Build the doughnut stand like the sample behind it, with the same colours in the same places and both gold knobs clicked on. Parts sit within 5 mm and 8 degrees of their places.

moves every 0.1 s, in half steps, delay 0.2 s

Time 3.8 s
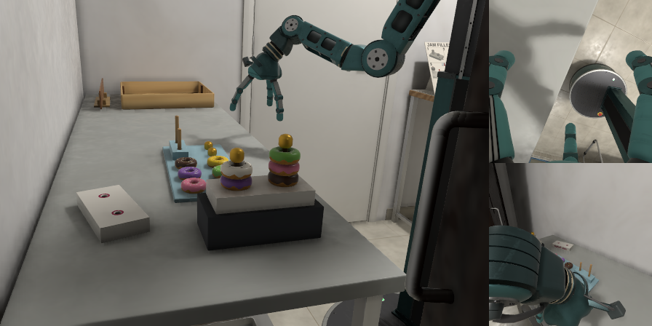C519 R515565564493599508599505515148t500416653i573542653m427542653e589523525

hold
R500484494t500506500i495497500m505497500
R499460487499498502500t500512500i490494500m510494500
R495446468500496506500t500511500i490494500m510494500
R493444446500494511500t500509500i491495500m509495500
R492452428501494513500t500506500i491495500m509495500
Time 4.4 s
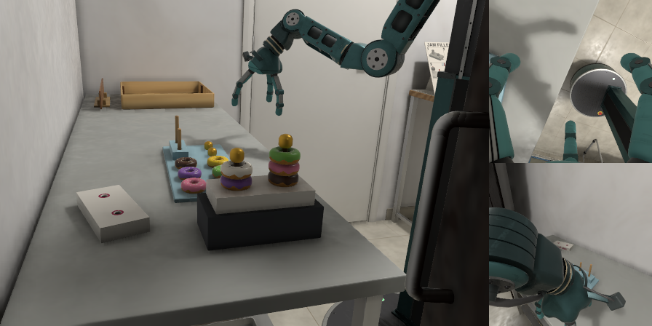C519 R514559562492599508599507515134t500425653i565538653m435538653e588523525

R490460421500492515500t500505500i491495500m509495500
R490468416500492515500t500505500i491495500m509495500
R488476416500492515500t500507500i491495500m509495500
R491482425499492514500t500508500i491495500m509495500
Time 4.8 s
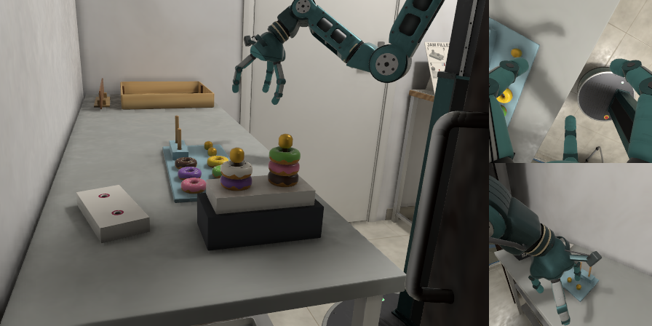C519 R512549547481598508596517521112t500433653i554531653m446531653e592525519

R493488441499494513500t500508500i490494500m510494500
R496492462499496508500t500508500i490494500m510494500
R498498484t500508500i490494500m510494500
Rt500508500i489494500m511494500
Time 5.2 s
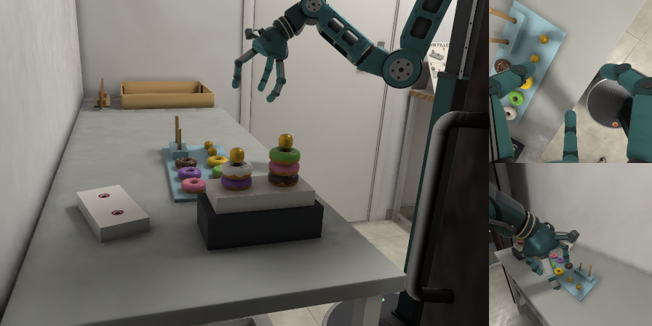C519 R510546532471595507593526526089t500443653i543525653m457525653e597527513

Rt500509500i489494500m511494500
Rt500512500i489494500m511494500
Rt500512500i489493500m511493500
Rt500513499i489493499m511493499 B501500500
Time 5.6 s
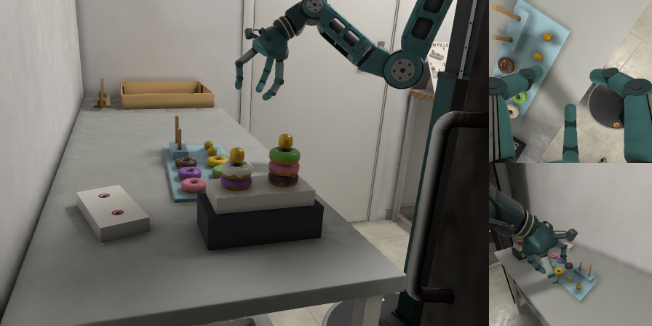C519 R510546531471595507593527526062t500453653i531518653m469518653e597528512

Rt500513499i494497499m506497499 B508500498
Rt500513500i495497500m505497500 B520500495
Rt500512500i497498500m503498500 B535500492
Rt500503499i494496498m506496498 B547500489
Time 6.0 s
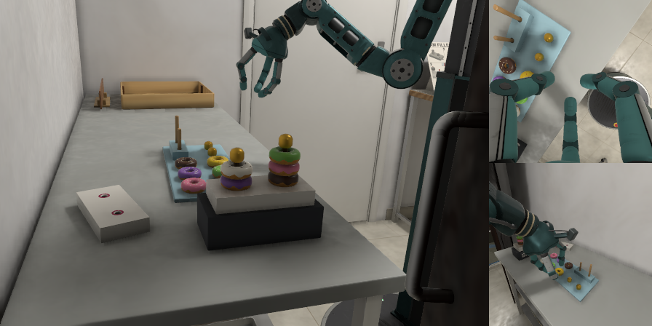C519 R509545531470595507593527526035t500470652i520512652m480512652e596528512

Rt500516492i476486486m524486486 B555499487
Rt500502500i499499500m501499500 B559499485
Rt500513495i488493493m512493493 B559499487
Rt500493504i510506505m490506505 B555499488
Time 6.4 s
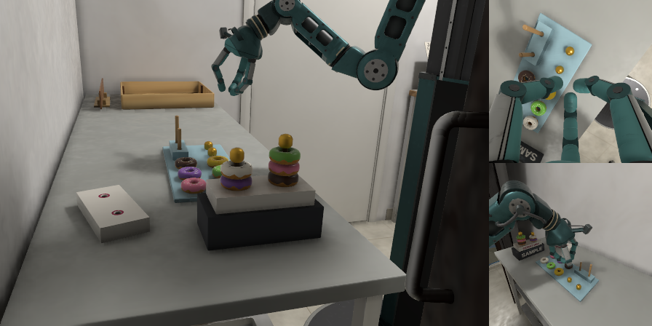C519 R489546525471595508594527522004t500484649i507504647m493504647e580528504

Rt500496503 B548499489
B538500492
B524500496
Ri502501501m498501501 B510500498
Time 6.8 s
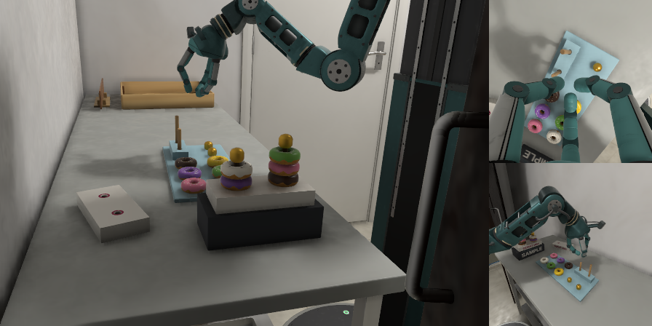C519 R469546520471595509595527519018t500481652i514508651m486508651e558528496

hold
hold
hold
hold
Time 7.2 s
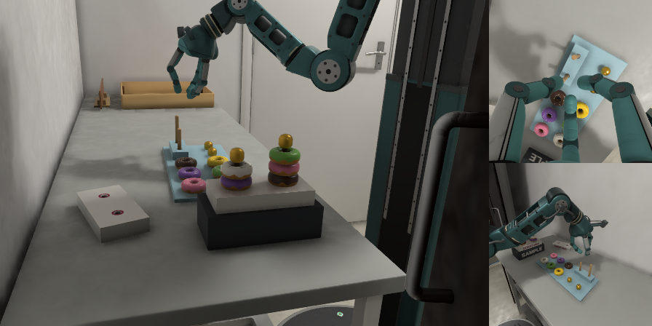C519 R465546519472595509595526518022t500480653i517510652m483510652e552528493

hold
hold
hold
hold
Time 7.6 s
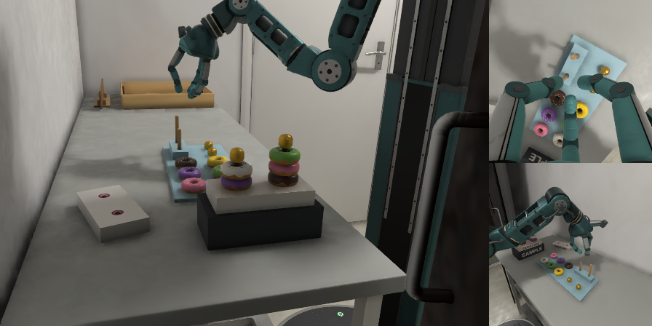C519 R466546519471595509595527518023t500480653i517510652m483510652e552528493

hold
R488516515501502503500
R475532526502504505500
R477540525502504505500
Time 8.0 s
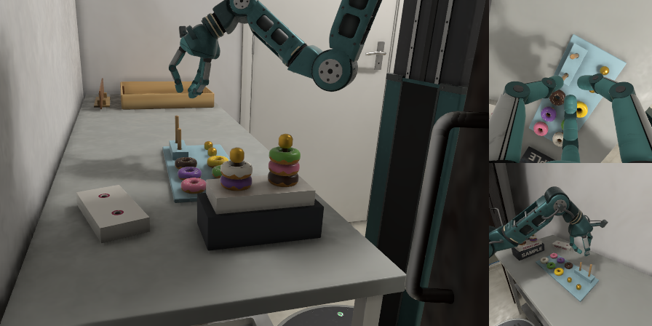C519 R466546519471595509594527518023t500480653i517510652m483510652e552528493

R489538517502504505500
R497524507
hold
R500500500
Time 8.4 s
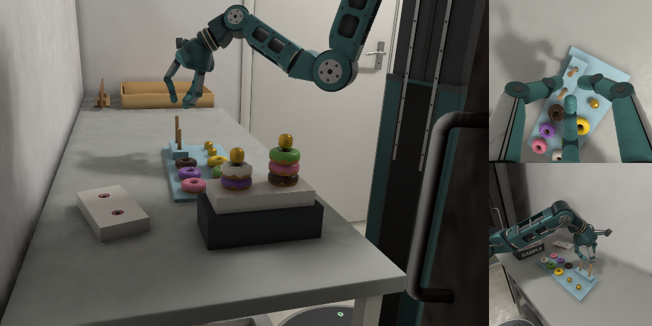C519 R462554524468594511594530516023t500480653i517510652m483510652e552528494

hold
R498504499
R491520501
R486542503
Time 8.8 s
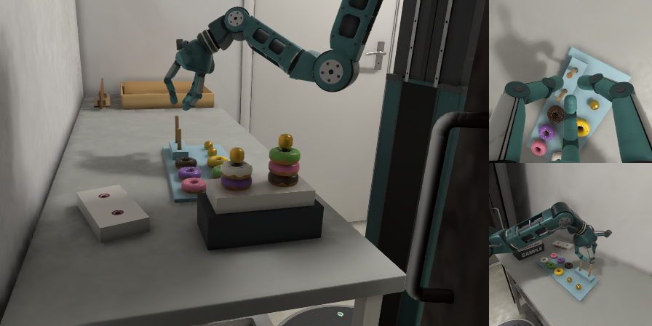C519 R462554524468594512594530516023t500480653i517510652m483510652e553528493

R483556504
R485562505
R490562503
R497556501
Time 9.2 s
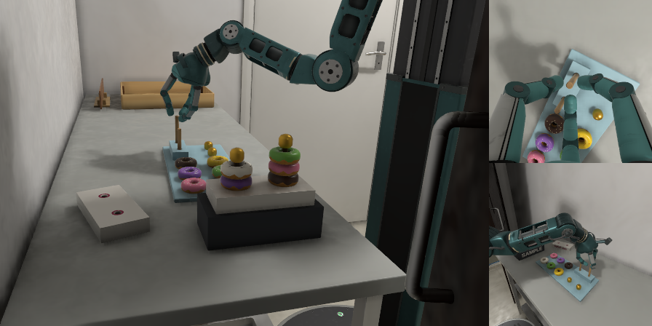C519 R459564525468594511594530516023t500480653i517510652m483510652e552528494

R500538500
R500518500
hold
hold
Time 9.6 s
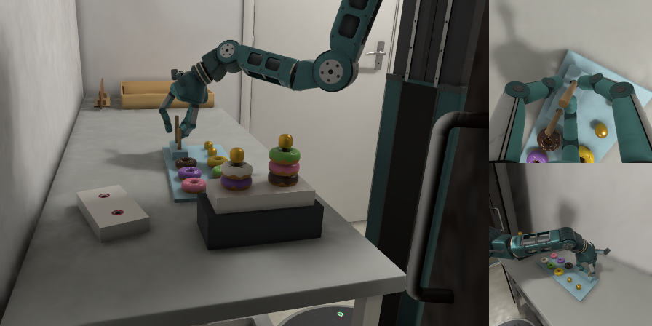C519 R458574525468594511594530516023t500480653i517510652m483510652e553528493

Rt500503500i498499500m502499500
Rt500505500i496498500m504498500
Rt500505500
Rt500505500i496497500m504497500
Rt500505500i496497500m504497500
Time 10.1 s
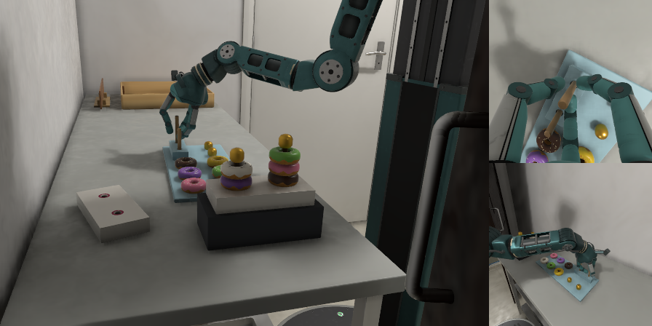C519 R458574525468594512594530516017t500484653i515509653m485509653e553528493

Rt500505500i496497500m504497500
Rt500505500i495497500m505497500
Rt500503498i496498498m504498498
Rt500507496i490494494m510494494
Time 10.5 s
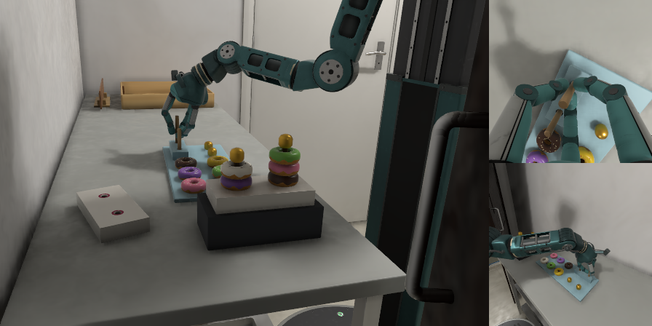C519 R458574525468594512594530516008t500489653i511506653m489506653e553528493

Rt500512492i484491489m515491489
R500500500t500513493i484491489m516491489
hold
Rt500511494
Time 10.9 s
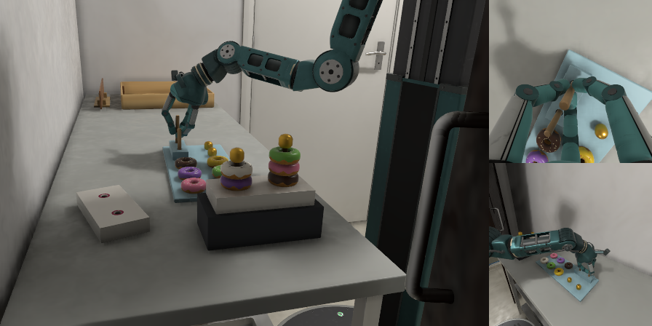C519 R458574525468594511594530516005t500490652i510506652m490506652e553528493

hold
hold
R500468500
R499432497
R498412482500496500500
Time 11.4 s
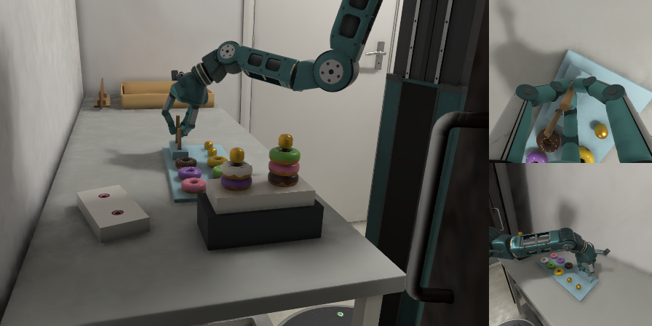C519 R458574525468594511594530516005t500491652i510506652m490506652e553528493

R496406462501490498500
R493414441501486498500
R491426424499482497500
R492440411499478497500
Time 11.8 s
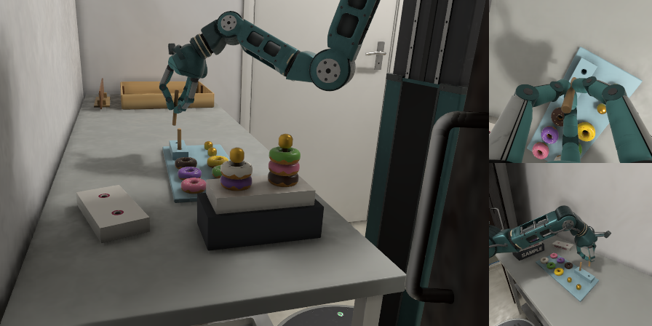C519 R457554520467594510593530521004t500491652i510506652m490506652e551527493

R491446404499476497500
R492454400499476497500
R493460398499476497500
R494466396498476499500
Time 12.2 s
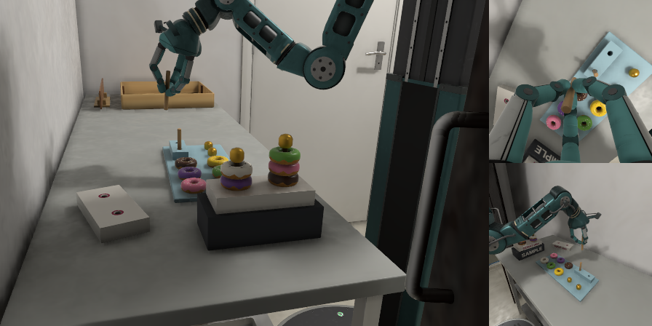C519 R455541500468594505589529535004t500491652i510506652m490506652e546526491

R494470395498474499500
R496472395498474499500
R499474394498474499500
R501476393500474500500
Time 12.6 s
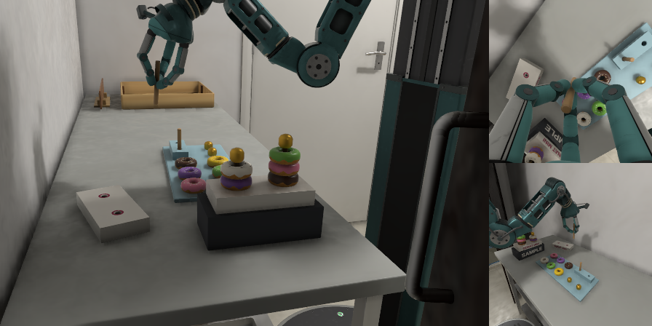C519 R454534477468595499581528551004t500491652i510506652m490506652e540524486

R501478393500474500500
R501480393497474501500
R504482392497474501500
R507484391497474501500
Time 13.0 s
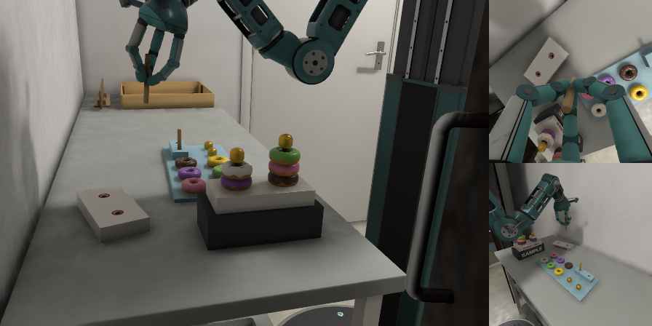C519 R454529453469595493570528566004t500491652i510506652m490506652e535522479

R507486395499476502500
R506488414499480502500
R506490436497484501500
R502494467
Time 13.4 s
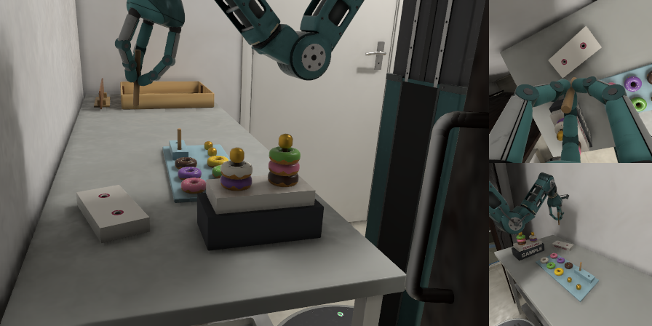C519 R455526430470595487556528578004t500491652i510506652m490506652e530519470

R501498492
R500500500500498500500
hold
hold
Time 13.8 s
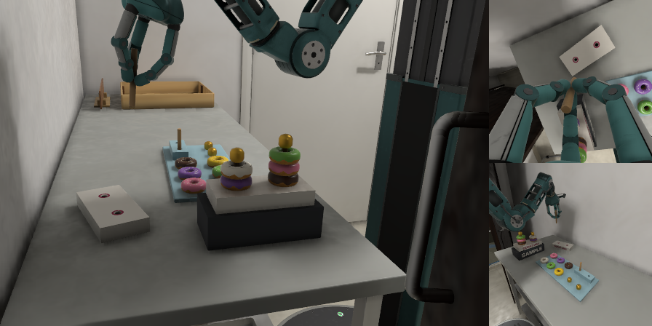C519 R456525424471594484552529580004t500491652i510506652m490506652e529517467

R490526494501500498500
R480552486504500495500
R475574482505500493500
R473584481504500495500
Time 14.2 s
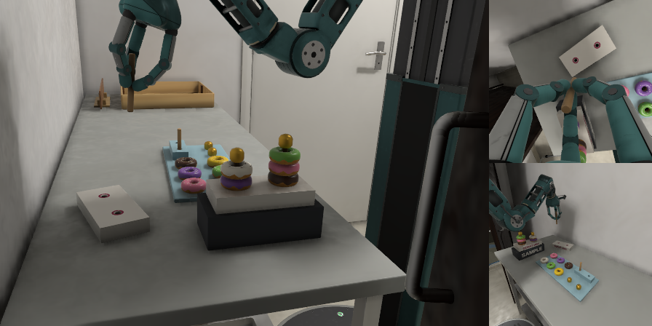C519 R454529423472595485551528581004t500491652i510506652m490506652e529517467

R478592485504500495500
R482594486503500497500
R487594490503500499500
R491592494503500499500
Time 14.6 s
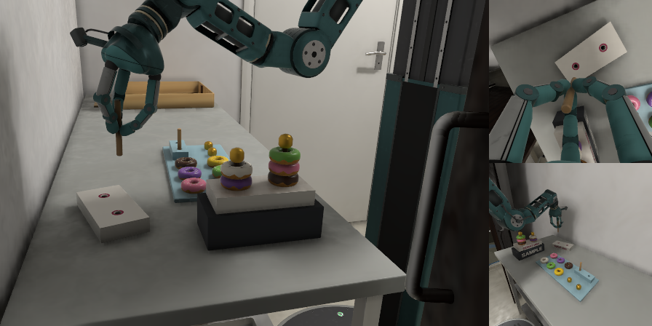C519 R450545419476596488552523582004t500491652i510506652m490506652e529517466

R497576497
R499556497
R500530500
R500510500i484491489m516492490
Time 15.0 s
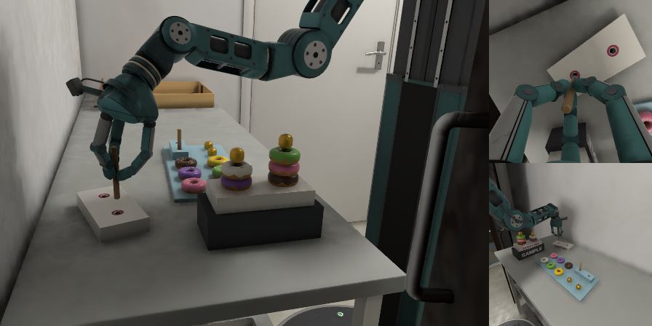C519 R447565418478597490553520582004t500491652i510506652m490506652e529517466

Rm516492490
Rm516492490
Rm516492491
Rm516492491
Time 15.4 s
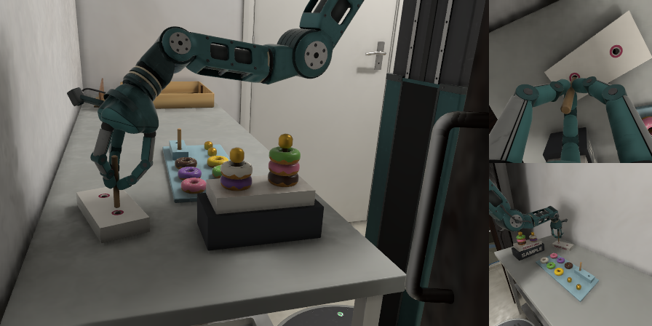C519 R447568418477597490553521582004t500491652i510506652m490506652e530517466

R500504500m516492490
R500510500i484492490m516492490
R500514500i484492490m516492490
R500512500i484492490m516492490
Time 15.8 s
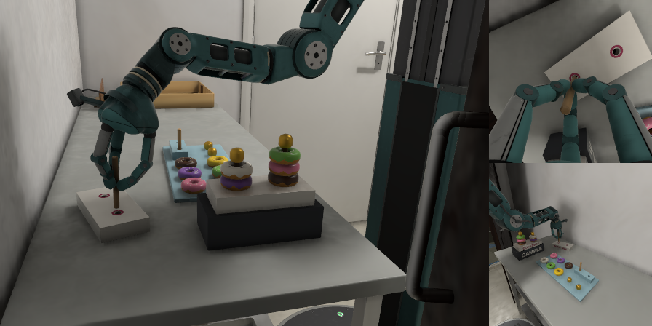C519 R447569418477597490553521582004t500491652i510506652m490506652e530517466

R500510500i484492490m516492490
R500510500i484492490m516492490
R500506500i484492490m516492490
Ri484492490m516492490
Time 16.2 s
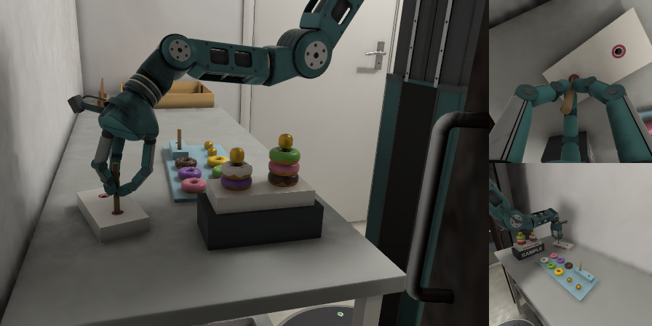C519 R447571417477597490553521582004t500491652i510506652m490506652e530517466

Ri484492490m516492490
Ri484492490m516492490
Ri484492490m516492490
R500504500i484492490m516492490
R500514500i484492490m516493490
R500518500i484492490m516493490
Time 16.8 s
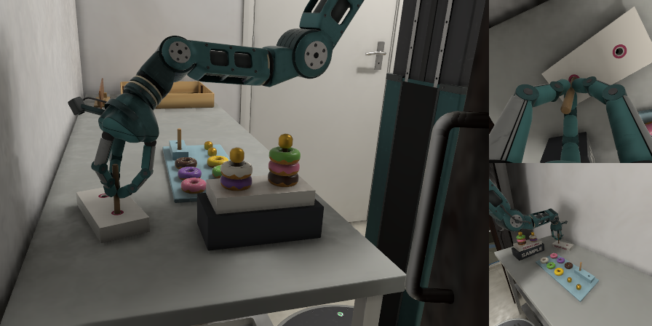C519 R447572417477597490553521582004t500491652i510506652m490506652e530517466

R500518500i484492490m516493490
R500512500t500510495i484492490m516493490
Ri484492490m516493490
Ri484492490m516493490
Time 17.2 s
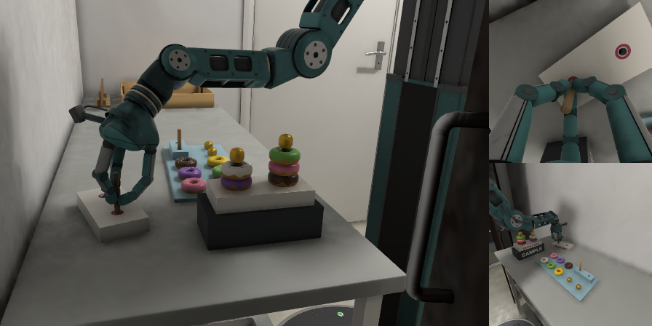C519 R447576418477597490553521582004t500491652i510506652m490506652e529517466

Ri484492490m516493490
Ri484492490m516493490
Rt500505497i491496495m509496495
Rt500501500i499500500m501500500
Rt500499500i501500500m499500500
Rt500498500i501501500m499501500
Rt500498499i501501499m498501499
Rt500497500i502501500m498501500
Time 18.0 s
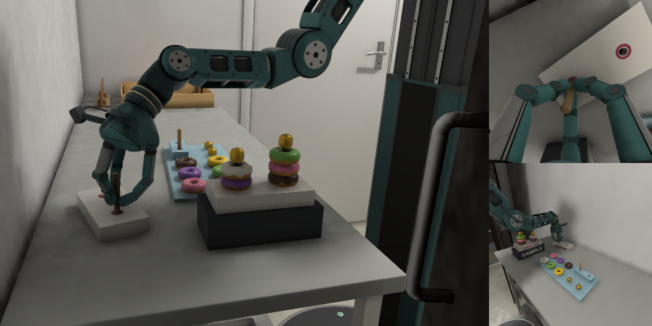C519 R447576418477597490553521582007t500489652i511506652m489506652e529517466

Rt500495500i505503500m495503500
Rt500495501i504502501m497502501
hold
hold
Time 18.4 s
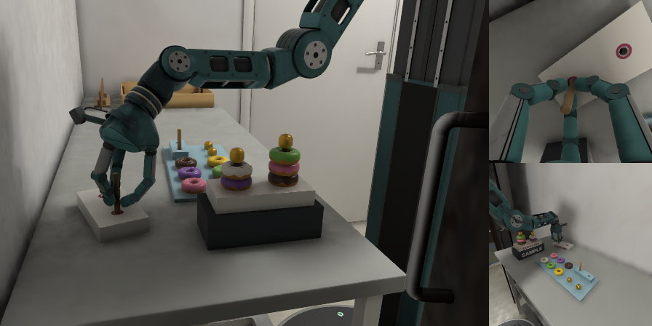C519 R447576418477597490553521582013t500486652i513508652m487508652e529517466

Rt500499500
hold
hold
R500470500t500498500i501501500m498501500
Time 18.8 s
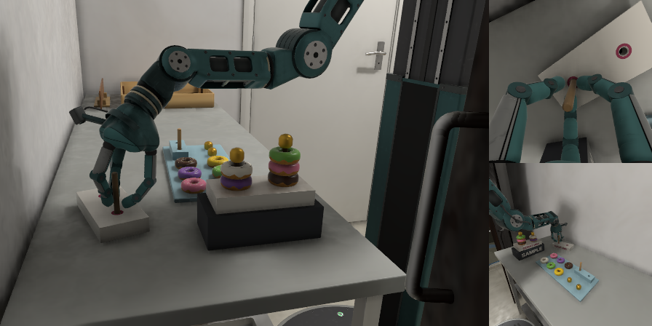C519 R447576418477597490553521582019t500482653i516509653m485509653e529517466

R499438502
R501416509497502503500
R505412521495504507500
R510426551494510509500
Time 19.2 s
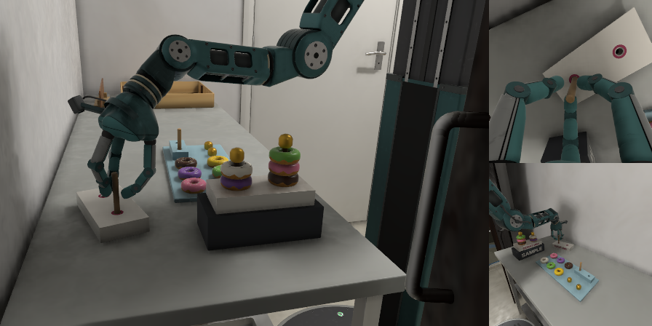C519 R447569418477597490553521582022t500481652i517510653m483510653e530517466

R512448580494516509500
R514468596495518507500
R514478600497520503500
R517486599499522502500
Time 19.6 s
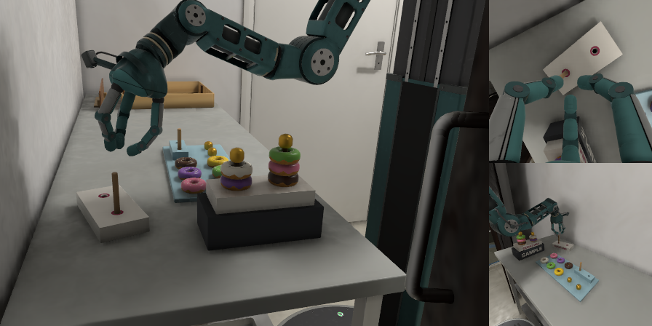C519 R449553428470595488557528577023t500480653i517510653m483510653e536521471

R517490599500522500500
R517494599500522500500
R517496599500522500500
R518498602501524498500
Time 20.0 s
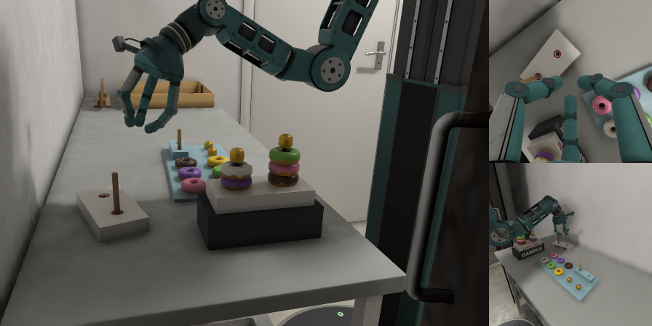C519 R453549450467594491568531567023t500480653i517510653m483510653e544526479

R519500600501524498500
R521504601503524499500
R521508599502524501500
R521510599502524501500
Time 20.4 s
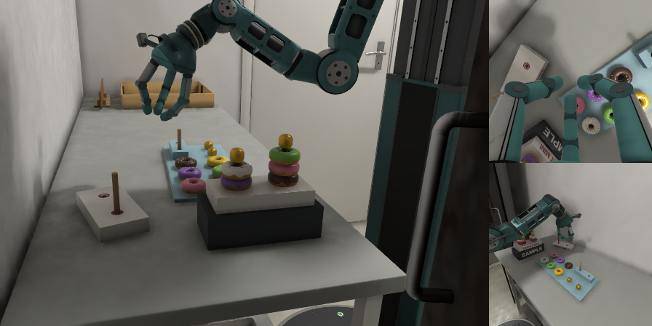C519 R457549472466594496578531554023t500480653i517510653m483510653e550528485

R522514597501524498500
R522522597501524498500
R522530592502524501500
R517538567502518501500
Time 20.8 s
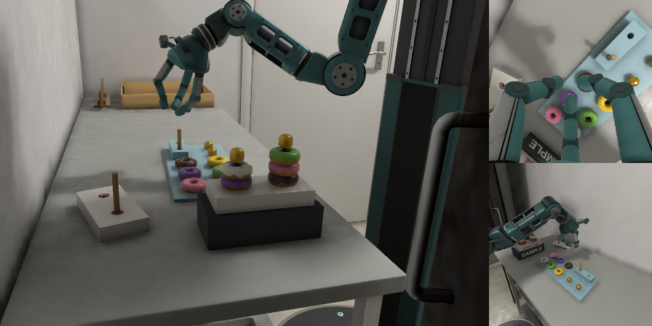C519 R462551494466594502587531539023t500480653i517510653m483510653e556529488

R510538540503510499500
R506524517503504499500
R502508505500502500500
hold
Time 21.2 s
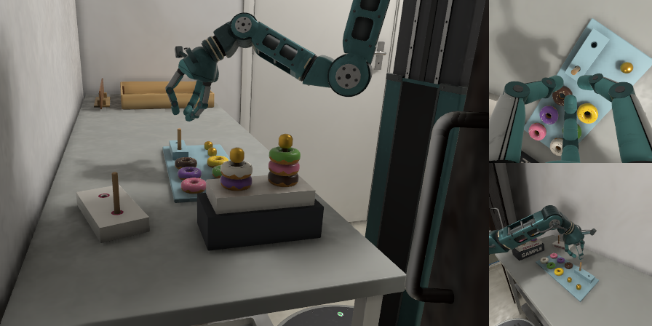C519 R465558509467594507591530527023t500480653i517510653m483510653e560529489

hold
hold
hold
R489522500
R481542503
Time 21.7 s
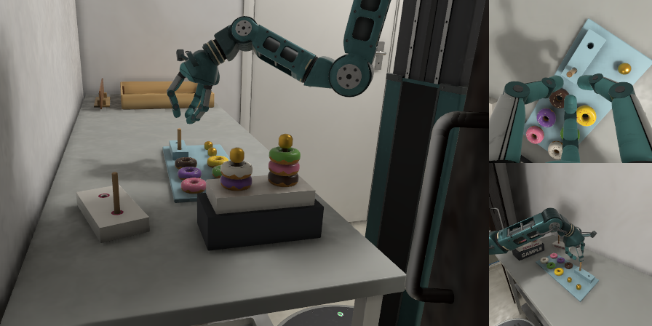C519 R466560510467594508592530527023t500480653i517510653m483510653e560529489

R481548503
R484542502
R490538503
R497532501
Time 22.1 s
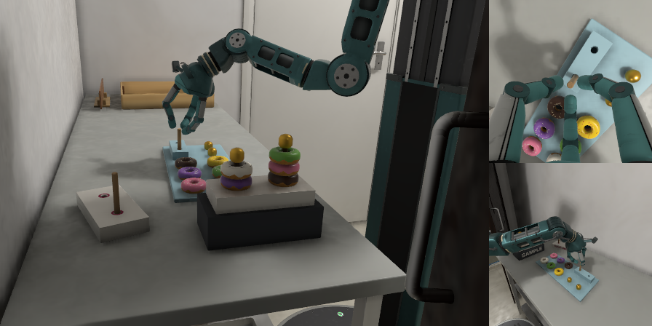C519 R462568510467594507592530527023t500480653i517510653m483510653e559529489

R502522501
R503512499
R500504500
hold
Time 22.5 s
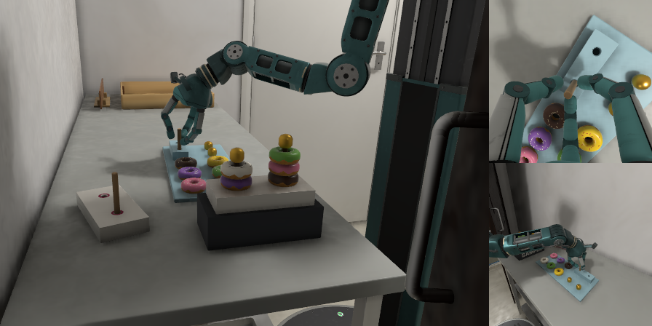C519 R461574511467594508592530527023t500480653i517510653m483510653e559529489

hold
R500500500t500503500i497498500m503498500
Rt500505500i495497500m505497500
Rt500505500
Rt500505500i495497500m505497500
Rt500505500i495497500m505497500
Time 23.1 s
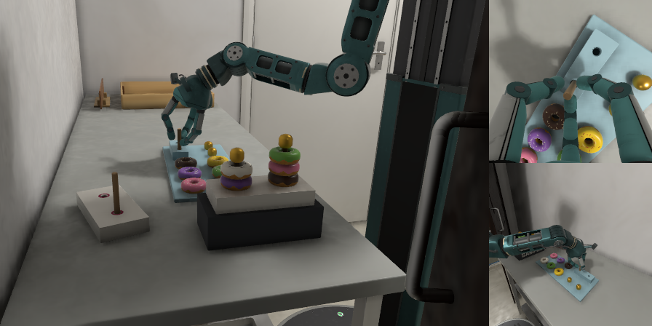C519 R461574511467594508592530527018t500483653i515509653m485509653e559529489

Rt500505500i495497500m505497500
Rt500501500i498499499m502499499
Rt500505497i492495495m508495495
Rt500510494i486492491m514492491
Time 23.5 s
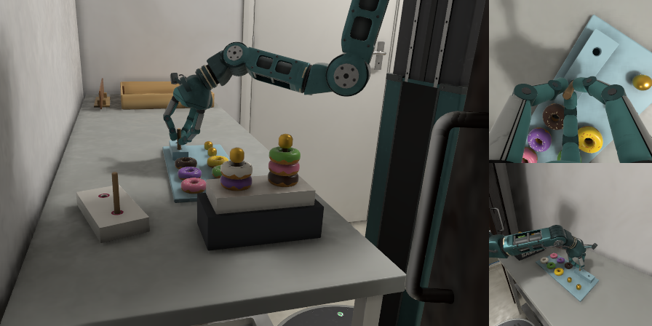C519 R461574511467594508592530527008t500488653i511506654m489506654e559529489

Rt500513492i483490488m517490488
Ri484490489m516491489
Rt500512494
hold
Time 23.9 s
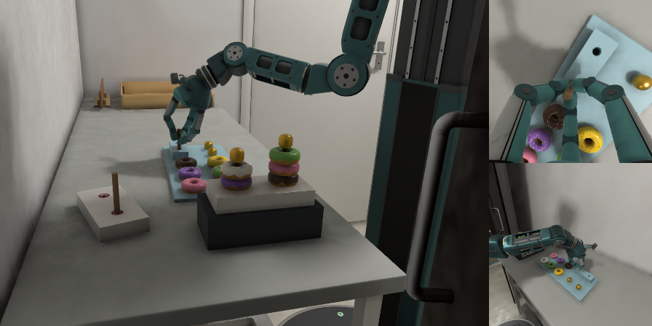C519 R461574511467594508592530527005t500489652i509505652m491505652e559529489

Rm515491491
hold
R500494500
R500468500
R499436497
R493412484502496501500
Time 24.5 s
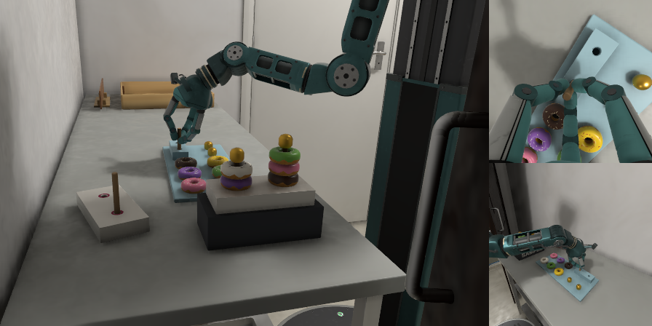C519 R462574511467594508592530527005t500489652i509505652m491505652e559529489

R489404468500492500500t500513492m512493492
R483414446500488500500
R475430428500482500500
R470448413500478500500
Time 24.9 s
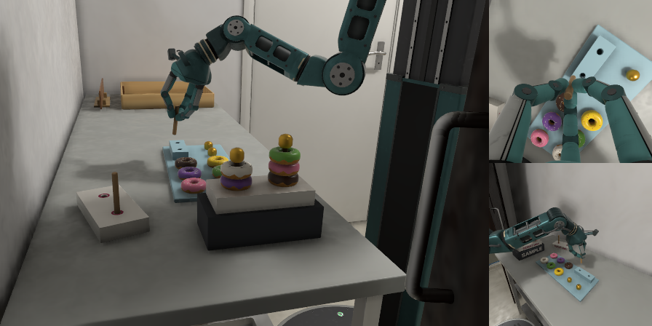C519 R460557507466594507591531529004t500488652i509505652m492504651e556529490

R467462403497476501500
R465476398497476501500t500513493i485490490m512493493
R466486396500476500500i485489490
R466494396500476500500i485489490
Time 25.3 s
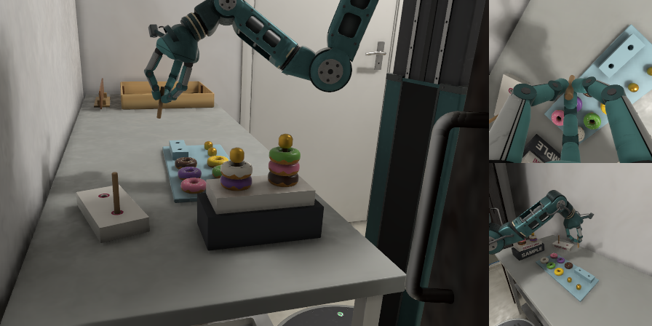C519 R454544489465594502585531543004t500488652i509505652m492504651e547527488

R466502396500478500500i485489490
R465514398500478500500i485489490
R465522398498478499500i485489490
R467534403499478497500i485489489m511493493
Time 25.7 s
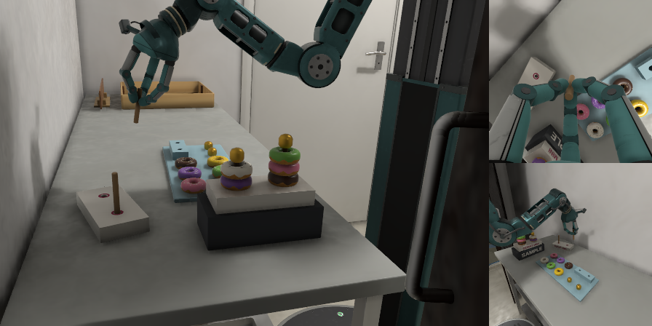C519 R446543466465594496576530557004t500488652i509505652m492504651e538524483

R469548410500480496500i485488489m511493493
R473568423501484492500i485488489m511493493
R479580440503488488500i485488490m511493493
R486576464503492488500i485488490m511493493
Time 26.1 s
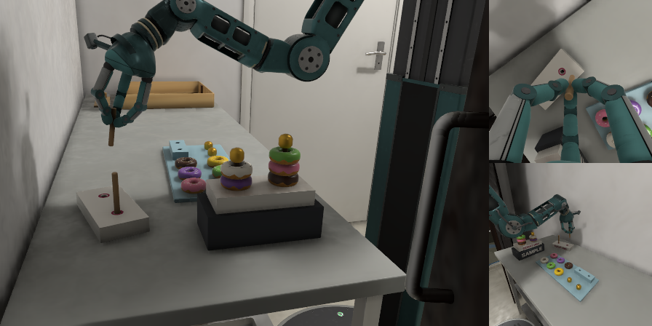C519 R439550445469595491567528569004t500488652i509505652m492504651e530520476

R493562484504496491500i485488489m511493493
R499536497i485488489m511493493
Rt501513493i485487489m511493493
R501502503i485487489m511493493
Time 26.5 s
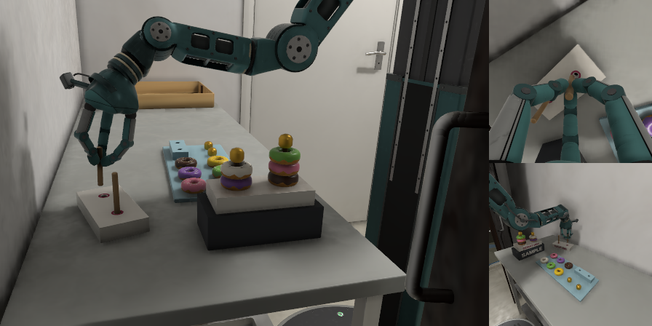C519 R436565436477597492564521573004t500488652i509505652m492504651e523515471

R500500500i486487489m511493493
R500502500t501514493i486487490m511493494
R502508501505500498500t501514493i486487489m511493494
R504516501510500495500i486487489m510493493
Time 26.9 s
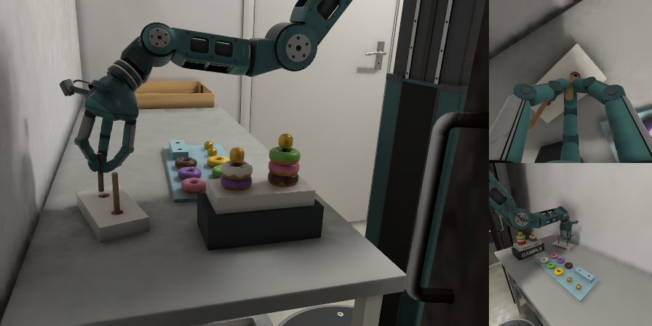C519 R436567435478597492564520574004t500488652i509505652m492504651e523515471

R502516501i486487489m511493493
R502512501i486487489m510493493
R502510501t501513493i486487489m510493494
R500508500t501513492i486487489m510493494
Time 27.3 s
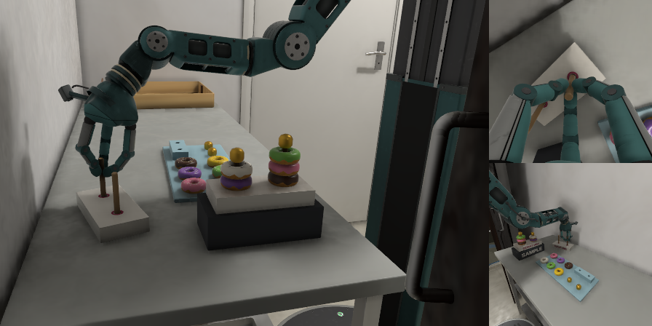C519 R436570436480598497565516575004t500489652i509505652m492504651e522514470

Rt501514492i486486489m510493494
Rt501514492i486486489m510493494
Rt501513493i486486489m510493494
Rt501513493i486486489m510493494
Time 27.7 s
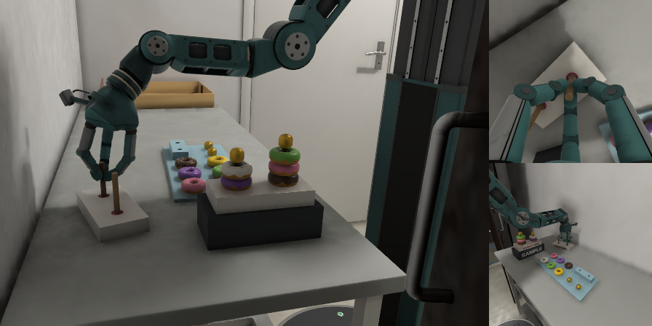C519 R436572436480598497565516575004t500489652i509505652m492505651e522514470

R500502500t501513493i486486489m509493494
R500508500i486486489m509493494
R500516500i486486489m509493494
R500518500t501514493i486486489m509493495
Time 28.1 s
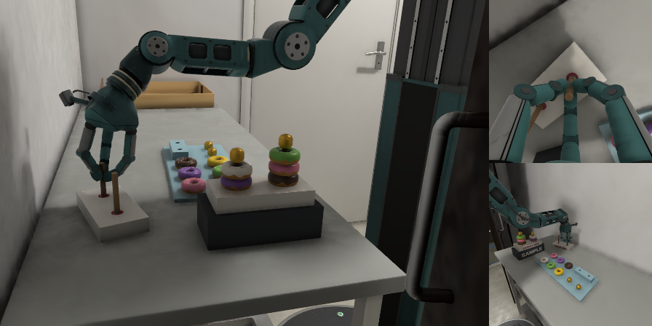C519 R436572436480598497565516575004t500489652i509505652m492505651e522514470

R500516500t501514493i486486489m509493495
R500508500t501514493i486486489m509493495
Rt501514492i486486489m509493494
R502506501t501514492i486486489m509493495
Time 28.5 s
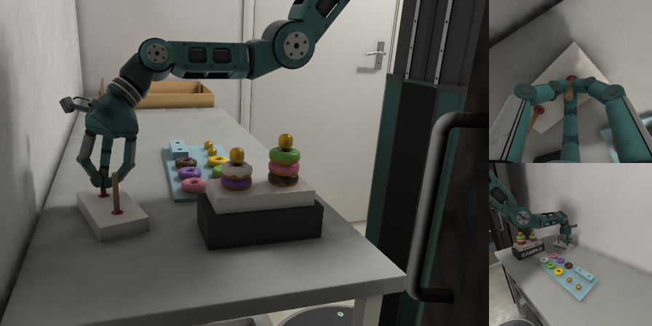C519 R436575436480598497565516575004t500489652i509505652m492505652e522513470

Rt501514492i486486489m509493495
Rt501510494i489490492m506495496
Rt500503499i496496498m502498499
R502504501t500499500i501500500m499500500
Rt500499500m499501500
Rt500499500i501501500m498501500
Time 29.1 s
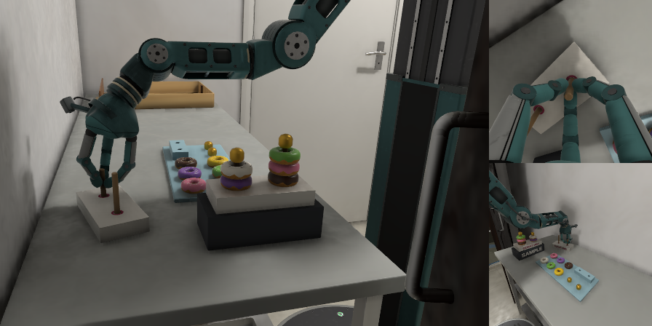C519 R436575436480598496565516574006t500488652i510506652m492505652e522513470

Rt500498500i502501500m498501500
Rt500495500i504502500m495503500
Ri504502500
Rt500498500m496502501
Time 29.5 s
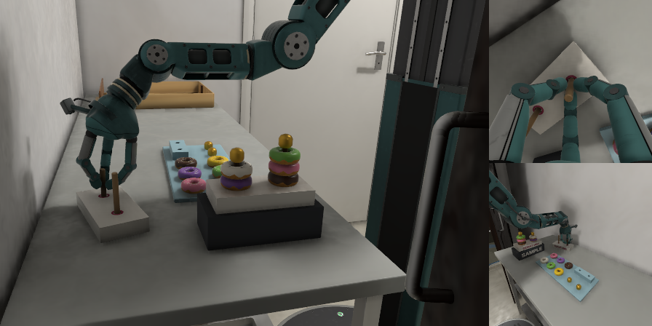C519 R436576436480598497565516575009t500486652i512507653m490506652e522514470

hold
Rm498501501
hold
hold
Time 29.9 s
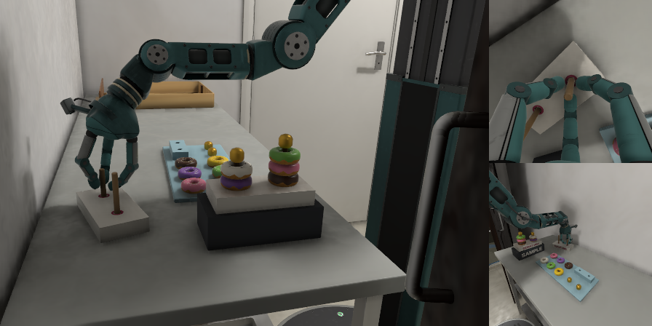C519 R437576436480598497565516575018t500482652i515509653m485509653e522514470

R500470500t500495500i505503500m495503500
R501438503t500489500i510505500m491505500
R509420514494502509500t500484500i514508500m487508500
R520416531491506518500t500483500i515509500m485509500
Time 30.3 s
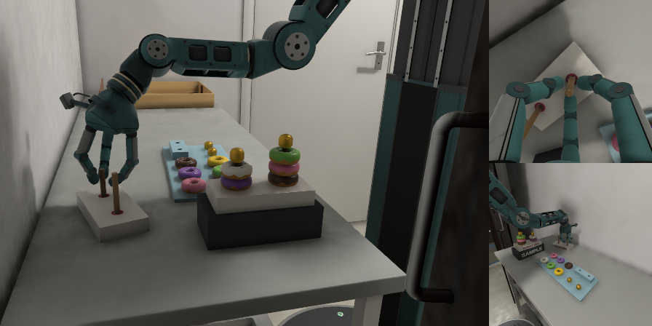C519 R436571436480598496565516575024t500480652i517510652m482510653e522514470

R534430554491510518500
R542450573493514512500
R548468586493516506500
R549482588497518501500
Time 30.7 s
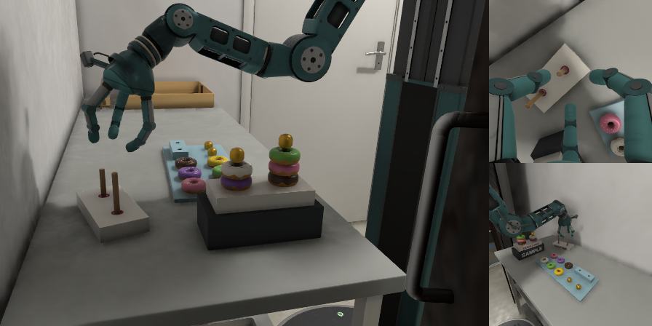C519 R442555444469595492566527570060t500461653i533519653m467519653e532520475

R551494589499520497500
R550502591499520497500
R550512591500520496500
R548522586501518492500
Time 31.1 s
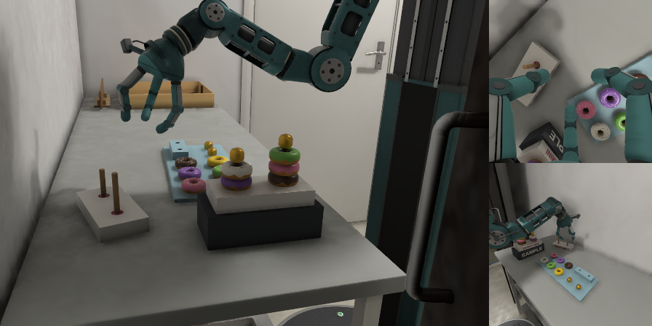C519 R452552463467594494575530559062t500461652i534520653m466520653e545526482

R545536582503518488500
R541548576501518486500
R534566565500516483500
R527578551502512479500
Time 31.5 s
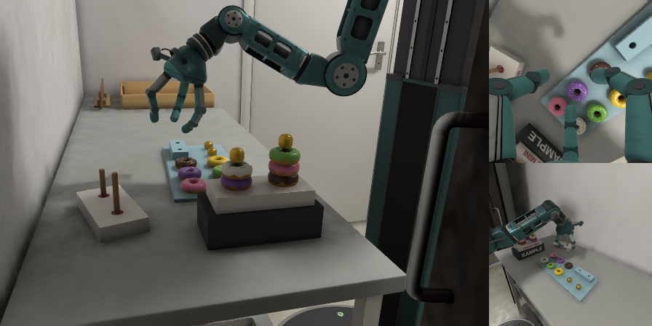C519 R462556480471596498583526550062t500460652i534520653m466520653e555529486

R514572529503508482500
R504556512501504486500
R501532503
R502510501
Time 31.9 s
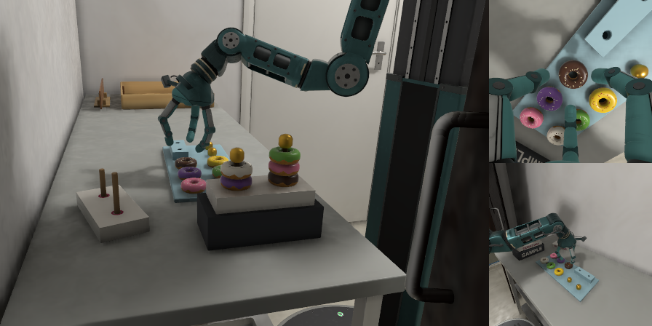C519 R468571491484599500590514542062t500460652i534520653m466520653e557529487

hold
hold
R498516499
R496532499
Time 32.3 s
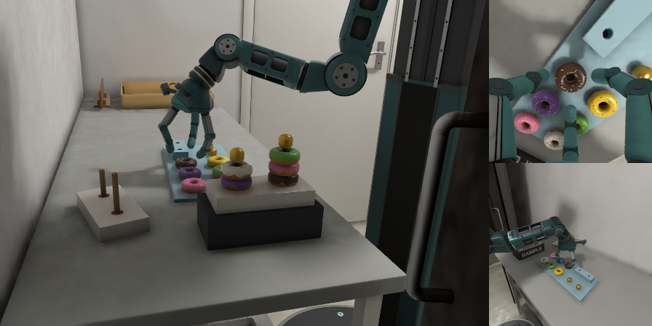C519 R469575492488599501590511541062t500460652i534520653m466520653e556529487

R497536497
R498528499
R498518499
R498510499
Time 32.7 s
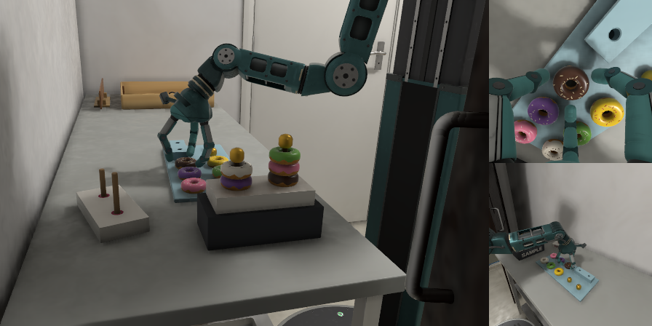C519 R468582491488599501590511541062t500460652i534520653m466520653e556529487

R500504500
hold
hold
R500502500t500503500i497499500m502499500
Rt500505500i496497500m504497500
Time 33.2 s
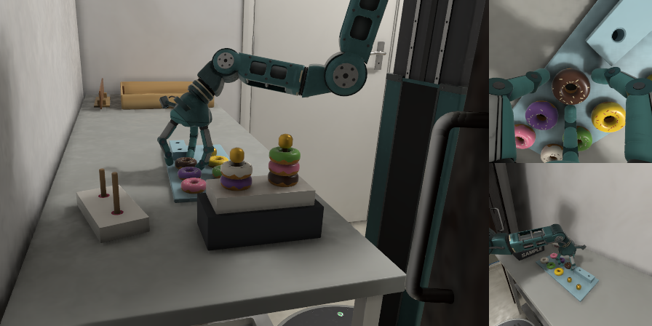C519 R468583491487599501590511541062t500460652i534520653m466520652e556529487

Rt500505500
Rt500505500i496497500
Rt500505500i496497500m504497500
Rt500501500i499500500m504497500
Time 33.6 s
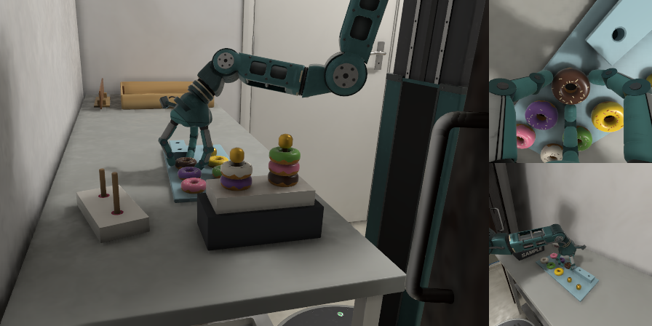C519 R468583491488599501590511541055t500465652i531518653m468518652e556529487

Rt500499500m504497500
Rt500502499i497498499m502499499
Rt500507498i492496498m505497498
Rt500508498i491495497m506496498
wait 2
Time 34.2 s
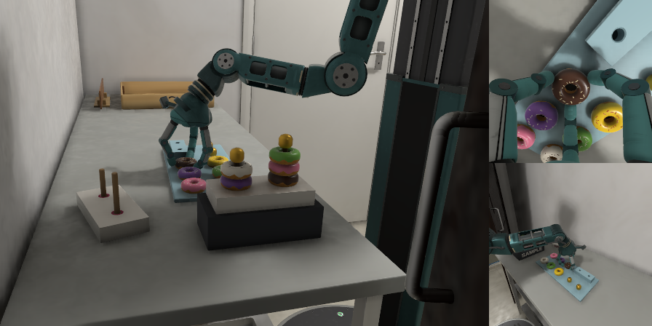C519 R468584492487599501590511541049t500468652i529517653m471517652e556529487

R500470500
R501436498500500504500
R499410491500498511500
R499402480499494513500
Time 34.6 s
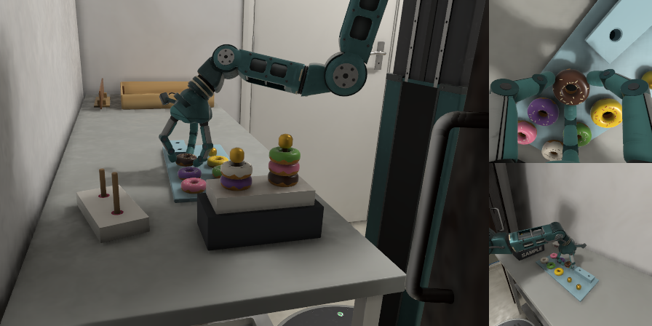C519 R468579491487599501590512541048t500468652i528516652m472516652e556529487

R495402464499490514500
R492410450499488514500
R488422433499484513500
R486436421501480509500
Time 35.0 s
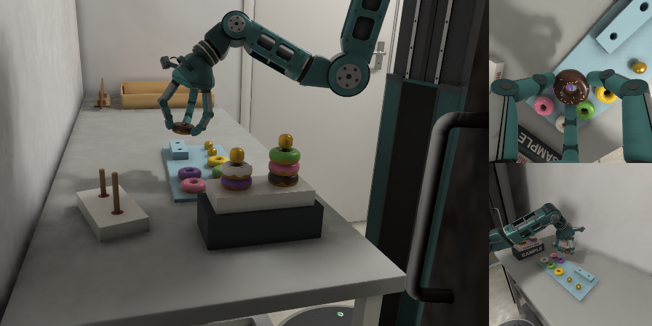C519 R467558486476597499586521546047t500469652i528516652m472516652e557529487

R484450410500478506500
R482462403498478506500
R482474398498476506500
R482484398499476504500
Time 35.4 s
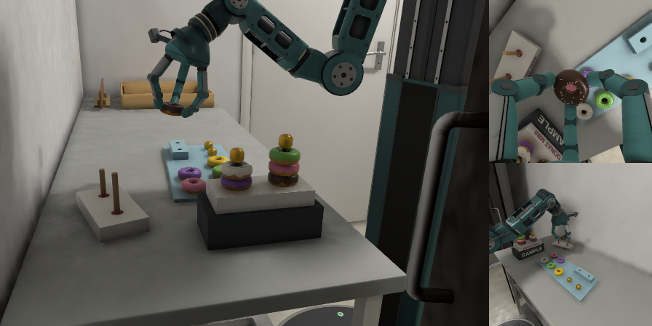C519 R464545468470595496577527558047t500469652i528516652m472516652e552528484

R480492398500476500500
R481500396501476498500i495496499m506496498
R481512396501478496500
R481522400502480494500
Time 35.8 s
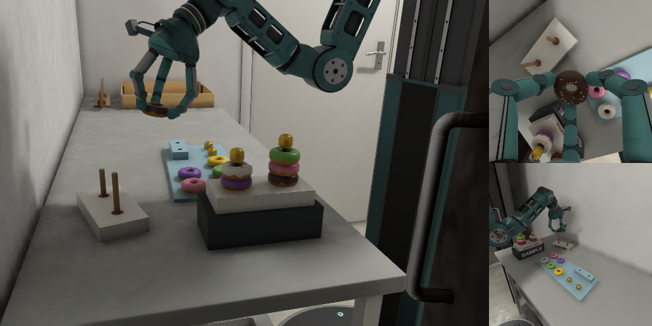C519 R459542445470595491565527571046t500469652i527516652m472516652e544526479

R482536405504482489500
R484550416507484481500
R489550446508490480500
R492542476507496483500
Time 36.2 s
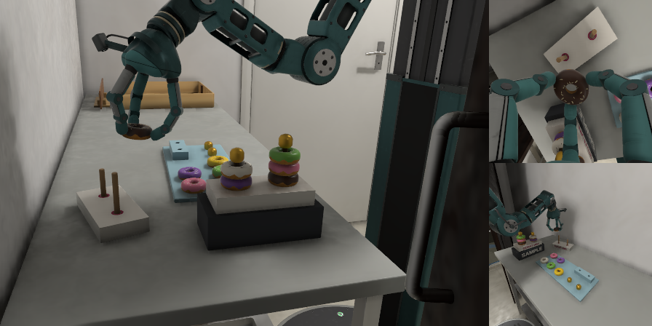C519 R456548423479597490555520581046t500469652i527516652m472516652e535521470

R498526495504500491500
hold
hold
hold
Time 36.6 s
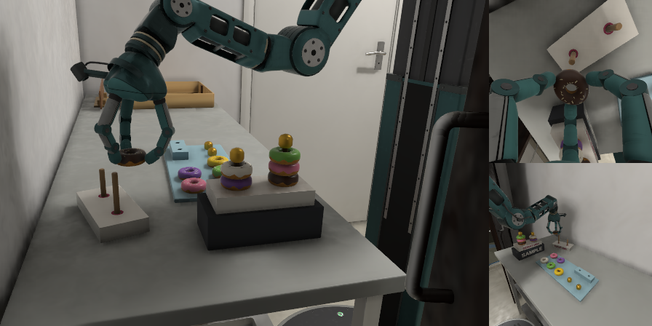C519 R454556418489599494555511583046t500469652i527516652m473516652e528516464

R470506499
R446512500
R459516501i495496498m505496498
R485520500i495496498m505496498
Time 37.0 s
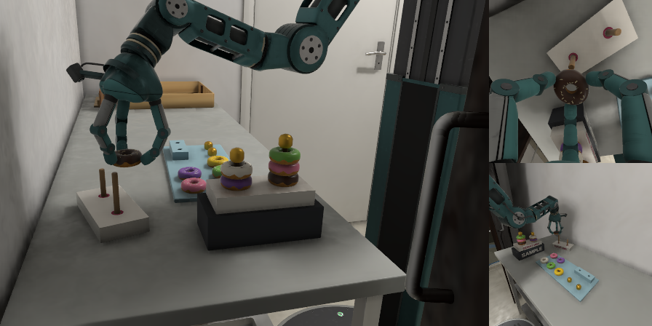C519 R451557418489599494555511583046t500469652i527516652m473516652e526515464

R500520500i495496498m505496498
R504522500i495496498m504496498
R503532499i495496499m504496499
R500544500i496496499m504496499
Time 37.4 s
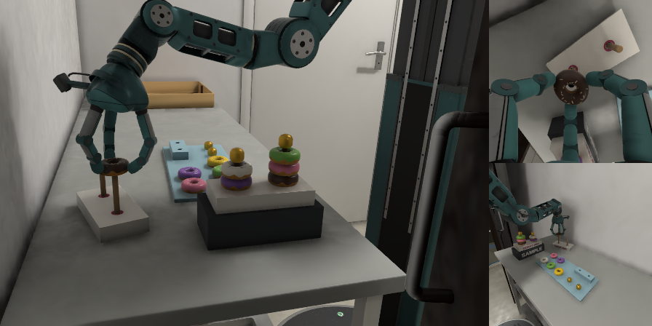C519 R447561418489599494555511583046t500469652i527516652m473516652e523512463

R498548499i496496499m504496499
R499548502i495495498m505496498
R500548500i495495498m505496498
R502544501i495495498m505496498
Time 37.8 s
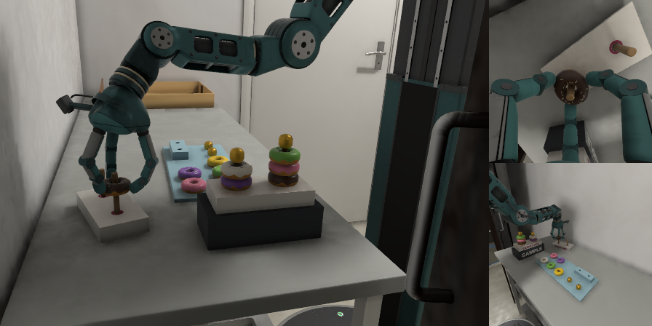C519 R447571418489599494555511583046t500469652i527516652m473516652e523513463

R500530500i496495498m504496498
R500516500i496495498m504496498
R500506500i496495498m504496498
Ri496495499m504496499
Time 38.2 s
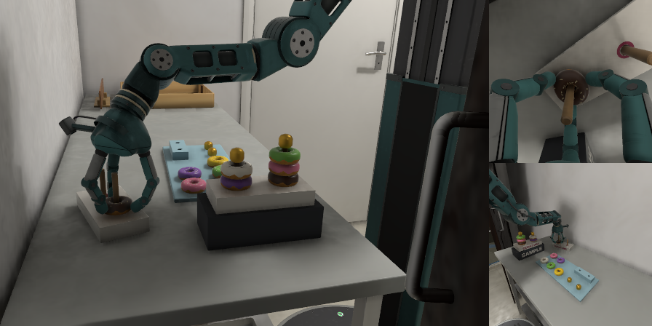C519 R447579418489599494555511583046t500469652i527516652m473516652e522512463

R500500500i496495499m504496499
Ri496495499m504496499
R500500500i496495498m504496498
Rt500504499i497496499m503497499
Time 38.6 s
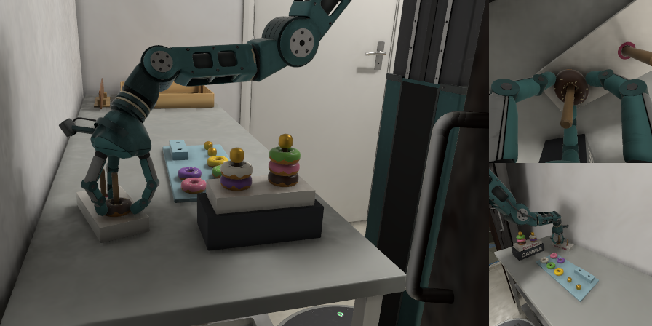C519 R447579418489599494555511583046t500469652i527516652m473516652e522512463

Rt500501500i499499500m501499500
Rt500499500i501500500m499500500
Rt500499500i501501500m499501500
R500500500t500498500i502501500m498501500
Rt500497500i502501500m498501500
Rt500497500i503501500m497502500
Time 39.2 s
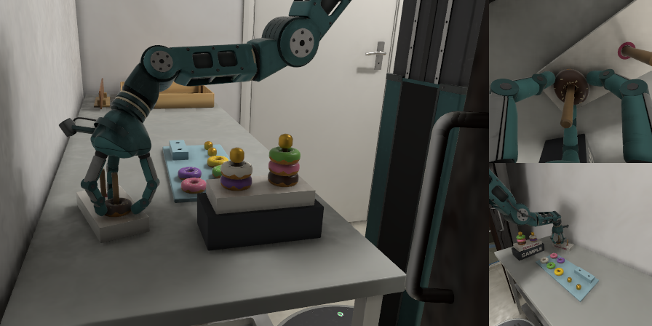C519 R447579418489599494555511583049t500468652i529517653m471517652e522512463

Rm498501500
hold
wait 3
R500466500t500497500i502501500m497502500
R500432500t500496500
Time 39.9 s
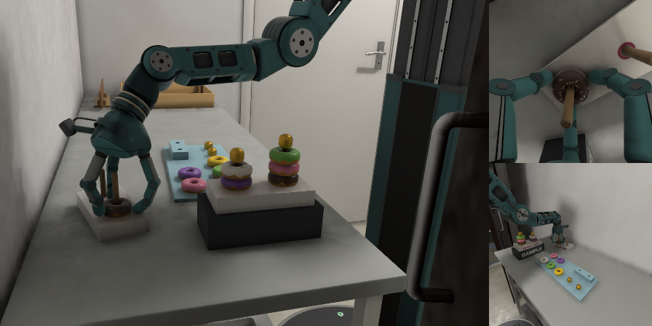C519 R447579418489599494555511583055t500465652i532518653m469518652e522512463

R502414501499500504500i502501500
R504410506497500507500
R515422527492504516500
R526440553489510523500
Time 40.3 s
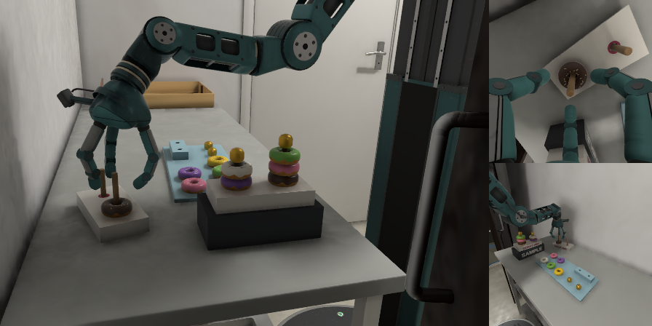C519 R447564418487599493554513583061t500461652i533519653m466520652e524513464

R538458579489514522500
R544472595492516514500
R547488600496518505500
R545500599500520500500
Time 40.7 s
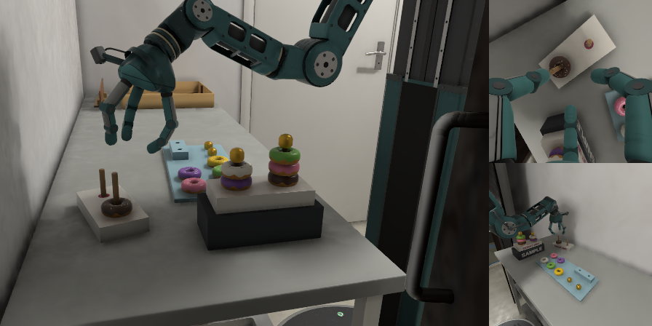C519 R453552431471595488558527577062t500461652i534519653m466520652e537522472

R543512599501520496500
R545522599502520494500
R542534596502520490500
R540548589503520486500
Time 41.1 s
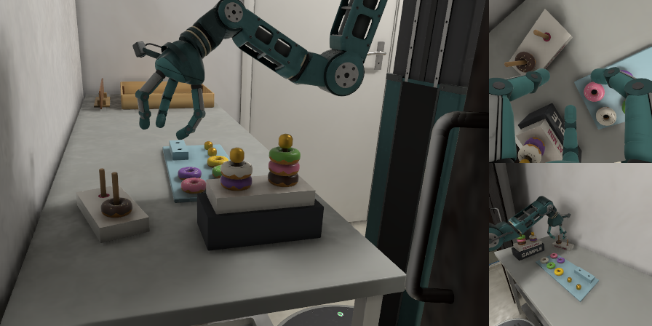C519 R463552453470595491568528568062t500461652i534519653m466520652e551528481

R533568575505518483500
R524582559505514481500
R512576535505508483500
R505562515503502486500
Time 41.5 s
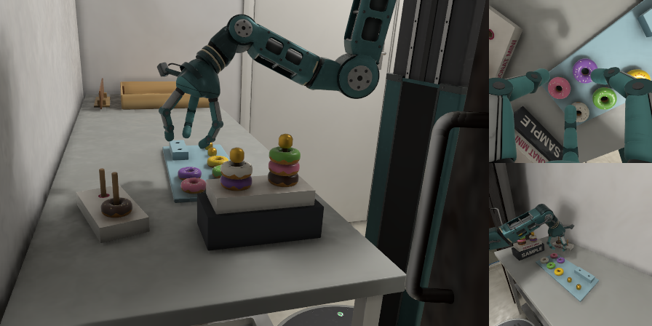C519 R472565471479598496579519558062t500461652i534519653m466520652e561530485

R500534504503500493500
R500510500
hold
hold
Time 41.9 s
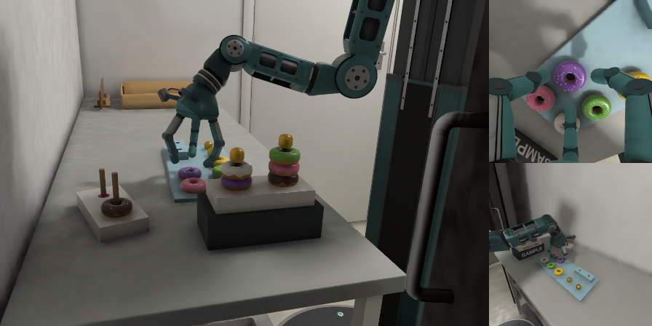C519 R473576474488599499582511556062t500461652i534519653m466520652e560529485

R498516499
R496532500
R496534500
R496526500
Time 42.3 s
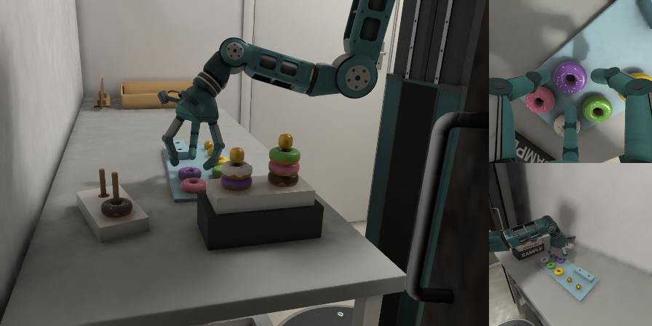C519 R473578474488599499582511557062t500461652i534519653m466520652e560529485

R498518499
R498512499
hold
Rm500500501
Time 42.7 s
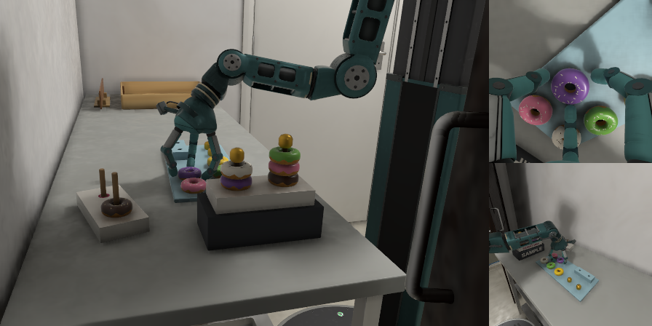C519 R472583474488599499582511556062t500461652i534519653m466520652e560529485

Rt500503500i497498500m501499501
Rt500505500i495497500m503498501
Rt500505500m504498500
Rt500505500i495497500m504498500
Rt500505500i495497500m505497500
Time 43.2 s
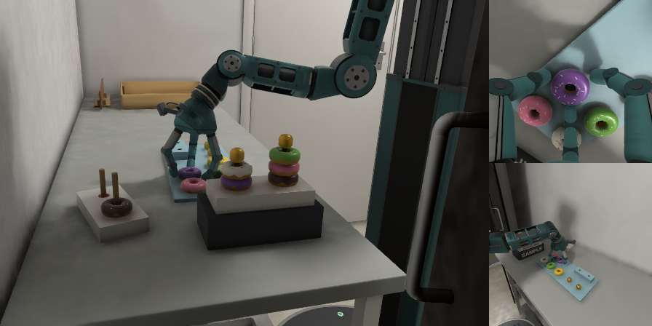C519 R472583474488599499582511557058t500463652i531518653m466520652e560529485

Rt500499500i499500500
R500502500t500499500m501499500
Rt500504499i495497498m505497499
Rt500508498i491495497m508496498
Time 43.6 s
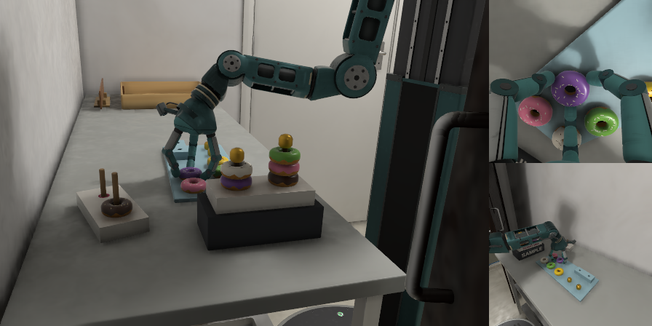C519 R472583474488599499582511557051t500467653i528516653m469518653e560529485

hold
Rm507496498
hold
hold
R500470500
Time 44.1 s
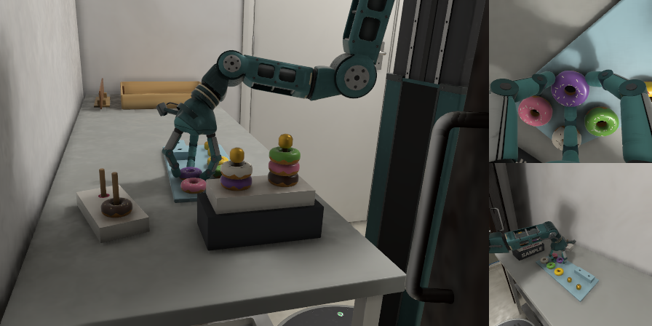C519 R472583474488599499582511556048t500468652i527515652m470517652e560529485

R498438499499500502500
R496416494500500506500
R493406486498498510500
R484404474497494512500
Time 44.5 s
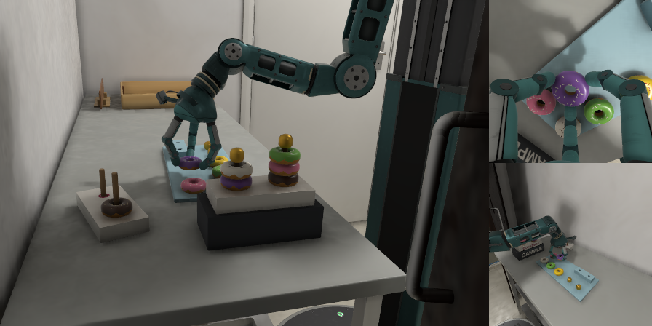C519 R472575474486599498582512556048t500468652i526515652m470517652e560529485

R473412464498492510500
R462426449499490508500
R454440437499488508500
R447458427498486506500
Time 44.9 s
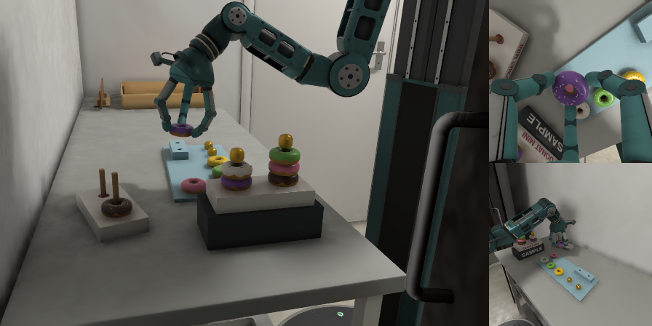C519 R467555468478598497578520560047t500469652i526515652m470517652e555529484

R443476422499484504500
R442494419499484502500
R442512419501486498500
R445534427501488492500
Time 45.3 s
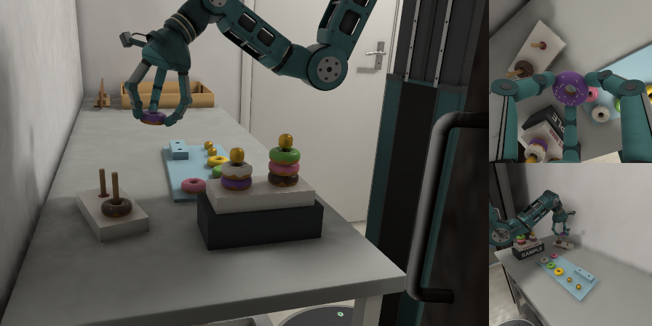C519 R455547451475597493570523568047t500469652i526515652m471517652e542525480

R452550436503492486500
R467558457506496485500
R482552480505498487500
R495532496503500493500
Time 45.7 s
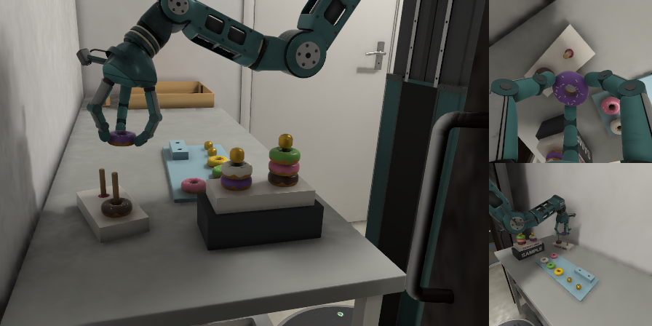C519 R444555436483598494566515574046t500469652i526515652m471517652e528518472

R500510500
hold
hold
hold
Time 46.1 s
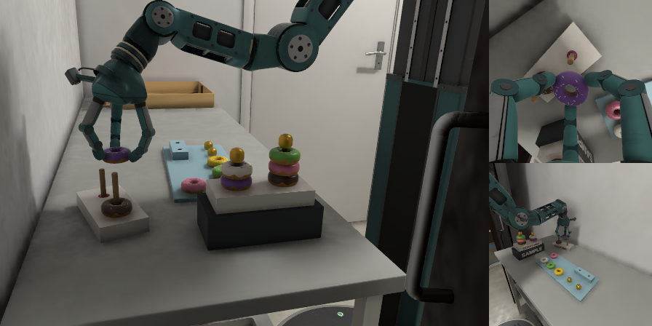C519 R443561435488599496566511574046t500469652i526515652m471517652e524515470

R470506505
R445512508
R457516505
R484520502
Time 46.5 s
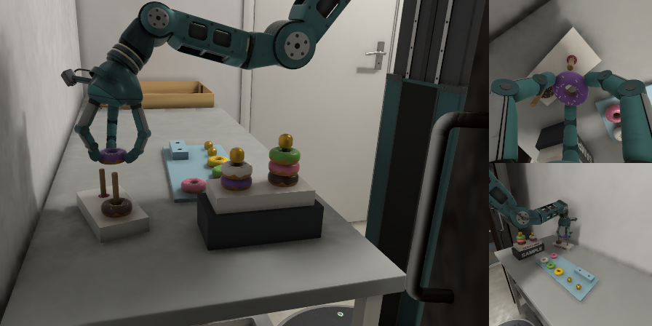C519 R439562435488599496566511574046t500469652i526515652m471517652e522513470

R500522500
R503522499
R502534501
R500544500
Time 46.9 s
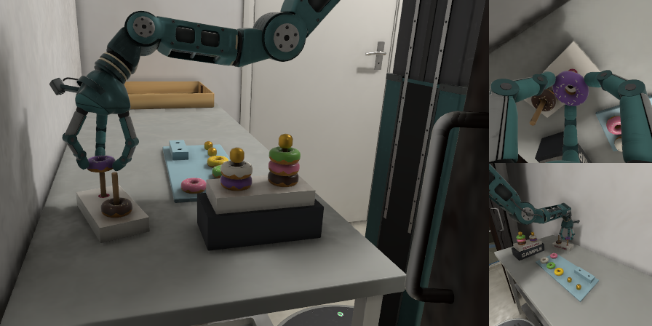C519 R435566436488599496566511574046t500469652i526515652m471517652e517510469

R500550500
R498546499
R500532500
R500516500i494498498m505496498
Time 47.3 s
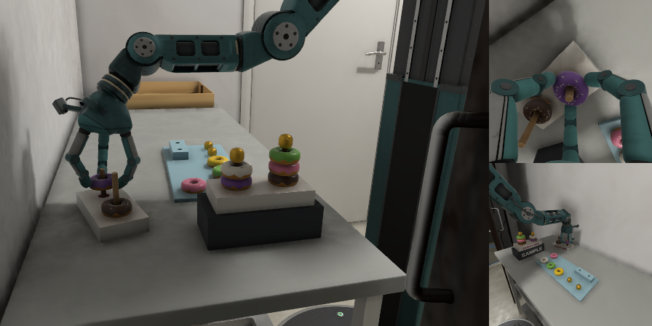C519 R436576436489599496566510574046t500469652i526515652m471517652e517509469

hold
hold
Rt500504499i496498499m504497499
Rt500501500i499499500m501499500
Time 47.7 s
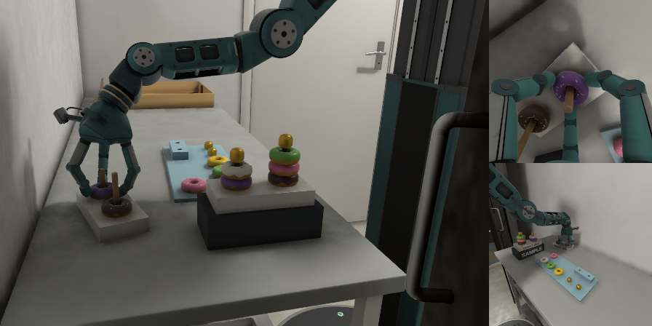C519 R435579436488599496566511574046t500469652i526515652m471516652e516508469

Rt500499500i501500500m499500500
Rt500499500i501501500m499501500
Rt500498500i502501500m498501500
Rt500497500i502501500m498501500
Rt500497500i502501500m497502500
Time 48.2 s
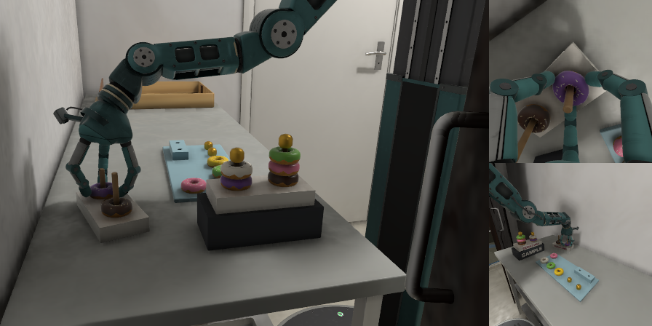C519 R435579436488599496566511574048t500468652i527516652m470517652e516508469

hold
Rm497502500
Rm497502500
hold
hold
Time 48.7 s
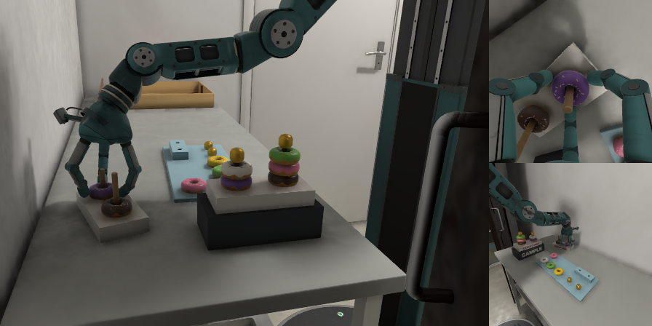C519 R435579436488599496566511574054t500464652i529517652m468519652e516508469

R500470500t500497500i504503500m496502501
R502438501m495503501
R506416502497500507500t500497500i504502500m499501501
R516408508495500513500m502499500
R539416520494502515500
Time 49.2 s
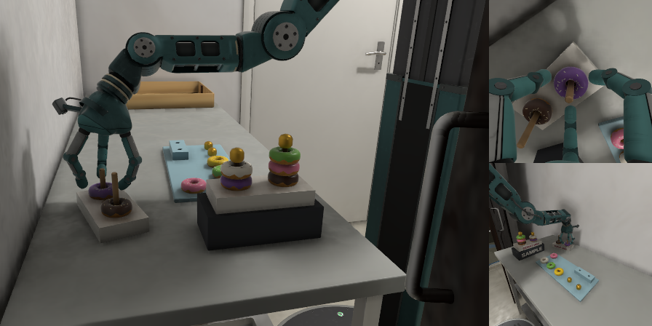C519 R435573436488599496566511574061t500462652i532518653m464521652e517510469

R562432533495502513500
R579456540496502509500
R587476545499504504500
R589498546501504498500
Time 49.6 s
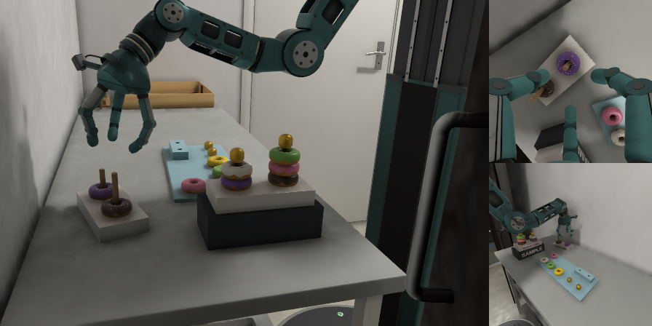C519 R443555440477597492565521573062t500461652i534519653m465520652e529519474

R587516545501504496500
R582536543503504493500
R576552541503504488500
R558570532503502486500
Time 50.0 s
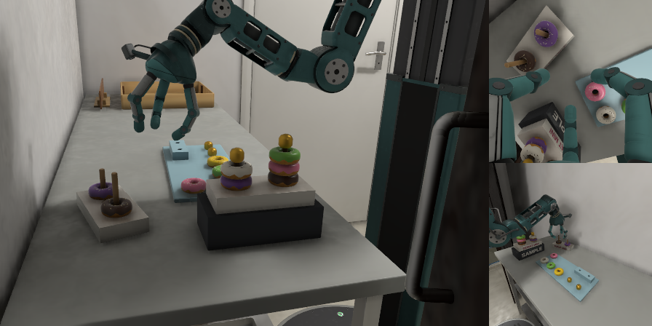C519 R462553449476597492567522571062t500461652i534519653m465520652e547527480

R541582522505502487500
R523578511504500489500
R511560504503500493500
R502532501501500496500
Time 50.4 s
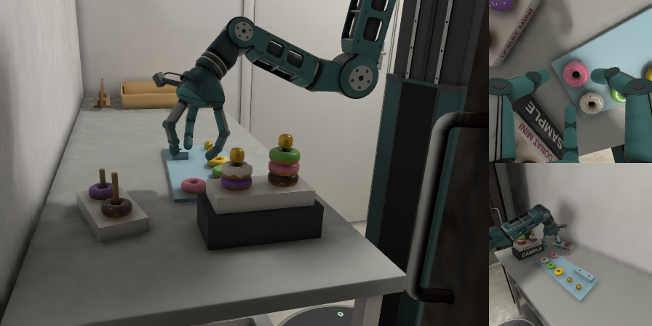C519 R476567457484599495570515570062t500461652i534519653m465520652e560529483

R500510500501500498500
hold
hold
R498516499
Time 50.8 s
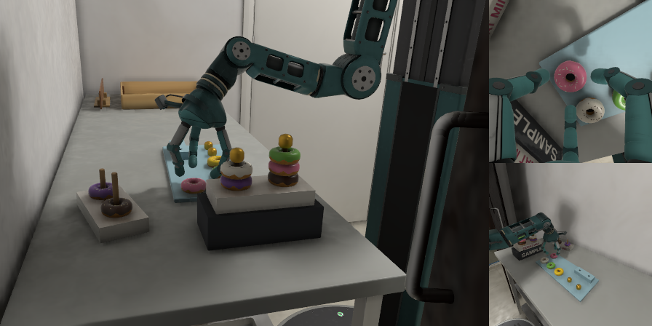C519 R477576457488599496571511570062t500461652i534519653m465520652e561530483

R494532498
R494534498
R496528499
R498518499
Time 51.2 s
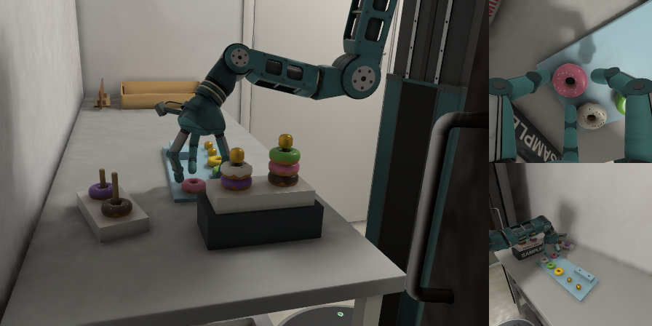C519 R477580457488599497571511570062t500461652i534519653m465520652e561530483

R498510499
hold
R500502500
Rt500503500i497499500m502499500
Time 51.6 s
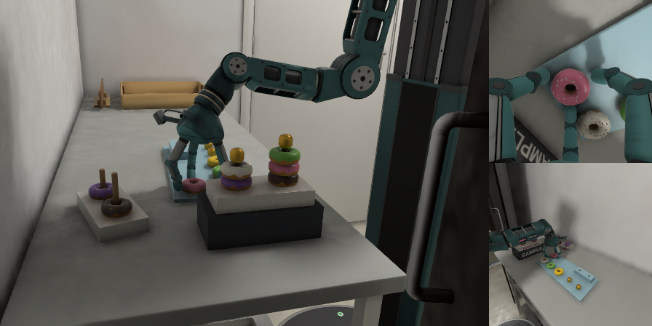C519 R476583457488599497571511570062t500461652i534519653m465520652e560529483

Rt500505500i496497500m504498500
hold
Rt500505500i496497500
Rt500505500i496497500m504498500
Rt500499500i499500500
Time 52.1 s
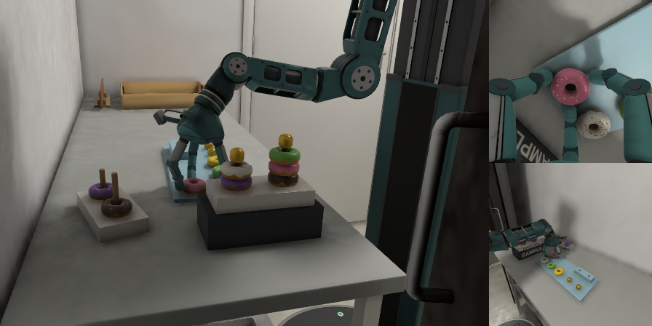C519 R476583457488599496571511570055t500465652i530518653m467519652e560529483

Rt500499500m504498500
Rt500503499i496497498m504498499
Rt500508498i491495497m507496498
hold
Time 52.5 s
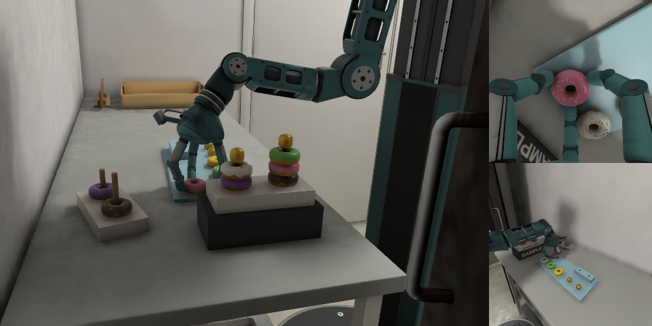C519 R476583457488599496571511570052t500466653i529517653m469518652e560529483

hold
Rt500505499i493496498
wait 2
R500470500
R500438500499500502500
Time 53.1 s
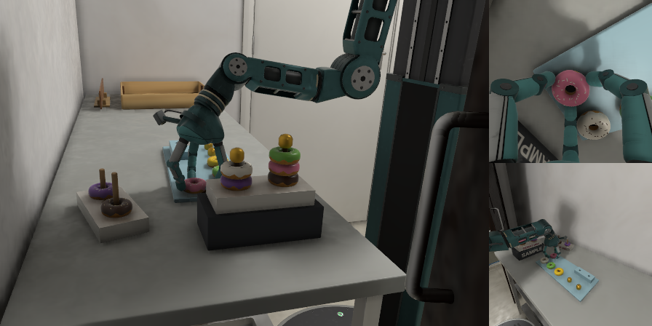C519 R476584457488599496571511570048t500468652i527516652m470517652e560529483

R498414495498500506500
R495404490497498507500
R490400481497496507500
R485404473497494507500
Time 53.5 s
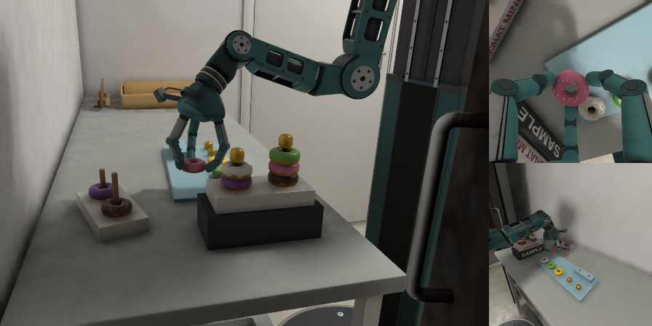C519 R476569456485599495570514570048t500469652i527516652m471517652e560529483

R476414458498492506500
R469426443498490506500
R461442429498488506500
R456462420499486504500i494498498
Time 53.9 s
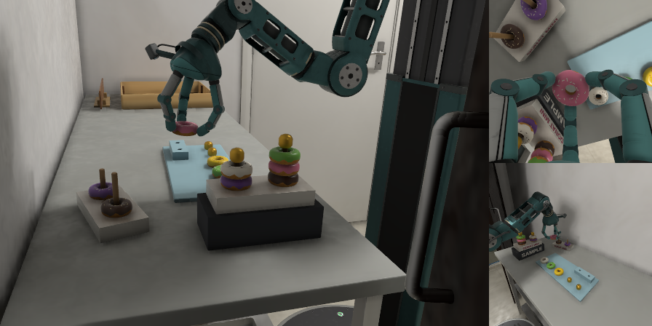C519 R472549449480598493565519573047t500469652i527515652m471517652e553528481

R452484414500486500500
R450504414501486498500i494498498
R454532421502488494500i494498498
R460552433504492491500i494498499
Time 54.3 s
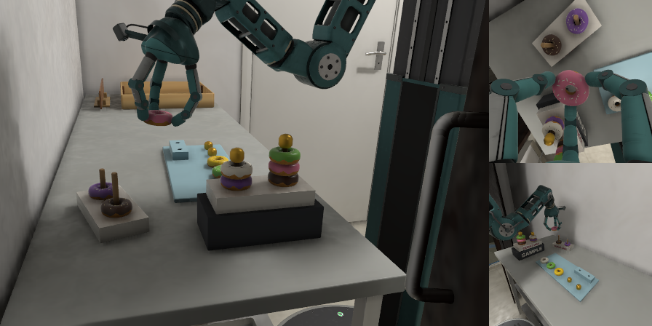C519 R462543431480597490557520579047t500469652i527515652m471517652e539523473

R475558456506496490500i494498499
R487554480506500490500i494498499
R496534494t500505498i494498498
Ri494498498
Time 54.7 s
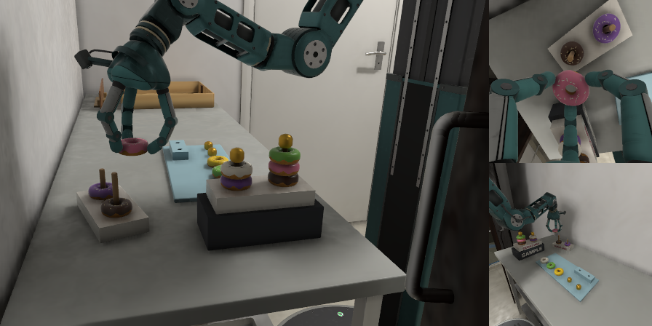C519 R455553418488599494554512583047t500469652i526515652m471517652e529517465

Ri494498498
Ri494499499
R496502500i494499499
R470506501i494499499
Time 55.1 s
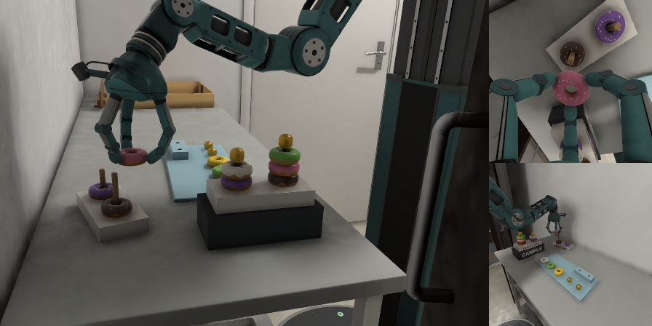C519 R455556418489599494555511583046t500469652i526515652m471517652e528516464

R446510500i494499498
R459516501i494499498
R486520499i494499498
R500520500i494499498
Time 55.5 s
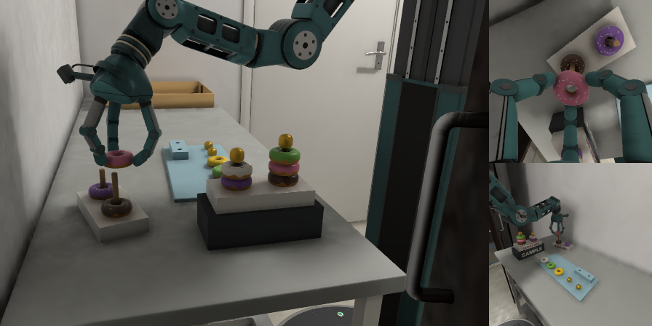C519 R447558418489599494555511583046t500469652i526515652m471517652e524513463

R504522501i494499498
R502534501i494499499
R500546500i494499499m506496498
R500550500i494499499
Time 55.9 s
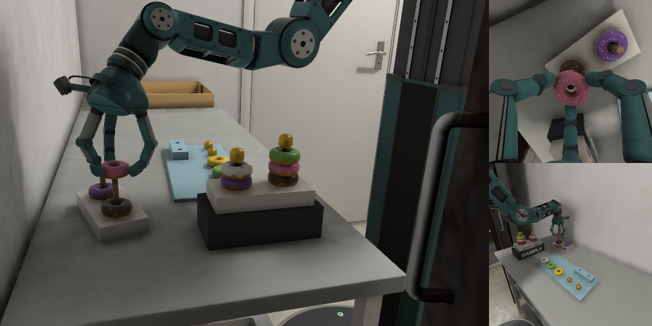C519 R447563418489599494555511583046t500469652i526515652m471517652e523512463

R500546500i494499498
R500530500i494499498
R501516498i494499498
Ri494499499
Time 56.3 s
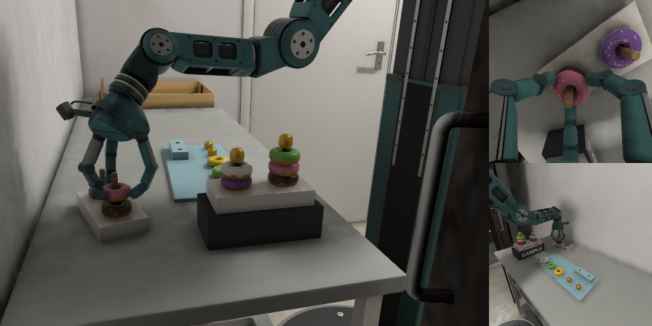C519 R447573418489599494555511583046t500469652i526515652m472516652e523512463

Ri494499499
Ri494499499
Ri494499499
Rt500503499i496499499m504497499
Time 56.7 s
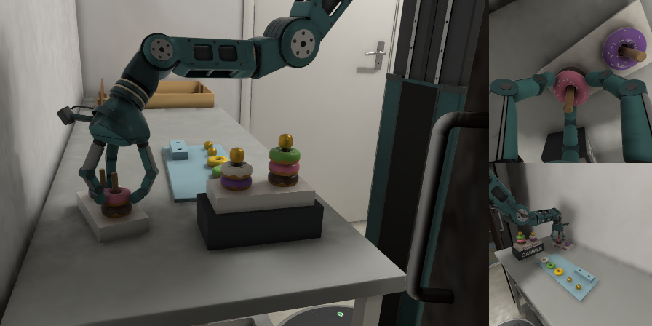C519 R447574418489599494555511583046t500469652i526515652m472516652e523512463

Rt500501500i498500500m501499500
Rt500499500i501500500m499500500
Rt500499500i501501500m499501500
Rt500498500i502501500m498501500
Rt500498500i502501500m498501500
Rt500497500i502501500m498501500
Ri503502500
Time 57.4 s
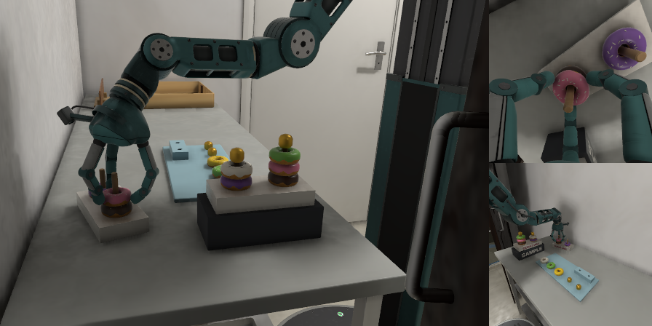C519 R447574418489599494555511583051t500467652i528516653m470517652e523512463

Rt500498500
hold
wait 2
R500466500t500497500i503501499m498501500
R500434500i503501500
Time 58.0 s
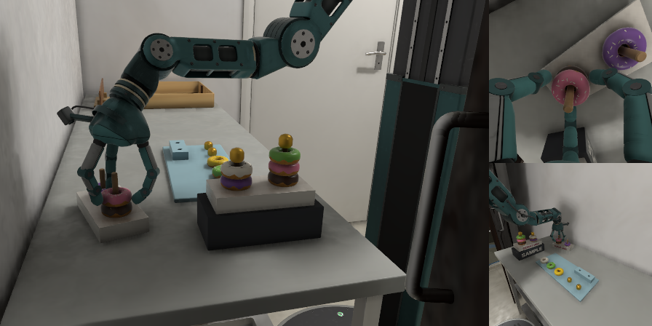C519 R447574418489599494555511583056t500463652i532518653m468518652e523512463

R507424505494498509500
R516428515492496516500
R540440535492492520500
R562452555493486523500
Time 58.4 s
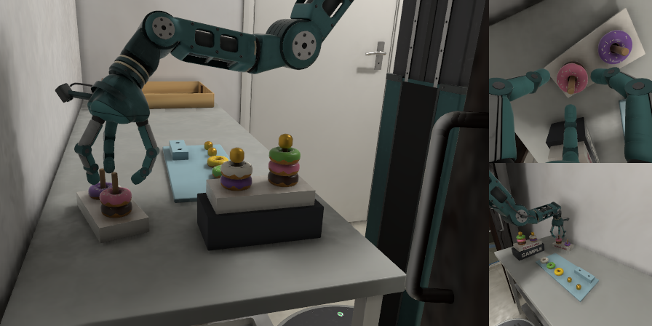C519 R447565418488599494555512583061t500461652i534519652m467519652e525514464

R579470568500484517500
R581482573505484510500
R581496573507482505500
R581506573508482501500
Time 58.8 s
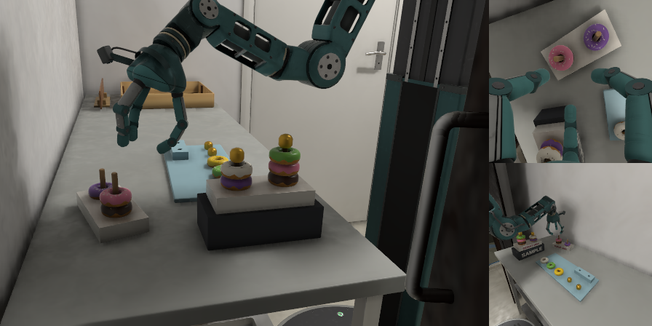C519 R459552428472595487544525586062t500461652i534520653m466519652e541524474

R581514573510484497500
R582522571510484495500
R579536568510484491500
R571550565511486489500
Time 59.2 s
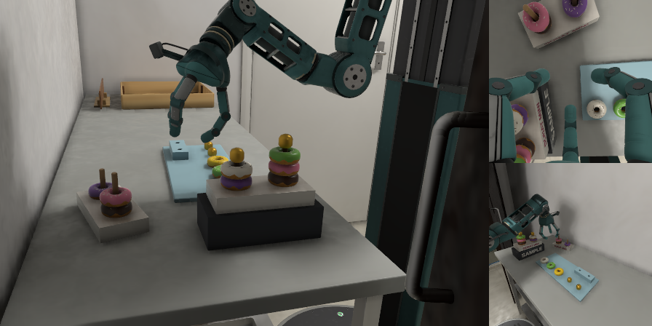C519 R476552444471595488532521592062t500461652i534520653m466519652e557529482

R559568553512488485500
R546580542511490483500
R528576526508494484500
R513562511505498487500
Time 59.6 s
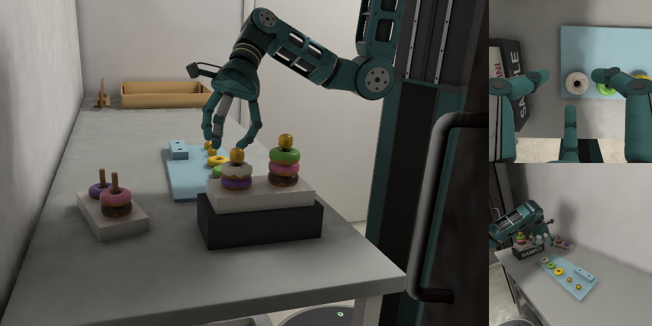C519 R492562458479597493523512597062t500461652i534520653m466519652e570530485

R503536503
hold
hold
hold
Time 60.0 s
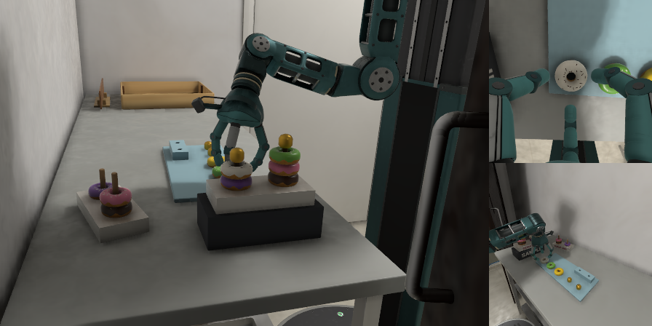C519 R496576462488599496521506598062t500461652i534520653m466519652e572530485

hold
R498516499
R494532500
R494534500
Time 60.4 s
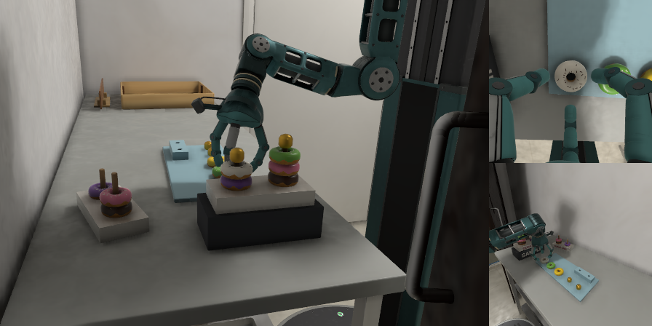C519 R496576462488599496521506598062t500461652i534520653m466519652e572530485

R496526499
R498518499
R500510500
R500504500
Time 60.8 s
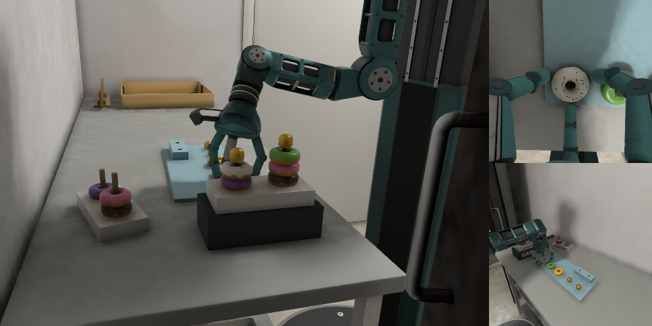C519 R495581461488599496521506598062t500461652i534520653m466519652e572530485

hold
Rt500502501i497498500m501499501
Rt500504501i495497500m503498501
Rt500505500
Rt500506500i495497500m504498500
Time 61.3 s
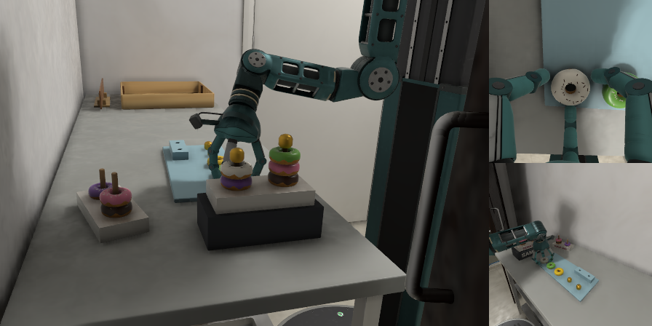C519 R495583461488599496521506598061t500461652i534519653m467519652e572530485

Rt500506500i495497500m505497500
Rt500503500i495497500m505497500
Ri499499499m501499499
Rt500505498i495497498m505497498
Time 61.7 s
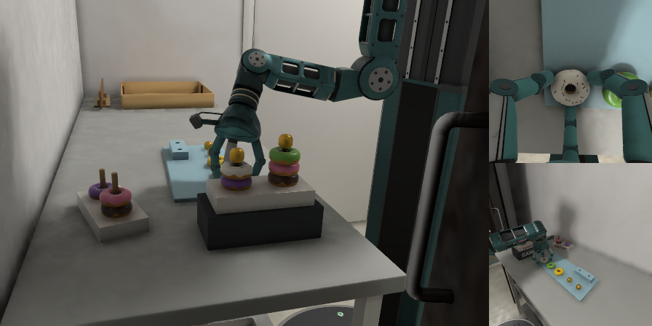C519 R495583461488599496521506598051t500467653i528516653m470518653e572530485

Rt500508497i492495497m508496497
hold
Rt500506498
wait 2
R500470500
R498438499499500502500
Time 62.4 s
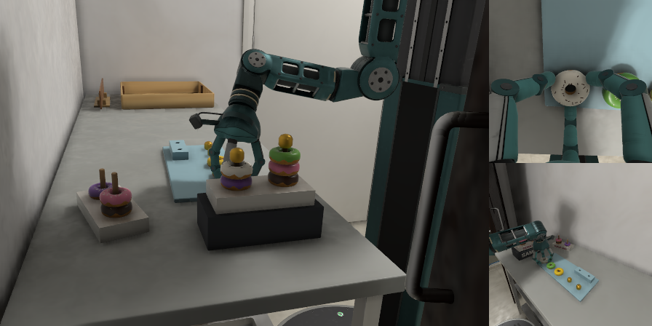C519 R495583461488599496521506598048t500469652i527516653m471517652e572530485

R493418497497502507500
R486408492496504511500
R472408485495508513500
R458416477494512510500
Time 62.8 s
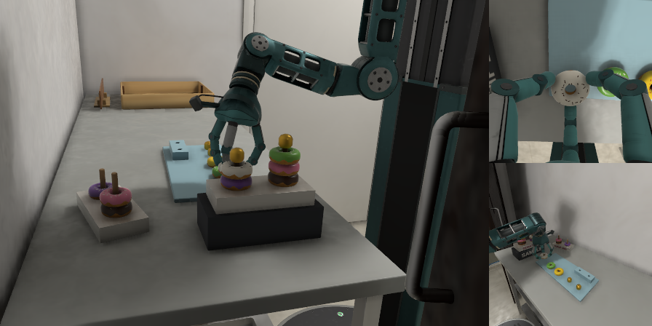C519 R495575461487599496521507597047t500469652i527516653m471516652e571530485

R441430470492516510500
R429442463491518507500
R422458458491520505500
R416472456491522505500i492495497m505497499
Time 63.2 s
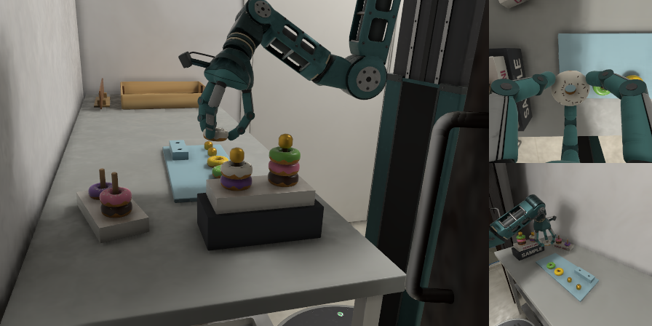C519 R485554456476597492529515595047t500469652i527516653m472516652e563530484

R414484455490522503500
R413494455491522501500
R413510455493524497500
R413522455495524491500
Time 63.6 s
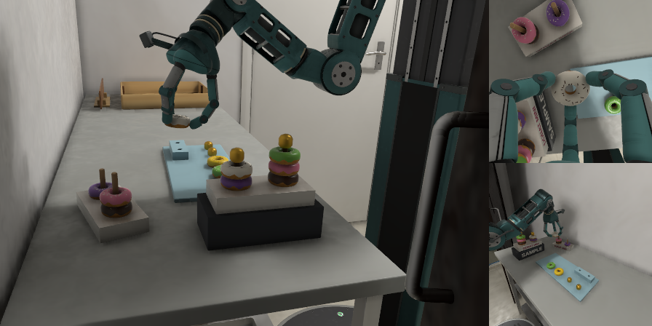C519 R467547447472596490543522588047t500469652i527516652m472516652e548527480

R421540460499522487500
R433554467503520482500
R457554479505514481500
R480544490506508485500
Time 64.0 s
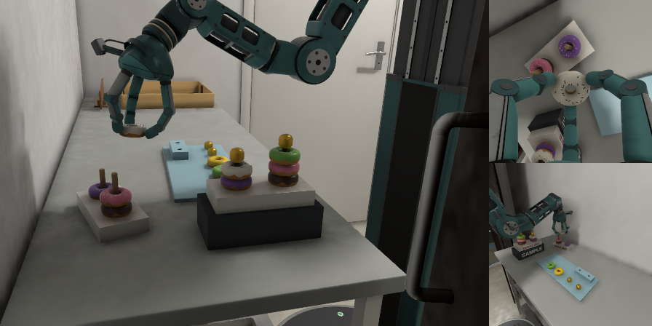C519 R449551438477597491559521578046t500469652i527516652m472516652e532520474

R496526499503502493500i493494498m505498499
R502508501501500498500i493494498
Ri493494497
Ri493494497
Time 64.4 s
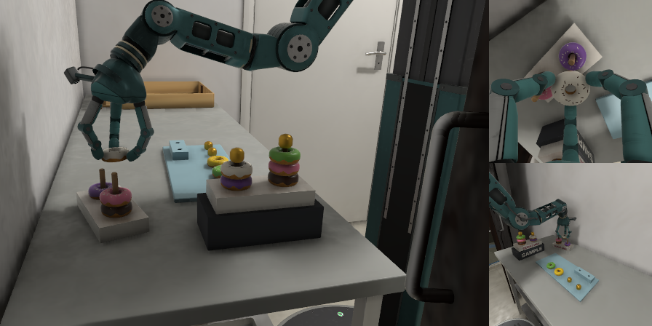C519 R443560434488599496566511574046t500469652i527516652m472516652e524515470

R496502500i493494497
R471508503i493494497
R450514508i493494497
R461518506i493494497
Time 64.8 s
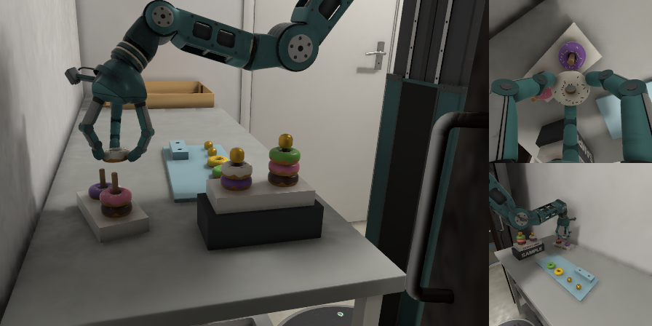C519 R443561435488599496566511574046t500469652i527516652m472516652e524514470

R486520503i493494497
R500520500i493494497
R504522501i493494497
R502534501i493494497
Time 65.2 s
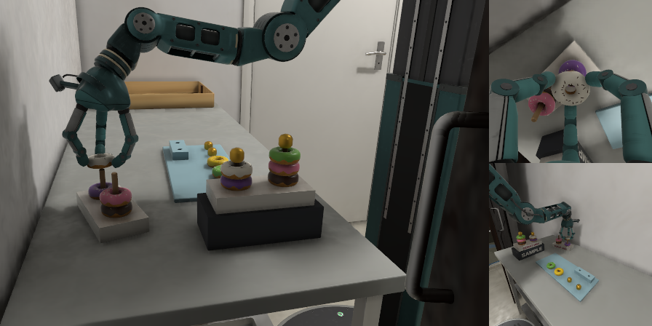C519 R435565436489599496566511574046t500469652i527515652m472516652e517510469

R500544500t500506498i494494497
R500534500i494494497
R500518500i494494498m504498499
Ri493494498
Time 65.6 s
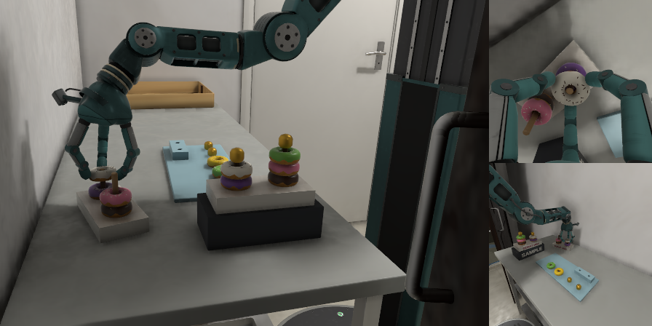C519 R436572436488599496566511574046t500469652i527515652m472516652e517510469

Ri494494498
Ri493493498
Ri493493497
Rt500505499i495495498m503498499
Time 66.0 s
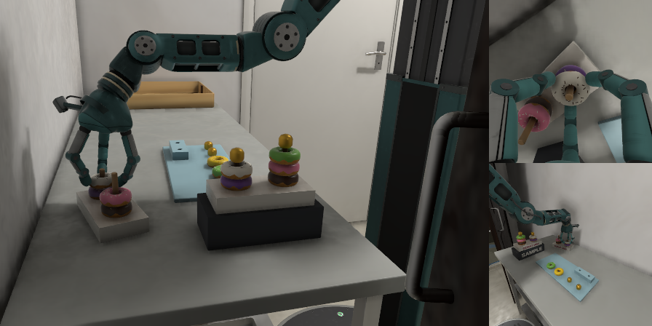C519 R436574436488599496566511574046t500469652i527516652m472516652e517510469

Rt500502500i498498500m501499500
Rt500499500i501500500m499500500
Rt500499500i502501500
Rt500498500i502501500m499501500
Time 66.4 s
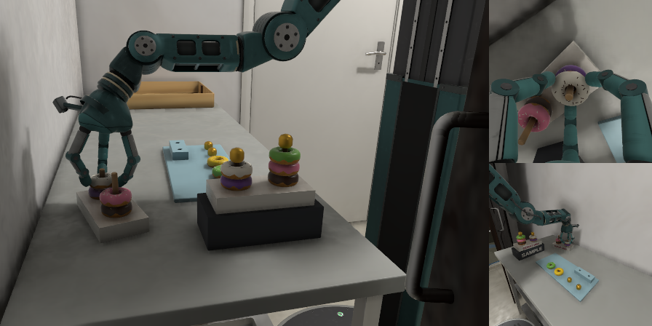C519 R436574436488599496566511574047t500468653i527515652m472516652e517510469

Rt500498500i502501500m498501500
Rt500497500i503502500m497502500
hold
Rt500498500
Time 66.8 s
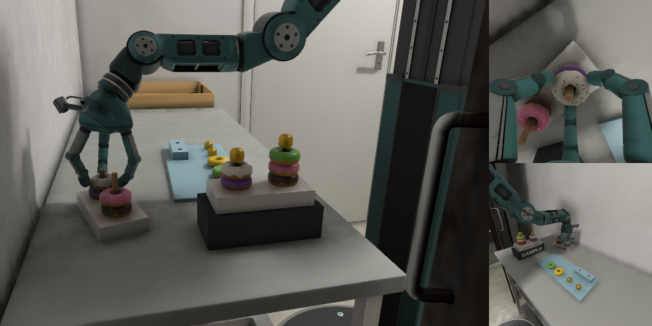C519 R436574436488599496566511574051t500466653i529517652m470517653e517510469

hold
hold
Ri501500500
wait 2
R500468500t500497500i502501500m498501500
R503438503499500504500i502501500
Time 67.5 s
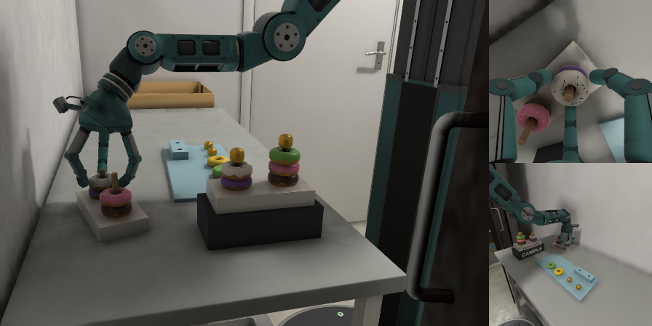C519 R436574436488599496566511574057t500463653i532518652m468519653e517510469

R516428513495496513500i502501500
R534432524493492523500
R555440541497488525500
R573454555501484520500
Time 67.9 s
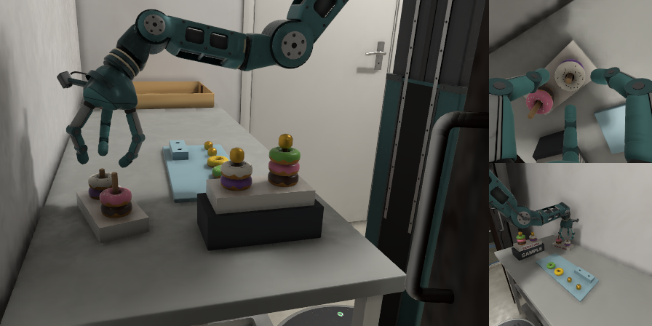C519 R438562438481598493564517575062t500460653i534519652m466520653e521513471

R583468563504480512500
R586482566508480507500
R585494568510480502500
R588502567511480500500
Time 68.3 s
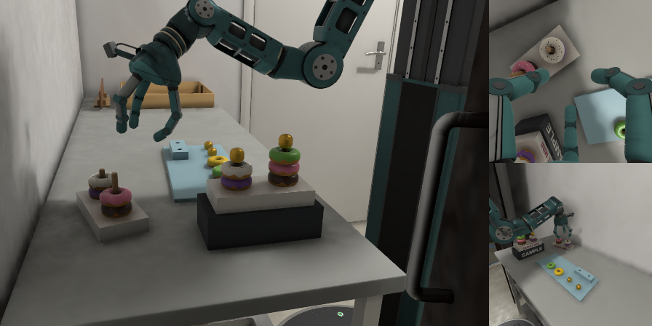C519 R453552449469595491551525582062t500460653i534520652m466520653e539524479

R586510566510480497500
R586518566511482494500
R582532565513482490500
R579546561511484487500
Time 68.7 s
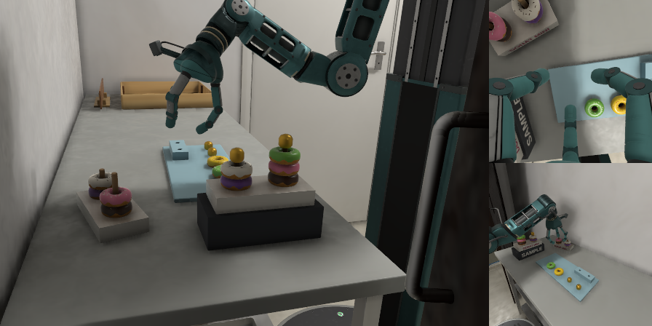C519 R472553464470595493538519591062t500460653i534520652m466520653e555529484

R567562552508486484500
R556578544507488481500
R534576528507492483500
R516566513503496486500
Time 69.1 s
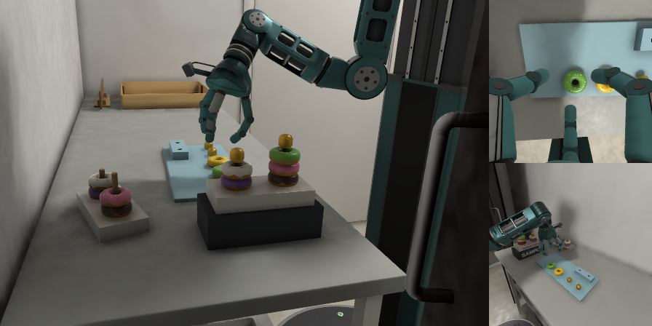C519 R488564476479598497529509595062t500460653i534520652m466520653e567530485

R504540506501500492500
R501514503501500496500
hold
hold
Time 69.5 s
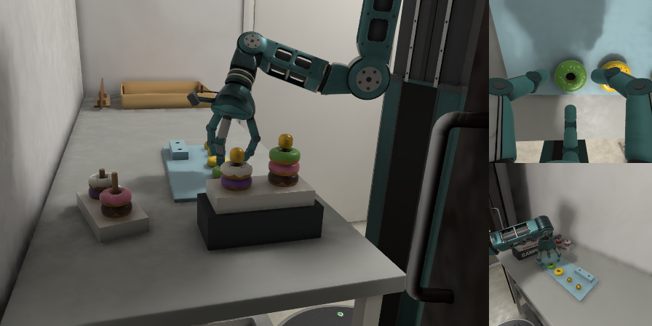C519 R492576479488599499527505596062t500460653i534520652m466520653e568530485

R496516499
R494532498
R494534498
R496526500
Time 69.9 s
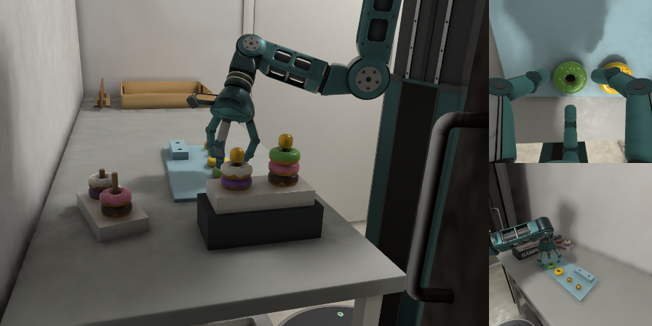C519 R492578479488599499526504596062t500460653i534520652m466520653e568530485

R498518499
R500510500
R500506500
hold
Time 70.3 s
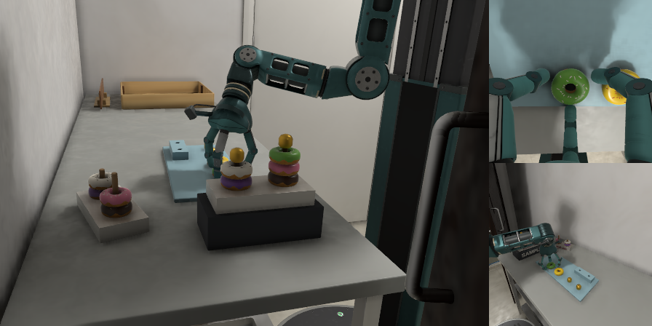C519 R491583479488599499526504596062t500460653i534520652m466520653e568530485

hold
Rt500503500i498499500m502499500
Rt500506500i496498500m504498500
hold
Rt500506500i496498500
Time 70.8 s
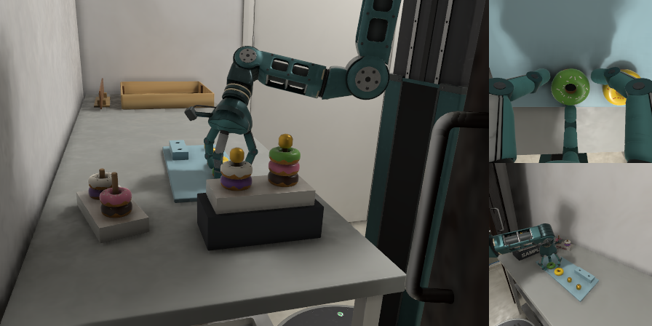C519 R491583479488599499526504596060t500462653i533519652m466520652e568530485

Rt500506500i496498500m504498500
Rt500506500i496498500m504498500
Rt500500499i501500500m504498500
Rm504498500
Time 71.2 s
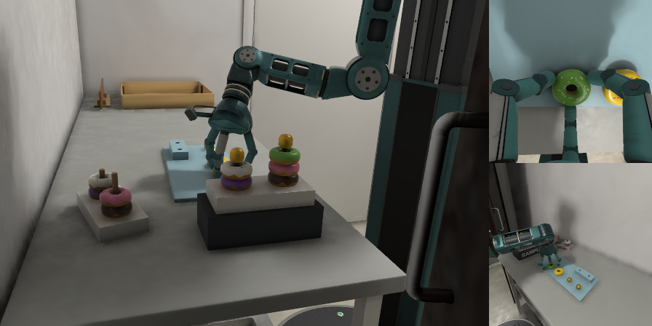C519 R491583479488599499526504596050t500469653i529517652m469518652e568530485

Rt500505499i496498499m503499499
Rt500509498i491495498m507496498
hold
Rm507496498
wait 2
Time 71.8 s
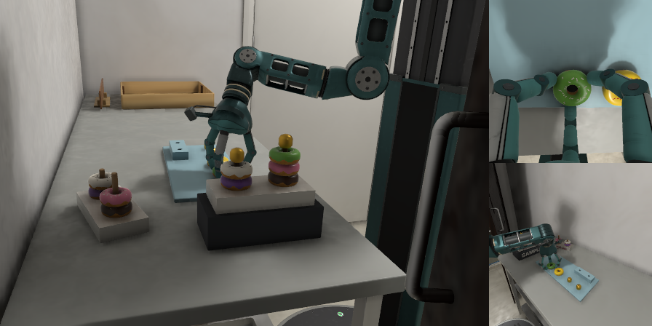C519 R491583479488599499526504596047t500471652i529517652m471517652e568530485

R500470500
R499436497499500504500
R497414492499502508500
R493406484498502510500
R485404473496502511500
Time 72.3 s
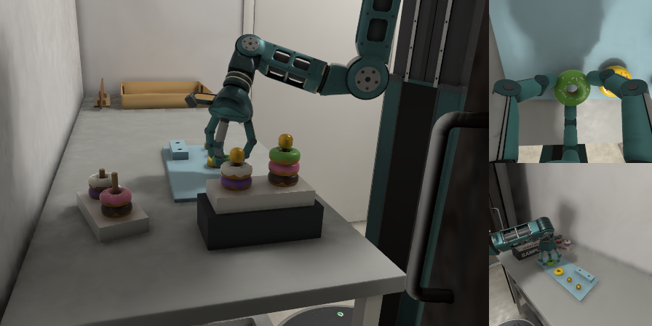C519 R491574478485599499527505596047t500471652i528516653m471517652e568530485

R477410461495504513500
R467422446494506510500i492497497m506497498
R459434434492506510500i492497497m506497498
R454448426491508507500i492497497m506497498
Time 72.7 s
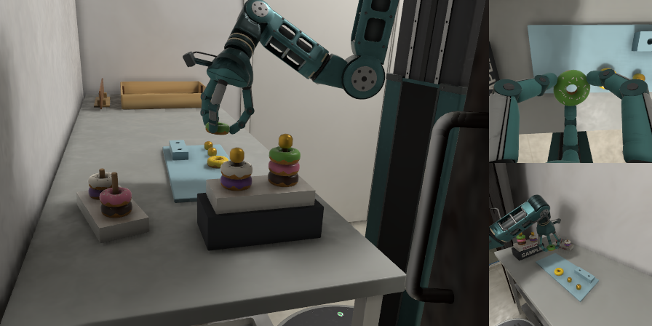C519 R487554471477597496528510595046t500471652i528516653m471517652e565530485

R452460419490508505500i492497498
R451472416490508505500i492497498m506497498
R448482413490510503500i492497498m506497498
R448492413490512498500i492498498m506498499
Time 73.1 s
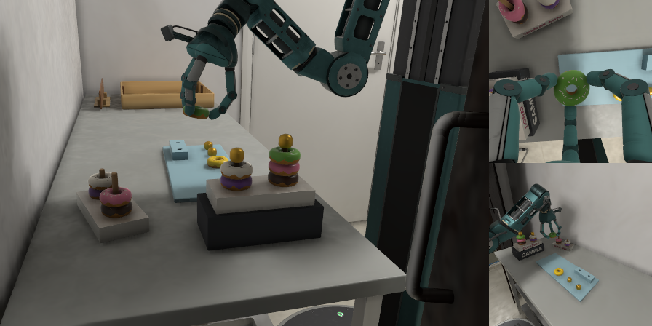C519 R476543455472596492533518593046t500472652i528516652m472516652e554529483

R448502413490512498500i492498498m506498499
R446512412493512495500i492498498m506498499
R448522415495512491500i492498498m506498498
R452538421500514485500i492498498m506498498
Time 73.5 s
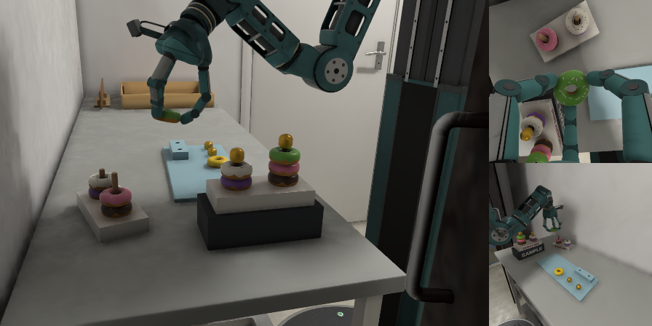C519 R465543435472595488542523588045t500472652i528516652m472516652e544525477

R458552432504514480500i492498498m506498498
R470552456507510481500i492498498m506498499
R486544481508506486500i492498498m506498499
R496526499504502491500i492498498m506498499
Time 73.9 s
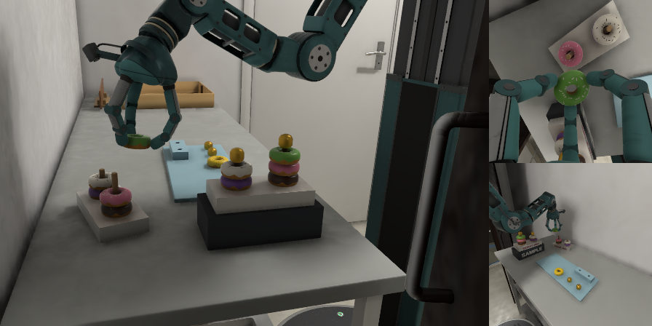C519 R455551419484598491553516584045t500472652i528516652m472516652e532519467

R501508503i492498498m507498498
Ri492498498m507498498
Ri492498498m507498498
R494502500i492498498m507498498
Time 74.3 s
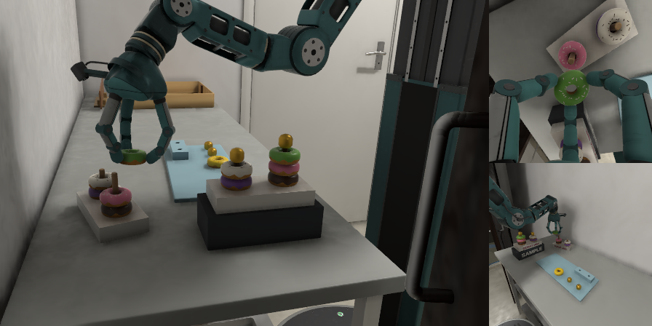C519 R455556418490599494555511583045t500472652i528516652m472516652e528516464

R468506498i492498498m507498498
R447510498i491498498m507498498
R460516499i491499498m507498498
R485520500i491499498m507498498
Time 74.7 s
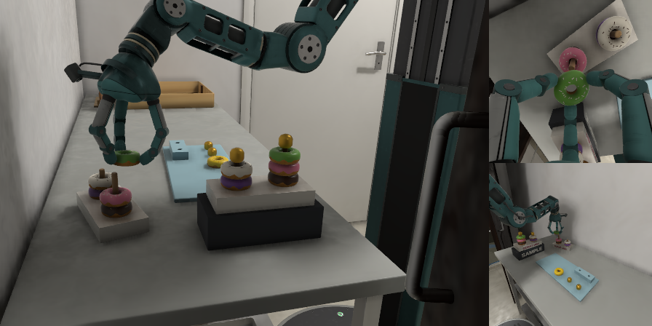C519 R450557418489599494555511583045t500472652i528516652m472516652e526514464

R500522500t500504499i491499498m507498498
R504524501i491499498m507498498
R504534501i491499498m507498498
R499542502i491499498m507498498
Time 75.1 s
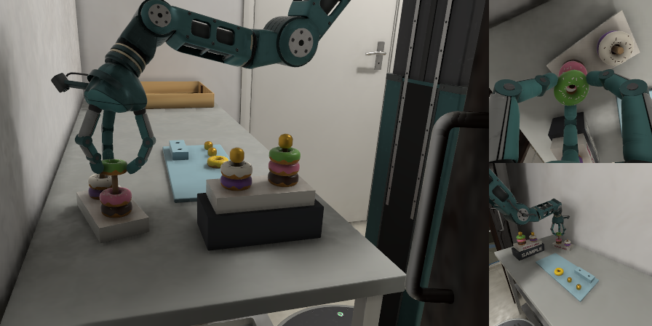C519 R446561418489599494555511583045t500472652i528516652m472516652e522512463

R497534501i491499498m507498498
R499516502i491499497m507498498
R500504500i491499497m507498498
Ri491499497m507498498
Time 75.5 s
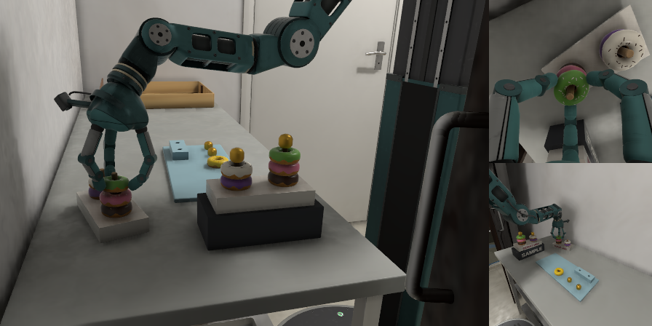C519 R446568418490599494555511583045t500472652i528516652m472516652e522512463

Ri492499498m506499498
Ri492499498m507498498
Rt500504499i494499499m505499499
Rt500501500i498500500m502499500
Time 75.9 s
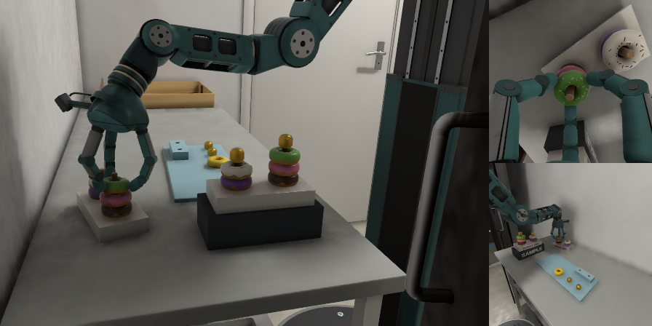C519 R447569418489599494555511583045t500472652i528516652m472516652e523512463

Rt500499500i501500500m499500500
Rt500499500
Rt500498500i502501500m498501500
Rt500498500i502501500m498501500
Rt500494500i504503500m496502500
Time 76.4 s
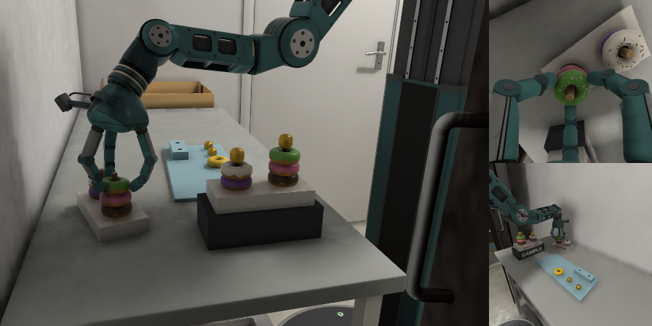C519 R447569418489599494555511583048t500470653i529517652m471517652e523512463

Rt500494500
Ri501501500m499501500
hold
hold
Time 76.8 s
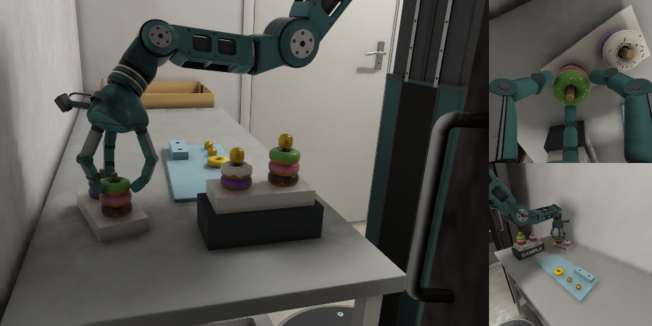C519 R447569418489599494555511583057t500465653i533519652m467519652e523512463

hold
R500470500
R502444505499502504500
R503440529494506515500
R508450557489510522500t500504500i498499500m502499500
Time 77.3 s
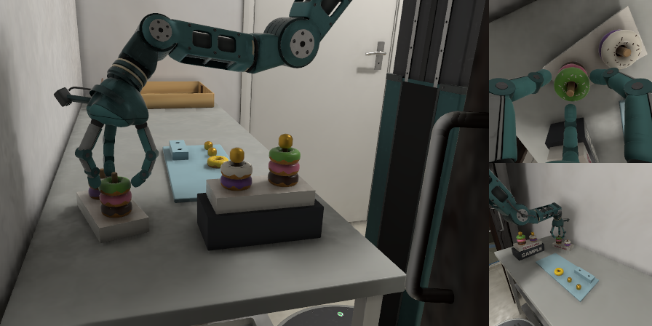C519 R446564418489599494555512583058t500463653i532519652m467519652e523512463

R513462581491516518500t500509500i493496500m507496500
R514472596495520513500t500511500i490494500m510494500
R513482602496522509500t500506500m509495500
R515488603498522506500t500504500i496498500m504498500
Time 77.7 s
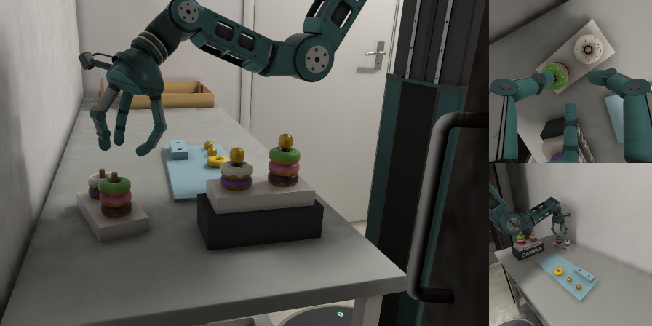C519 R448554431475596489560524576048t500469653i529517652m471517652e532520471

R520492602499524504500t500503499i498499499m502499499
R522494601499524502500t500507498i494497498m505497498
R522496601502524501500t500501500i499499500m501499500
R523498599502524501500t500498501
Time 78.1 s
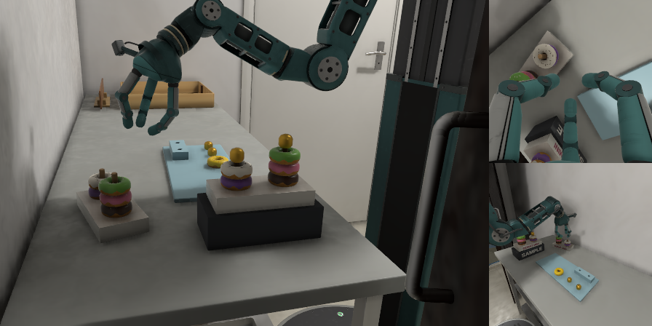C519 R452551454469595492571529564034t500475652i522513652m478513652e542525479

R526502598500524500500t500497501
R528504599501524498500
R532506599501524498500
R533508597501524498500
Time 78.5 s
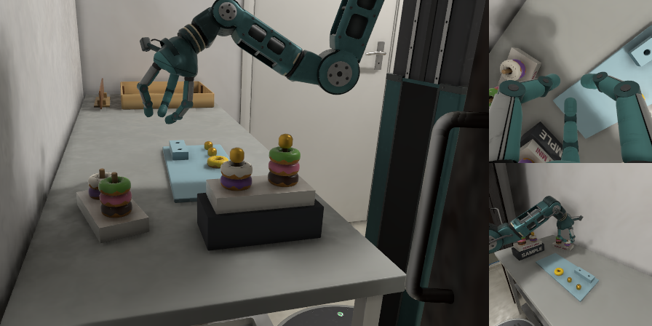C519 R458551476468595497581529551032t500475653i521512652m479512652e550528485

R535510596501526498500
R535514596501526496500
R536520594501526496500
R539524593500526496500
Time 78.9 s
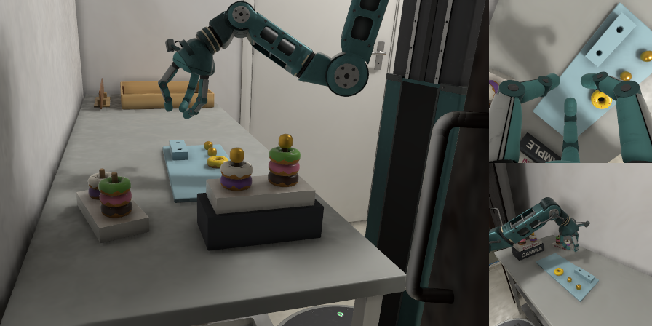C519 R465553498469595503590528534033t500475653i521512652m479512652e557529488

R540530589500524494500
R540538584499524491500
R537554575497524490500
R533566564498520488500
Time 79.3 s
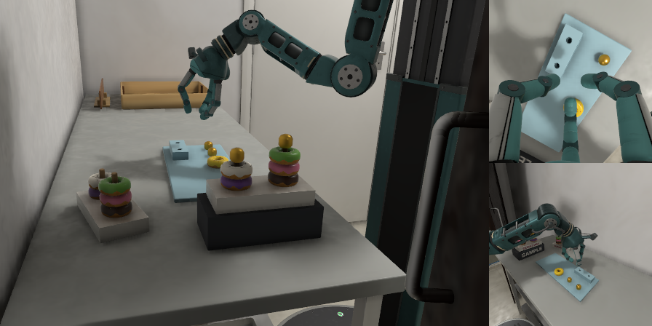C519 R474559518474596508595525517033t500475653i521512652m479512652e562530489

R521564540498512488500
R509554521497506490500
R503532508
hold
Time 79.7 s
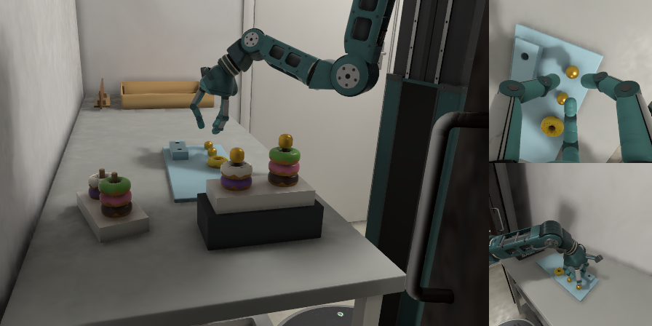C519 R480572529483598508598517504033t500475653i521512652m479512652e563530490

hold
hold
hold
R494516500
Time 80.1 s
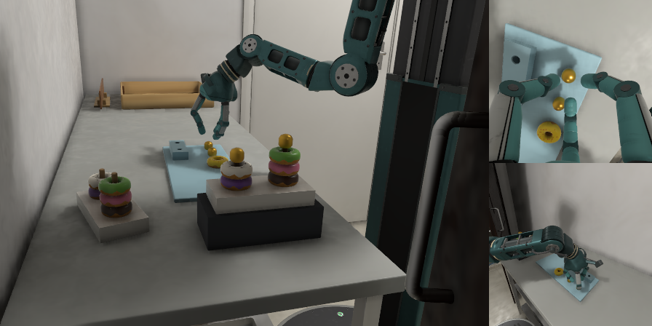C519 R481575530484598508599516503033t500475653i521512652m479512652e562530490

R487532499
R489536500
R493532502
R497522501
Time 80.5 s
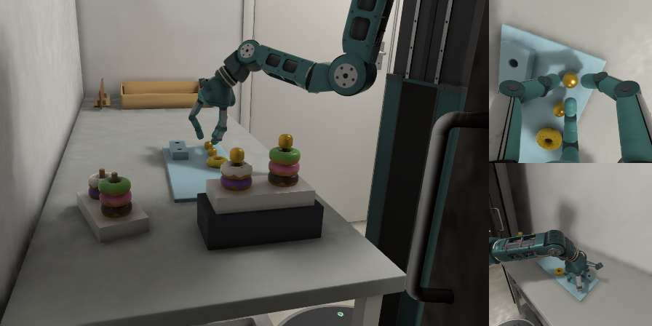C519 R479579530484598508599516503033t500475653i521512652m479512652e562529491

R498512499
R500506500
hold
hold
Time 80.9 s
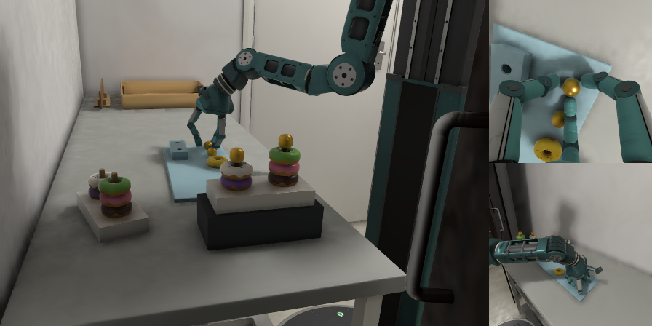C519 R478584530484598508599516503033t500475653i521512652m479512652e561529491

Rt500503500i498499501m501499501
Rt500505500i496498501m503498501
Rt500505500i496498500
Rt500505500i495497500m505497500
Rt500505500i495497500m505497500
Rt500501500i499499500m505497500
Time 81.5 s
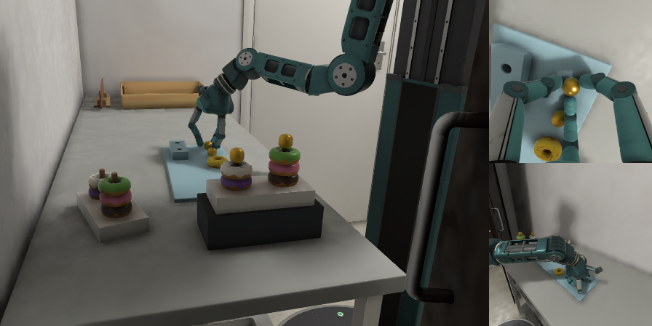C519 R479583530484598507599516503027t500479653i519511653m480511653e561529491

Rt500501499i498499499m501499499
Rt500514493i482489489m517490490
Rt500527485i467481476m531482477
Rt500530481i463479470m535480471
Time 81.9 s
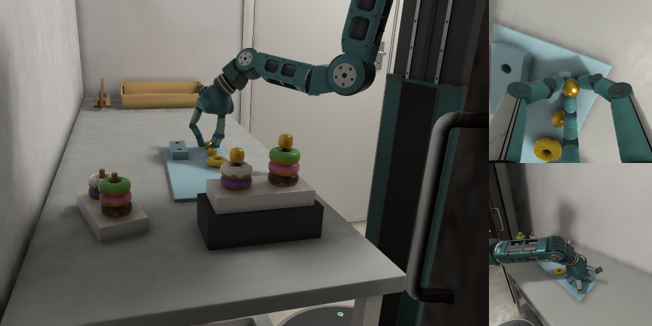C519 R479583530484598507599516503022t500481653i517510653m483510653e561529491

Rt500524486i469482477m529483478
hold
Rm529483479
hold
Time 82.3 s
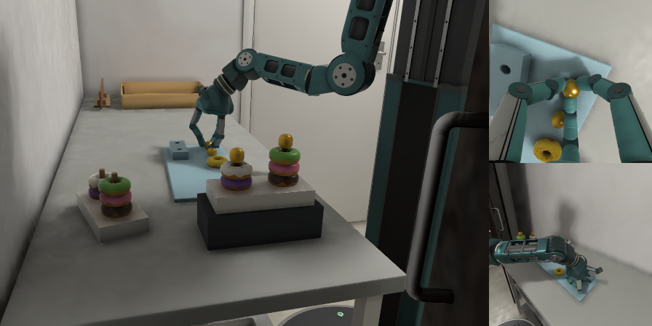C519 R478584530484598508599516503017t500485651i515509652m485509652e561529491

hold
R500468500
R499436497501500503500
R494414487503496508500
R489406474505492510500
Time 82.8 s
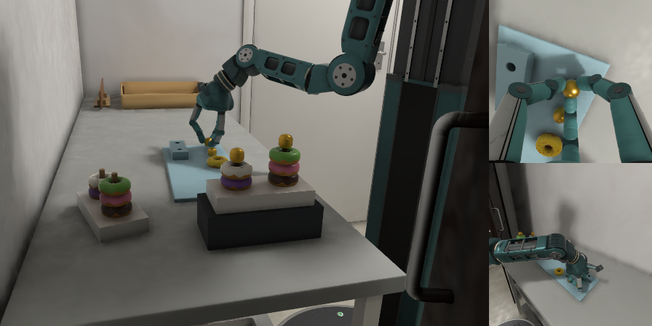C519 R478579530484598508599516504017t500484652i515509652m485509652e561529491

R478410457505488510500t500525485i468481475m531482476
R469422443503484510500t500528483i464480471m534480472
R461436429502480507500t500530480i461478466m537479468
R459448419500476504500t500532478i460477463m539478465
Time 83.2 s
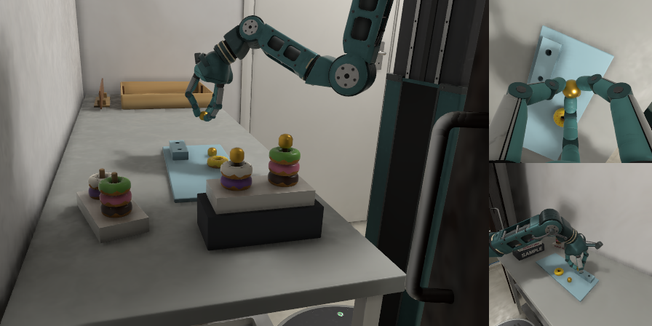C519 R475560523476596510597523511017t500485652i515509652m485509652e561529490

R458460415500476504500t500527483i465480471m534481473
R458470410500476504500t500526484i466481473m533482474
R457476408500476504500t500523487i469483478m529484479
R458482406499476504500m530484479
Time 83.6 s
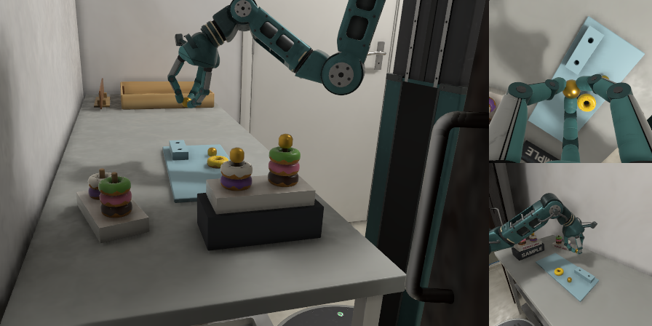C519 R467550508471595507593526526016t500485651i515509652m485509652e556529490

R458488406499474504500t500526484i466481473m533482474
R458492404499474502500t500529481i463479468m536480470
R461496403499476502500t500526484i466481473m533482474
R461500403500478500500t500529481i463479468m536480470
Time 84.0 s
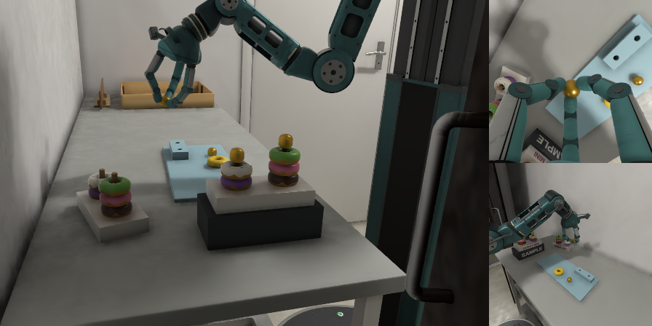C519 R456546484468595501585529545017t500485651i515509652m485509652e549527487

R463506404501478498500t500531479i460477464m539478466
R464510402499478497500
R465514402499478497500
R466520405500478496500
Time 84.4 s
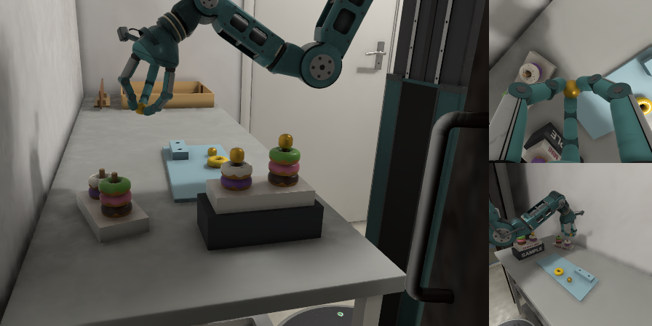C519 R447546463469595496576527559016t500485651i515509652m485509652e540524482

R469532408502478490500
R474542414504482484500
R480546441505488483500
R488542470504494484500
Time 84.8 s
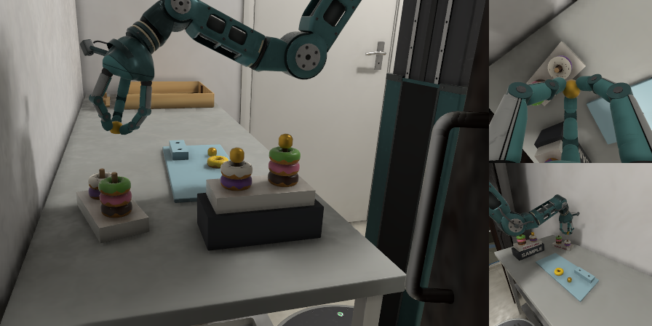C519 R440552442476597493567522571016t500485651i515509652m485509652e529519475

R495526490502498490500
hold
Rt500529481i462479467m537480469
Rt500524486i467482475m532483476
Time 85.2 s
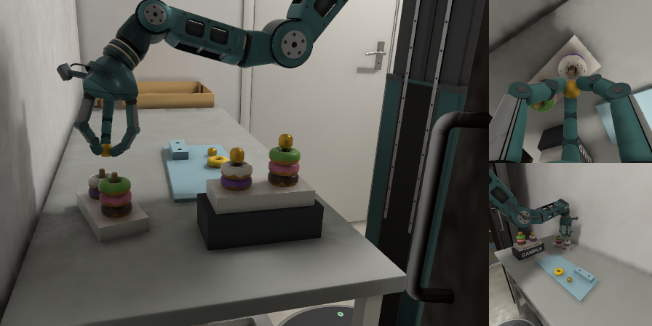C519 R438560436486599495566513574016t500485651i515509652m485509652e521513470

R498502499t500522487i469483477m530484478
R487514499i469483477m530484478
R479524498i469483477m530484478
R484524498i469483477m530484478
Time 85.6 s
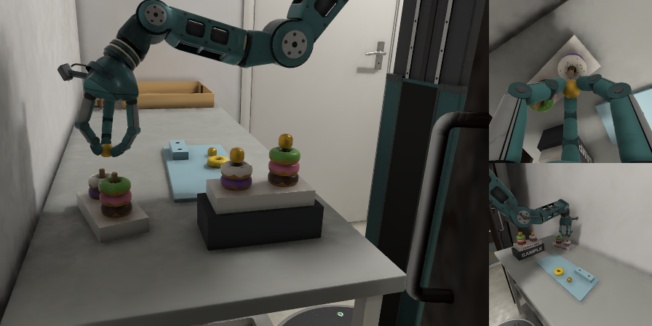C519 R438560436486599494566514574017t500485651i515509652m485509652e521513470

R494520500i469483477m530484478
R500516500i469483477m530484478
R502512501i469483477m530484478
R500508500i469483477m530484478
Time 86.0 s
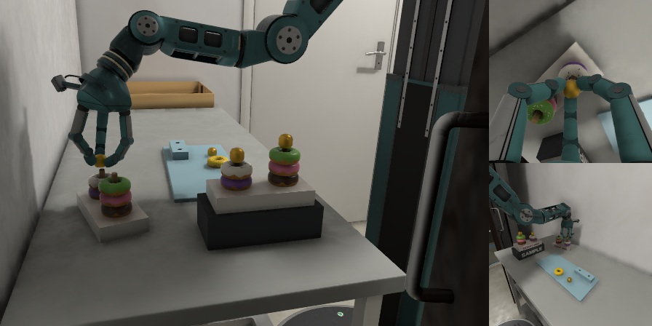C519 R435565436486599494566513574017t500485651i515509652m485509652e519511470

R500508500i469483477m530484478
Ri469483477m530484478
Ri469483477m530484478
Ri469483477m530484478
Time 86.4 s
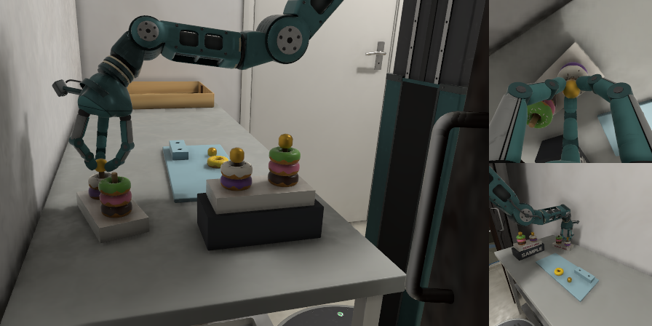C519 R435567436486599495566513574017t500485651i515509652m485509652e519511470

Ri469483477m530484478
R500500500i469483477m530484478
R500508500i469483477m530485478
R500514500i469483477m530485478
R500518500i469483477m530485478
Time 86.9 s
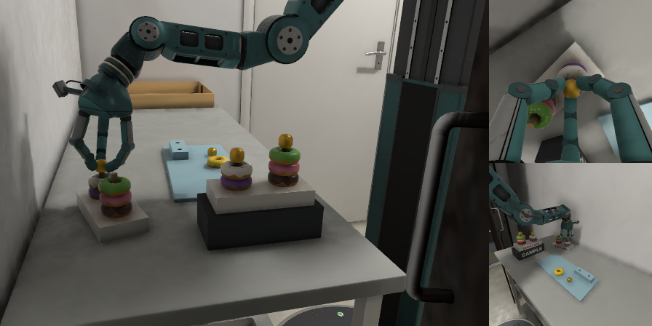C519 R435567436486599494566514574017t500485651i515509652m485509652e519511470

R502522501t500524486i467482475m532484477
R504530501t500527484i464480471m535482473
R502536501t500530480i461478466m538480468
R504536501t500532478i460477464m538478466
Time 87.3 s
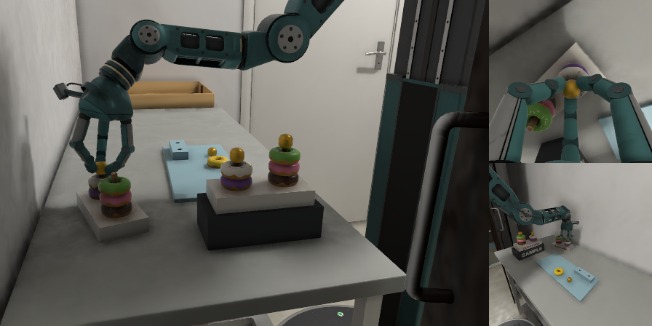C519 R435568436485599494566515574017t500485651i515509652m485509651e518511470

hold
Rm538478467
hold
R504532501
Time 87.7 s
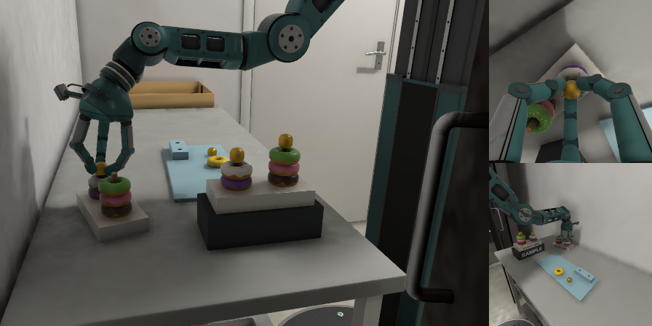C519 R435569436484599494566515574016t500485651i515509652m485508651e518511470

R504524501
R504514501
R502506501
R500498500t500525485i468482476m531482477
Rt500509496i488493494m512493494
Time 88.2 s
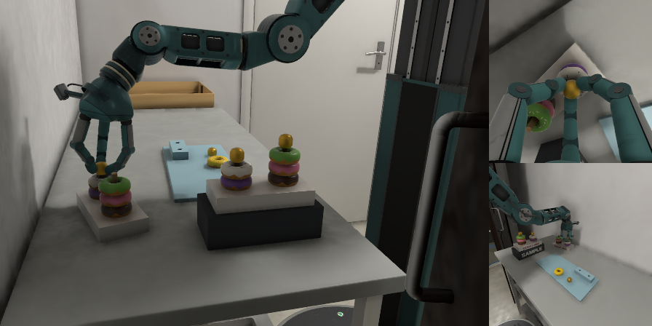C519 R435569436485599494566514574016t500485651i515509652m485508651e519511470

R501498498t500499500i499500500m501500500
Rt500499500i501500500m499500500
R500498500t500499499i501500499m499500499
Rt500499499i501501499m499501499
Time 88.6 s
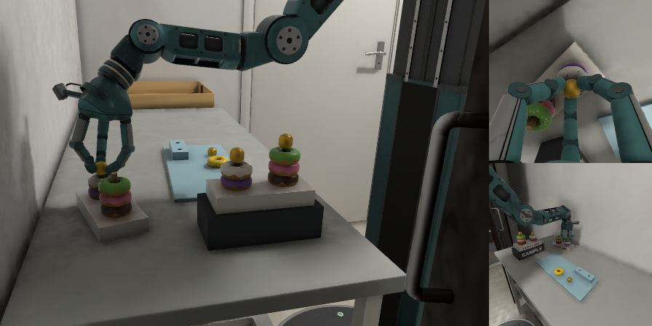C519 R435568436486599495566513574019t500483652i516509653m484509652e519511470

Rt500498499
hold
R500500500
Rt500499500i501501500
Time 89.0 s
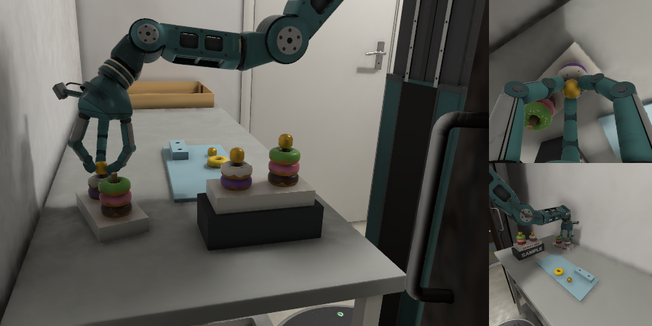C519 R435568436486599495566513574023t500481651i518510652m482510651e519511470

Rt500498501m499501501
hold
Rt500498501
R500498500t500497501i503502501m497502501
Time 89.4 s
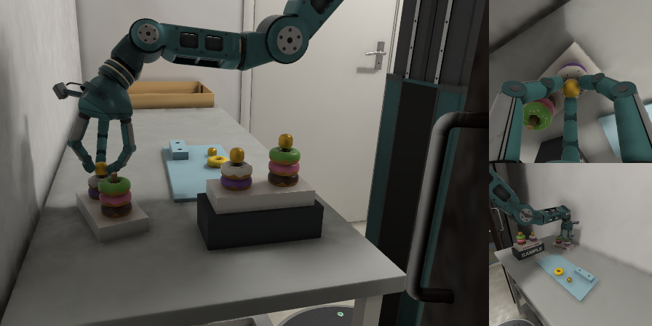C519 R435568436486599494566514574025t500479651i519511652m482510651e519511470

R502480501499500504500t500497501
R503454503499500508500
R516444526497504514500
R531446551495510519500
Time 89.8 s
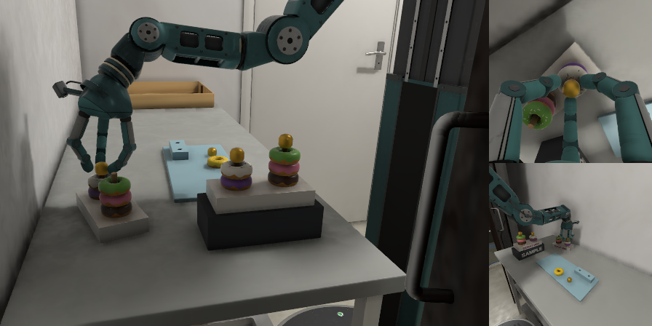C519 R435566436485599494566515574031t500476652i521512653m480512652e519512470

R542458573493514517500
R547468583496518511500
R549480588497520507500
R551488589499520504500
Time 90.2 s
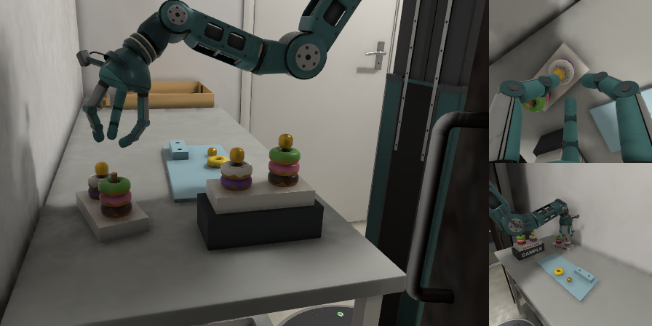C519 R441555445472596492568525569033t500476653i522512653m479512653e531520476

R551494589500520500500
R551498589501520498500
R552502587501522498500
R552504587501522498500
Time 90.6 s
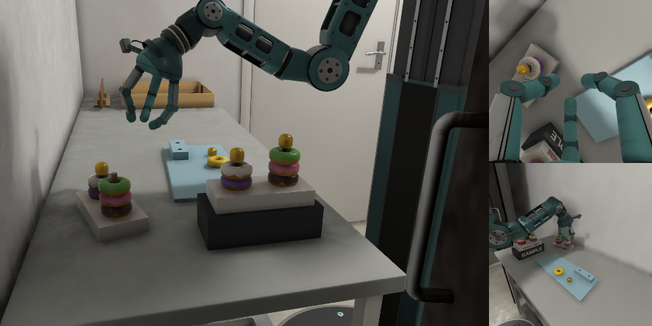C519 R452551464468594495576529558033t500476653i522512653m479512653e545526483

R552508587501522496500
R552512585501522496500
R551518584501522496500
R551522583500522494500
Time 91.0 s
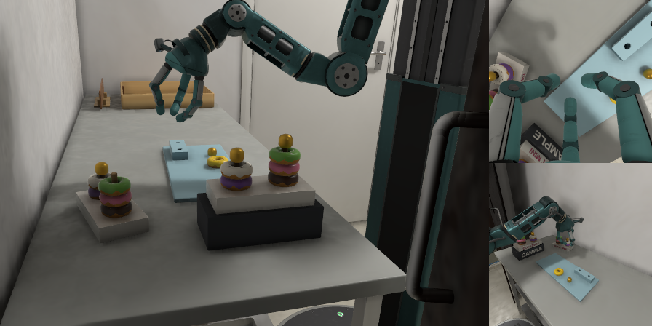C519 R463552483468595500585528544033t500476653i522512653m479512653e557529486

R550530580500522494500
R547540577501522492500
R544556569500522489500
R537568560498518488500
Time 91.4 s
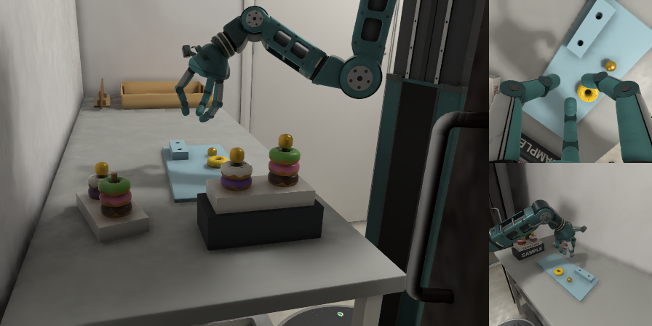C519 R475557502472596504592526530033t500475653i522512653m479512653e566530486

R523568539498512488500
R512558520500506489500
R504536506500502494500
hold
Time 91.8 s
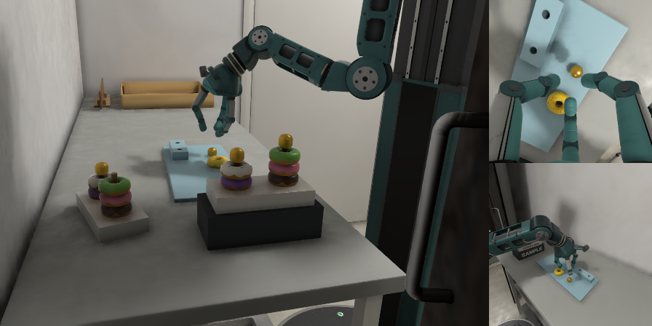C519 R483570514480598505597518517033t500475653i522513653m479512653e569530485

R500502500
hold
hold
R497512501
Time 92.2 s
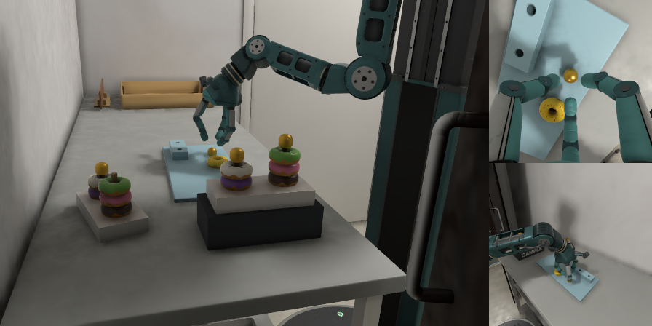C519 R484575515483598506597516516033t500475653i522513653m479512653e569530486

R494528504
R492536503
R493534502
R496524500
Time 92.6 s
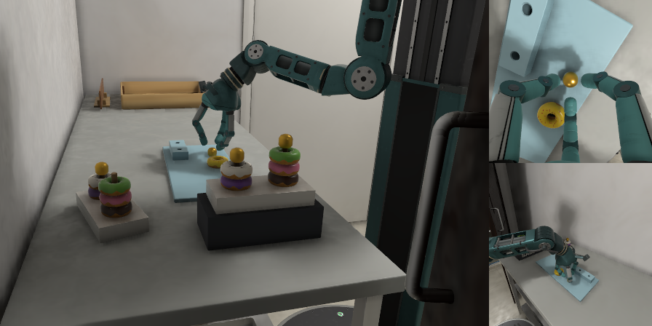C519 R483579516483598506598516516033t500475653i522513653m479512653e569530486

R497514501
hold
hold
R500502500t500505500i495497500m504498500
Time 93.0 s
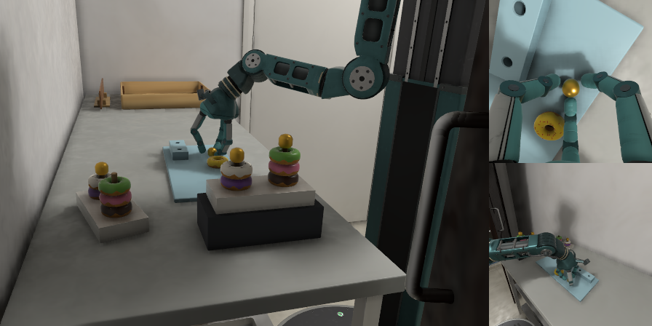C519 R482584516483598506597516516033t500475653i522513653m479512652e568530486

Rt500506500
Rt500506500i495497500m504497500
Rt500506500i495497500m504497500
Rt500506500i495497500m504497500
Rt500504498i495497497m504498498
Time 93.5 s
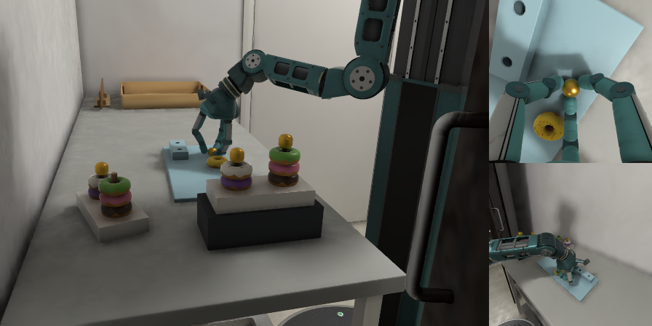C519 R482584516483598506597516516024t500481653i517510653m482511652e568530486

Rt500517490i478488486m521488487
Rt500529481i465480471m534480473
Rt500533477i460477463m539477465
hold
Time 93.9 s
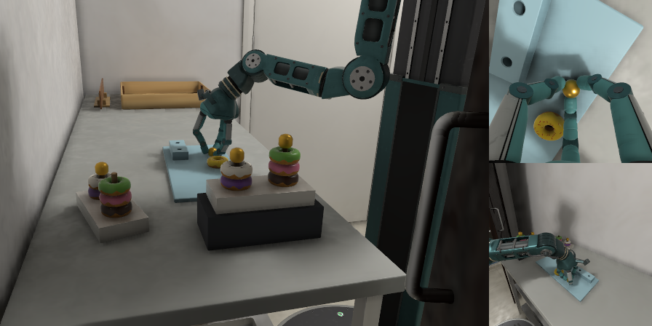C519 R482584516483598506597516516019t500484652i515509653m484509652e568530486

Rt500528482i464479470m535480472
Rt500522487i470483478m529483479
hold
R500488500
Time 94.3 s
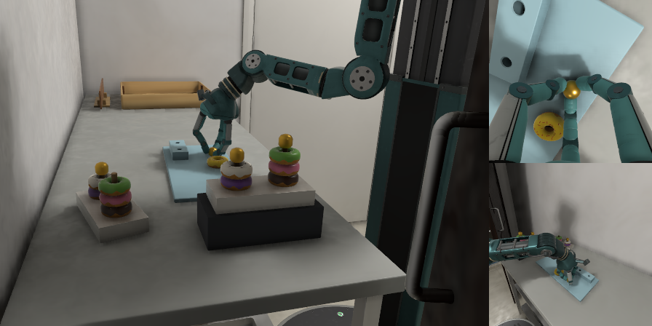C519 R482584516483598506597516516016t500486651i515509652m484509652e568530486

R500458500
R500428496501498503500
R494408487502496507500
R489402472503492510500t500524486i468482475m531483477
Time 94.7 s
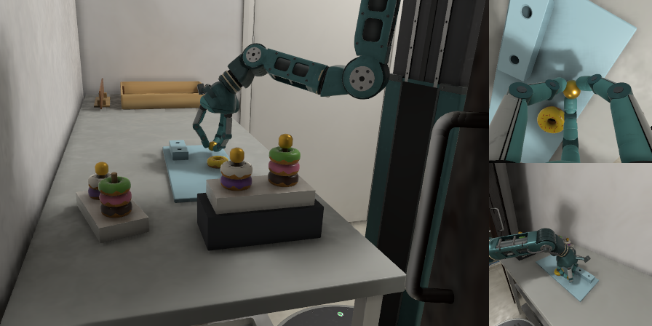C519 R482578516483598506597516516017t500485651i515509652m484509652e568530486

R481406456503488510500t500527483i464480470m535481472
R473416442501484509500t500529481i461478466m538479468
R468430429500478506500t500531479i460478464m539478466
R463442419500476506500i460478464m539478466
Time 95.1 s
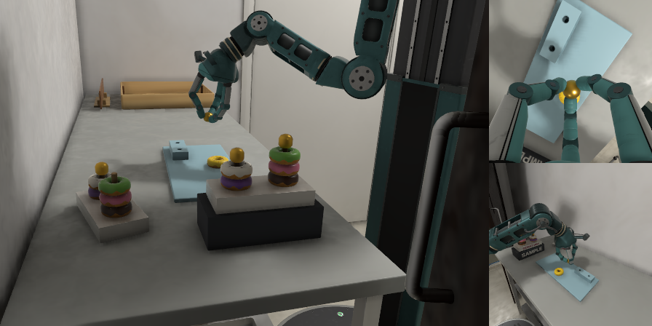C519 R479557508475597506595523523017t500485651i515509652m484509652e567530486

R462454410500476506500t500528482i463480468m536480470
R464464406500474504500t500530479i460478463m539479465
R465472404499474504500m539479465
R464478402499474504500i460478464m539479465
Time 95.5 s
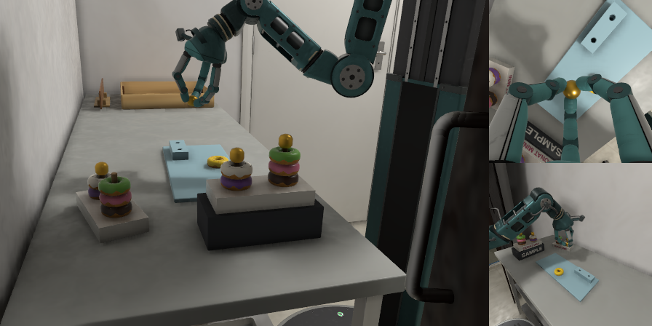C519 R471545490470595502588527540016t500485651i515509652m484509652e560529487

R464486400499474502500i460478464m539479466
R467490399499474502500t500527482i463480468m536480470
R467494399499476502500t500530480i460478464m539479466
R468500397500476500500i460478464m539479466
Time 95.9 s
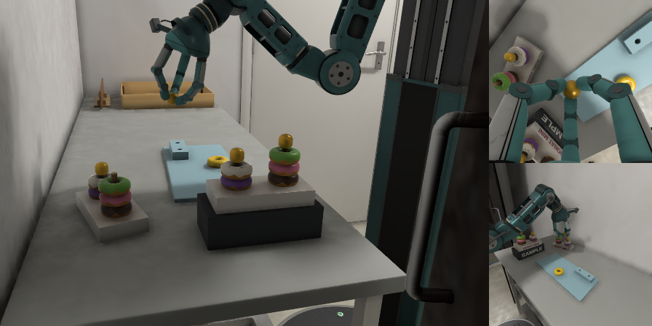C519 R463541468469595496578528556016t500486651i515509652m485509651e551528484

R472506397500476500500i460478464m539479466
R474510397498476499500i460478464m539479466
R474516397500476496500i460478464m539479466
R475524400502478494500i460478464m539479465
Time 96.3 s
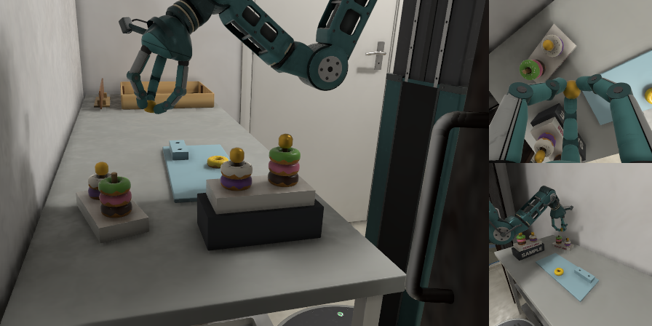C519 R456541445470595492566527570016t500486651i515509652m485509651e541525478

R476536402504480491500i460478464m539479465
R481544417506482485500i460478464m539479465
R486546447507488483500i460478463m539479465
R493538474505496487500i460479463m539479465
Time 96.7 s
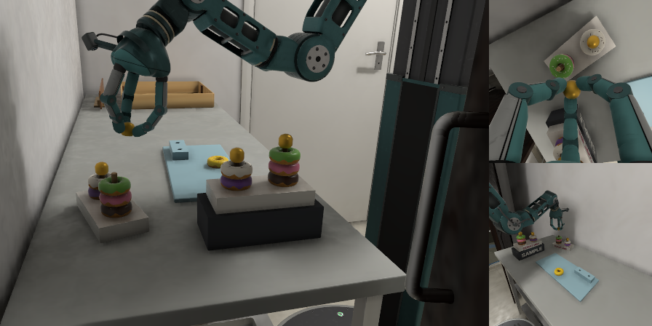C519 R451547426477597490557522579016t500486651i515509652m485509651e532519469

R498520493503500493500i460479463m539479465
R502504501501500498500t500529481i461479465m538480467
Rt500524486i466482474m533483475
Rt500521488i469484477m531485478
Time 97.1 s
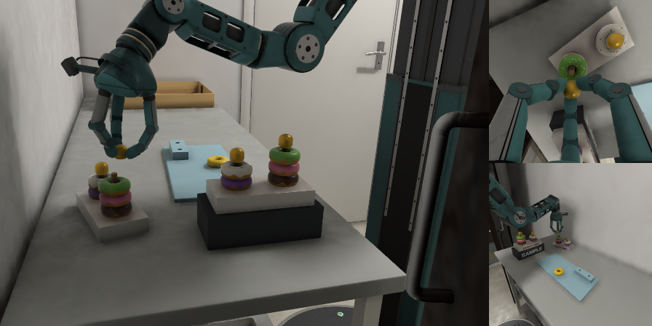C519 R450554418487599493555513583016t500486651i515509652m485509651e525514464

R494506500i468484477m531485478
R482518497i468484477m531485478
R476526495i468484477m531485478
R486524497i468484477m531485478
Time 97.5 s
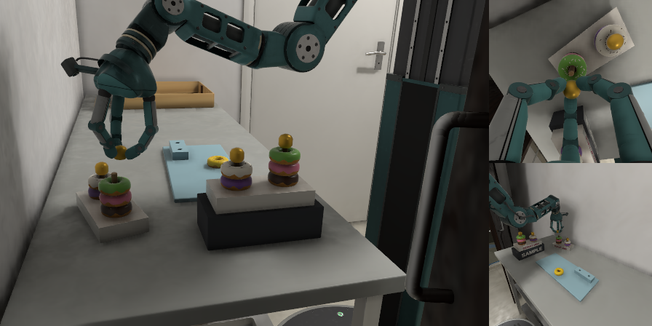C519 R449555418487599493554513583017t500485651i515509652m484509652e525514464

R496520500i468484477m531485478
R500514500i468484477m531485478
R502510501i468485477m531485478
R500508500i468485477m531485478
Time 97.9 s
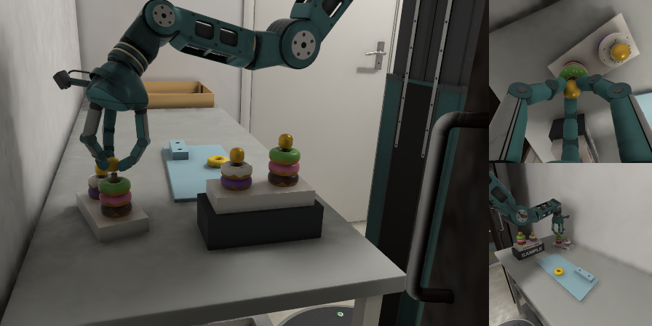C519 R446560418487599493554513583017t500485651i515509652m484509652e523513463

R500508500i468485477m531485478
Ri468485477m531485478
Ri468485477m531485478
Ri468485477m531485478
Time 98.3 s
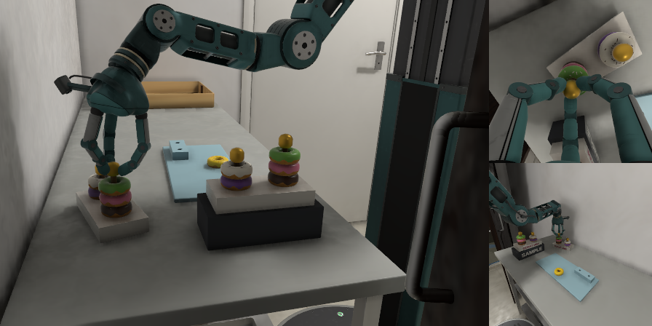C519 R446562418487599493555513583017t500485651i515509652m484509652e524513464

Ri468485477m531485478
R500502500t500521488i468485477m531485478
R500510500i468485477m531486478
R500516500i468485477m531486478
R500518500i468485477m531486478
R502524501t500524486i465483473m534484474
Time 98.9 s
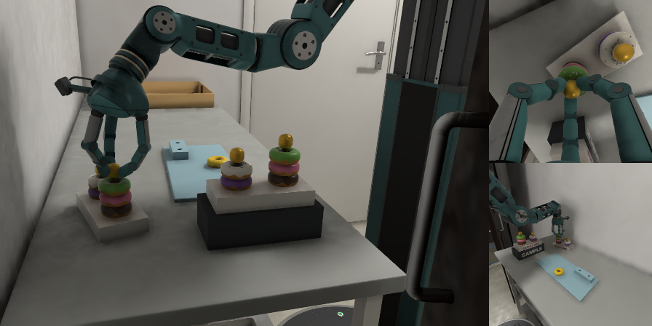C519 R446563418487599493554513583017t500485651i515509652m484509652e524513464

R504532501t500527483i462481468m537482470
R504536501t500530480i459479464m540480466
Rt500532478i461478465m538478468
R504534501
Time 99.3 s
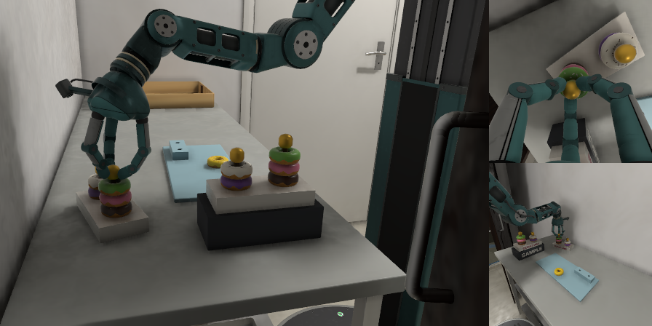C519 R446564418485599492554515583016t500485651i515509651m485509651e524513464

hold
hold
R504524501
R504514501
R502506501
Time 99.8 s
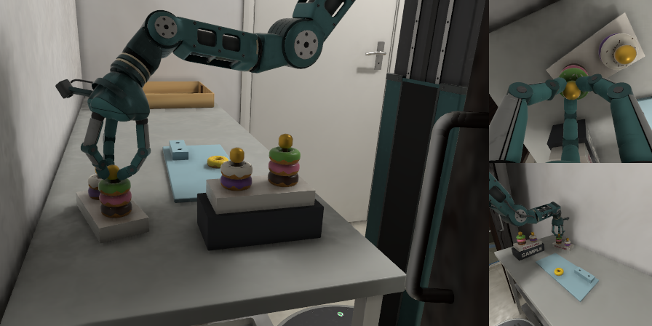C519 R446564418485598492554515583016t500485651i515508651m485509651e524513464

R503498499t500525485i469482477m531482477
R503498499t500509496i488493494m512493494
Rt500499500i500500501m501500500
R502498501t500499500i501500500m500500499
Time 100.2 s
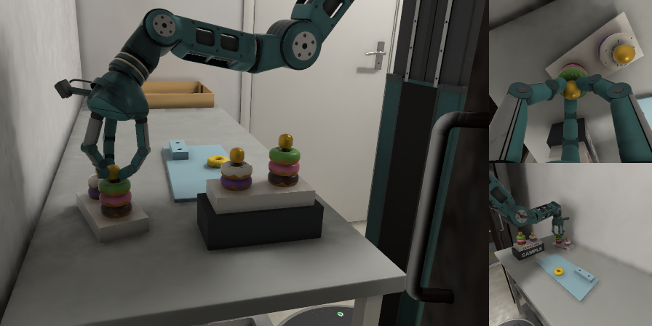C519 R446564418486599493554513583016t500485651i515508651m484509652e524513464

Rt500499499i501500499m499500499
Rt500499499i501501499m499501499
Rt500498499
hold
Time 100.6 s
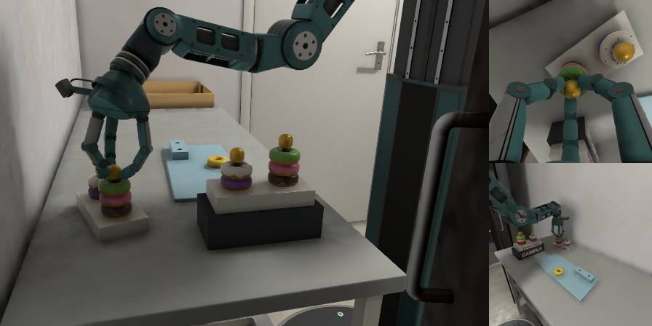C519 R447563418487599493554513583022t500483652i517510652m482510652e524513464

R500496500t500497500i502501500m498501500
R500472500t500490501i507504500m492504500
R502448501t500485502i512507501m487507501
R516432508499500502500t500484501i514508501m487508501
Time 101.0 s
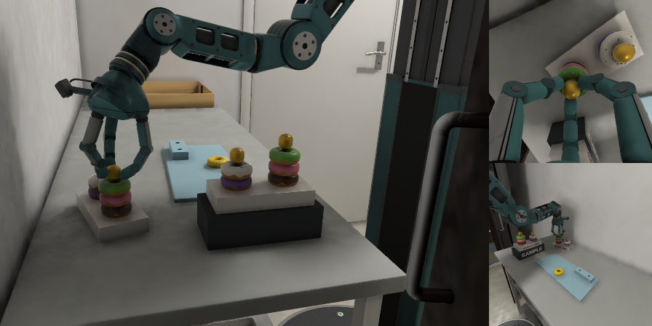C519 R446563418487599493554513583025t500480651i518510652m481511652e524513464

R533428520498500506500
R551436529494500509500
R564448534494500510500t500498500
R571462539494500510500
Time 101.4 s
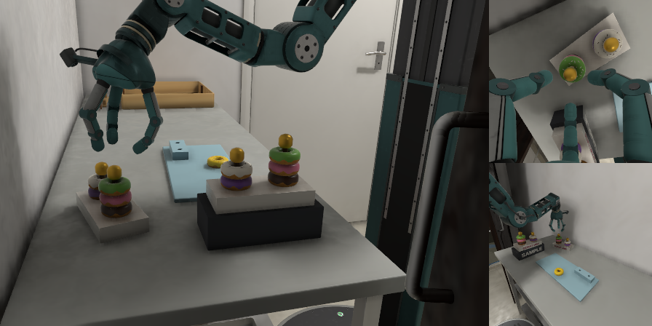C519 R450550420484598492554516583057t500463652i531518653m468518652e526515465

R572470541494500510500
R561480535496500509500
R546488525498500506500
R525494512
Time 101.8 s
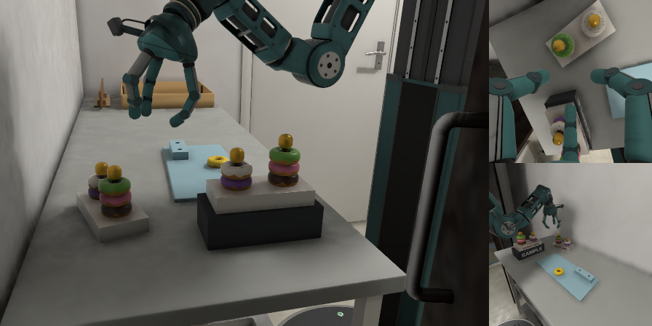C519 R464540427475596487552525582061t500461652i533519653m466519653e539523472

R507500503500500500500
R500502500
hold
hold
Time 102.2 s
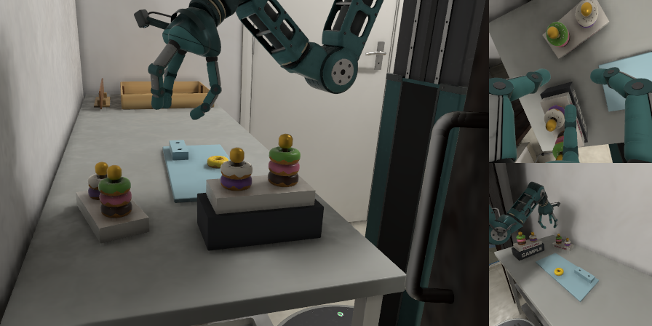C519 R471538431472595485552527581061t500461652i533519653m466519653e545526474

hold
hold
hold
hold
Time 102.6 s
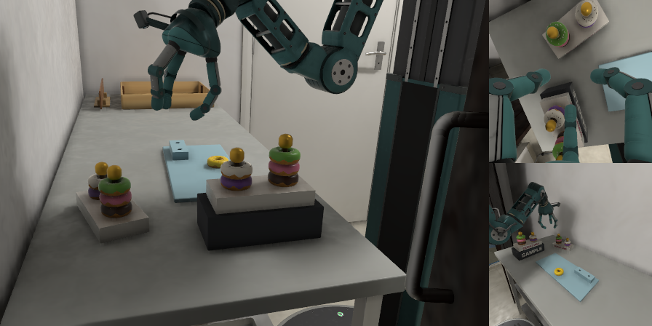C519 R471538431473595486552527581061t500461652i533519653m466519653e545526474

hold
hold
hold
hold
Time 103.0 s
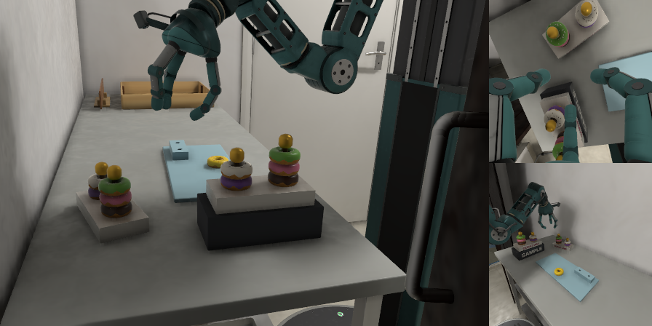C519 R471538431473595486552527581061t500461652i533519653m466519653e545526474

hold
hold
hold
hold
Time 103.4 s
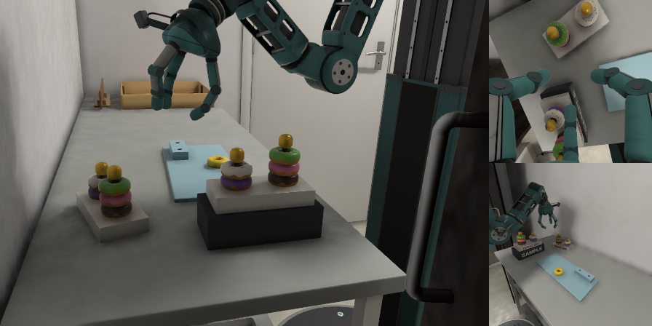C519 R471538431473595486552527581061t500461652i533519653m466519653e545526474

done
